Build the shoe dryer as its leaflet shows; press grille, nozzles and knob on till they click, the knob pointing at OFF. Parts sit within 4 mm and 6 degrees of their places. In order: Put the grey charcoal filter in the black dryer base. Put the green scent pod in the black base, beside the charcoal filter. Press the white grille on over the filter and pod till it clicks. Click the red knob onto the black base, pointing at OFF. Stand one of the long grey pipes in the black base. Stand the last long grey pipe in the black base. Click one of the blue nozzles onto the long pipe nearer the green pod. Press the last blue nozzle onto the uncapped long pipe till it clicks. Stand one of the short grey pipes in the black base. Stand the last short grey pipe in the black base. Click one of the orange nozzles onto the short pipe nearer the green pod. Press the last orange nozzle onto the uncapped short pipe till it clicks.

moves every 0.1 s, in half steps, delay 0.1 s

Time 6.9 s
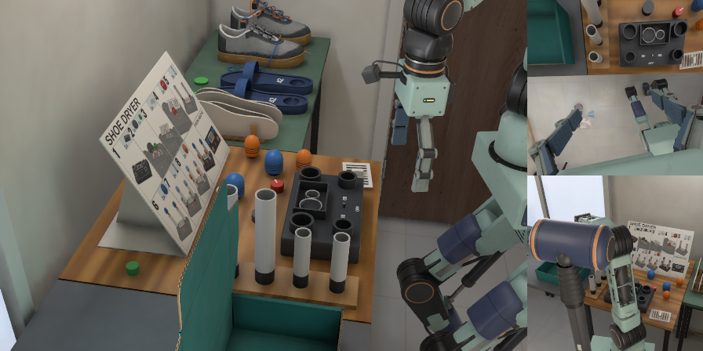C533 R564649481500600500494500600138e632556533

hold
R500496500
R500486500e500486500
R500472500e500470500
R500460500e500460500
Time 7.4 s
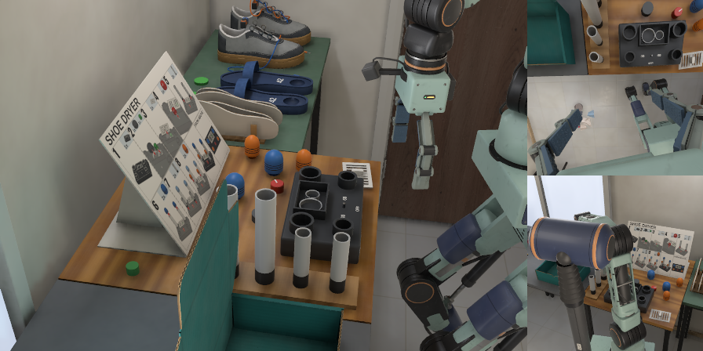C533 R564647480500600500494500600138e632555533

R500450500e502458502
R500450500e502458502
R500456500e500458500
R500458500e500458500
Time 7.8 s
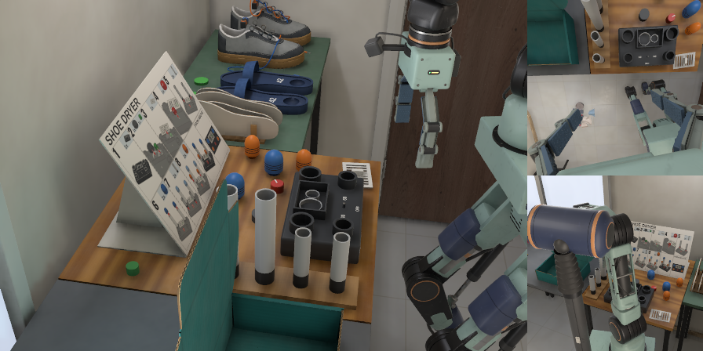C533 R565636481500600500494500600138e632546533

R500458500e500458500
R500460500e500458500
R500460500e500458500
R500458500e500458500
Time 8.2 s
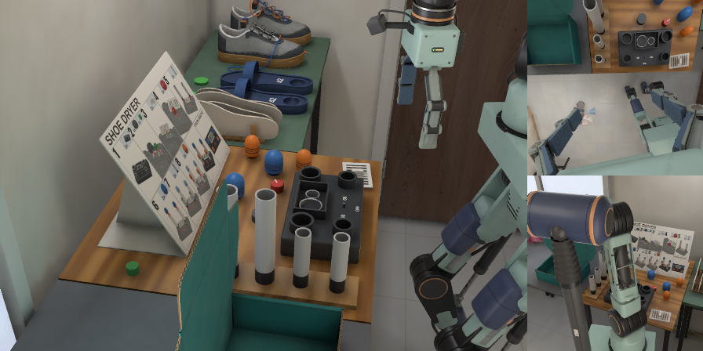C533 R565627481500600500494500600138e632537533

R500460500e500458500
R500460500e500458500
R500462500e498458498
R500472500e498460498
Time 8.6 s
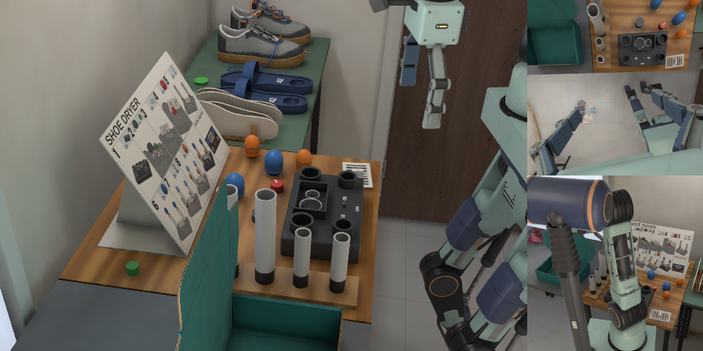C533 R564618481500600500494500600138e632528533

R500488500
hold
hold
hold
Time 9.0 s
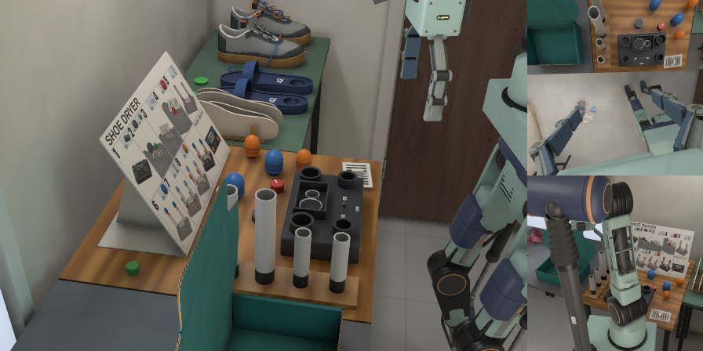C533 R564616481500600500494500600138e632522533

hold
hold
B501502500
B503506500
B505511500
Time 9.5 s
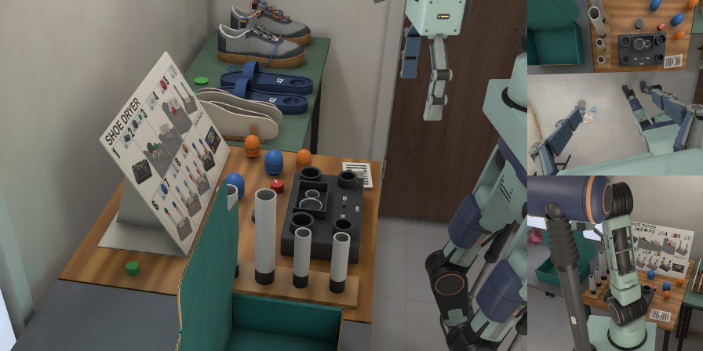C533 R564615480500600499494501600138e632523533

B507515500
B509520500
B511524500
B512527500
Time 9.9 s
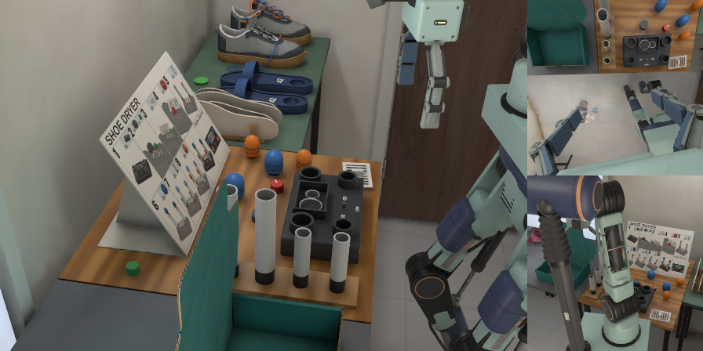C533 R561615473500600499494501600138e629522526

B514530499
B515533499
B516536500
B517537500
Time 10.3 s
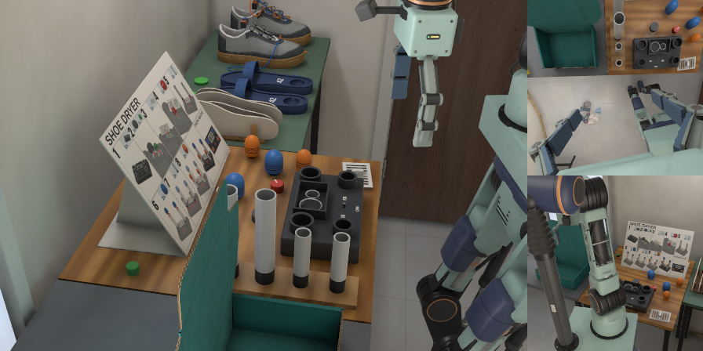C533 R556615459500600499494501600138e624523513

B517537500
B517537500
B517536500
B516535499
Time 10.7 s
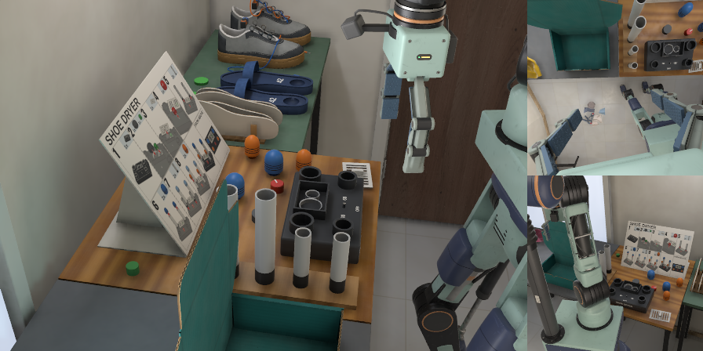C533 R549615442500600500494500600138e617523496

B515533499
B514531500
B513528500
B511524500
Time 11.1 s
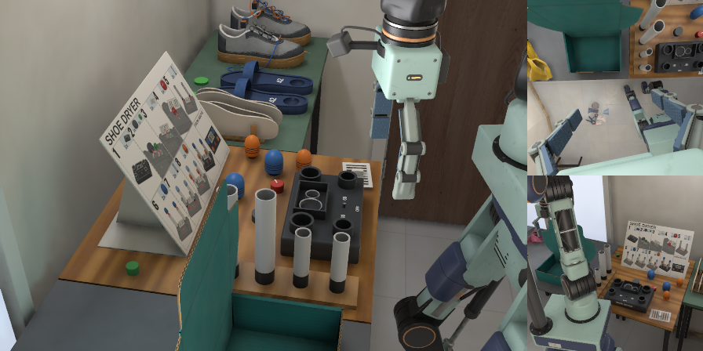C533 R543616428500600500494500600138e611523481

B509520500
B507516500
B505512500
B503507500
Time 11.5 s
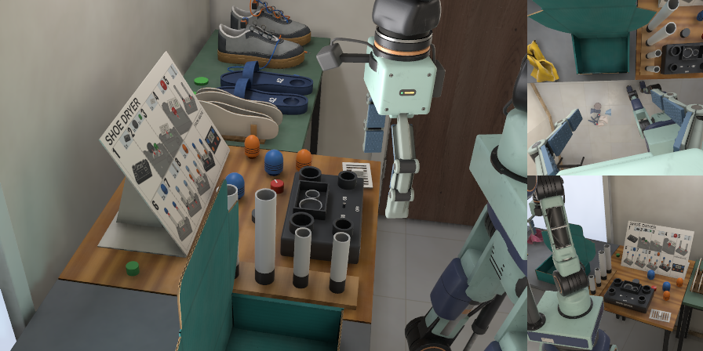C533 R540616419500600500494500600138e608523472

hold
hold
hold
hold
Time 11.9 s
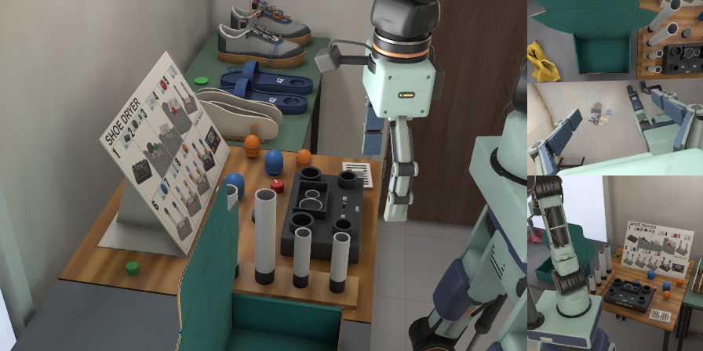C533 R540615418500600500494500600138e607523470

R497514520500502500460
R497530544500504500460
R492548573500506500460
R491560591500508500460
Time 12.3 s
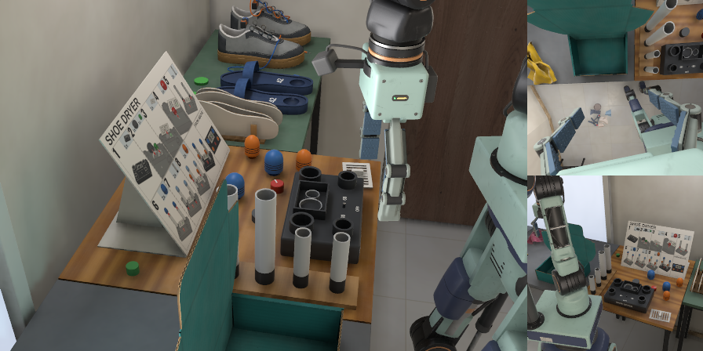C533 R539620424500600500496500600125e608522472

R492568599500510500460
R492568601500510500460
R490568601500512500472
R488568601502514500500
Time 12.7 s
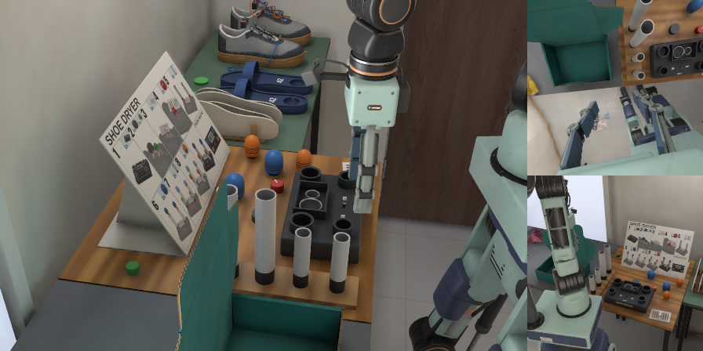C533 R537635446501600499504501600068e608522475

R486568601502514500500
R482568599502514502500
R476568598502514502500
R472568594500514500500
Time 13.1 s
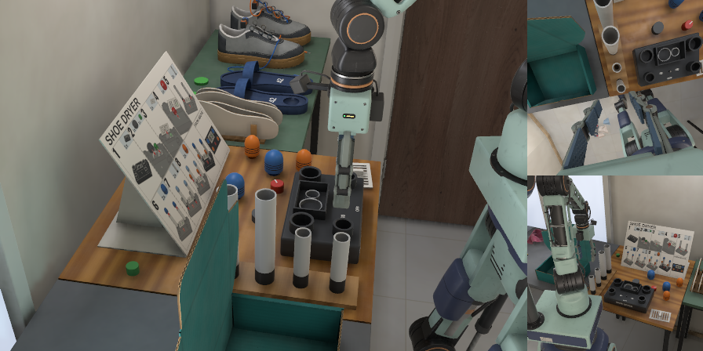C533 R534650468500600499514501599062e602523475

R466570594500516500500
R459570593502516502500
R453568589502514502500
R449568587502514502500
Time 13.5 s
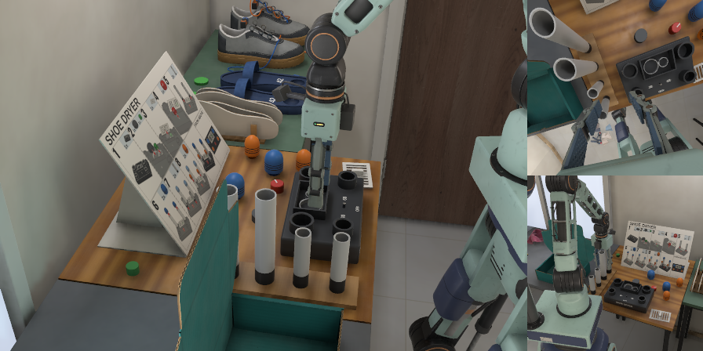C533 R526665489501600499526500597062e585528474

R445568585502514502500
R443568586500514502500
R439568584500512502500
R441568584502512502500
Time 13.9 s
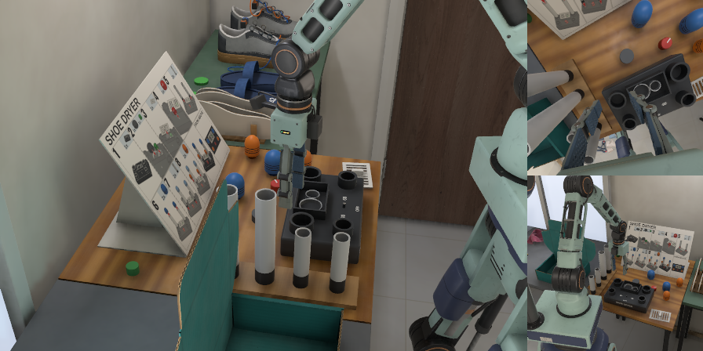C533 R514680508501600499536500593062e564540481

R443568580502510502500
R448566571500508502500
R463556550500506502500
R477542525
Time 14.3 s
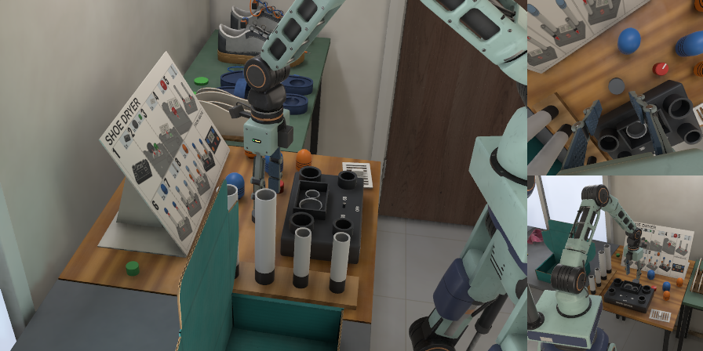C533 R503695525501600499542500591062e549555492

R488522507
R496506500
hold
hold
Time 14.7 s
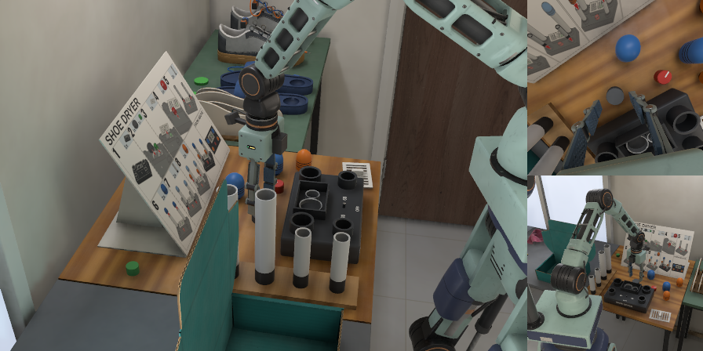C533 R501699527500600500543500590062e546561495

hold
hold
R500522500
R500540502
R500534502
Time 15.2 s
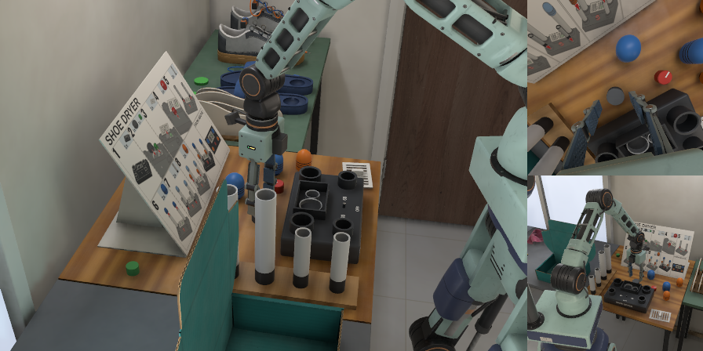C533 R501701526500600500543500590062e545562495

R498514502500500502474
R500504500
hold
hold
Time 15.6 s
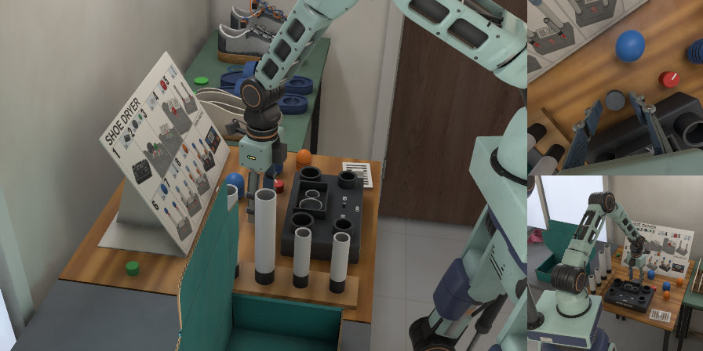C533 R501706527500600500543500590056e543565496

hold
hold
R500496500e499498488
R502474498500502500500e507484484
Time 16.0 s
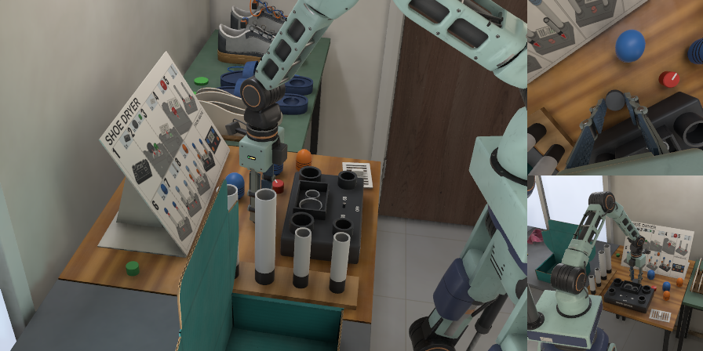C533 R501706527500600500543500590041e544565496

R504444498500506500500
R514412497500512500500
R532398492500516498500
R557406485500520498500
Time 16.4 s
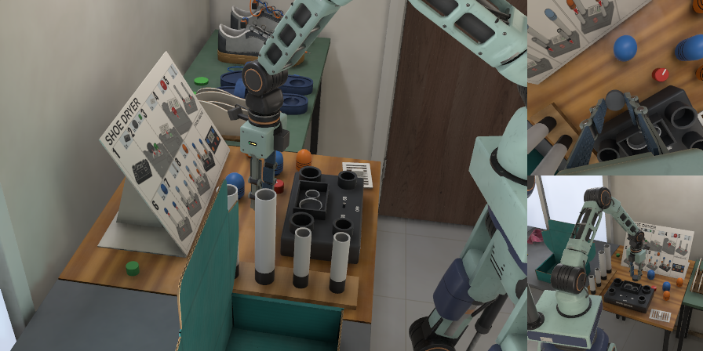C533 R503691526499600500549500587041e551553491

R583430479500522498500
R595468474500522498500
R593500474500518498500
R563526484500512498500
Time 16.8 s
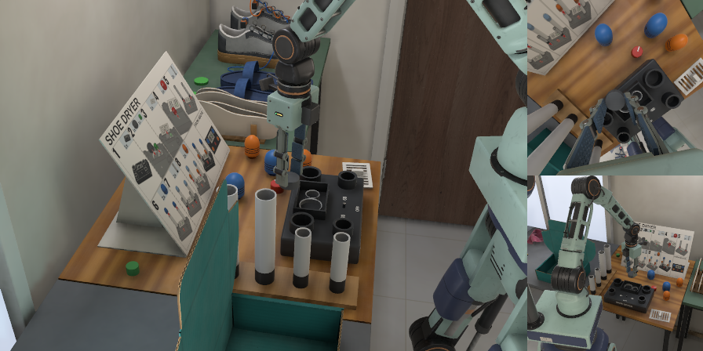C533 R518679522499600500560500580041e562542487

R532536492500506498500
R512526497
R504510500500502500500
hold
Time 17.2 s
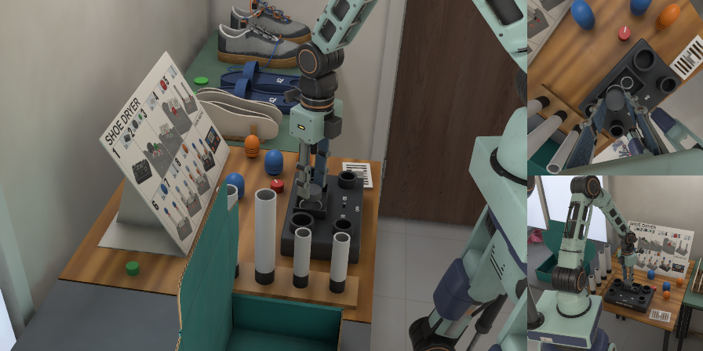C533 R527685520500600501565500576041e563541487

hold
R496520502498498500500
R496536504
R498530504
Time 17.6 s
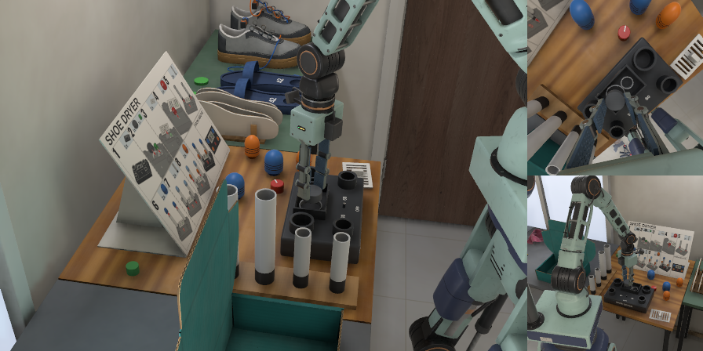C533 R527687520500600500565500576041e562542489

R498514500500500500510
R500504500500500500507
hold
hold
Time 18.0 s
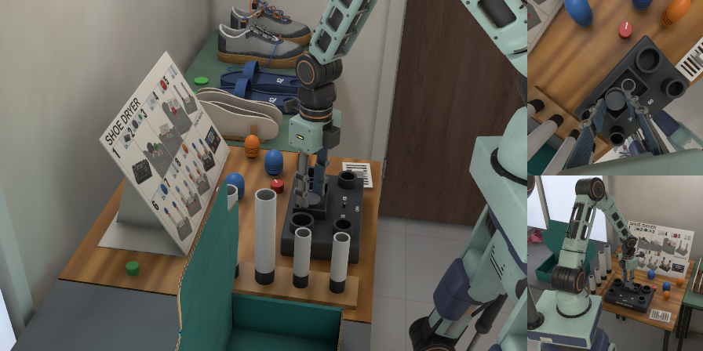C533 R527691520500600499565500576047e559545491

hold
hold
R500496500
R500492500502500500465
hold
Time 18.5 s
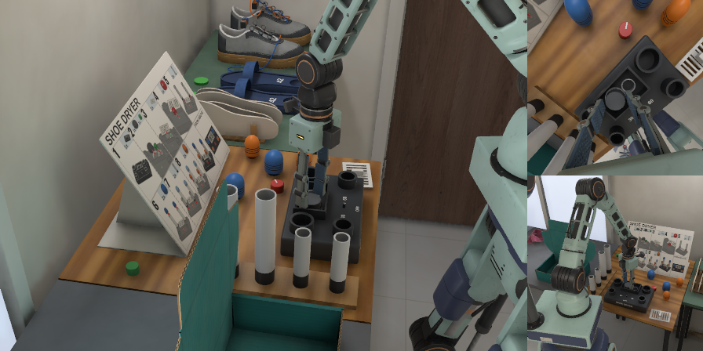C533 R527690520500600499565501576048e560544491

R502498500
R502506500
R502512500
R500516500
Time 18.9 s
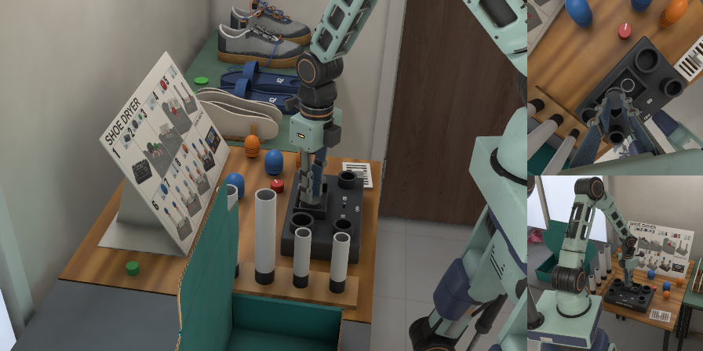C533 R527690520500600500565500576015e560544490

R500516500
R500516500
R500514500
hold
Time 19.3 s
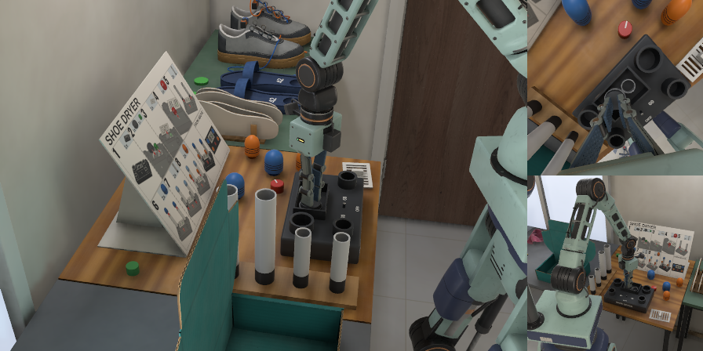C533 R527692520500600500565500576013e558545491

hold
R498494498500500500532
R490478495
R459470482
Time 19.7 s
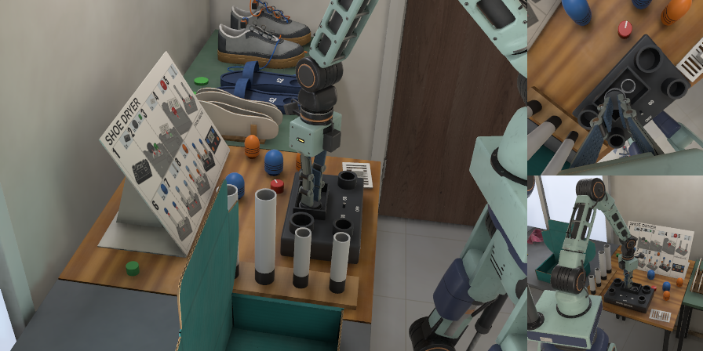C533 R527692520500600500565500576015e559545490

R426474468
R397482454
R385486449502500502500
R382490445
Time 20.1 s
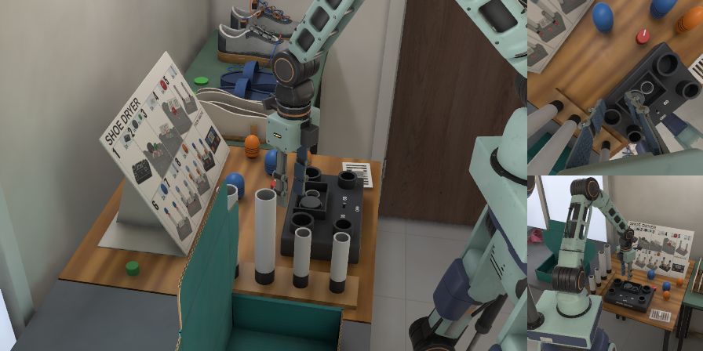C533 R512686514500600500565500576045e556547483

R382494443e459548452
R382500439502500504500e459554452
R384506433504500506500
R390510428504500508500
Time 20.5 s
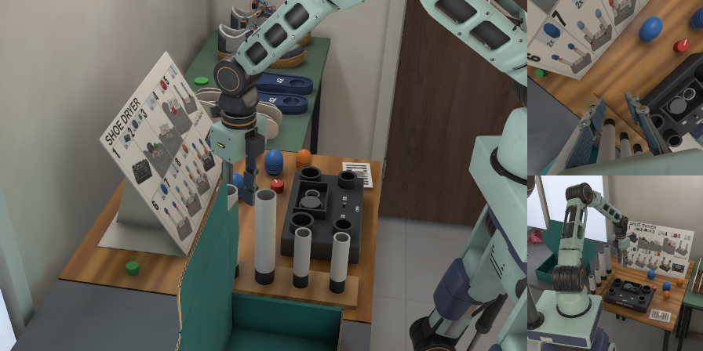C533 R483685499499600502565499576045e545561470

R392516428504500508500
R392526432507500510500
R390534440507500510500
R392538464507500512500
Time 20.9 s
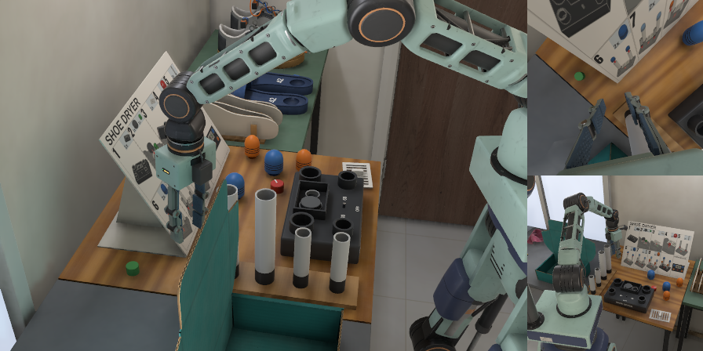C533 R462689486495600506565499576045e539573464

R393540488507500512500
R412538509505500510500
R437530520502500508500
R467514518
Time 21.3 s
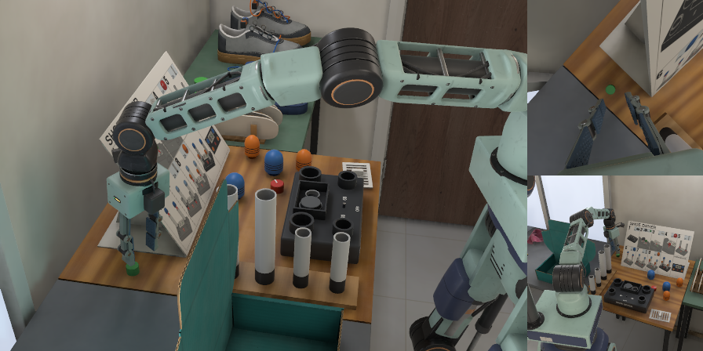C533 R441697481489599511565499576045e531598466

R487504511500500504500
hold
hold
hold
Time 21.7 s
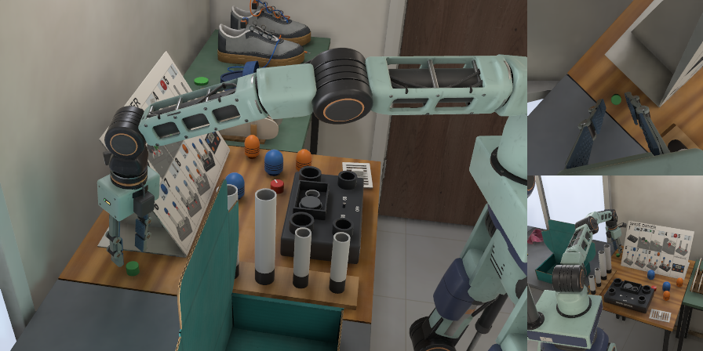C533 R437699483487599511565500576045e530605470

hold
R502526500
R502548500
R500540500
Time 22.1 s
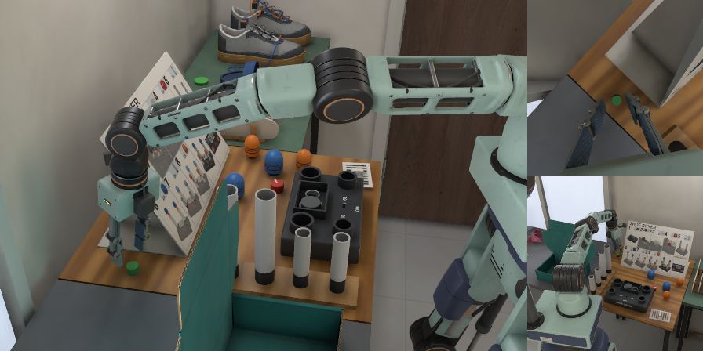C533 R437701483487598511565500576045e530606470

R498516500500498502472
hold
R500500500500500500500
R500500500
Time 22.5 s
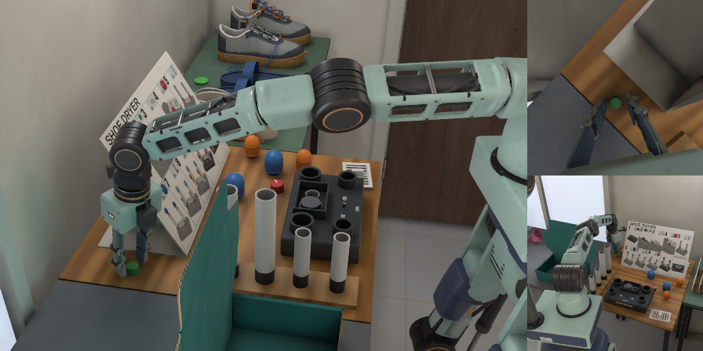C533 R437706483486598511565500576035e530609470

hold
hold
R500496500500500500493
R502472500500502500504
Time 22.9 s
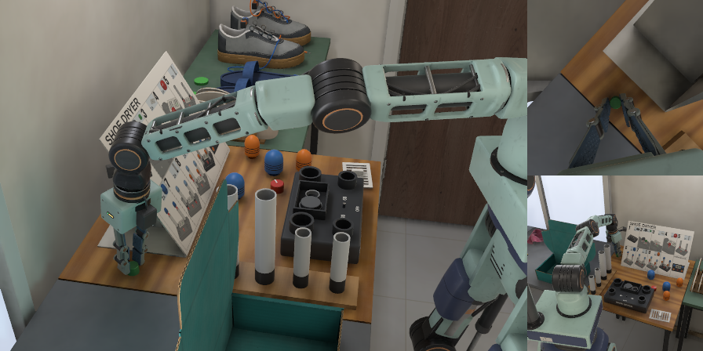C533 R437706483486598511565500576023e530609470

R504442500500506500500
R516410501500512500500
R532394506500518498500
R555394511500522498500e536384462
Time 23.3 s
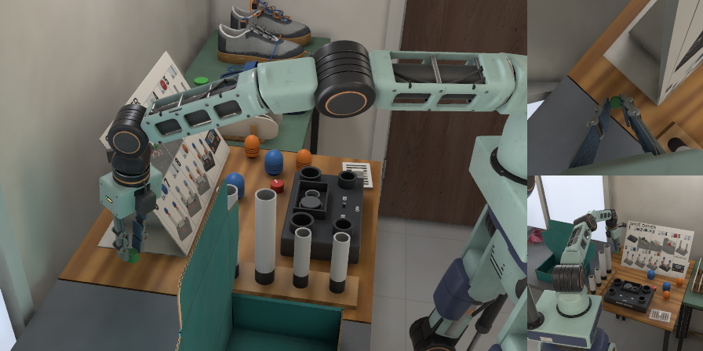C533 R438695483487598512568500573023e531598468

R577412515500526498500
R597440520500528498500
R614462523500530498500
R622480529502534498500
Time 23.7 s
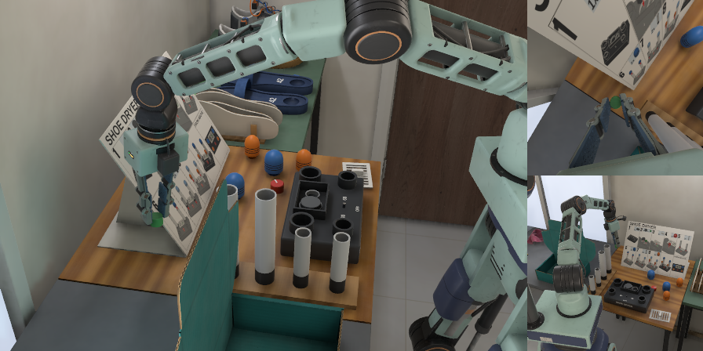C533 R454676487489598513580501560023e541573460

R624490533502536498500
R619496541500536498500
R615496549500536496500
R612496559500534496500
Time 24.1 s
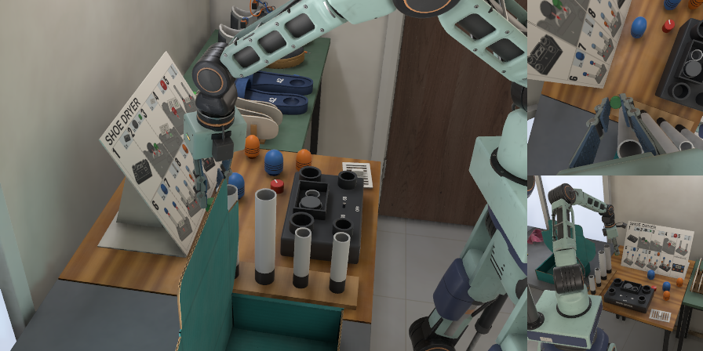C533 R480673494492598516593502537023e554555456

R608496566500534498500e533464508
R603496576500534498500
R599496580502532498500
R595502584502530498500
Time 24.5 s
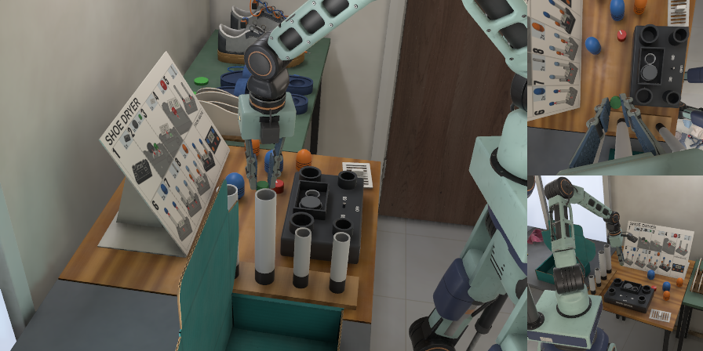C533 R504672508497599517599501513023e561546458

R591514587500530498500
R579534577500524498500
R564552564500520498500
R540558540502514500500
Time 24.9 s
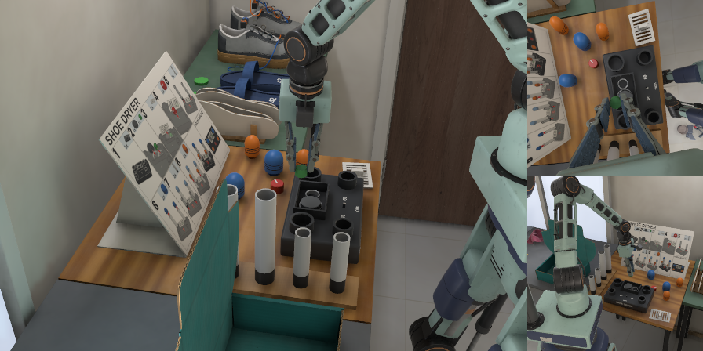C533 R523675526501599517600501492023e562543467

R517550517502508500500
R506530504
hold
hold
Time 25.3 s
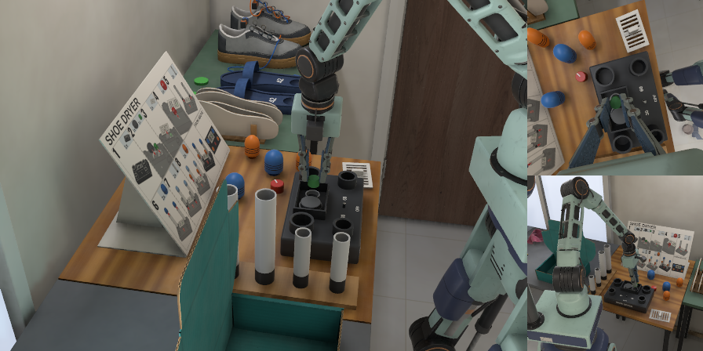C533 R529685531503598517599500484023e556547473

hold
R498518500
R498532498500502500500
R498526498
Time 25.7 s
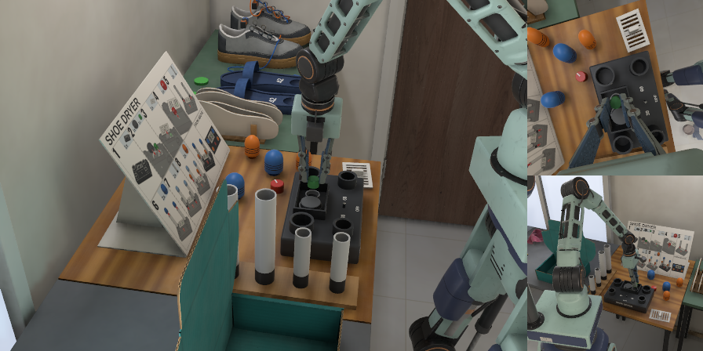C533 R529687531503598517599500484023e555548473

R500514500
R500510500
R500510500
R498512500
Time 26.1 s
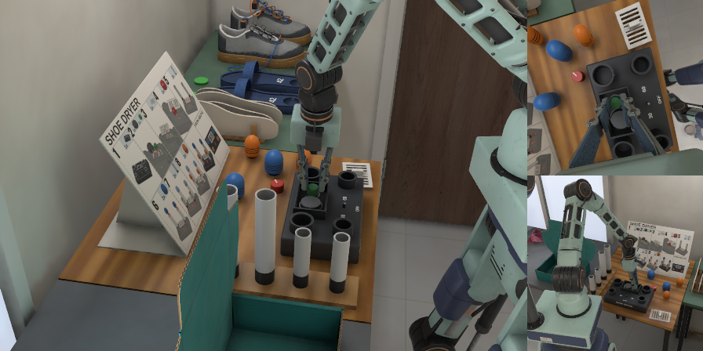C533 R529691531503598517599500484023e553551475

R500512500
R500510500
R500508500
hold
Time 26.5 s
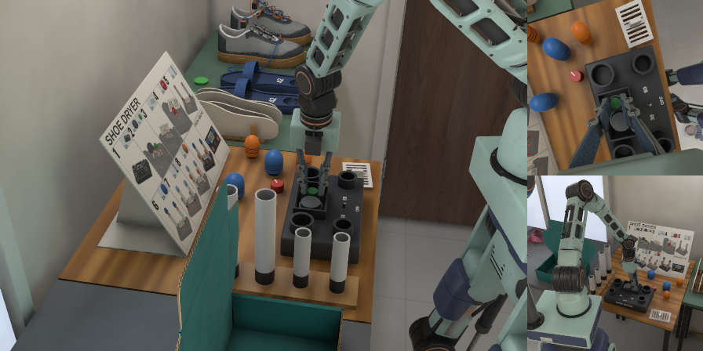C533 R529693531503598518599500484023e552552476

hold
R500504500
R500502500500500500510
R500502500500500500506
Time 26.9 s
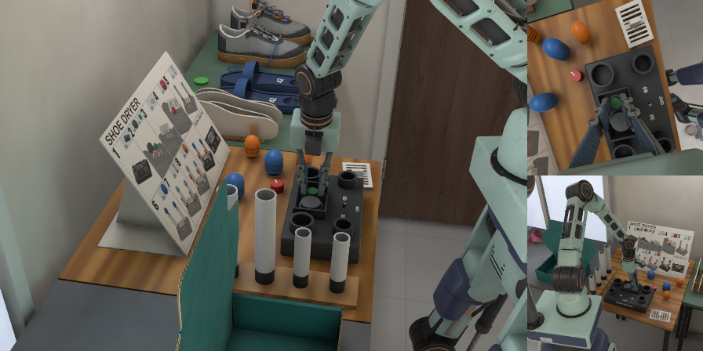C533 R529693531503598518599500484025e552552476

hold
hold
R500496500500500500509
R502480502500498500500
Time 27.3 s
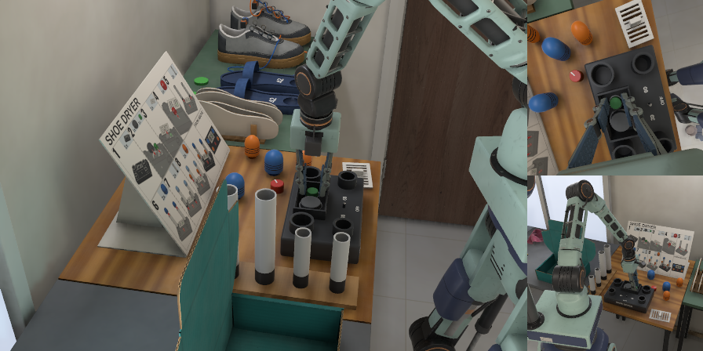C533 R529694531503598518599500484029e552552476

R506462506498492500500
R520462525496476500500
R537470548496460500500
R546484561494444500500
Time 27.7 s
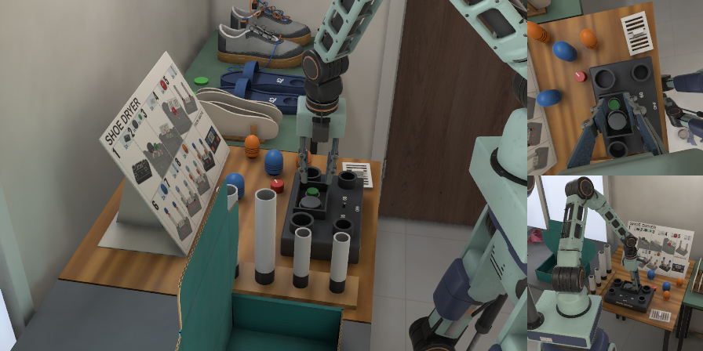C533 R532687535501599516600500496038e556547478

R550492565492432500500
R550496565492426498500
R550498563494424496500
R548500559494422494500
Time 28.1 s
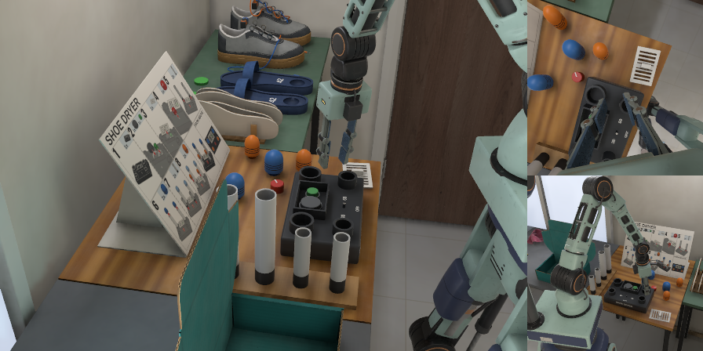C533 R542685548495599509589501546038e568540501

R548504561494422494500
R550512561496424494500
R550522561498424494500
R543540552498430494500
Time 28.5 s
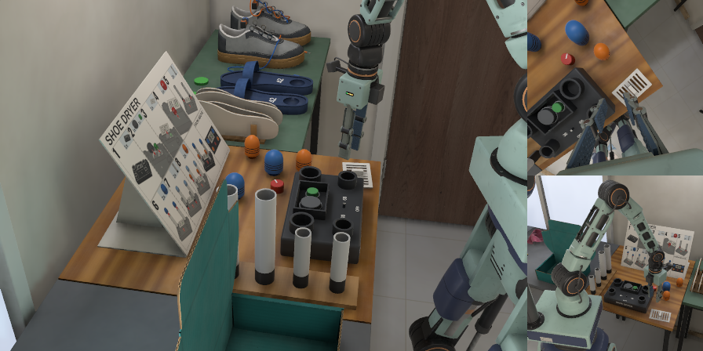C533 R553687561496600502549500587038e578541519

R535554544498436494500
R522554529500454494500
R509542513502474496500
R502524502502488498500
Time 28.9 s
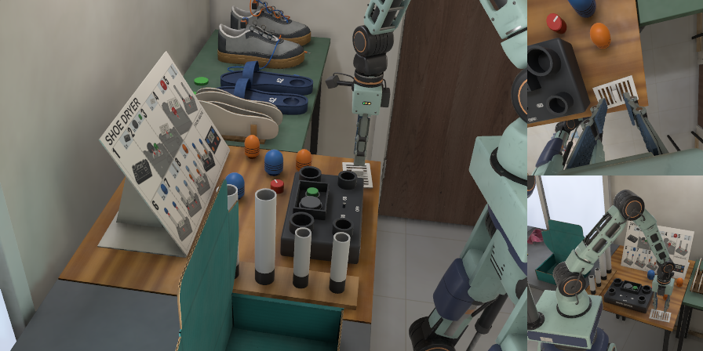C533 R559697569500600499510501599038e580549533

hold
hold
hold
R500528500500500502500
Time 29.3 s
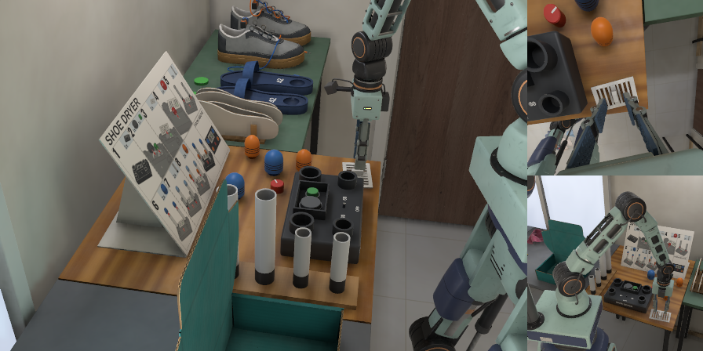C533 R559699569500600500507500600038e579551535

R498552502
R500544502
R498518500500498500462
hold
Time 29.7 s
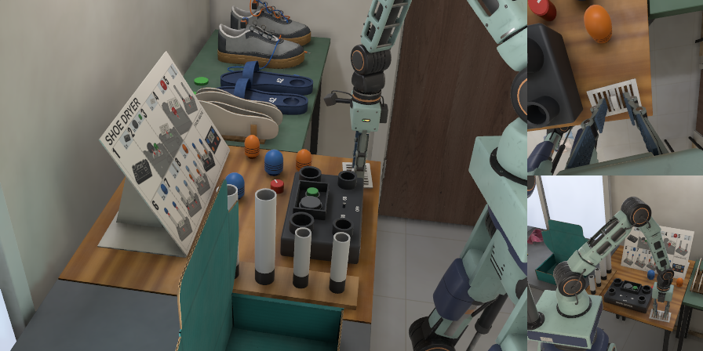C533 R559707570500600499507501600038e577556539

R500500500
hold
hold
hold
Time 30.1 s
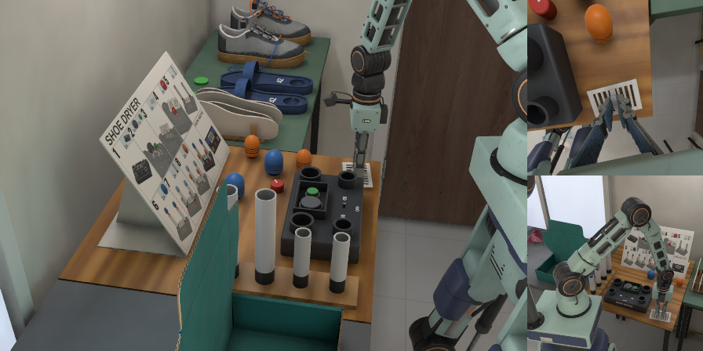C533 R559707570499600500506500600011e577556539

hold
hold
R500496500
R500472500
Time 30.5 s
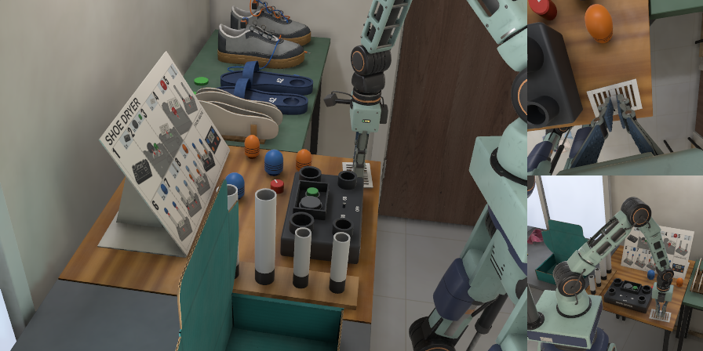C533 R559707570499600500506500600010e577556539

R496444498500502500500
R483412491
R467396482500504498500
R440410470500506498500
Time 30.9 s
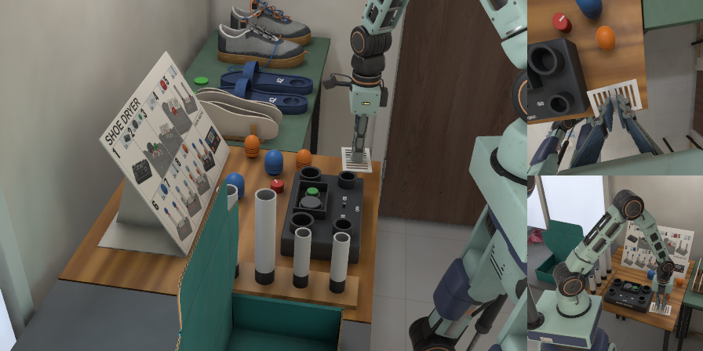C533 R556693568499600500507500600010e580548533

R415438455
R404464436500504498500
R405478418500506500500
R426484396500506502500
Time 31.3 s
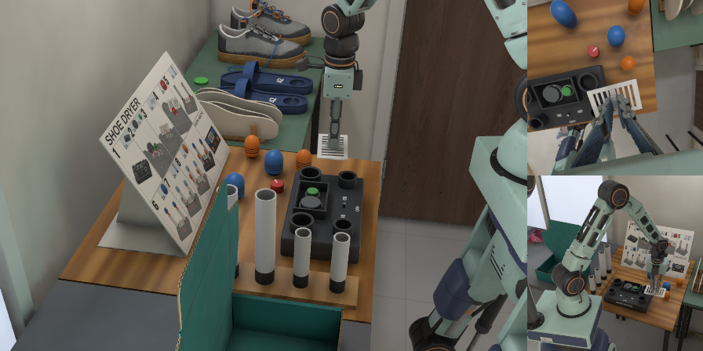C533 R538681557500600500511500599010e576541518

R451488385498506502500
R471500382
R483516391498504500500
R492532426
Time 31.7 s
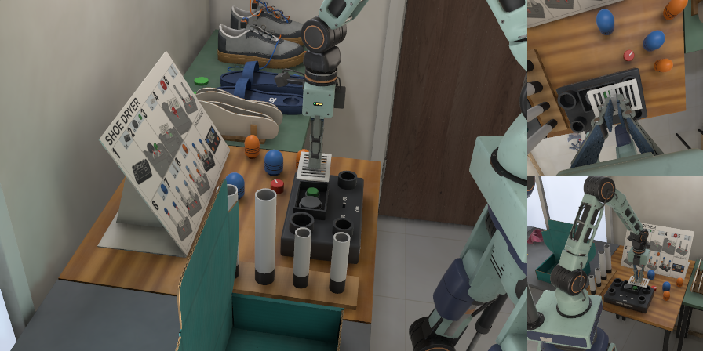C533 R529680532499600500514500599010e572538504

R496538464
R499526488
hold
R500500500
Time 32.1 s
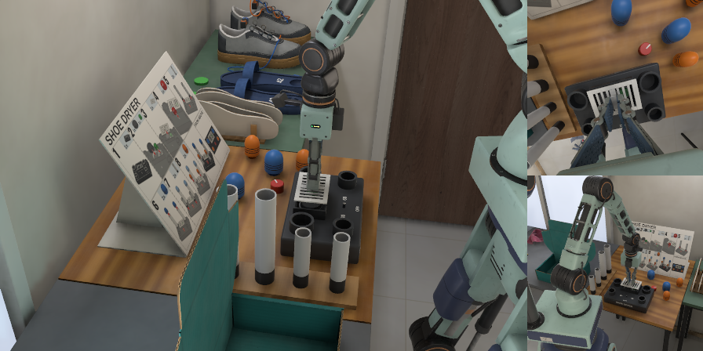C533 R528686525500600500515500599010e567540501

hold
hold
hold
R498508498500502500500
R496516498
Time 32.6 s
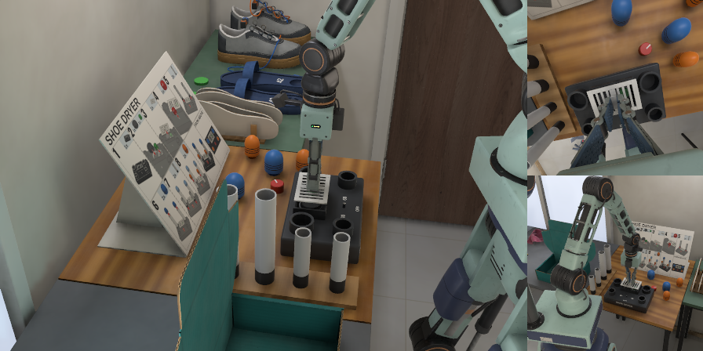C533 R528686525500600500515500599010e567540501

R496516498
R500512500
R500510500
R500512500
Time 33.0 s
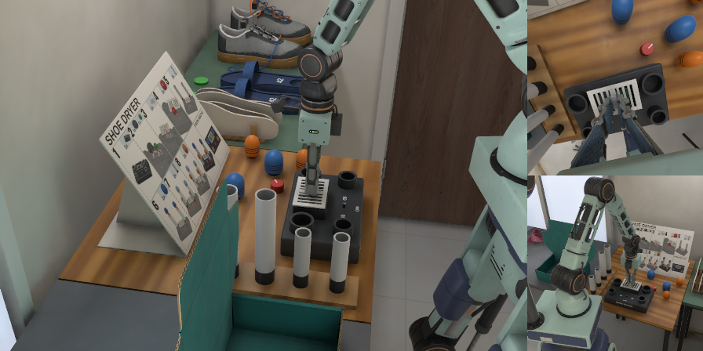C533 R527689524500600500516500599010e565542502

R500516500
R500520500
R500524500
R502526500
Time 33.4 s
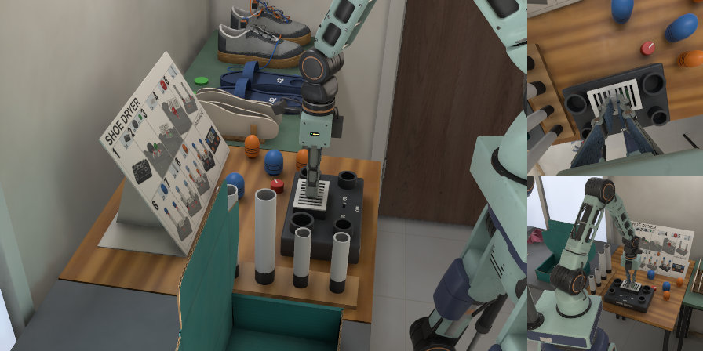C533 R528690524499600500516500599010e564543503

R500526498
R500524500
R500516500
R498508500
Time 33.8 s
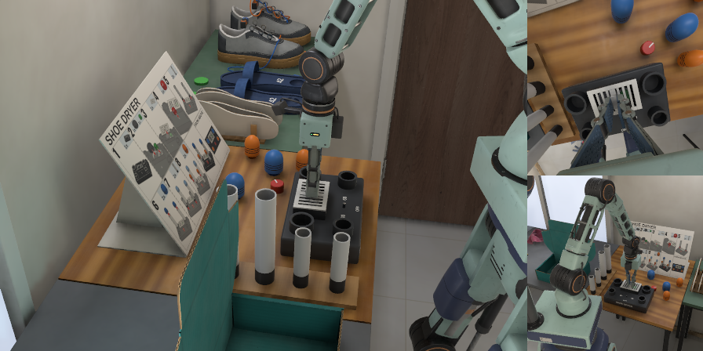C533 R528690524499600500516500599010e564543503

R498502500
R498498500
hold
hold
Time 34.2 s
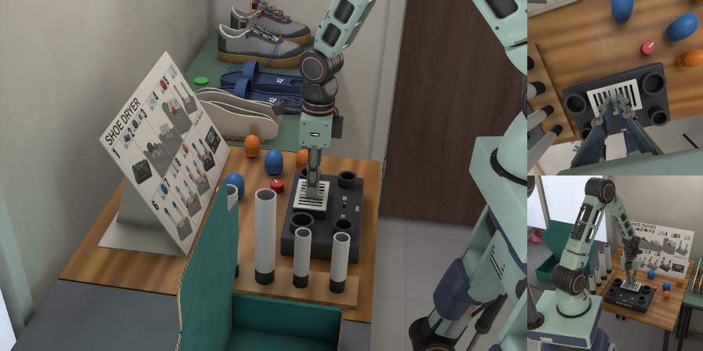C533 R528690524499600500516500599010e565543502

R500500500
hold
hold
hold
R500500500500500500513
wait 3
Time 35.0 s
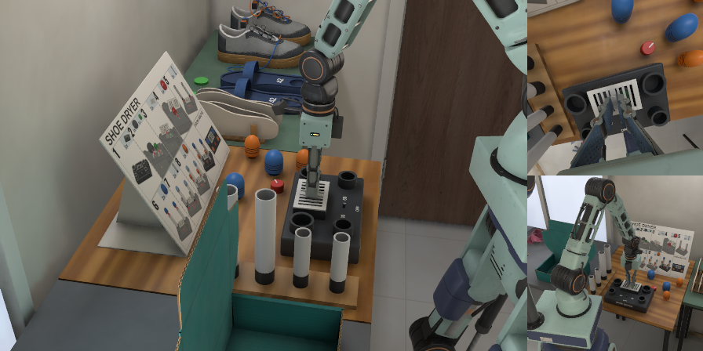C533 R528690524499600500516500599016e565543503

hold
hold
R500492500
R498474500
R495460510500504498528
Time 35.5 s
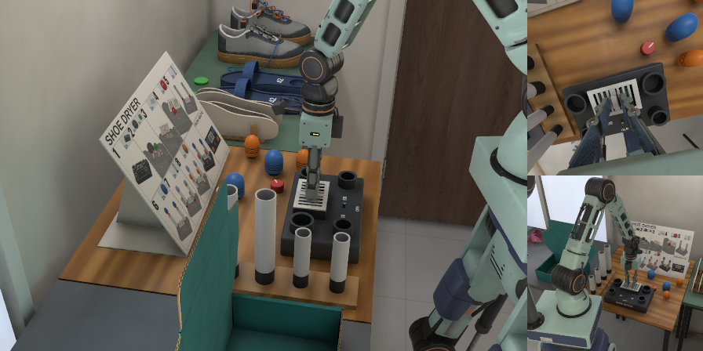C533 R528689524499600500516500599023e565542502

R484464529500510498500
R469478552500518500500
R457494577500530500500
R453508587500538500500
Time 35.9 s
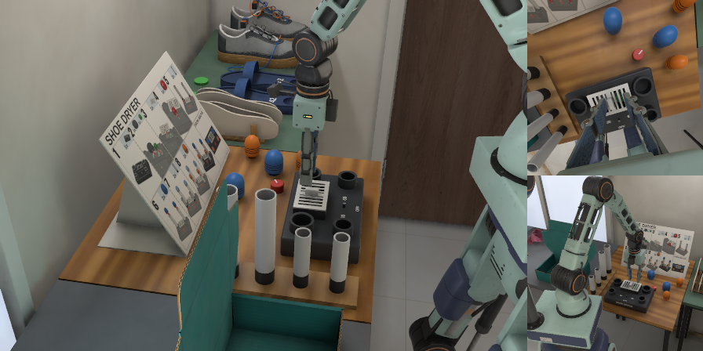C533 R524682530500600500524500597045e567541502

R451520587500542500500
R455534579502542500500
R464556564502538500500
R475566544502530502500
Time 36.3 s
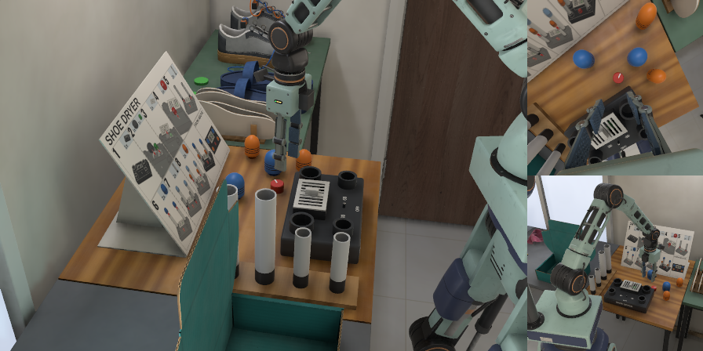C533 R514686549501600500552500586052e558551510

R487560525502520502500
R496540506502510502500
R498518500500504502500
hold
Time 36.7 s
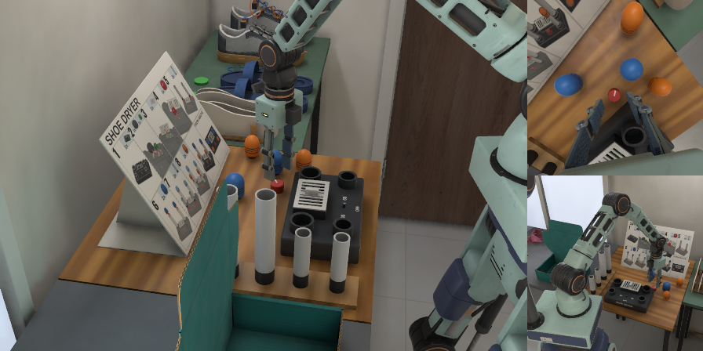C533 R510698555501600500565500576052e551562514

hold
hold
R500518498
R500536498
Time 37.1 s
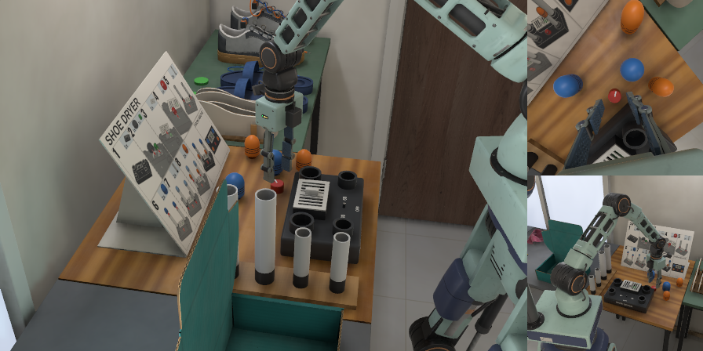C533 R510699555500600500565500576052e551563515

R500542500
R500536500
R500524500502498502500
R500512500502498502468
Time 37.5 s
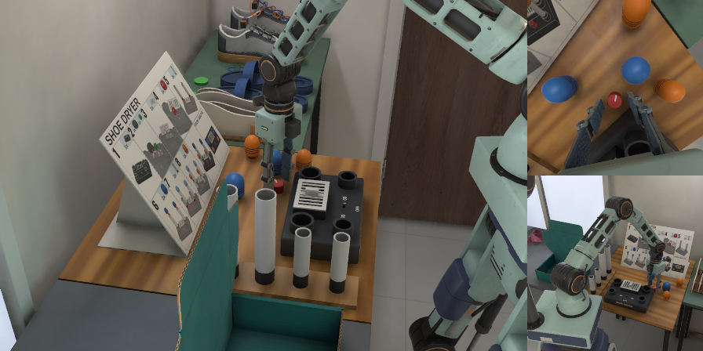C533 R510707555500600500565500576052e549567517

hold
hold
hold
hold
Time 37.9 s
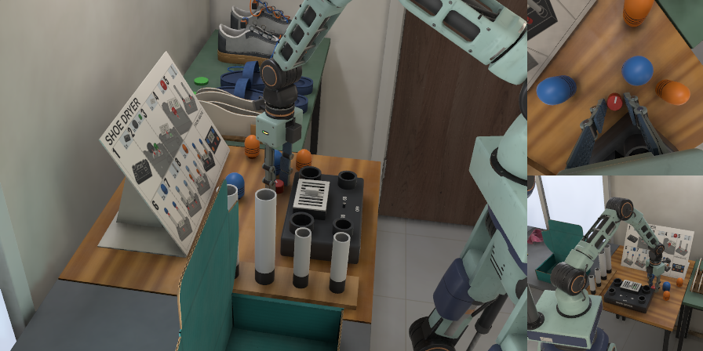C533 R510708555499600501565500576034e549568517

hold
hold
hold
R500496500
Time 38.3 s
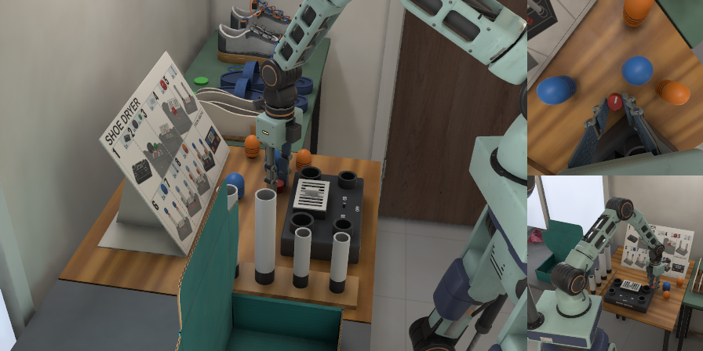C533 R510708555499600501565500576030e549568517

R500474500
R500444498
R504410496
R510390491500502498500
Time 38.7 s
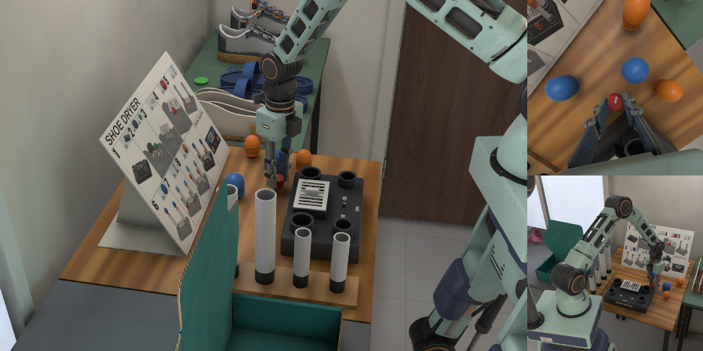C533 R510702555499600501565500576030e551564515

R521392481500508498500
R530410470498518498500
R540438464498542500500
R545462455498568500500
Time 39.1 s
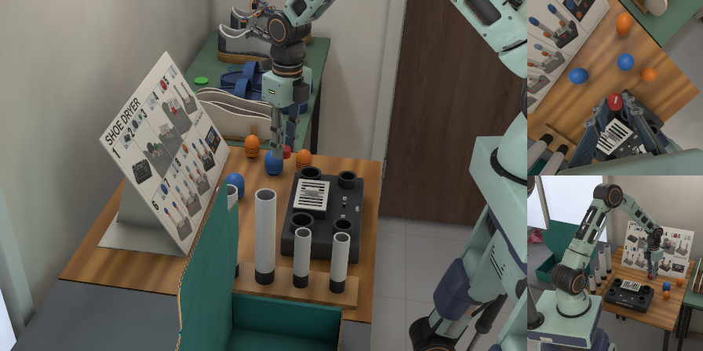C533 R514680551499600501569500572030e560548507

R547486453500582498500
R545502455500586498500
R542512459498588498500
R542516459498590500500
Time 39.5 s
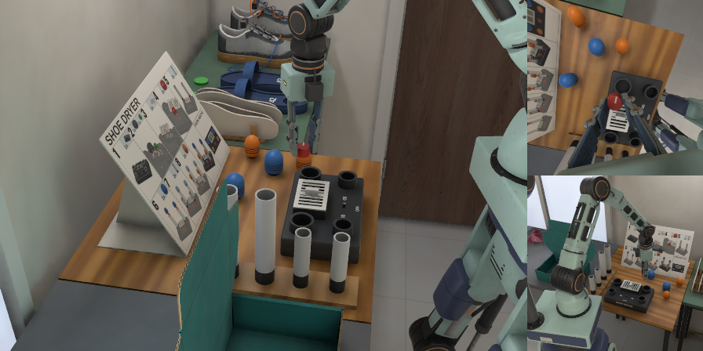C533 R525676540499600501599500514030e565540495

R540520462500590500500
R540520460500590500500
R540520460498590498500
R542522459498588500500
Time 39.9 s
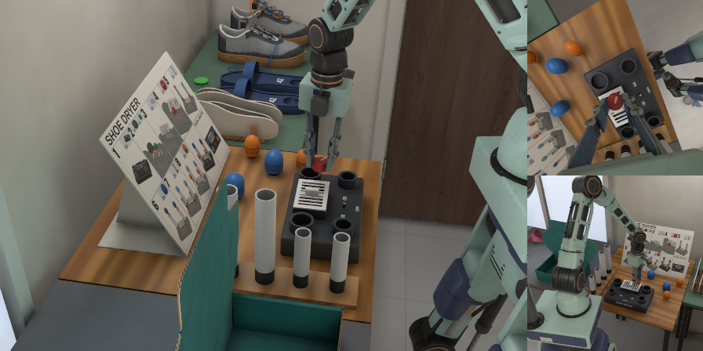C533 R533679533499600501590501456030e565540489

R544528457500584500500
R542530459500576500500e490508471
R532530470500558498500
R519528481498536498500
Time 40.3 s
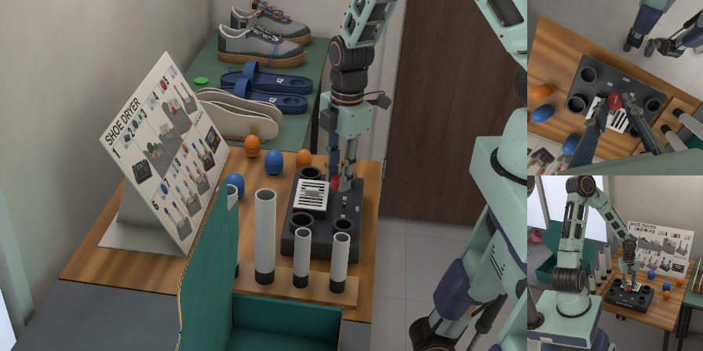C533 R542685524499600501546501411030e564540482

R508518492498518500500
hold
hold
hold
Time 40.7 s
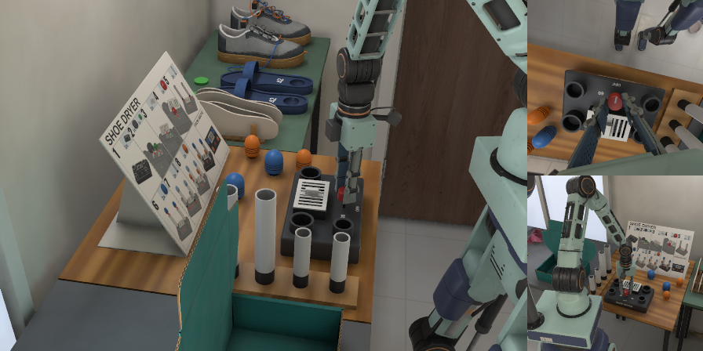C533 R545689521500600500530500405030e562542482

R498510504500498498500
R498518504
R498516502
R500510502
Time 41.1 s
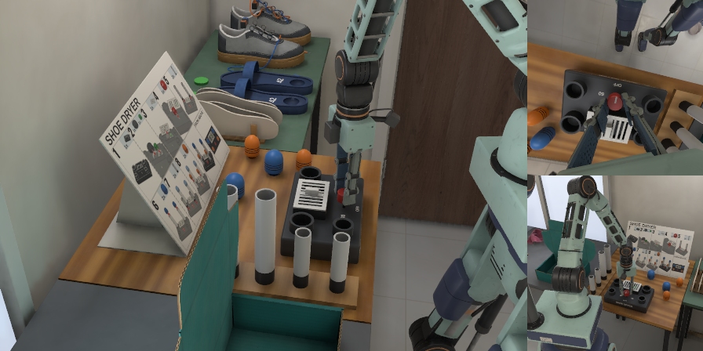C533 R545691522501600500531500405030e560544483

R500508500
R500512500
R500516500
R500520500
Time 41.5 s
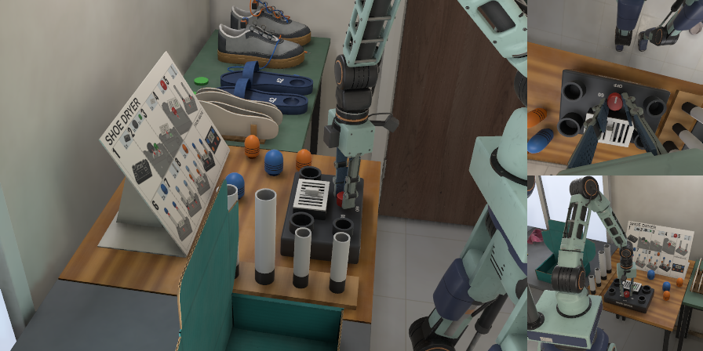C533 R545693522501600500531500405030e558545484

R500520500
R502520500
R502524498
R502526498
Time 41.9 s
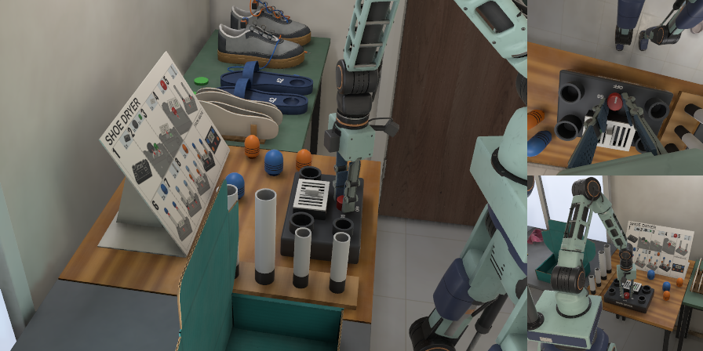C533 R545695522500600500531500405030e557546486

R500526500
R500524500
R500514500
R500504500
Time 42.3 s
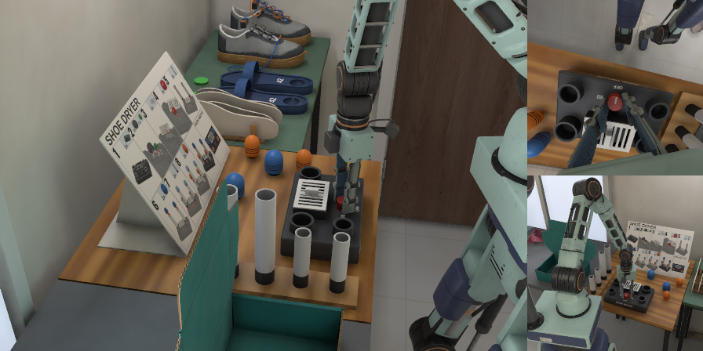C533 R545696522500600500531500405030e557546487

R500498500
R498494500500500498500
hold
hold
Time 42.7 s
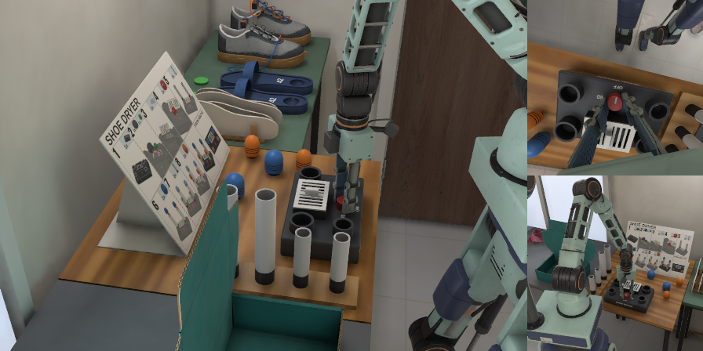C533 R545696522501600500531500405030e557546486

R500500500
hold
hold
hold
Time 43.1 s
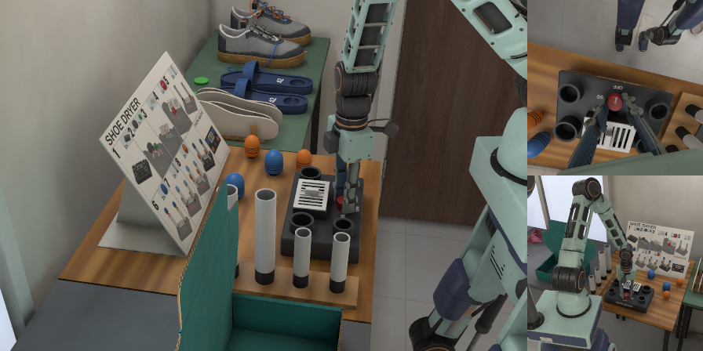C533 R545696522501600500531500405030e557547486

R500500500500500500510
R500500500500500500508
hold
hold
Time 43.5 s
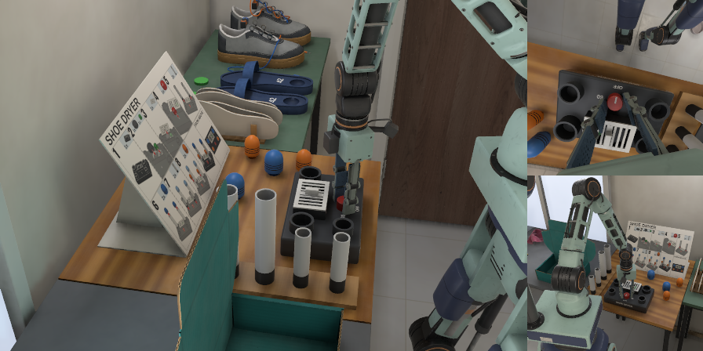C533 R545696522501600501531500405039e557546486

R500498500
R500480500
R498458498500500500521
R487440485500498500500
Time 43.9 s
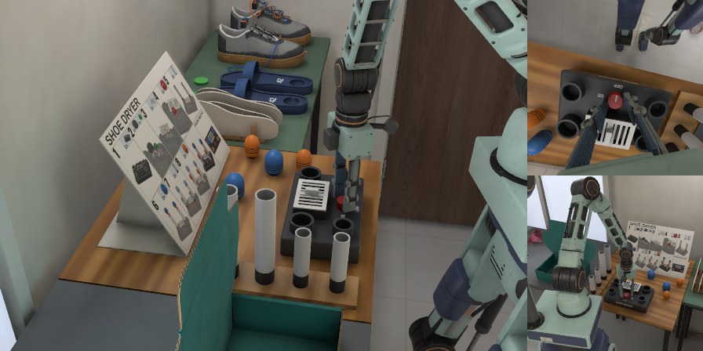C533 R545693522501600500531500405038e558545485

R472434468500494498500
R455432449500490498500
R440430433500488500500
R433432426500488500500
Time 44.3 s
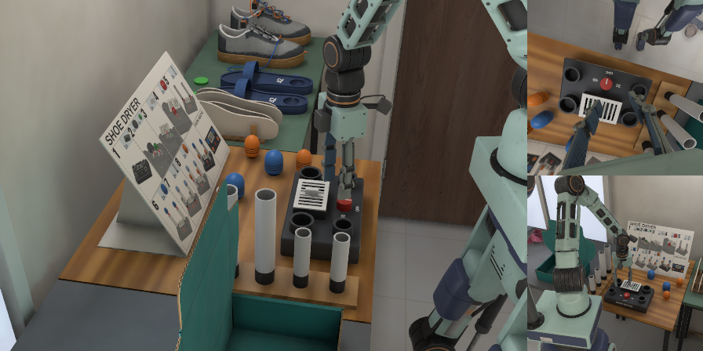C533 R537678514501600500536500407059e567539473

R431432426500486500500
R431432426500484500500
R431432426500484500500
R429434424500484500500
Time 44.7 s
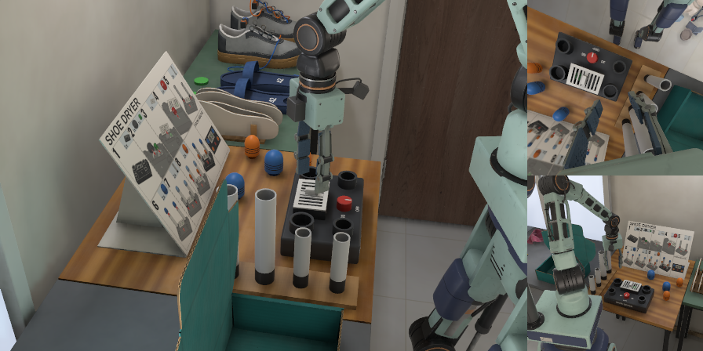C533 R523663498500600501546500411059e576535461

R429438424500484500500
R431448426500488500500
R438464432498490500500
R453490449
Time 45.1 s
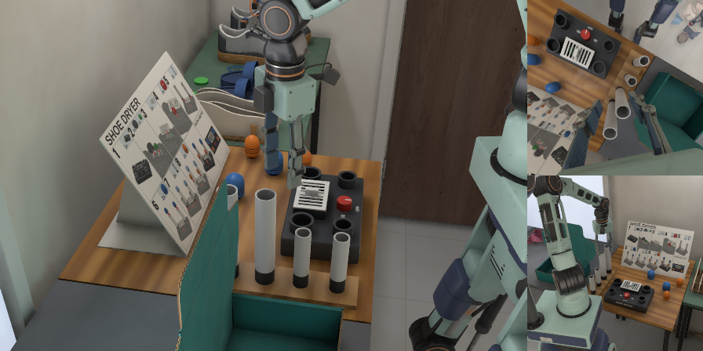C533 R508651482500600501554501416059e578535455

R472514470498496502500
R489518489
R496508496
R500502500500500500500
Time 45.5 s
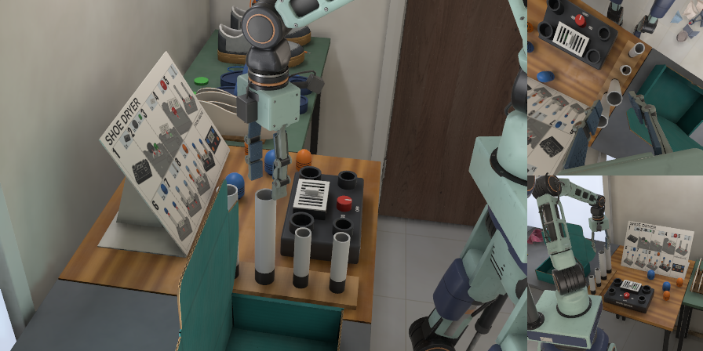C533 R503652476500600500557500418059e575538452

R500500500
R500500500
R498518500
R498542500
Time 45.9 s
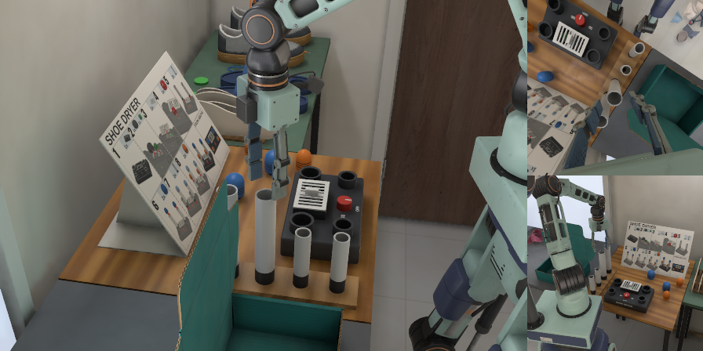C533 R503653476500600500557500418059e575539452

R498552502
R498548502
R500534500
R500518498498500500466
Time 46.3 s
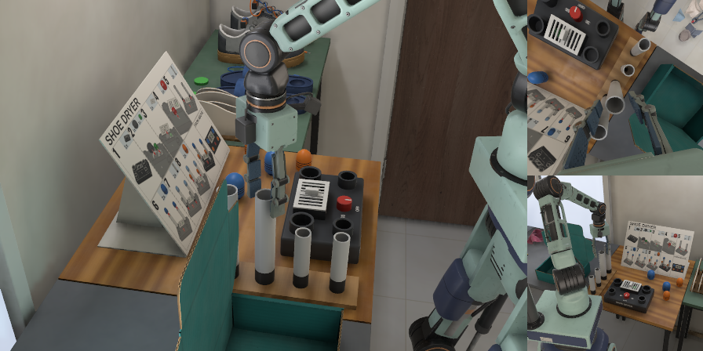C533 R502664476500600500557500418059e569543450

hold
hold
hold
R500500500
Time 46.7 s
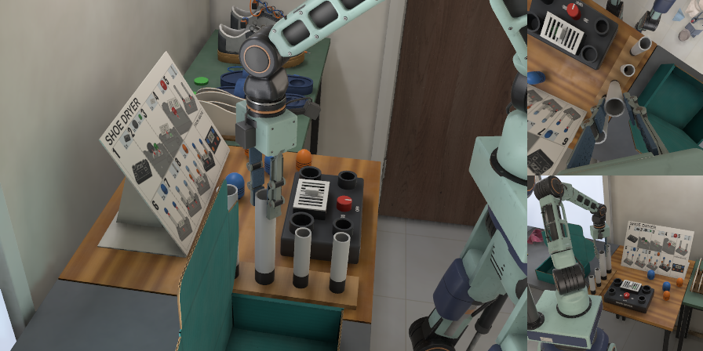C533 R502664476500600500557500418036e569543451

hold
hold
hold
R500498500
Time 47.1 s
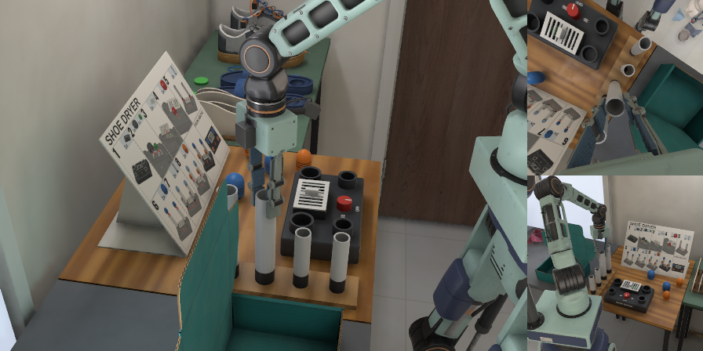C533 R502664476500600500557499418035e569543451

R500482500
R500462502
R504448506500496500500
R511442513500492500500
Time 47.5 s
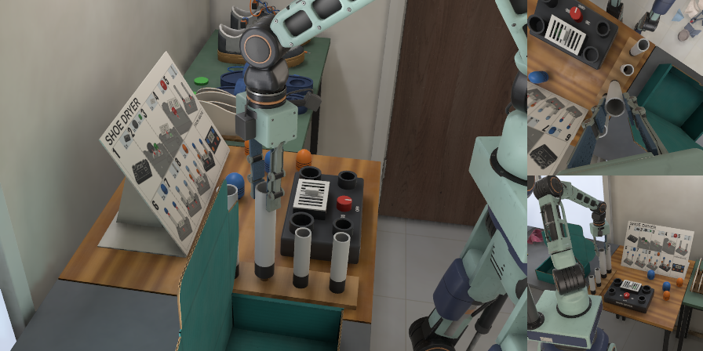C533 R502659477500600500557500418035e571542451

R526442536500482500500
R542444560500468500500
R553448575500458500500
R555456577500454498500
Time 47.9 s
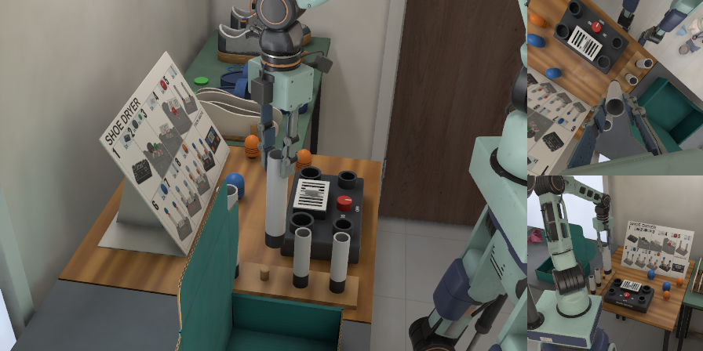C533 R509647486499600500571500429035e579534458

R553472575502458498500
R548488569502466498500
R535508548500476498500
R518524525500486500500
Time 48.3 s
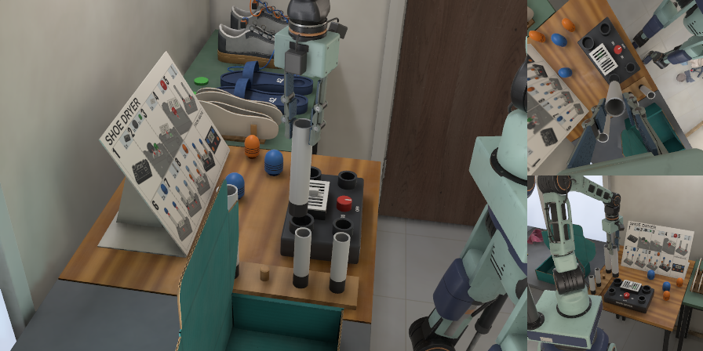C533 R520642501500600500588500453035e589527469

R507524510502492500500
hold
R500500500
hold
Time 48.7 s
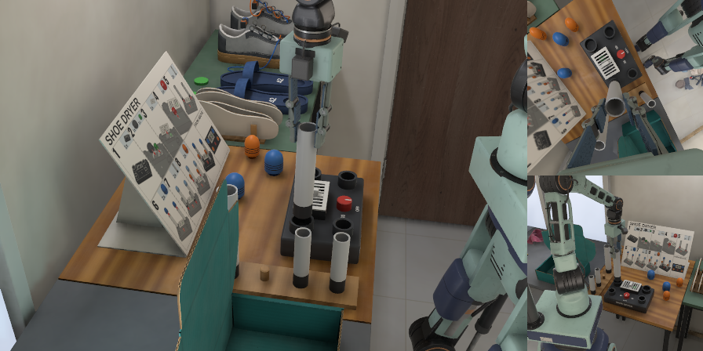C533 R521645503500600500590500457035e588528470

hold
R498506498500502498500
R494514498
R494516498
R496512498
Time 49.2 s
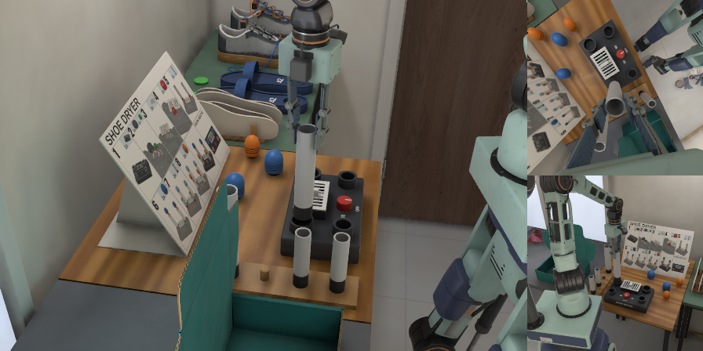C533 R521647503501600500590499457035e586528469

R500508500
R500510500
R500516500
R500520500
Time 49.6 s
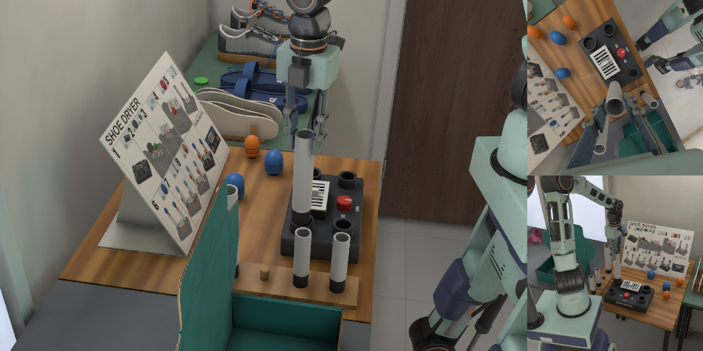C533 R520649503501600500590499457035e584529469

R500524500500500500500
R500530500
R500534498
R502536498e481514489
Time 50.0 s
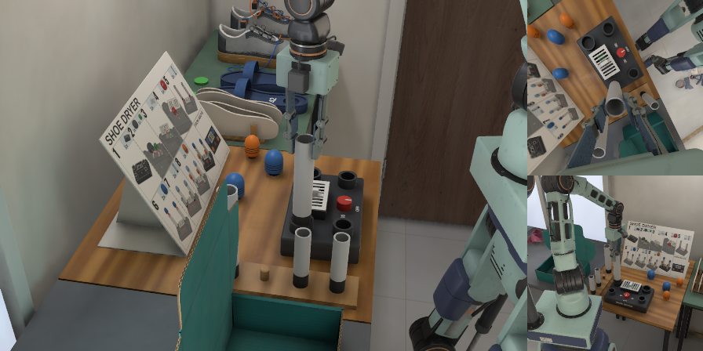C533 R521652503501600500590499457035e581530469

R502532498
R502526498
R500522498
hold
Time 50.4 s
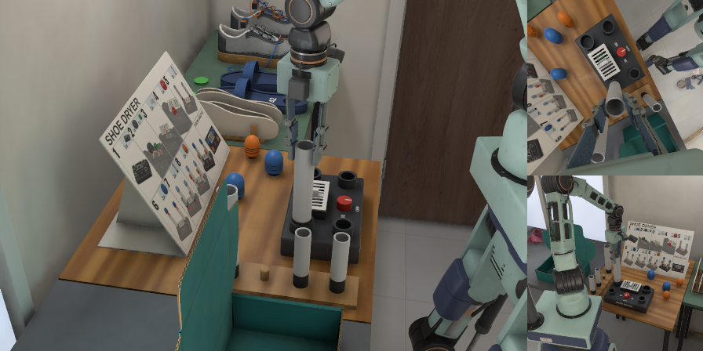C533 R521655503501600500590499456035e580532467

hold
R500514498
R498506498500500498514
hold
hold
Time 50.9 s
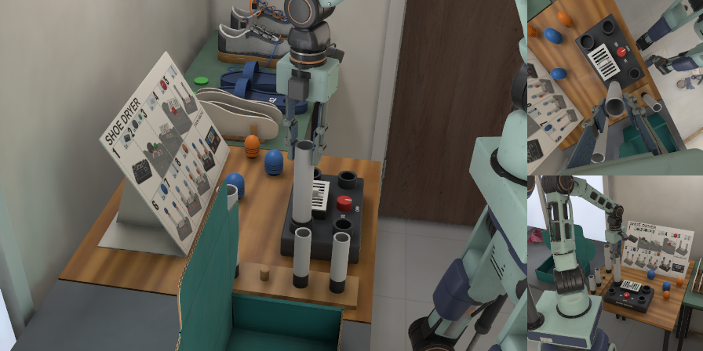C533 R521655503501600500590499456038e580532467

hold
R500494500
R500474500
R500454500500500500510
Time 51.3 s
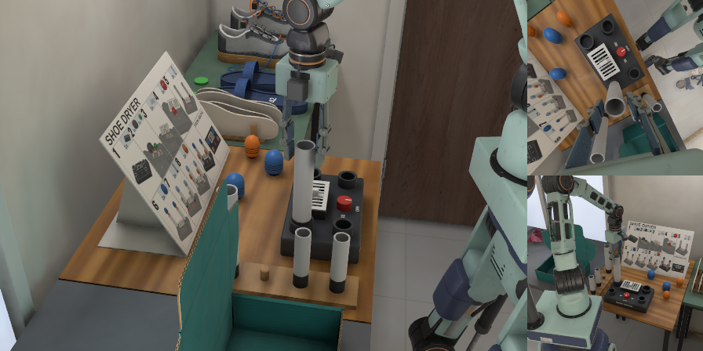C533 R520655503502600500590498456050e579532467

R494446494500496500500
R479450487500492500500
R446466467500482500500
R419486449500470500500
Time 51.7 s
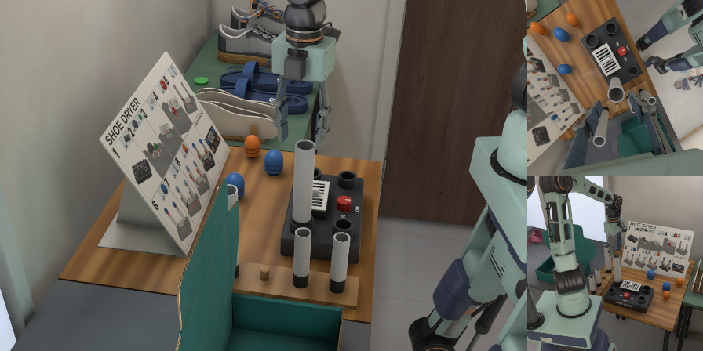C533 R517644501501600500592499461060e585529468

R404500438500462500500
R402506434500456502500
R404520436498456502500
R412532443498462502500
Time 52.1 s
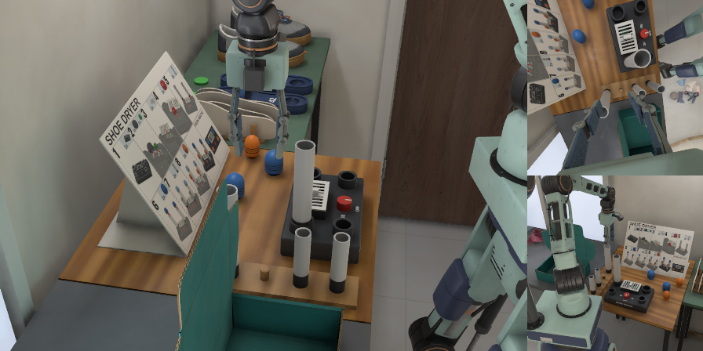C533 R494645485501600500600499493060e570539462

R437542460498474502500
R469542480498484504500
R490526493
R498508498500498502500
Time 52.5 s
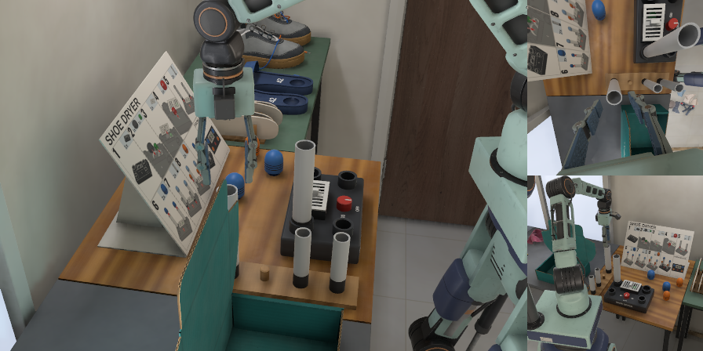C533 R485652480501600500600499507060e562545460

R500500500
hold
hold
hold
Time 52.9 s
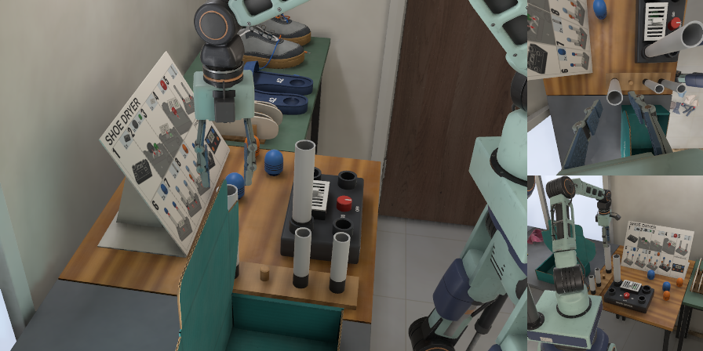C533 R485652479500600500600500508060e562545460

R500524500
R498548500
R498554502
R500546500
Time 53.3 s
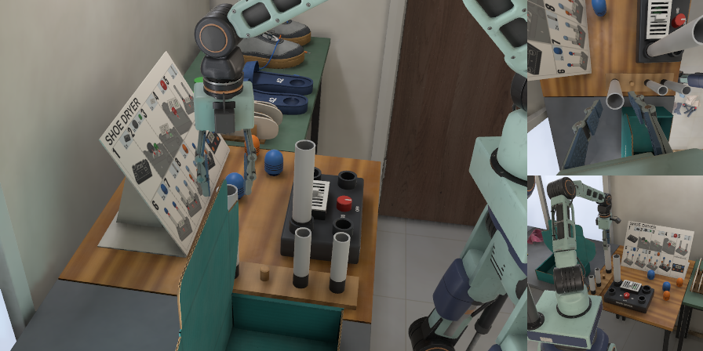C533 R485659480500600500600500507060e560547460

R502530500
R500514500500500502466
hold
R500500500
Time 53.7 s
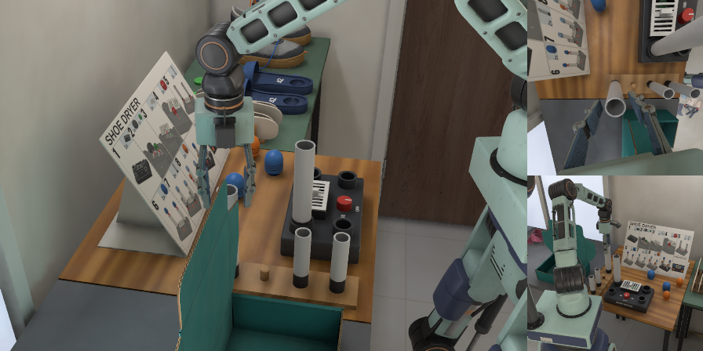C533 R485664480500600500600500507056e558549460

hold
hold
hold
hold
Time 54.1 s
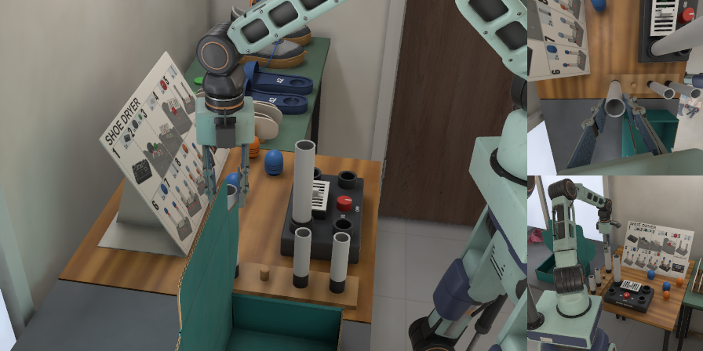C533 R485664480500600500600500508036e558549460

hold
R500496500
R500480500
R500458502
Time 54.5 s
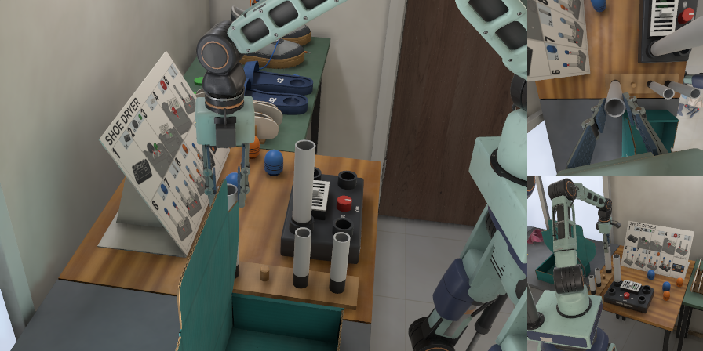C533 R485664480500600500600500507035e558549460

R506446508500498500500
R513446519500496500500
R531456548500492500500
R549464577500486500500
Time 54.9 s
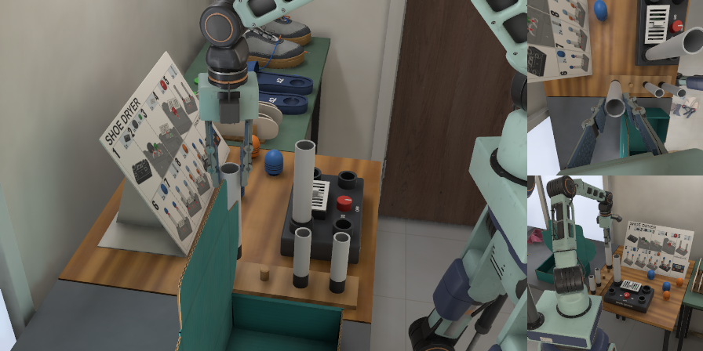C533 R487653483499600500600501510035e563544461

R560472595498482498500
R564476598500478498500
R562478596500476498500e532474538
R564476598502474498500
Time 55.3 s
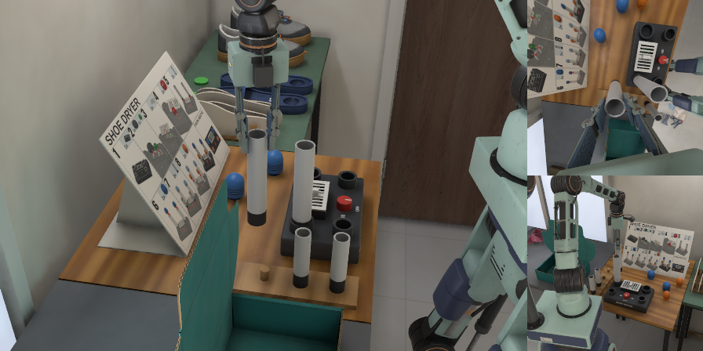C533 R500647503499600500597501524035e571536471

R564478598502474498500
R564478598500474500500
R562480598500476500500
R562484598502478498500
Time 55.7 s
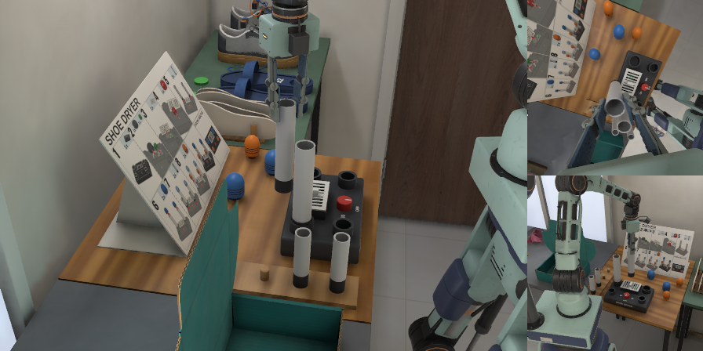C533 R514642525499600499590501543035e578531480

R560496595502480498500
R555508587500484500500
R538522560500490500500
R520530531502494500500
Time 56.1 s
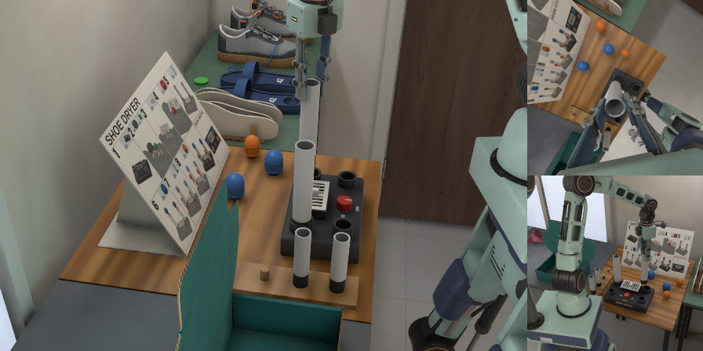C533 R526642544499600499584501554035e581530488

R507520510
R502506502
hold
hold
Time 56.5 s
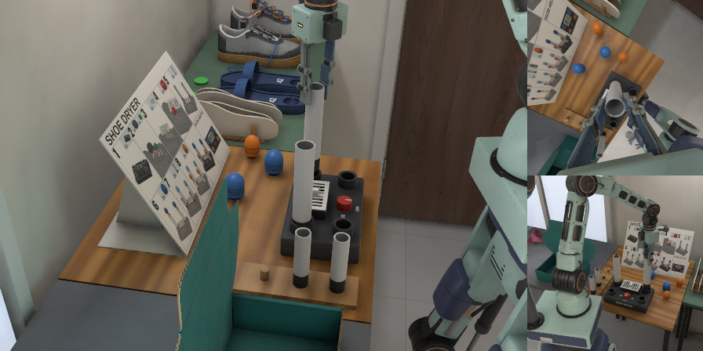C533 R528646547500600500583500556035e579531490

R498508498500498500500
R498514498
R498514500
R500510500
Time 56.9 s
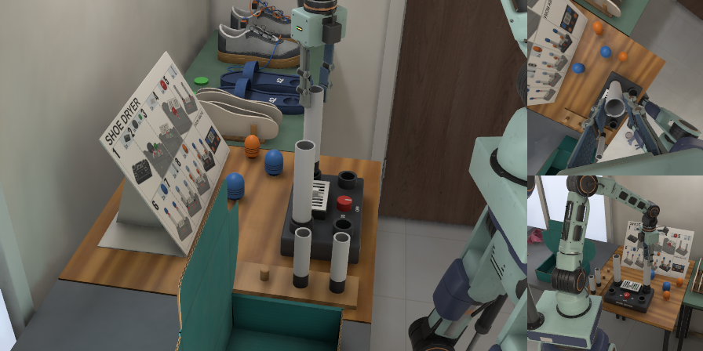C533 R527648546500600500582500557035e578532490

R500508500
R500510500
R500516500
R500522500
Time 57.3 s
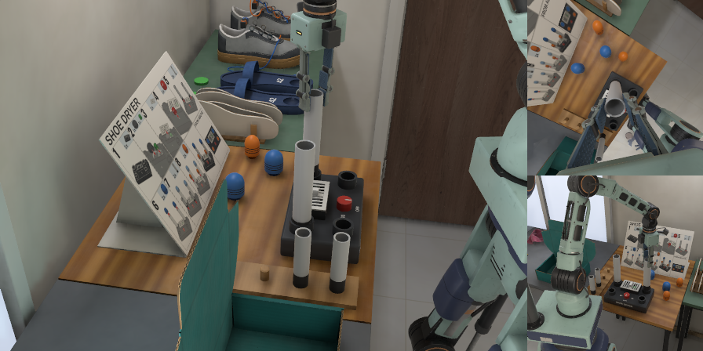C533 R527650547500600500582500557035e577532491

R500526500
R500532500
R500536498
R500536498
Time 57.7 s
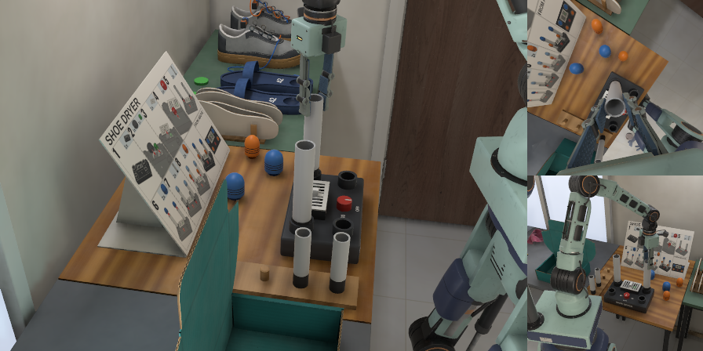C533 R528653547499600500582501557035e575533492

R500532498
R500526498
hold
hold
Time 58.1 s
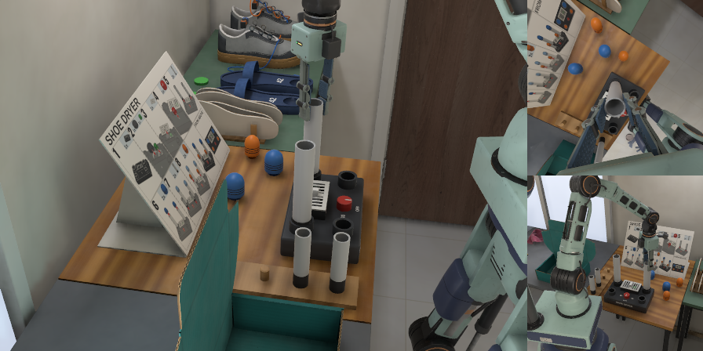C533 R528655547499600500582500557035e574534492

R500514498
R498508498498500498514
R498506498
R498502500500500500500
hold
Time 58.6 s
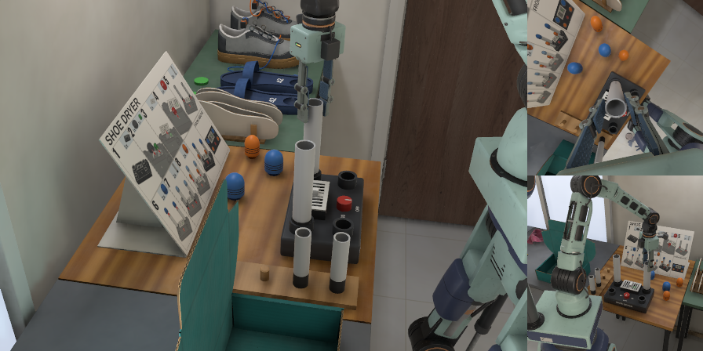C533 R527656546500600500582500557048e574535492

R502494500
R500478500
R500460500500500500518
R498452504500498500500
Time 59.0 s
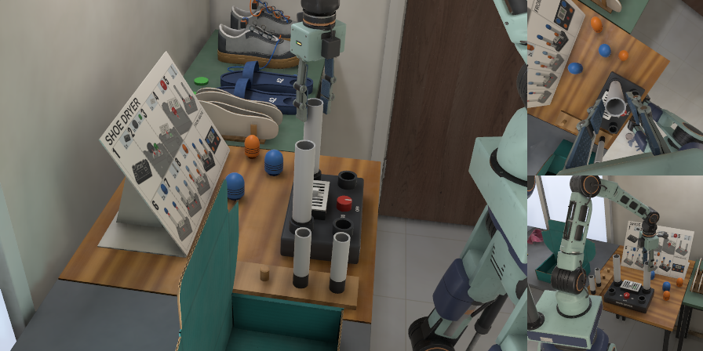C533 R527654547500600500582500557050e575534492

R493456510500496500500
R476484530500488500500
R461514552500480500500
R450542567500470498500
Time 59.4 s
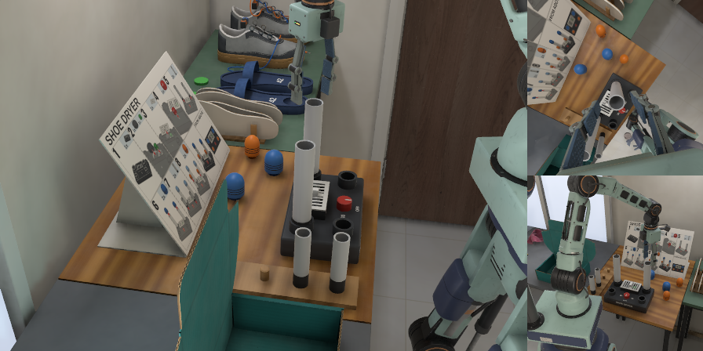C533 R525645549499600500580501560068e577533492

R446554571500460500500
R452566565500454500500
R459578557500454502500
R465592546500454502500
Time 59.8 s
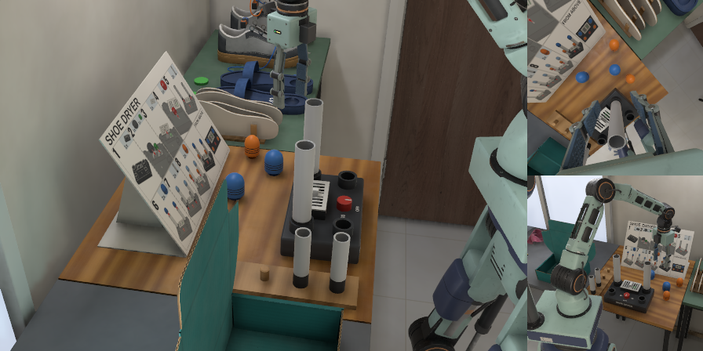C533 R515656564501600499560500580068e563545504

R474598536502454502500e461562544
R483602523502458502500
R489600513502464502500
R494578506502474502500
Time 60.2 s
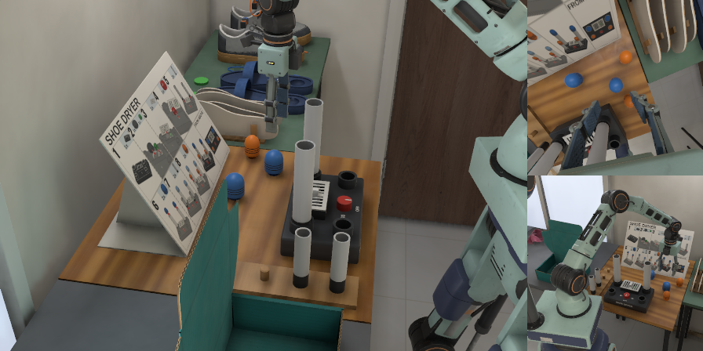C533 R509677572501600499531501595068e554559515

R498554502502486502500
R500524500500494502500
hold
hold
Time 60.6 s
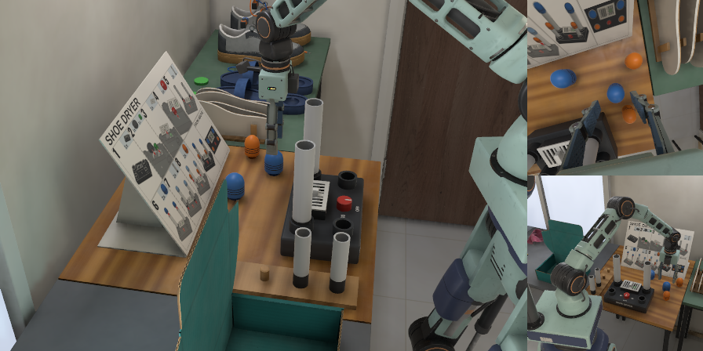C533 R508690572501600499518500598068e552565519

R500500500
R498506500
R498532502502500500500
R498560504
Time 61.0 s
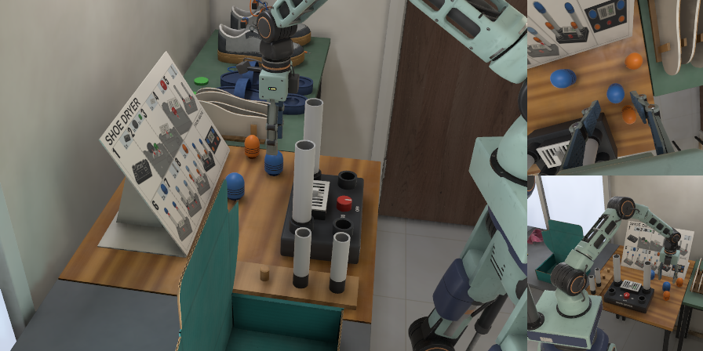C533 R508690573500600499518501598068e552566520

R500572502
R498560502500502502500
R500538500
R500516500500500500466
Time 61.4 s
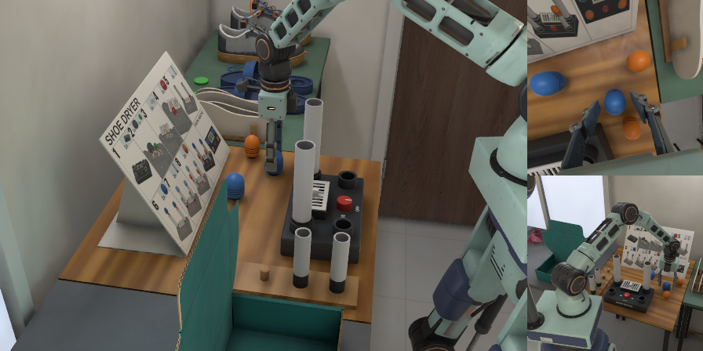C533 R508703573500600500518500598068e549574523

R500504500
hold
hold
hold
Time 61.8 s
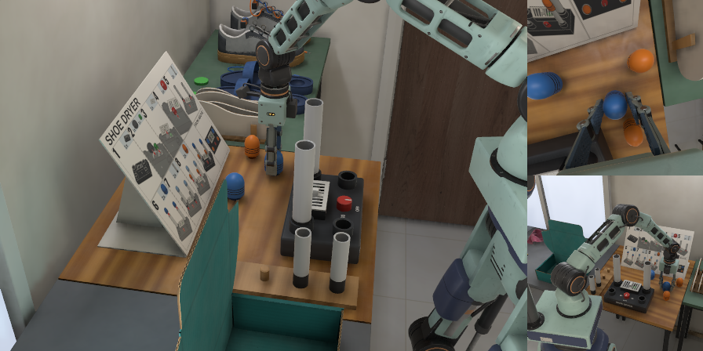C533 R508706573500600500518500598045e548575523

hold
hold
hold
R500496500
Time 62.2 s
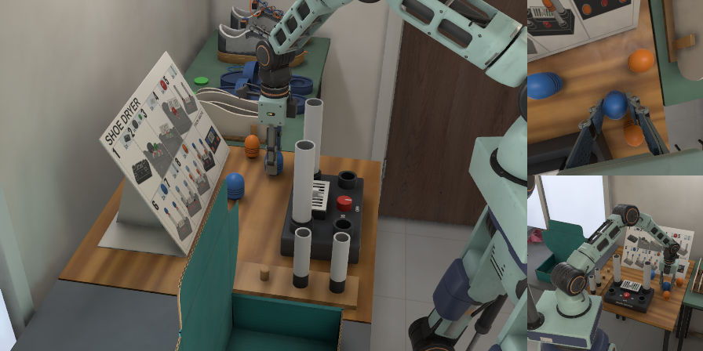C533 R508705573500600500518500598044e548575523

R500474500
R500446500
R502410500
R502386498
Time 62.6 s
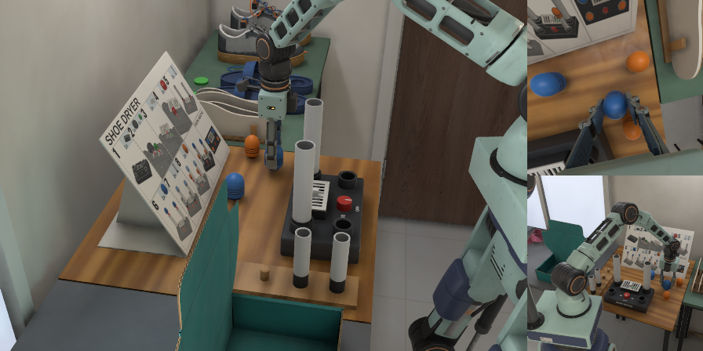C533 R508700573500600500518500598044e550571522

R504374496
R506374492e532434462
R511376485
R517378477
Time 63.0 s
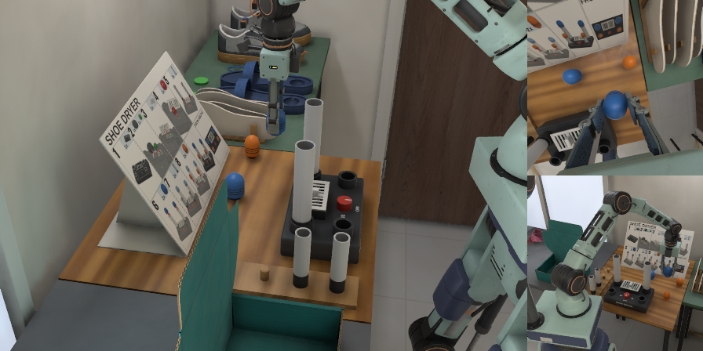C533 R508674572499600500518500598044e557556515

R528382466
R535390452
R546400437
R554416429500500498500
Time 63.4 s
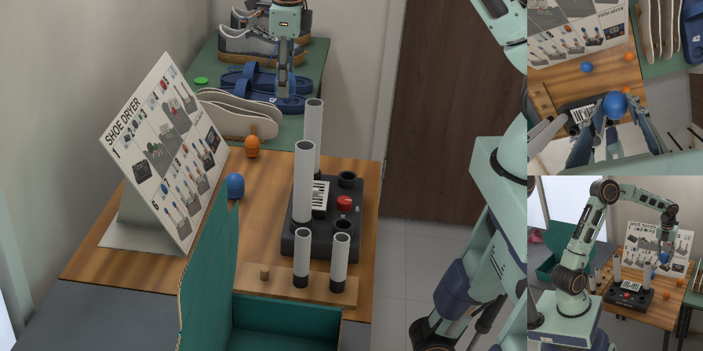C533 R514648565499600500518500598044e568541506

R556438427
R552462431
R537492452
R518516473
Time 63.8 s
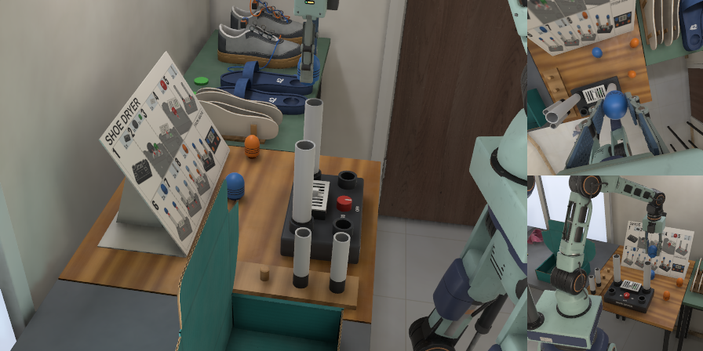C533 R525634550499600501518499598044e585529494

R506520492
hold
hold
R500500500
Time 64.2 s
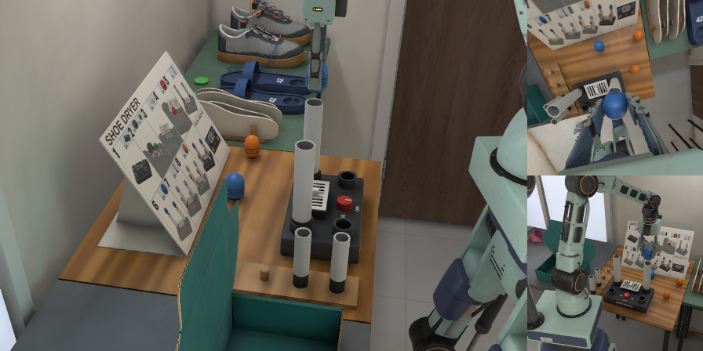C533 R528636546500600500518500598044e587528493

R498504500
R496524500
R494542500
R496534500
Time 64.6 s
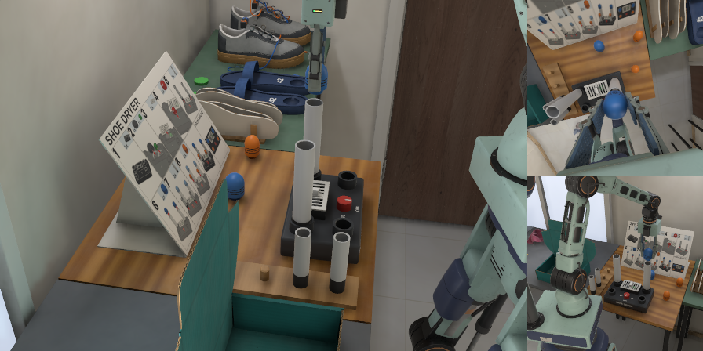C533 R528638546500600500518500598044e586528494

R498518500500502500500
R500508500
R500510500
R500516500
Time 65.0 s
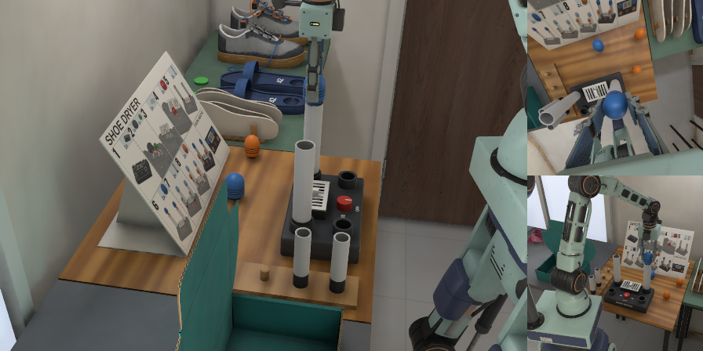C533 R527643547500600500519500598044e583530495

R500522500
R500524500
R502520498
R502524498
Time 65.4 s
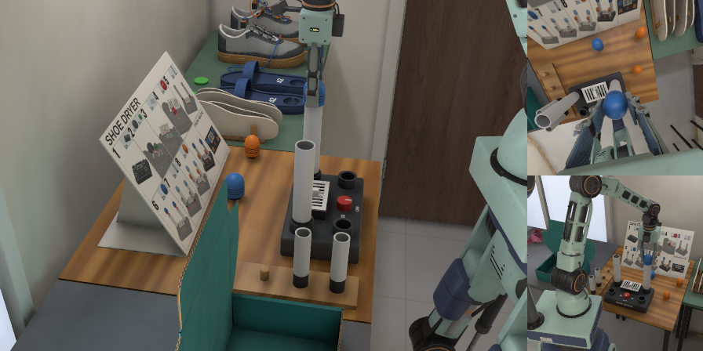C533 R527646547500600500519500598044e582530495

R500526498
hold
hold
R496502502
hold
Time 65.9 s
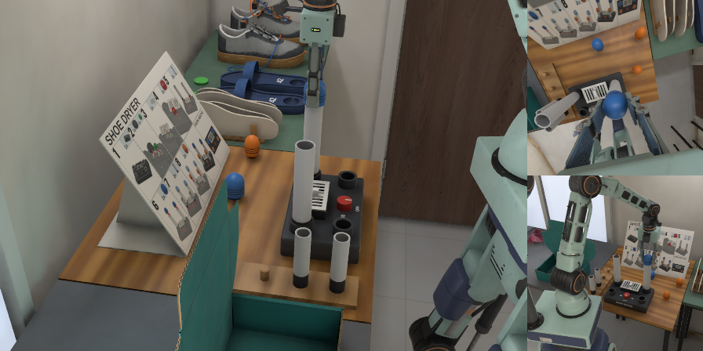C533 R527646546500600500519500598044e582530495

hold
hold
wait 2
R500500500500500500500
hold
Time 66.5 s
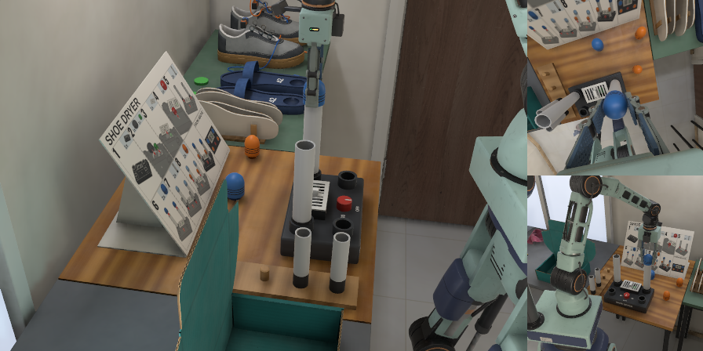C533 R527646547500600499519500598044e582531495

hold
hold
R498500500500500500512
hold
hold
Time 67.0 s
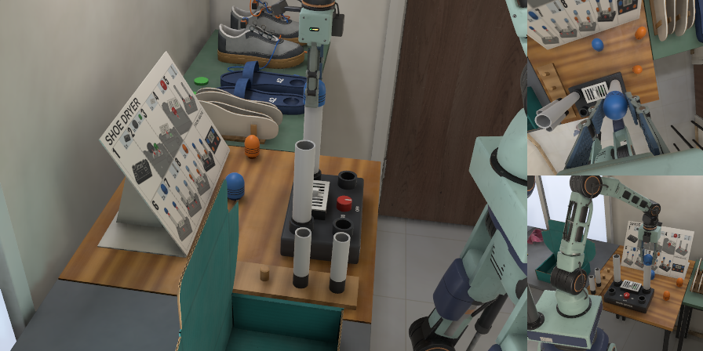C533 R527646547500600500519500598050e582530495

hold
hold
R502494500
R504486498
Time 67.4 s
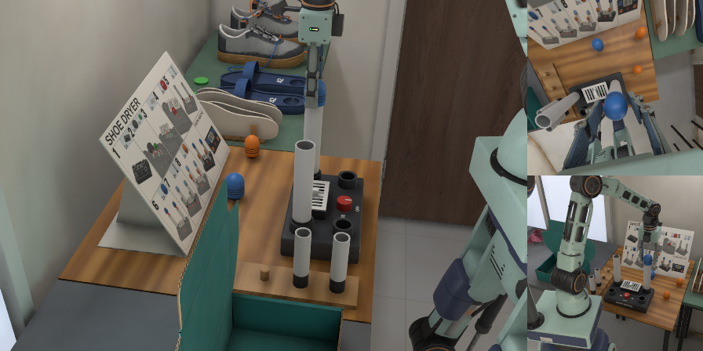C533 R527646547500600500519500598056e582531495

R504468498
R502450498502500500512
R498440500
R492442500
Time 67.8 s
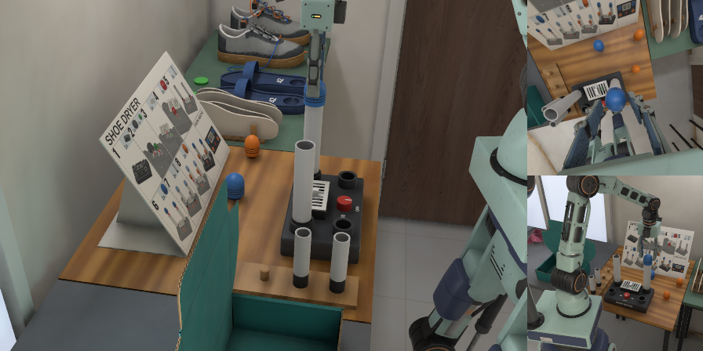C533 R527636546500600501519499598064e587528493

R468466502
R436496502
R412528501
R398550502
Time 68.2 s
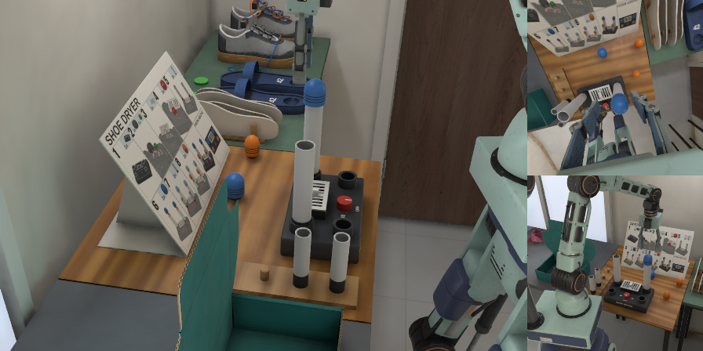C533 R518632547500600500519500598068e583530494

R398566504
R404578504
R420590503
R432602502
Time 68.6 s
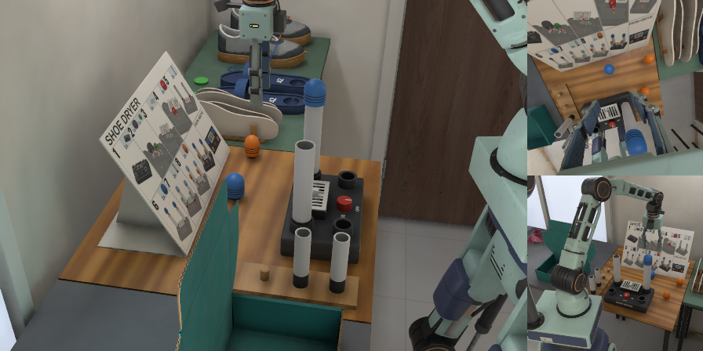C533 R497647547501600500519500598068e564542499

R446608503500500504500
R460616502
R474616502
R486616501
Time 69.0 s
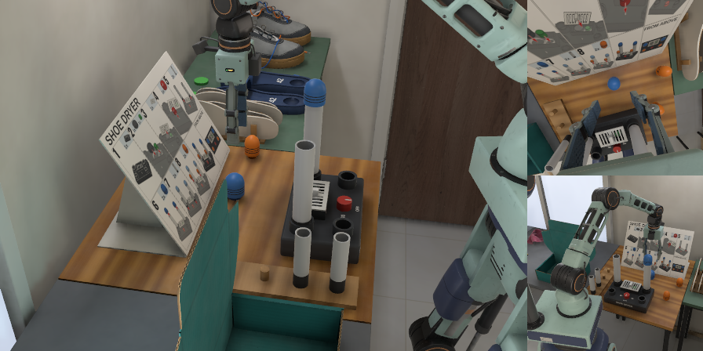C533 R486671547501600500519500598068e551557503

R492594500
R498566500
R500534502
hold
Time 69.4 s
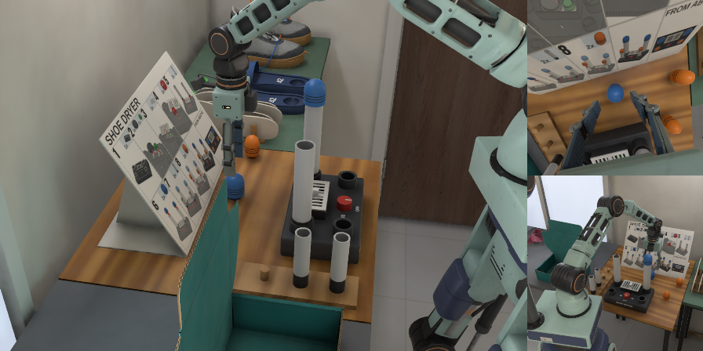C533 R485689547500600500519500598068e544568506

R502502500
hold
R500502500
R500524500500498500500
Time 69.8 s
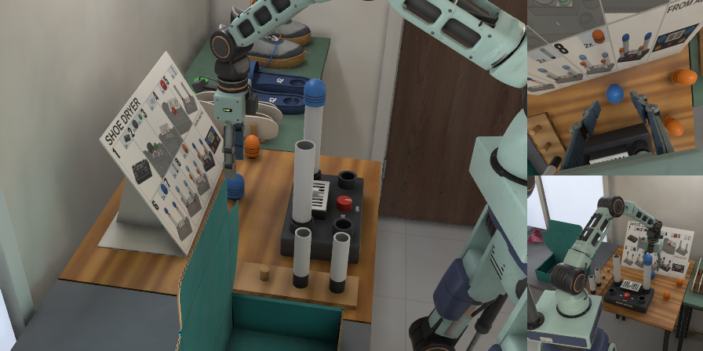C533 R485690547500600500519500598068e544568506

R500554500e484532503
R498570500e480544507
R498566498e484540507
R500544500e490526503
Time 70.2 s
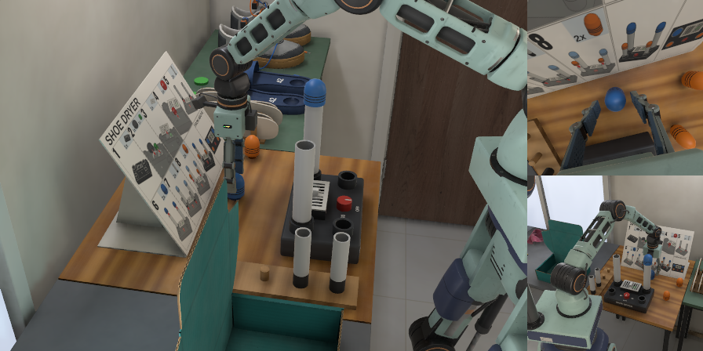C533 R485701547500600500518500598068e541575507

R500520500500498502466
R500506500
R500502500500500500500
hold
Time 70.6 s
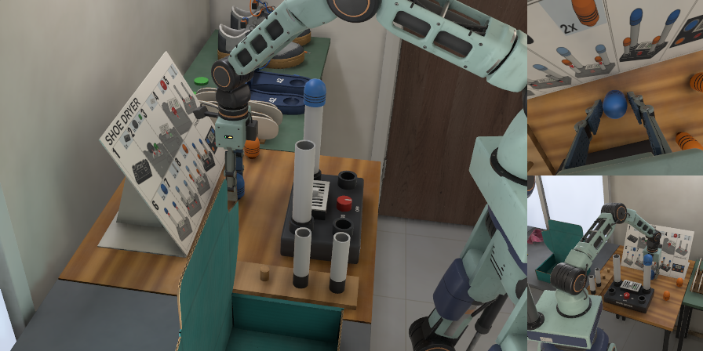C533 R485706547500600500517500598049e540578508

hold
hold
hold
R502484500
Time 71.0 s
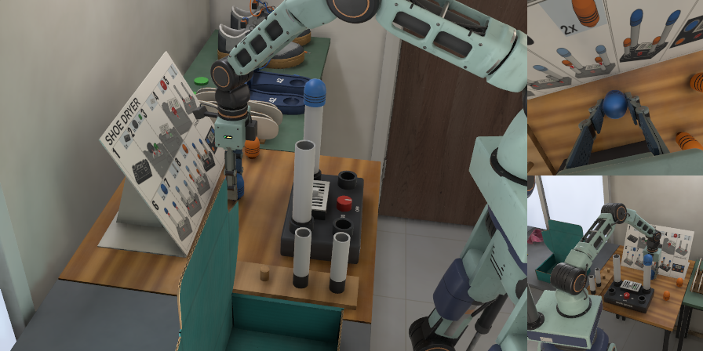C533 R485706547500600500518500598044e540579508

R504460498
R509428489
R519406477
R528396464
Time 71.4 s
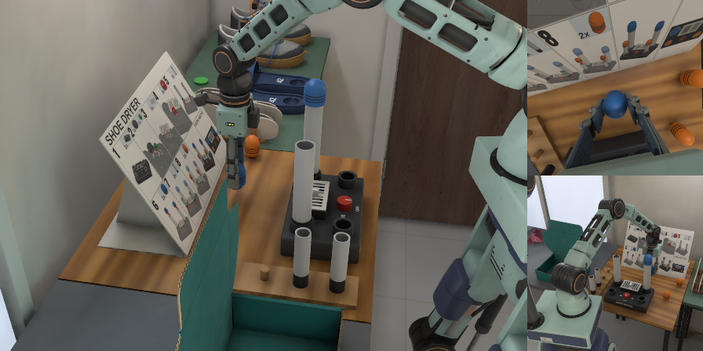C533 R486694546499600500518500598044e542572506

R537398456
R543404449
R547406443
R550410439
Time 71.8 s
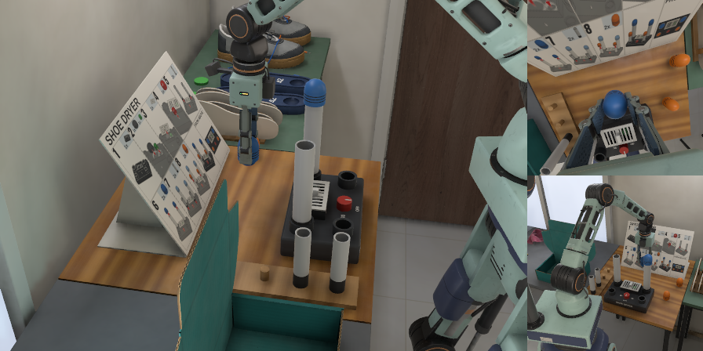C533 R495673536499600500518500598044e553552498

R552412437
R552412437
R552412437
R554414437
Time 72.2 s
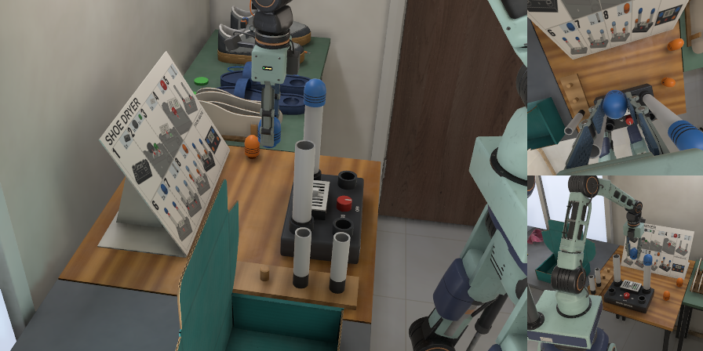C533 R506653522499600500518500598044e569536488

R554416435
R550428437
R547444443
R536474458
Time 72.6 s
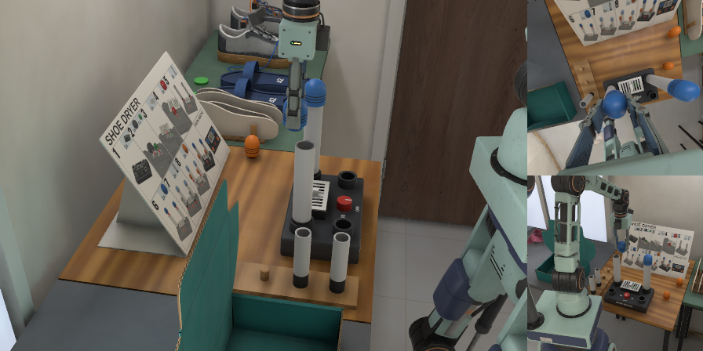C533 R517636508499600500517500598044e589526483

R521504475
R507514488
R502508496
hold
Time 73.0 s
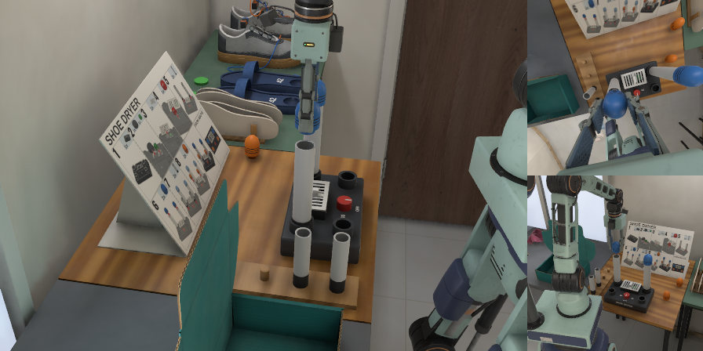C533 R521636503500600500517500598044e596524482

R500500500
hold
R498516498500502500500
R496538498
R494538498
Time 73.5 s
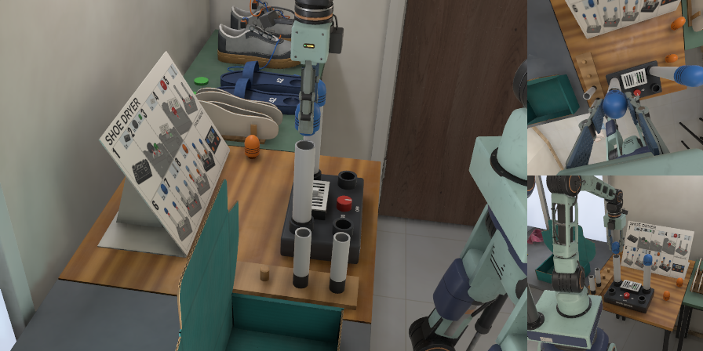C533 R521637503500600500518500598044e595524482

R496520498
R500510500
R502510500
R500514500
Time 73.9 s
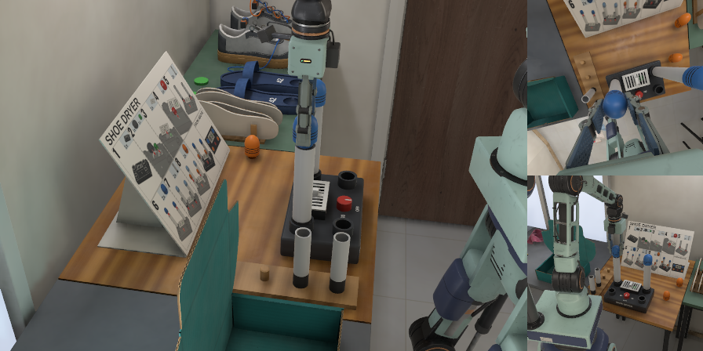C533 R520643503500600500518500598044e591525482

R500518500
R500520500
R502520500
R502524500
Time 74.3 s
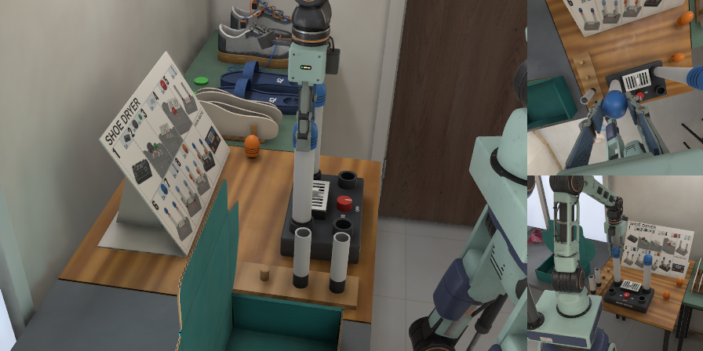C533 R521646503500600500518500598044e590526481

R502526500
hold
hold
R496502500
hold
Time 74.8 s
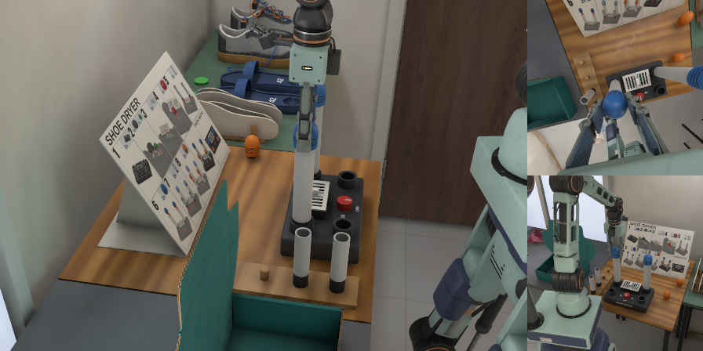C533 R521646503499600500518500598044e590526482

hold
R500502500500500502500
hold
hold
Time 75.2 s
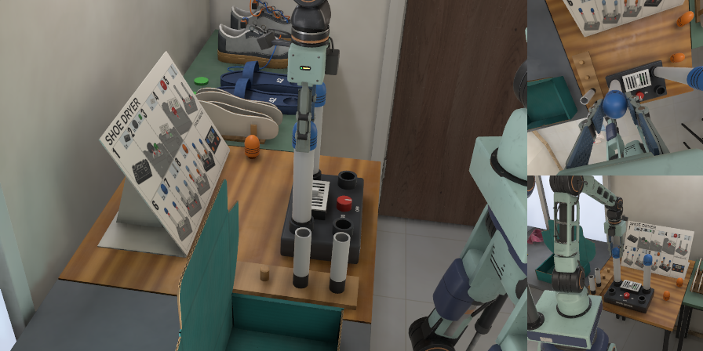C533 R520646503500600500518500598044e590526481

R500500500500500500500
hold
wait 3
R500500500500500500512
hold
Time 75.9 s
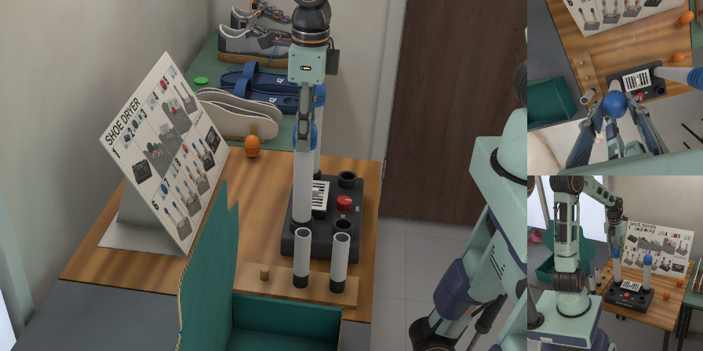C533 R520646503500600500518500598044e590526481

hold
hold
R500496500
R502488500
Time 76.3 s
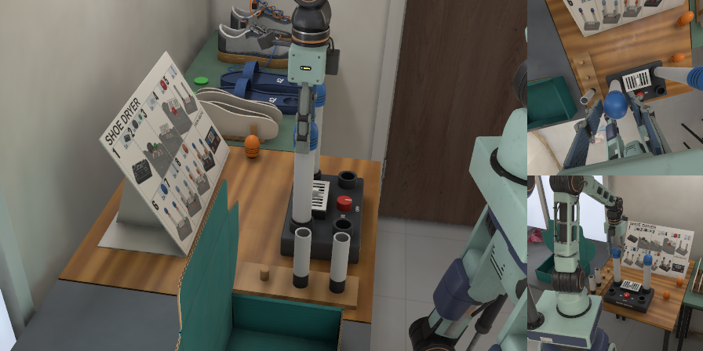C533 R520646503500600500518500598056e590526481

R504474500
R502454500
R502440498500500500496
R506436492
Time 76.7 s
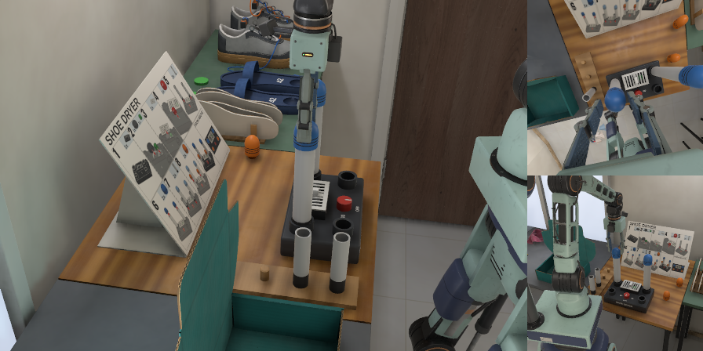C533 R521638503499600500518500598056e594525482

R513446475
R527466444
R539492418
R546516401
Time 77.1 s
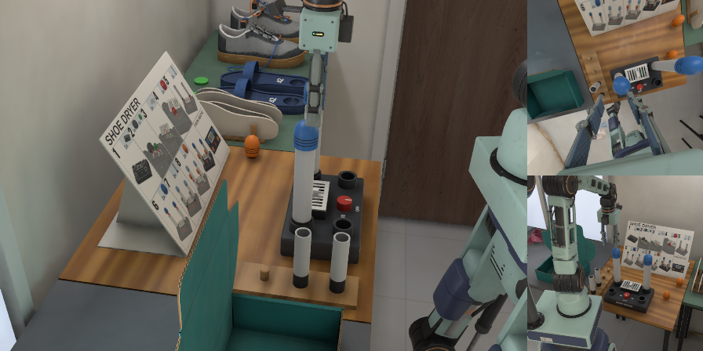C533 R525628494499600500518500598052e603522482

R542540405
R537564420
R528586438
R519604455
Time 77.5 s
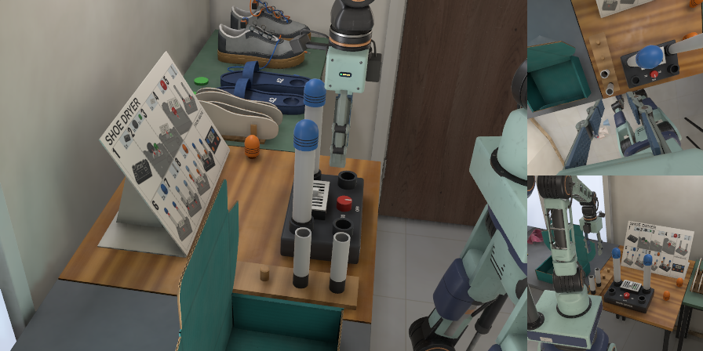C533 R534639475500600501518499598052e609522480

R512612471
R507616484
R502602492
R500574498
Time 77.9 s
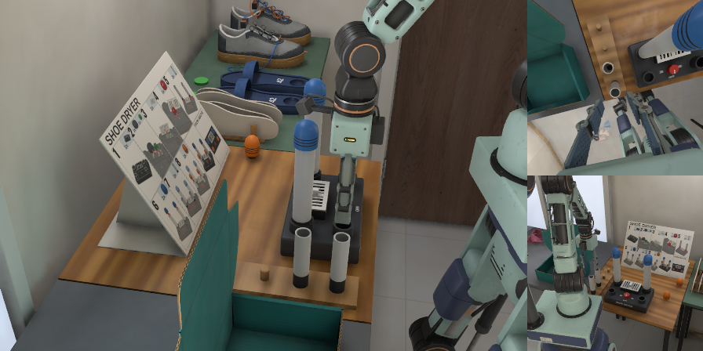C533 R537663470500600501518499598052e595525475

R500544500
R502518500
hold
hold
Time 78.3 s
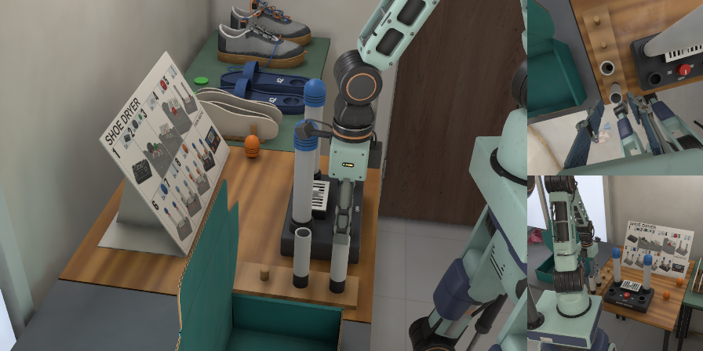C533 R537671470500600500518500598052e586528473

hold
R500524504
R500546504
R498552502
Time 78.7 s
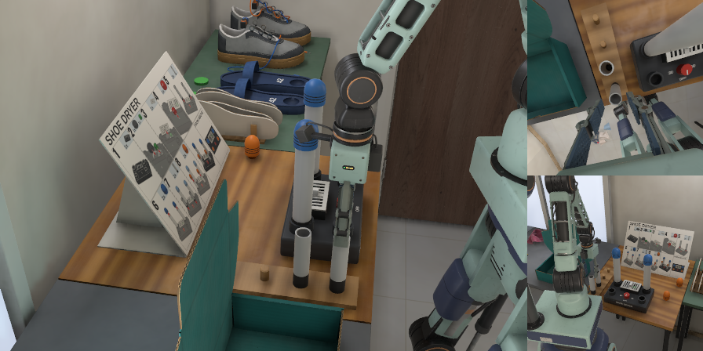C533 R537675470500600500519500598052e584529473

R500544500
R500528500
R500514502498500500466
hold
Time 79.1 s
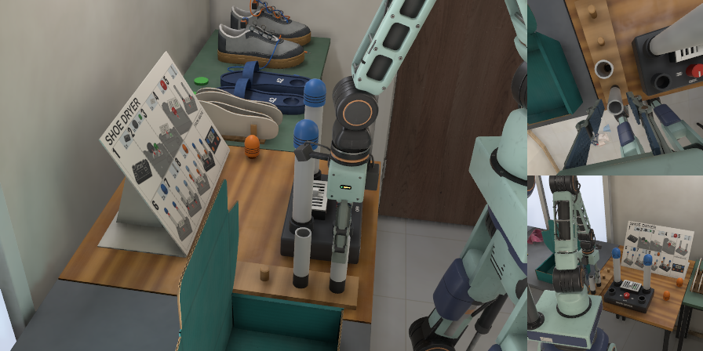C533 R537683470500600500518500598052e575533471

R500500500
hold
hold
hold
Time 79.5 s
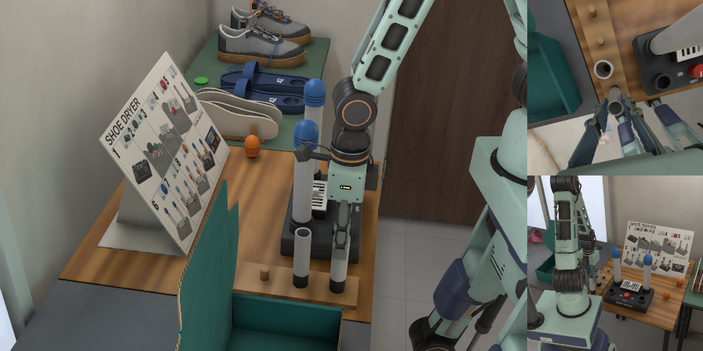C533 R537683470500600499519501598029e575533472

hold
hold
R500496500
R500476500
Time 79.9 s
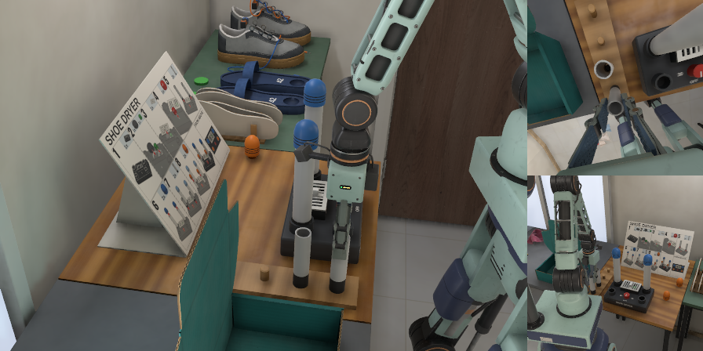C533 R537683470500600499519501598028e575533472

R502454502
R505440516
R506434536
R510434570
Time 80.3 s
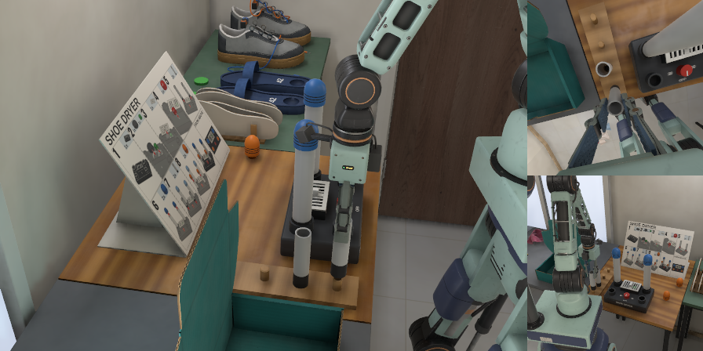C533 R537672472500600499518501598028e583529474

R516438599502500500500
R519456609
R516476599
R510506568
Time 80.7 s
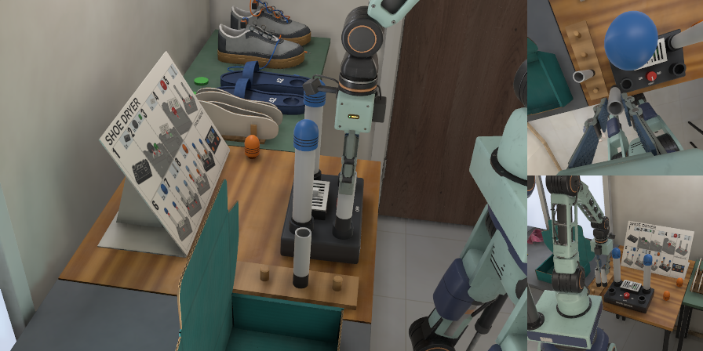C533 R541661493499600499518501598028e596524481

R504526536
R501524512
hold
R500500500500500500500
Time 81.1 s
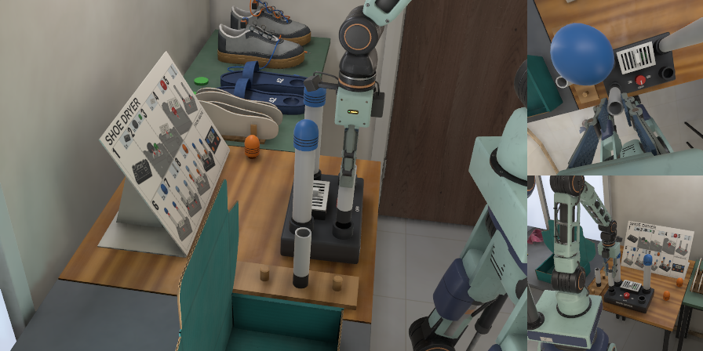C533 R541664500500600500518500598028e593525484

hold
hold
R500508500
R500514498502500500500
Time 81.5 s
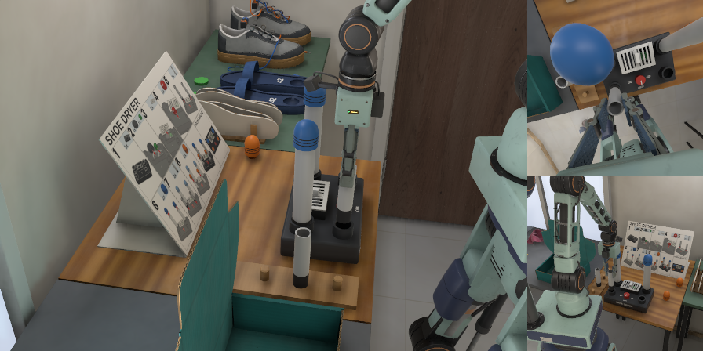C533 R541665500500600500518500598028e593525484

R500514498
R500510500
R500510500
R500512500
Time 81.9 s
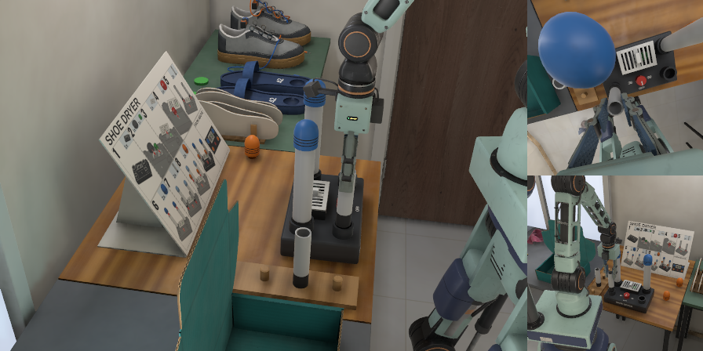C533 R541667500500600501518499598028e591526483

R500516500
R500520500
R500524500
R500530500
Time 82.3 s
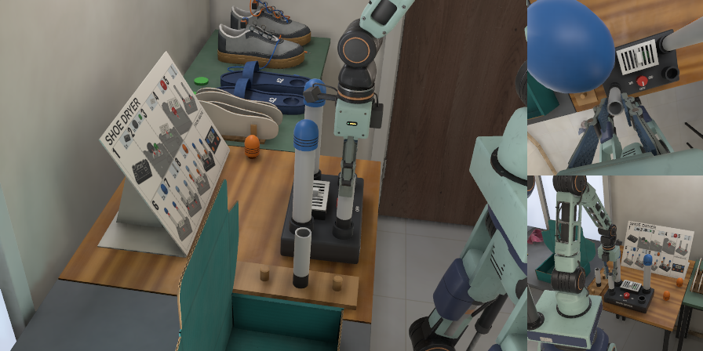C533 R542670500500600501519499598028e588527484

R500532498
R500530498
R502524498
R502524498
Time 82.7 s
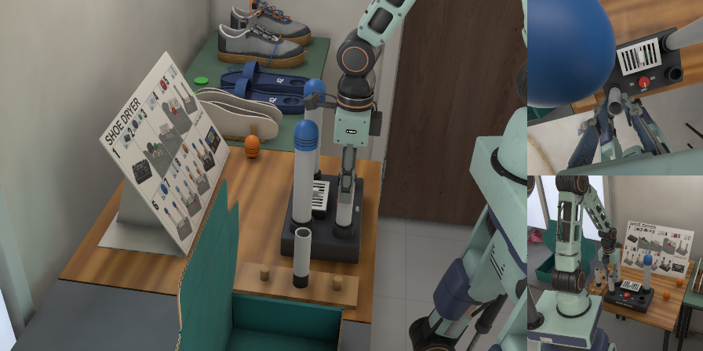C533 R542674500500600501519499598028e584528484

hold
hold
R500514498
R500508500500500498511
R500506500
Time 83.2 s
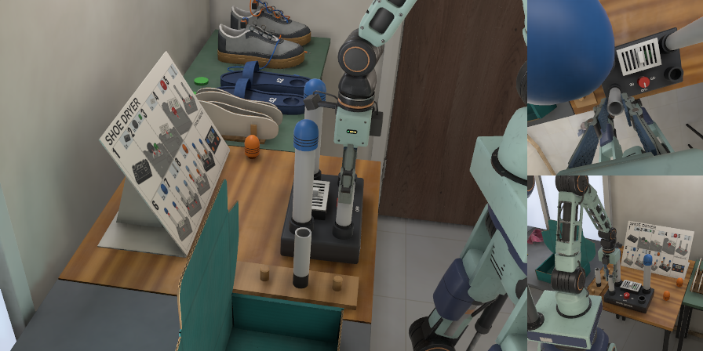C533 R542674500499600501519499598028e584528484

hold
hold
R500494500
R500480500
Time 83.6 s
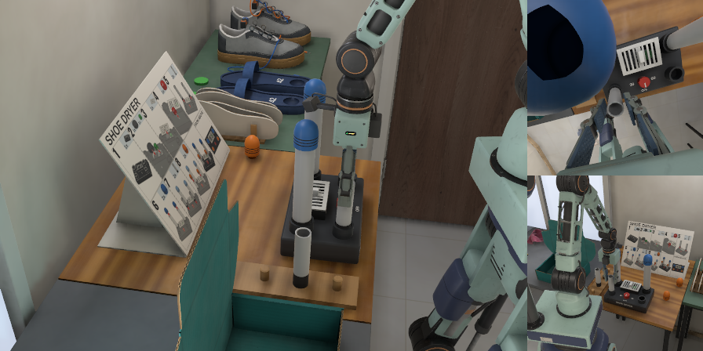C533 R542674500500600501519499598040e584529484

R500462500500500500512
R500448498
R494446492500500502500
R478460475500500504500
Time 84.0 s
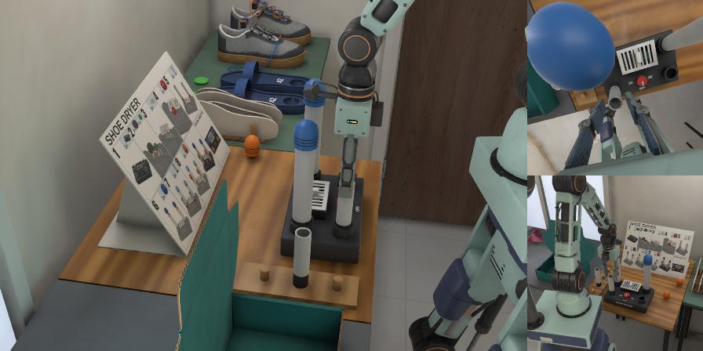C533 R542667500500600501518499598051e591526483

R461480454500500508500
R446506433503500512500
R437526422503500516500
R435534420501500516500
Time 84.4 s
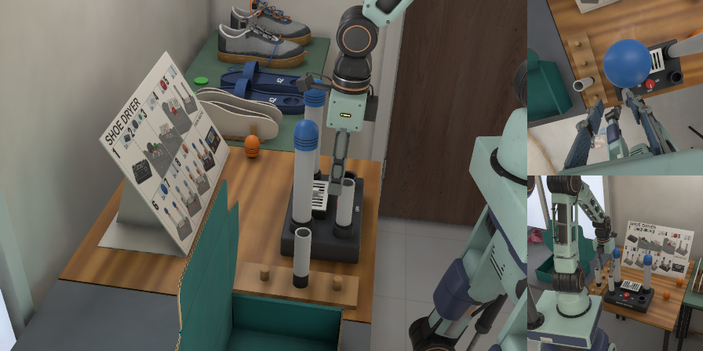C533 R534662491494600502519499598051e594525480

R439536425501500516500
R454530443501500512500
R470520462
R485510483
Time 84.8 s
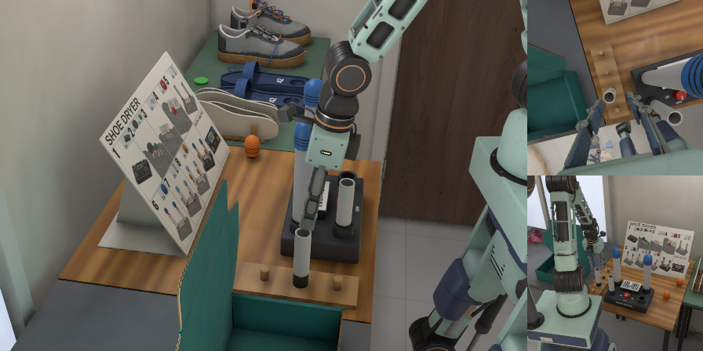C533 R522670475484599504519499598051e584529473

hold
hold
hold
R500524502500498502500
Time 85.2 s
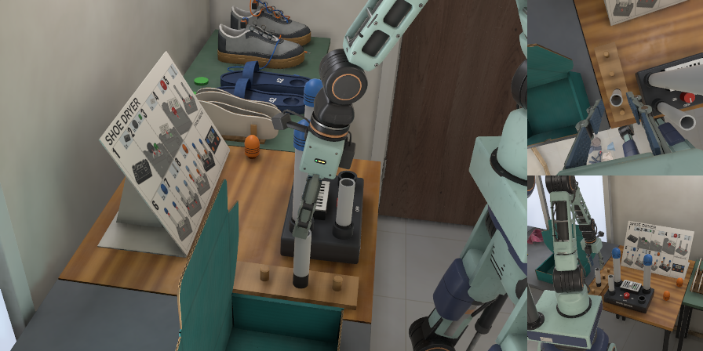C533 R520671473484599503519500598051e582530472

R502546502
R502554502
R500546500
R500530500
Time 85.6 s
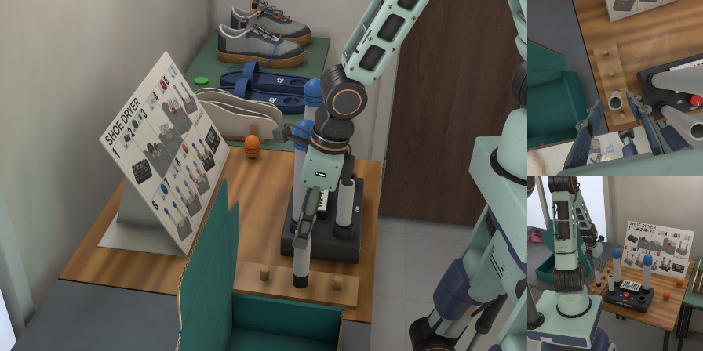C533 R520680473483598503518500598051e574534471

R500512500500500502466
hold
R500500500
hold
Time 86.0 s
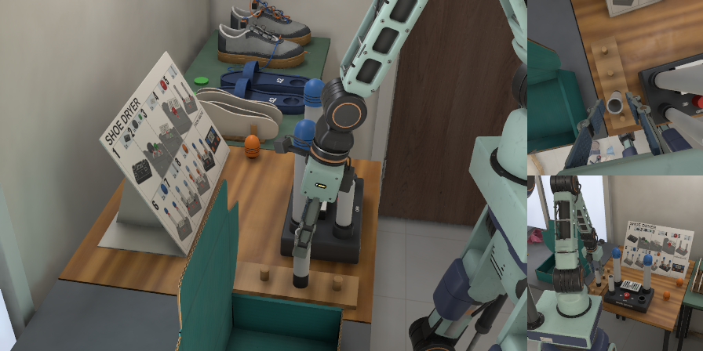C533 R520682473482598503518500598044e572535471

hold
hold
hold
hold
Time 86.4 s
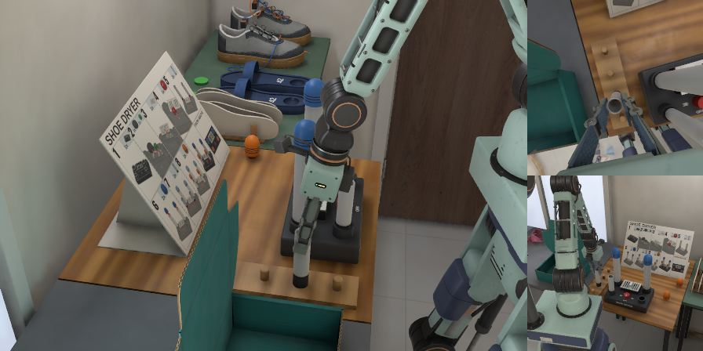C533 R520682473482598503518500598029e572535471

R500498500
R502478500
R502452502
R500426504
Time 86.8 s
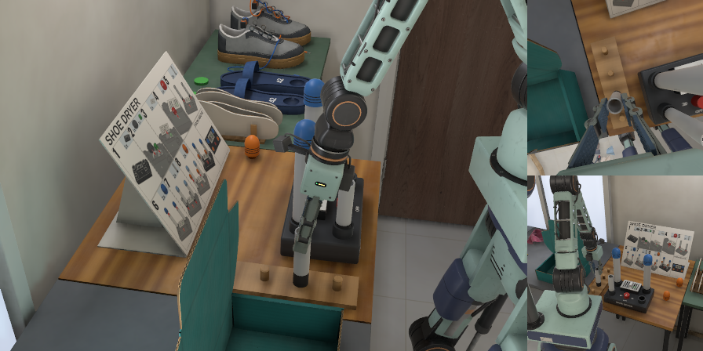C533 R520679473482598503518500598028e577532471

R496408504500496500500
R491390511500492500500
R487382521500488498500
R484376527500484498500
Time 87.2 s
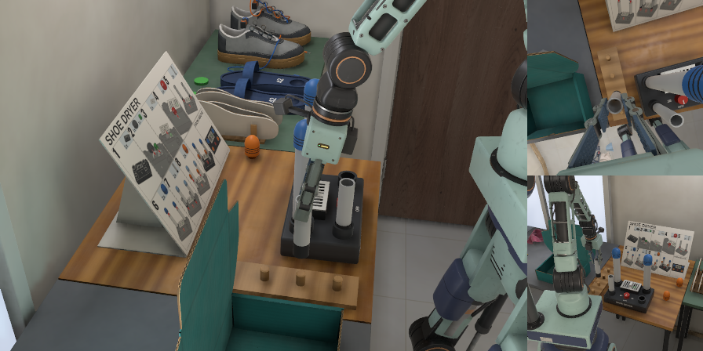C533 R519661474481598502515500599028e590526475

R480376531500482500500
R478376533502480500500
R478380537502480500500
R481382545502480500500
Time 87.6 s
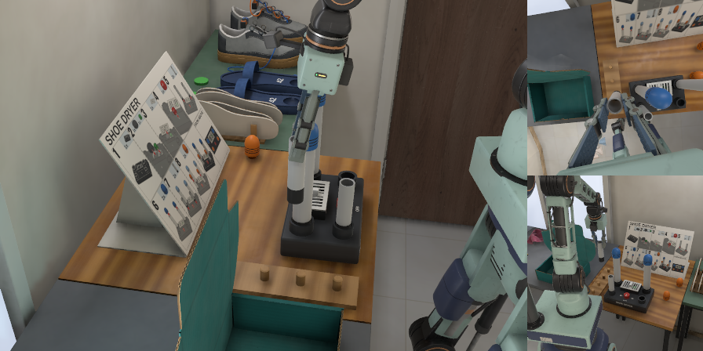C533 R515634481482598500502501600028e605522480

R487386555500480500500
R498398570500478498500
R511418587500478498500
R528456602500480500500
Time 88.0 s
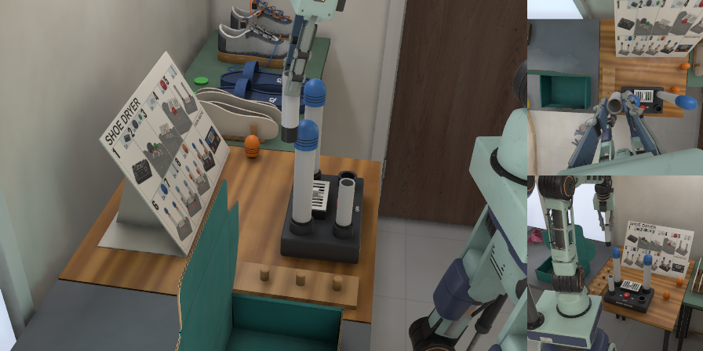C533 R513610492482598497486500599028e611521483

R545492612500482500500
R556530603502486500500
R562558590502490500500
R566582572502492500500
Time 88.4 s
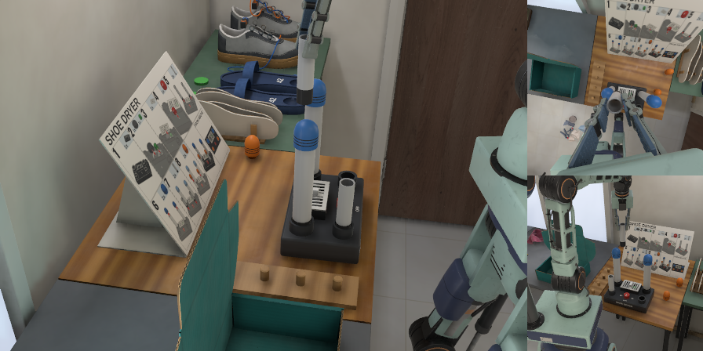C533 R523608517482598494472500596028e614521485

R566594558502494500500
R563602550502496498500
R559606545
R553610541500498500500
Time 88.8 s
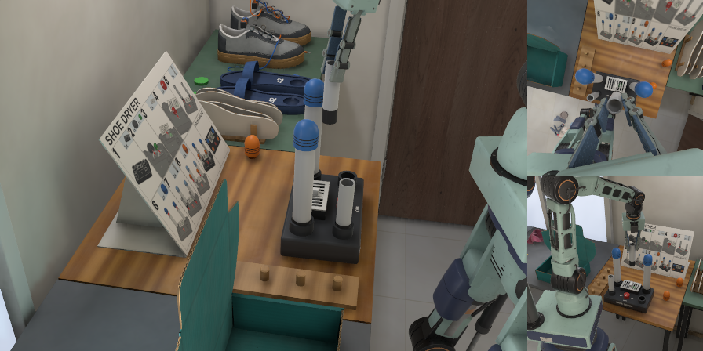C533 R536626529482598494468500595028e613521486

R547612541
R537610544502498500500e415518525
R529606542
R518584535502498500500
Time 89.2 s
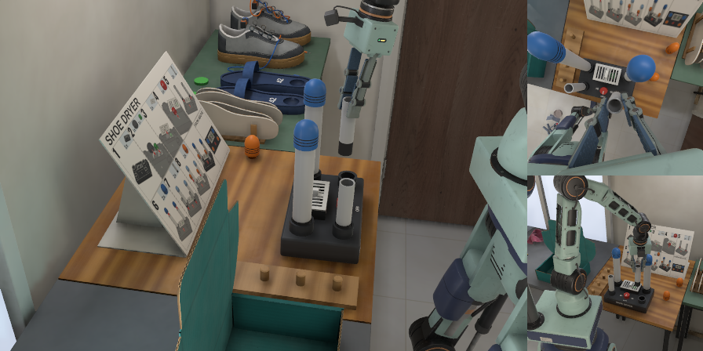C533 R546651538482598493467501595028e599524491

R511558523
R505528512
hold
hold
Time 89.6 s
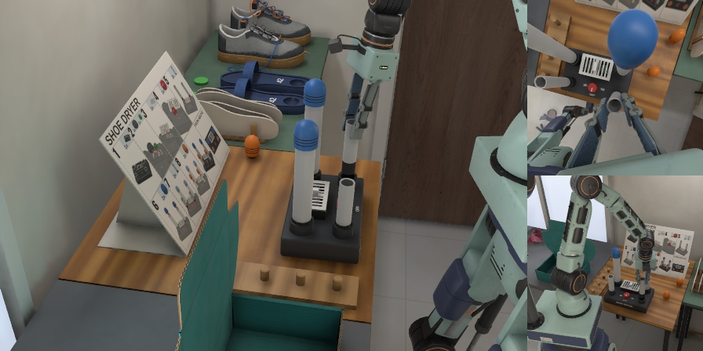C533 R549664544483598494467500594028e588528498

hold
hold
hold
R500506498
R500512498
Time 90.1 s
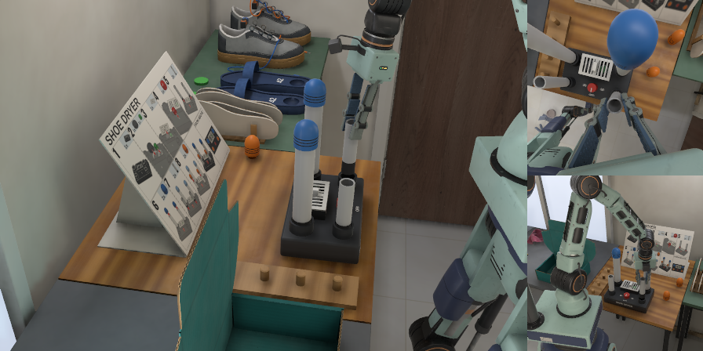C533 R549664544483598494467500594028e588528498

R500512500
R500508500
R500508500
R500512500
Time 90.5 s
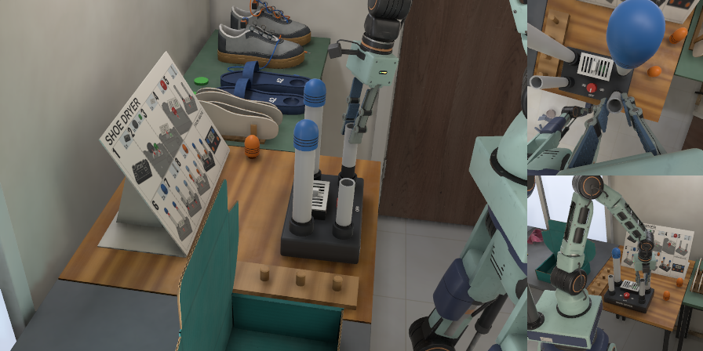C533 R549667543483598494467500594028e586529499

R500516500
R500520500
R500526500
R498530500
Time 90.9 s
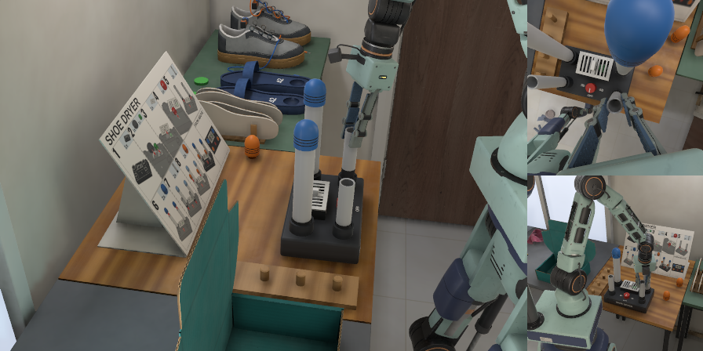C533 R549669544483598494467500594028e585530500

R498532498
R500530498
R500526498
R500522498
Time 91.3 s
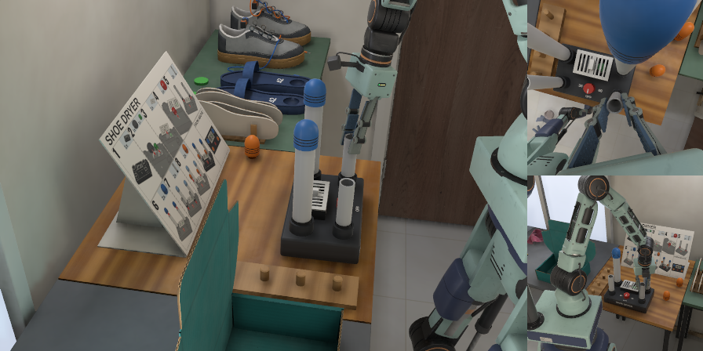C533 R549673543482598494467500594028e582532503

hold
R500524498
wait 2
R500514498
R500506498498500498511
R500504498
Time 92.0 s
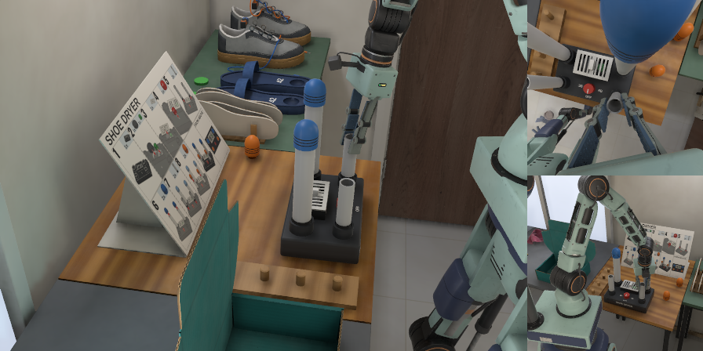C533 R549673543482598494467499594028e583532503

hold
hold
R500494502
R498476502
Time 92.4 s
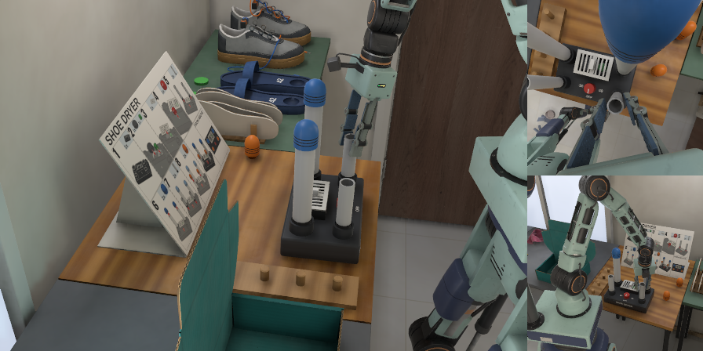C533 R549674543483598493467501594040e582532503

R498456502500498500520
R498444504502496498500
R495444512502494498500
R480464539502488496500
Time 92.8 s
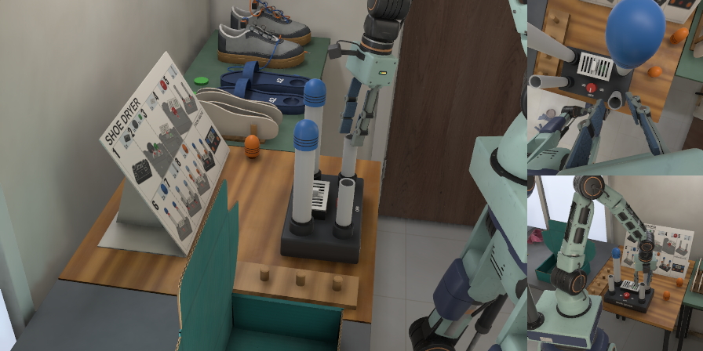C533 R549665544483598494465500594053e587529499

R466490568502480494500
R457520589503472490500e421548545
R451538593505466488500
R443546590507462490500
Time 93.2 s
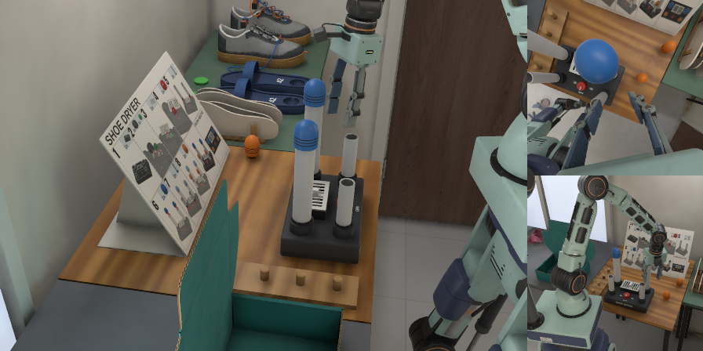C533 R542662557489599493452501588059e579534503

R435548582510462491500
R424550575510466493500
R414552567510470493500
R405554560508480496500
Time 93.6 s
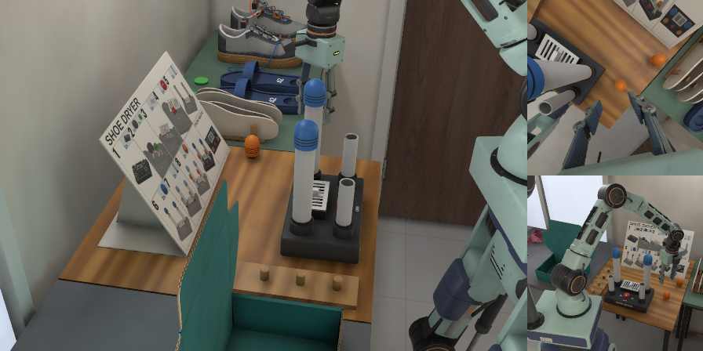C533 R528672575498600496430501572059e562550515

R399554552506490500500e442598534
R394552544
R398548536
R419536527
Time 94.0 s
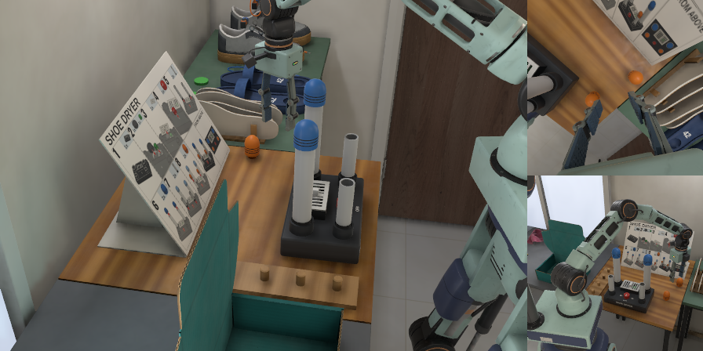C533 R507684586502600499423502564059e550572523

R445526519
R471512510
hold
hold
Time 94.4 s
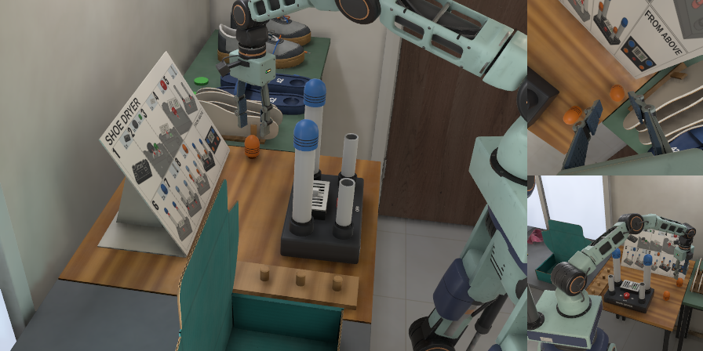C533 R495690591501600499424501565059e547587529

hold
R498534502
R496566506
R496576506500502502500
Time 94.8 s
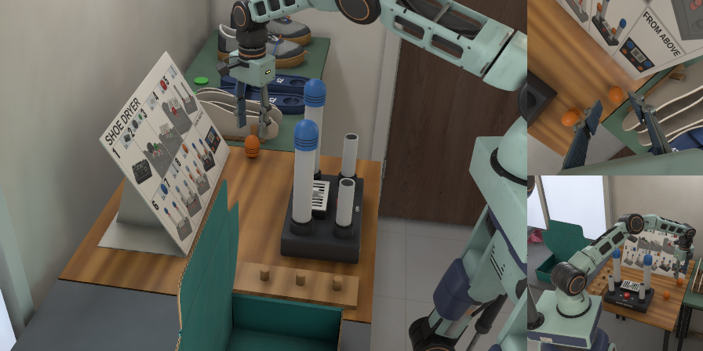C533 R494692591500600500424500565059e546588529

R496562502
R498538498
R500518500500500500466
hold
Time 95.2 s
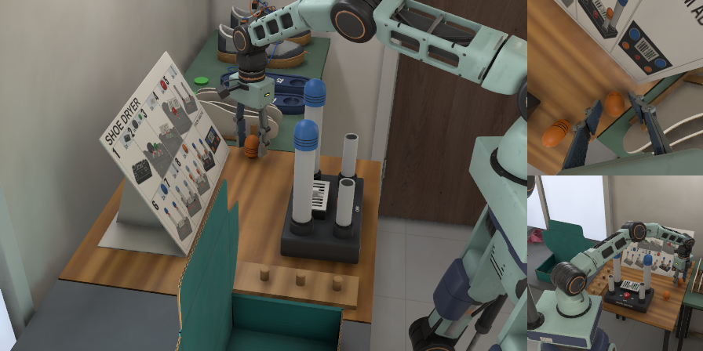C533 R494705591500600500424500565059e546597531

hold
hold
hold
hold
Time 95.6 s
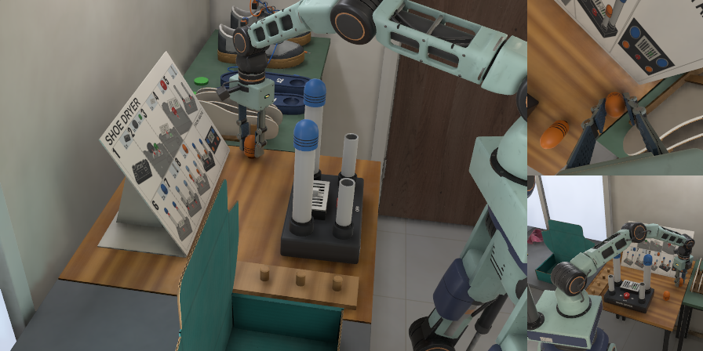C533 R494706591500600500424500565037e546597532

hold
hold
R500496500
R504478498
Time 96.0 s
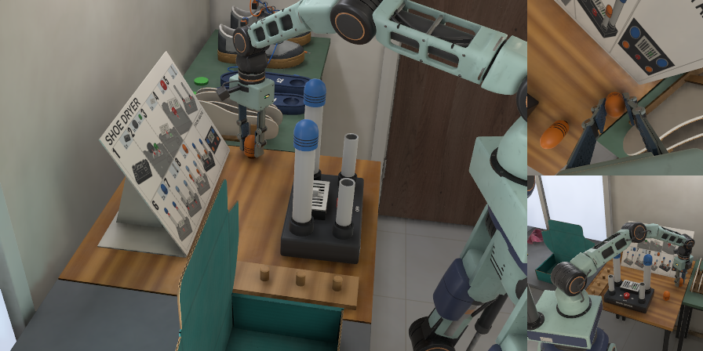C533 R494706591500600500424500565036e546597532

R514458495
R541440486500504500500e506418472
R569430476500506500500
R586426471500508500500
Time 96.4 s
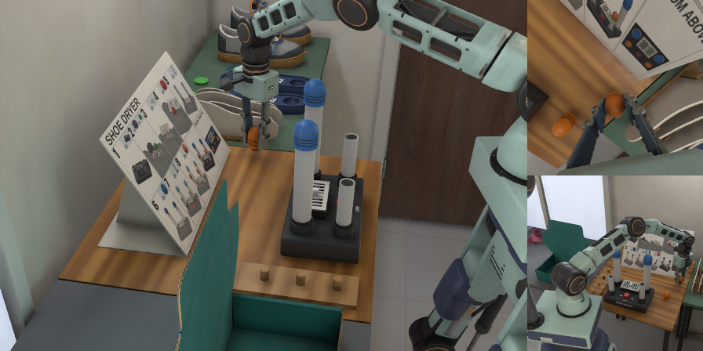C533 R498698590499600500425499566036e546587529

R594428466500510498500
R594432462498510496500
R589430455498510496500
R583430447498512498500e547414447
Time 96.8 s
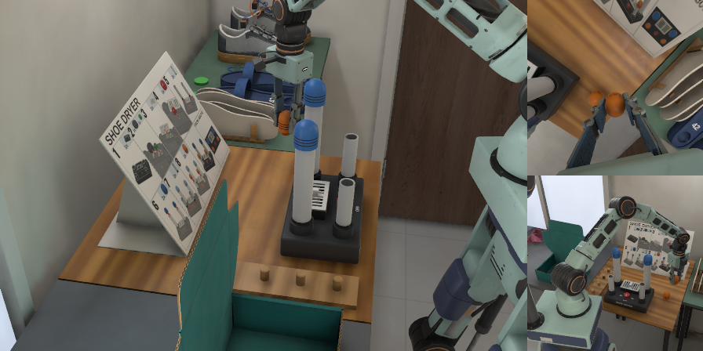C533 R517682583498600501430498571036e555562520

R579428439498512498500
R568428430498512498500
R559430422498512496500
R555432415498510496500
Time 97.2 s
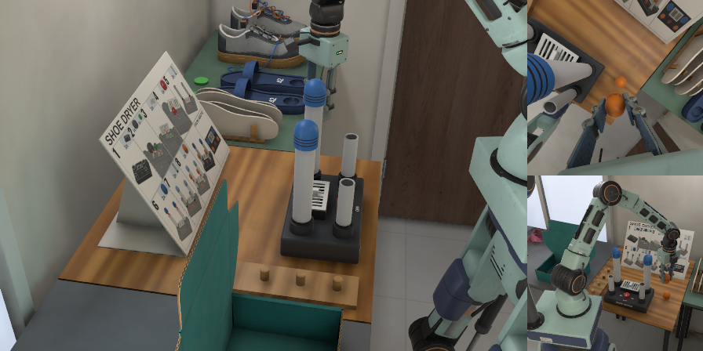C533 R534667570498600501436498577036e567543508

R549436411498510498500
R545450415500508498500
R539470424498506496500
R525496448498504498500
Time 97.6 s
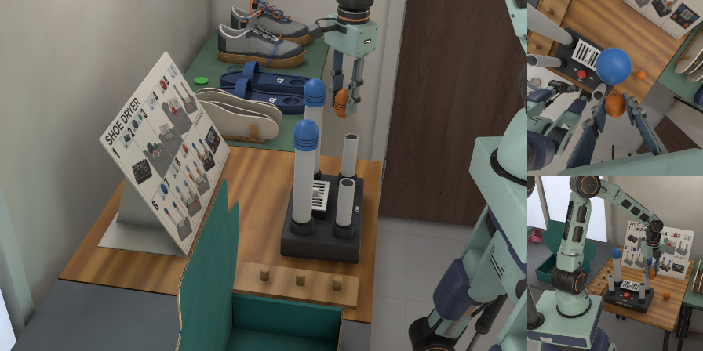C533 R545654551498600501442498581036e585529493

R513516475
R504516492
hold
R500500500
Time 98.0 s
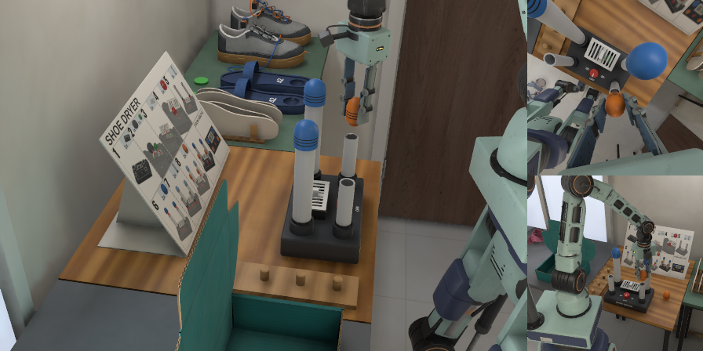C533 R549655544499600500443499582036e590527491

R500500500
R498504500
R498522498500500498500
R496538498
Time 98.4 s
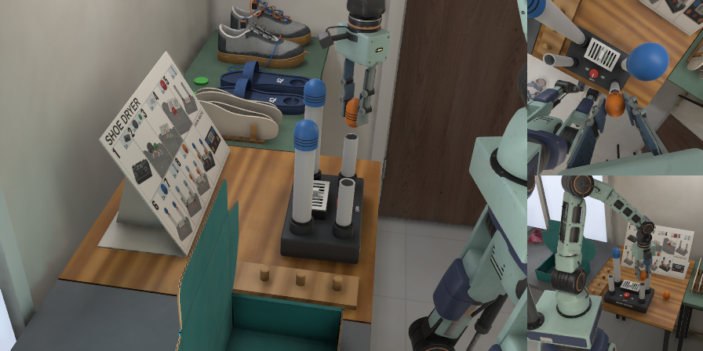C533 R549657543500600500443500582036e588528491

R498534498e468512502
R498516500
R500508500
R500510500
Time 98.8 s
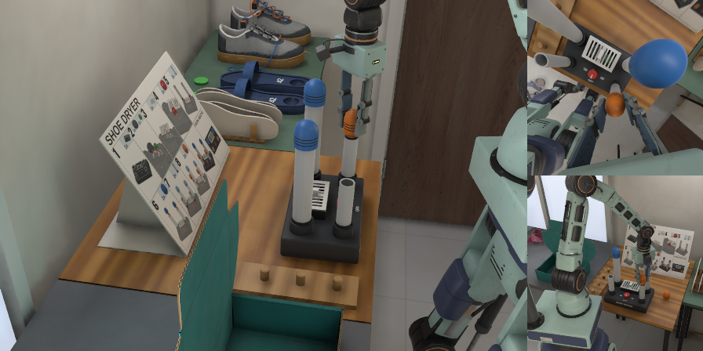C533 R549661543500600500443500582036e583529491

R500516500
R500518500
R502524500
R502526498
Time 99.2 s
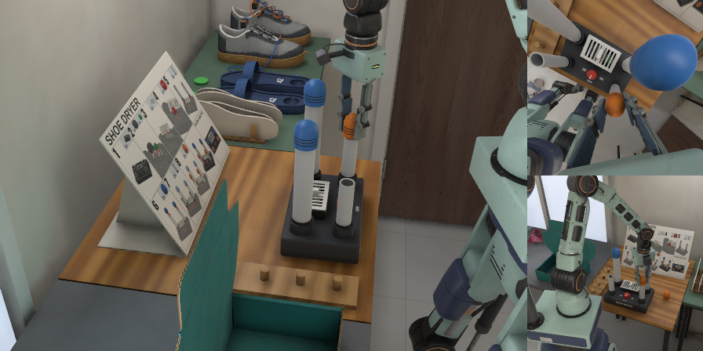C533 R549664543500600500443500582036e581530492

R502524498
R502522498
hold
hold
R498502502500500500500
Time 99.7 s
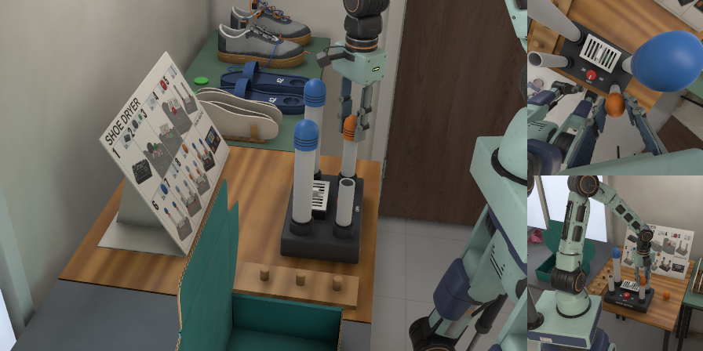C533 R549665543500600500443500582036e580531493

hold
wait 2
R500500500500500500500
hold
hold
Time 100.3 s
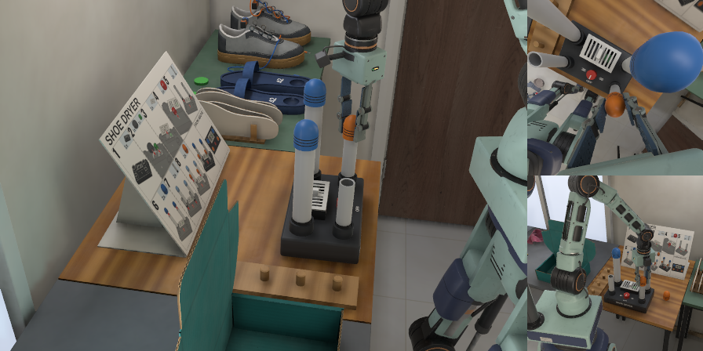C533 R549665544500600500443500582036e581531493

hold
hold
R500500500500500500512
hold
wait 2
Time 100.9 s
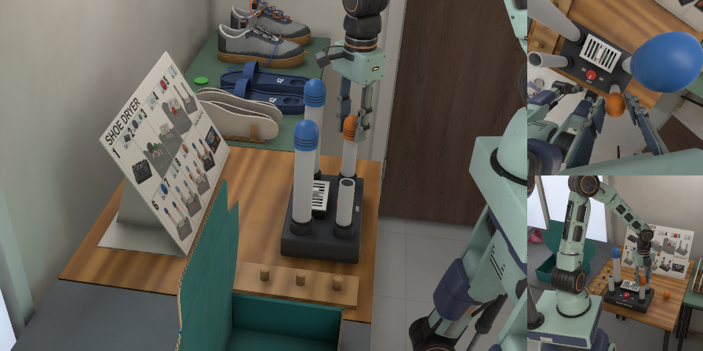C533 R549665544500600500443500582047e581531493

R500496500
R502486498
R502468498
R502450498
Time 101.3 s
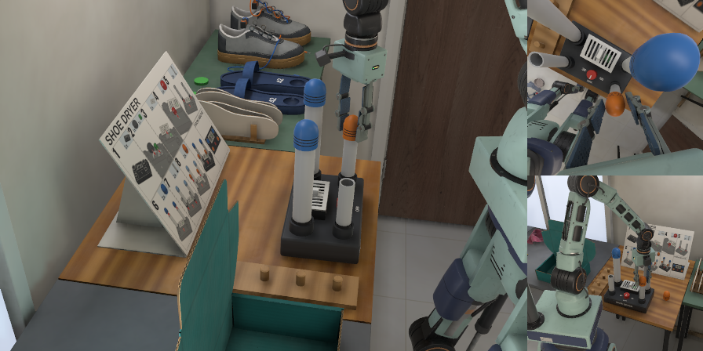C533 R549663543500600500443500582048e584529492

R498444502500502498512
R494446508
R480460529500500500500
R459480559
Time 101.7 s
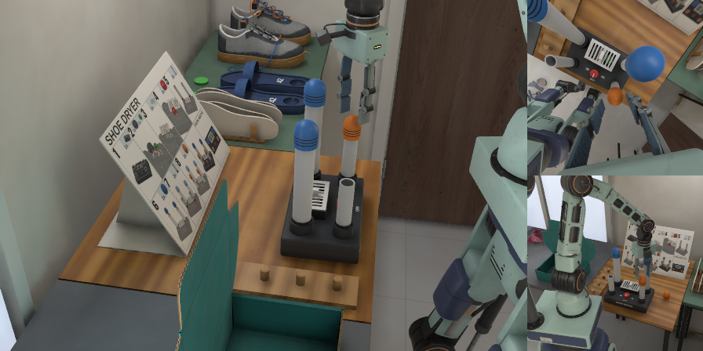C533 R548652544500600500444500583054e589527490

R445500579
R435516590
R439534586
R448556575
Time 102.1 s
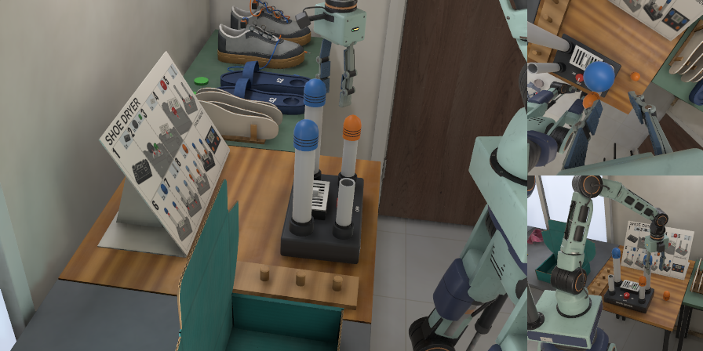C533 R537651559500600500444501583060e577533497

R459580557e433564548
R470600542
R482612527
R491612515502500502500
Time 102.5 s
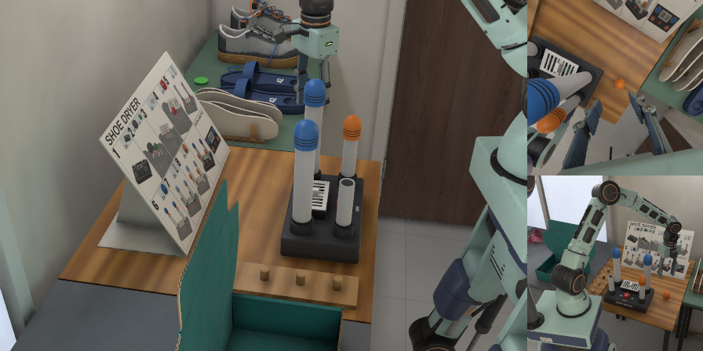C533 R528667572501600499444501583060e561548509

R496598504
R498572500
R500540500
hold
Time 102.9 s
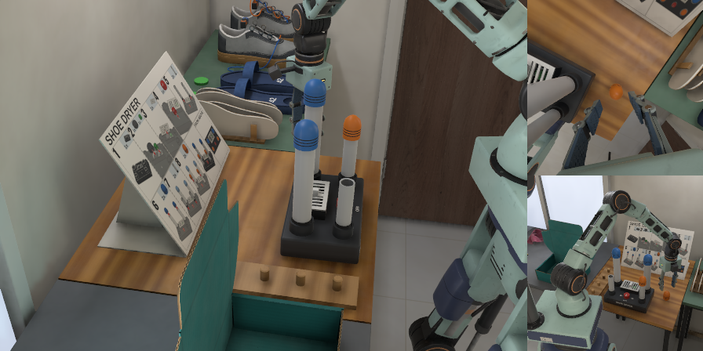C533 R527688575501600500444501583060e555559516

hold
hold
hold
R498534502
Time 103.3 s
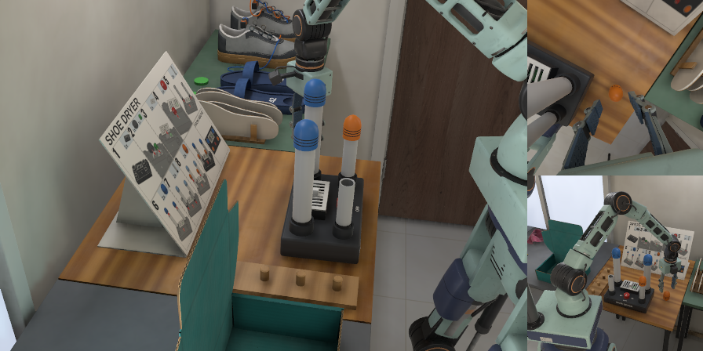C533 R527690574500600500444500583060e555559517

R496566502e479544519
R496576502e477550519
R496560500
R500538500
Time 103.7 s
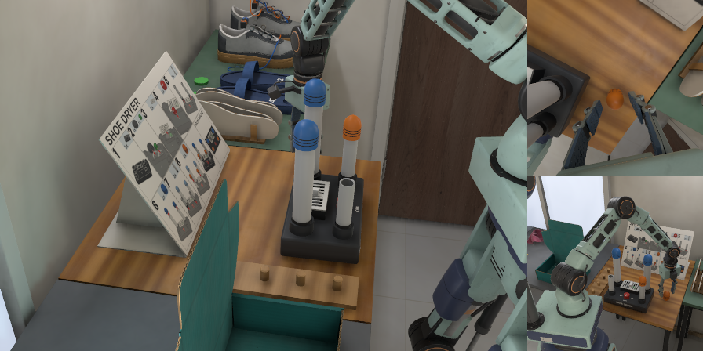C533 R526701575501600500444501583060e551567520

R500516502500500502466
R500504500
hold
hold
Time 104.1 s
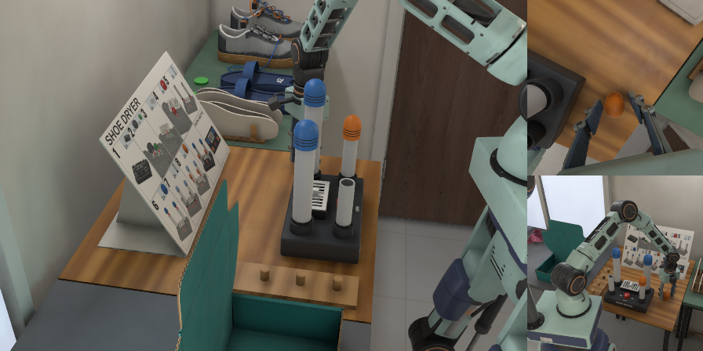C533 R526706575500600500444500583053e550570522

hold
hold
hold
hold
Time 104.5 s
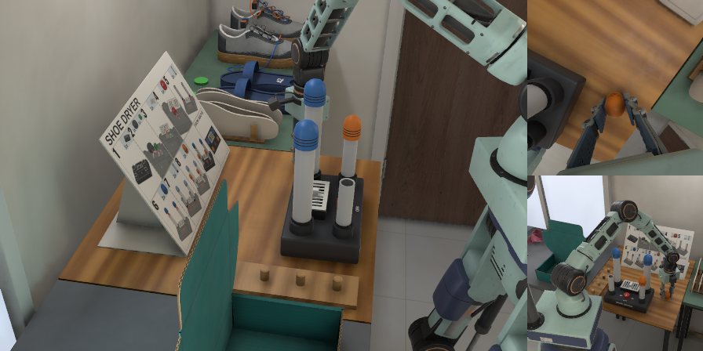C533 R526706575500600500444500583036e550570522

R500496500
R500472500
R504442498
R516410493500500498500
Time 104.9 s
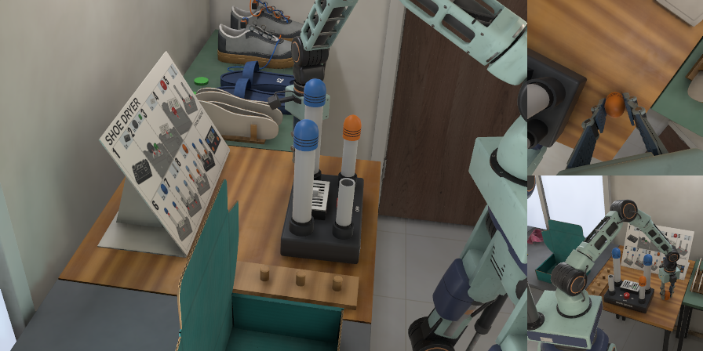C533 R526704575500600500444500583036e551568521

R525388488e534426458
R533376482e545418449
R537378476e553420447
R538378466e561420442
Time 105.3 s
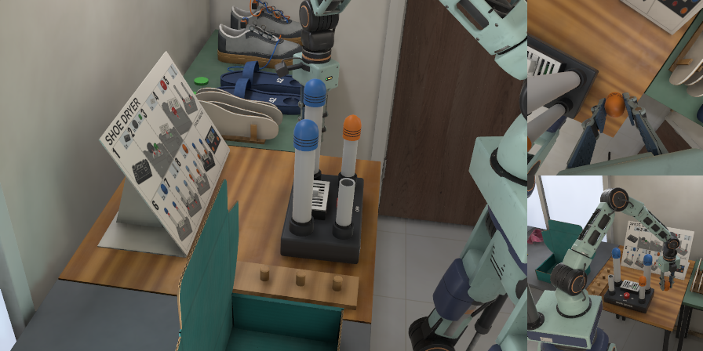C533 R531681573500600501444499583036e559552513

R539384456e567426440
R541390443e576430435
R542398429
R543418411
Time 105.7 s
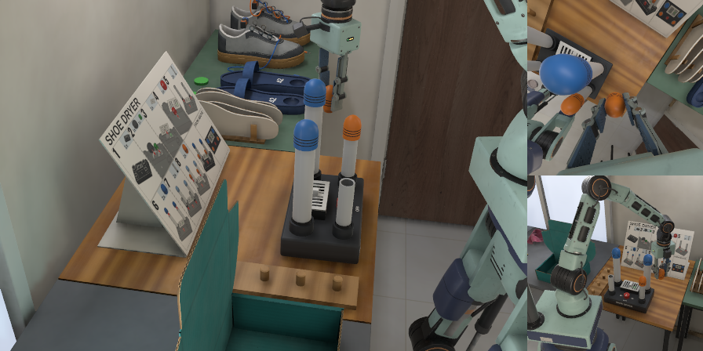C533 R539655563499600501444499583036e574535499

R540442395
R527476382
R512504373
R496526372
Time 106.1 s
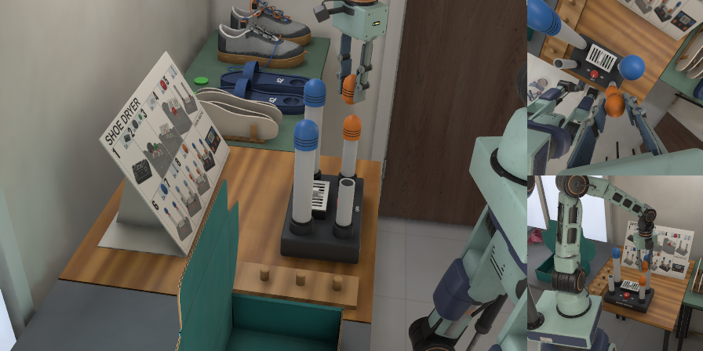C533 R547642542499600500444499583036e597524488

R486536375
R481540377
R477540385
R481532411
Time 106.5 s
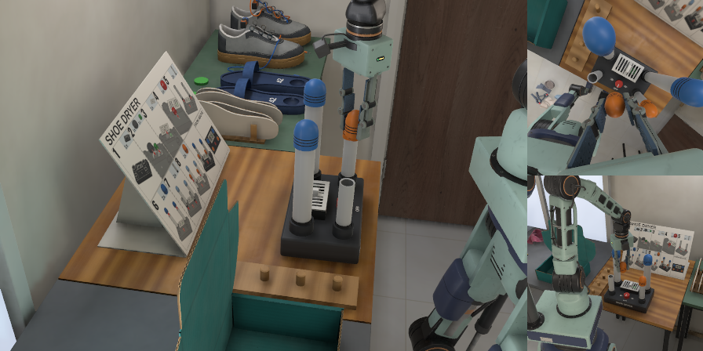C533 R545649514501600501443500582036e604522484

R486520441
R492510472
R498504492
hold
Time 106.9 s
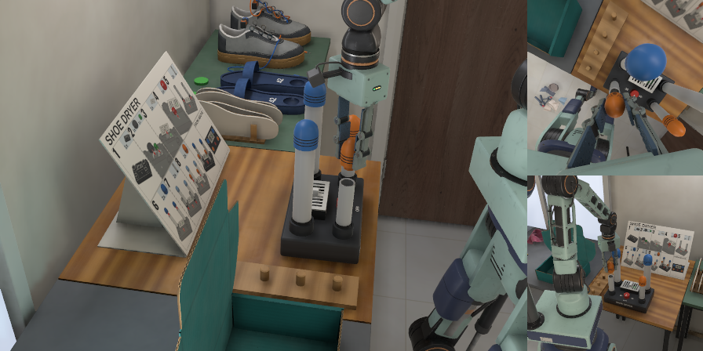C533 R542654500500600500443500582036e602523481

hold
R498522498
R498542496
R498536498
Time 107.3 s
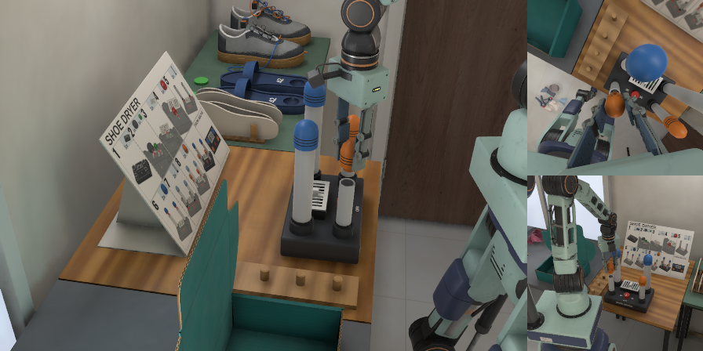C533 R542656500500600499444501583036e600523481

R500516500498498502500
R500510500
R500512500500500500500
R500516500
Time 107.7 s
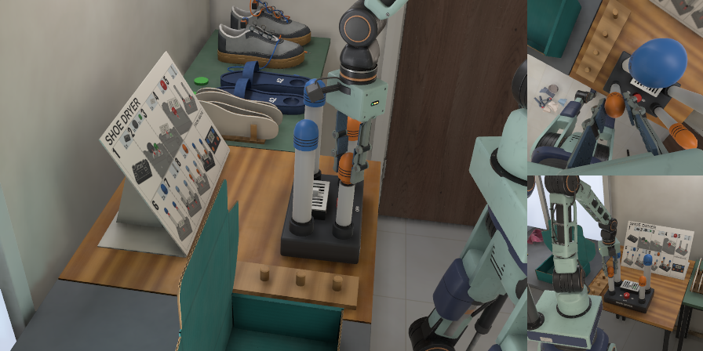C533 R542662500500600499443501582036e595525480

R500518500
R502522500
R502524500
R502526498
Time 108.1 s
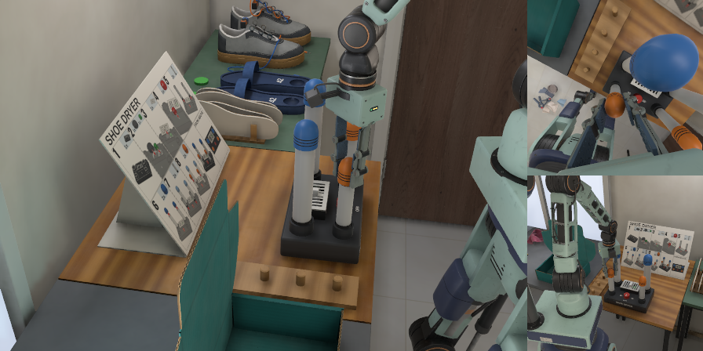C533 R542664500500600499443501582036e592525479

R502520498
R502522498
hold
hold
R498502500500500500500
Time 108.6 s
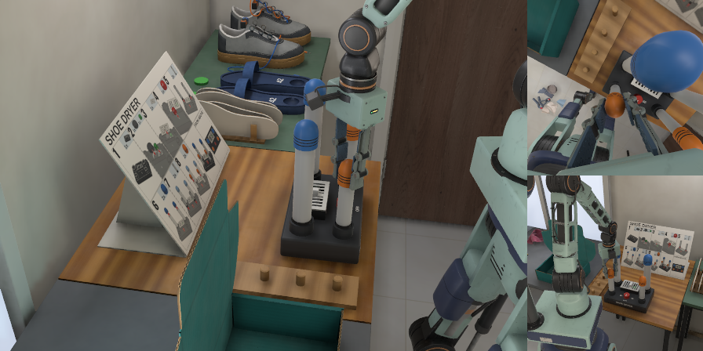C533 R542665500500600499443500582036e591526479

hold
hold
R498502500
R500500500
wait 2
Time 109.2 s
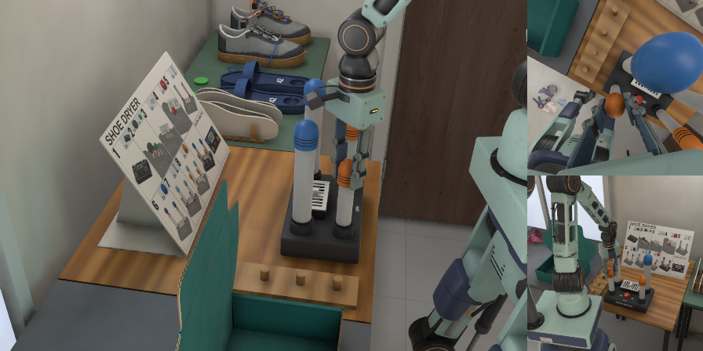C533 R542665500500600499443500582036e592526479

hold
hold
R500500500500500500512
hold
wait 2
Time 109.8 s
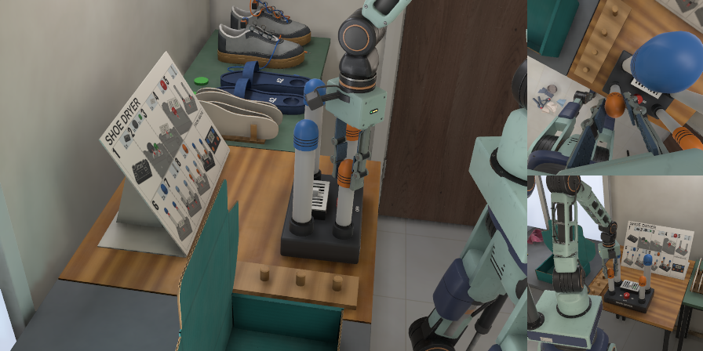C533 R542665500500600499443500582043e592526479

hold
hold
R500494500
R502484500
R502468500
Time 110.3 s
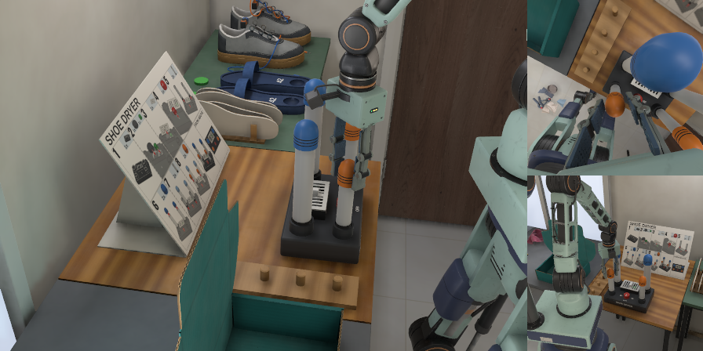C533 R542663500500600499443500582048e594525480

R502452500
R500438500500500500540
R500430500500500498540
R496418500500500498540
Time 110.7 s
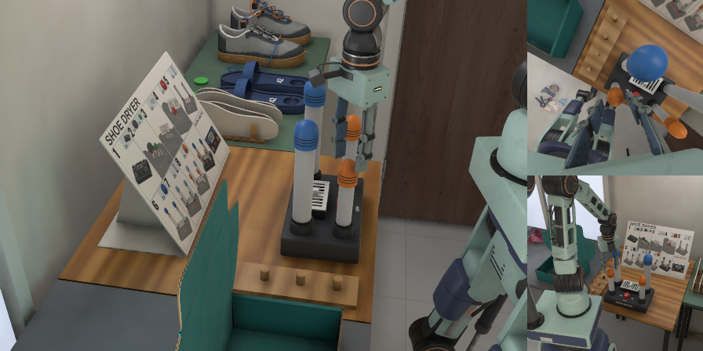C533 R542653500499600499443500582055e602523481

R486400499500500500539
R470392498
R452398497
R433408488
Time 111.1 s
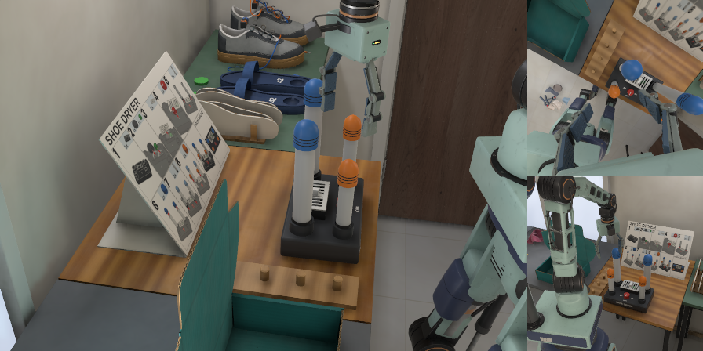C533 R537631499499600499443500582099e615521484

R422418475
R433424454502500500500
R460430428
R483442419
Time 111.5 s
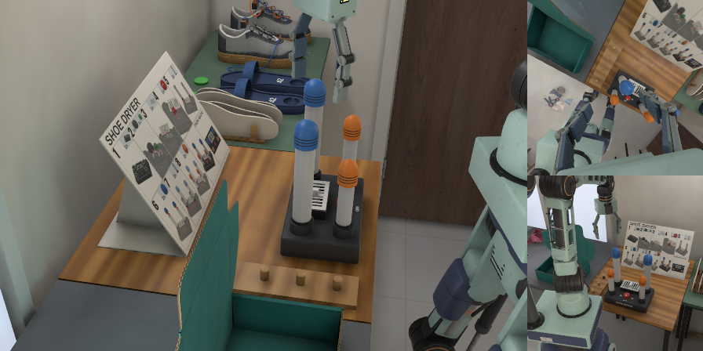C533 R523613492500600500443500582099e609522482

R497466424
R503498442
R502522466
R501526486
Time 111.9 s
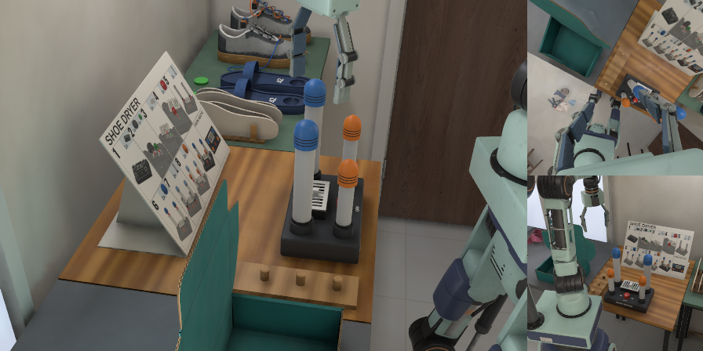C533 R523608478499600501443499582099e610522481

R500514496
hold
hold
hold
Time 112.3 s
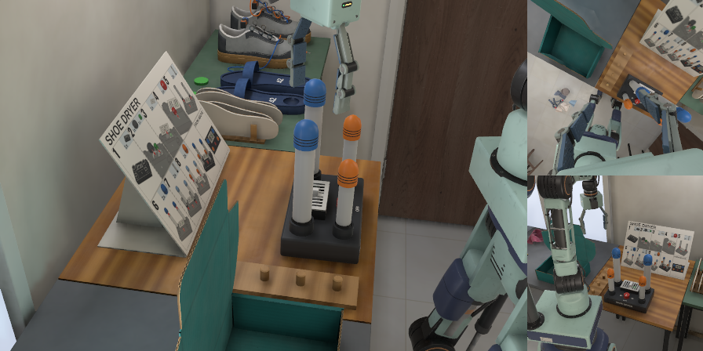C533 R523611477500600500443500582099e609522480

hold
hold
hold
hold
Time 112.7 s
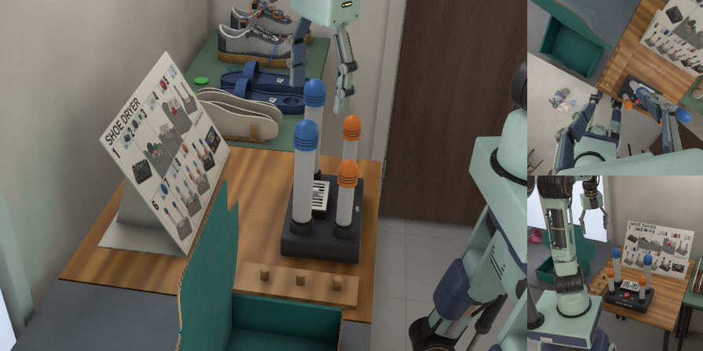C533 R523611477499600500443500582099e609522480

hold
hold
hold
hold
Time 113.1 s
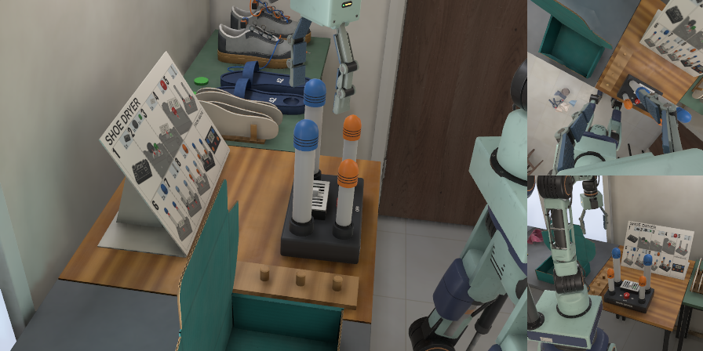C533 R523611477499600500443500582099e609522480

done
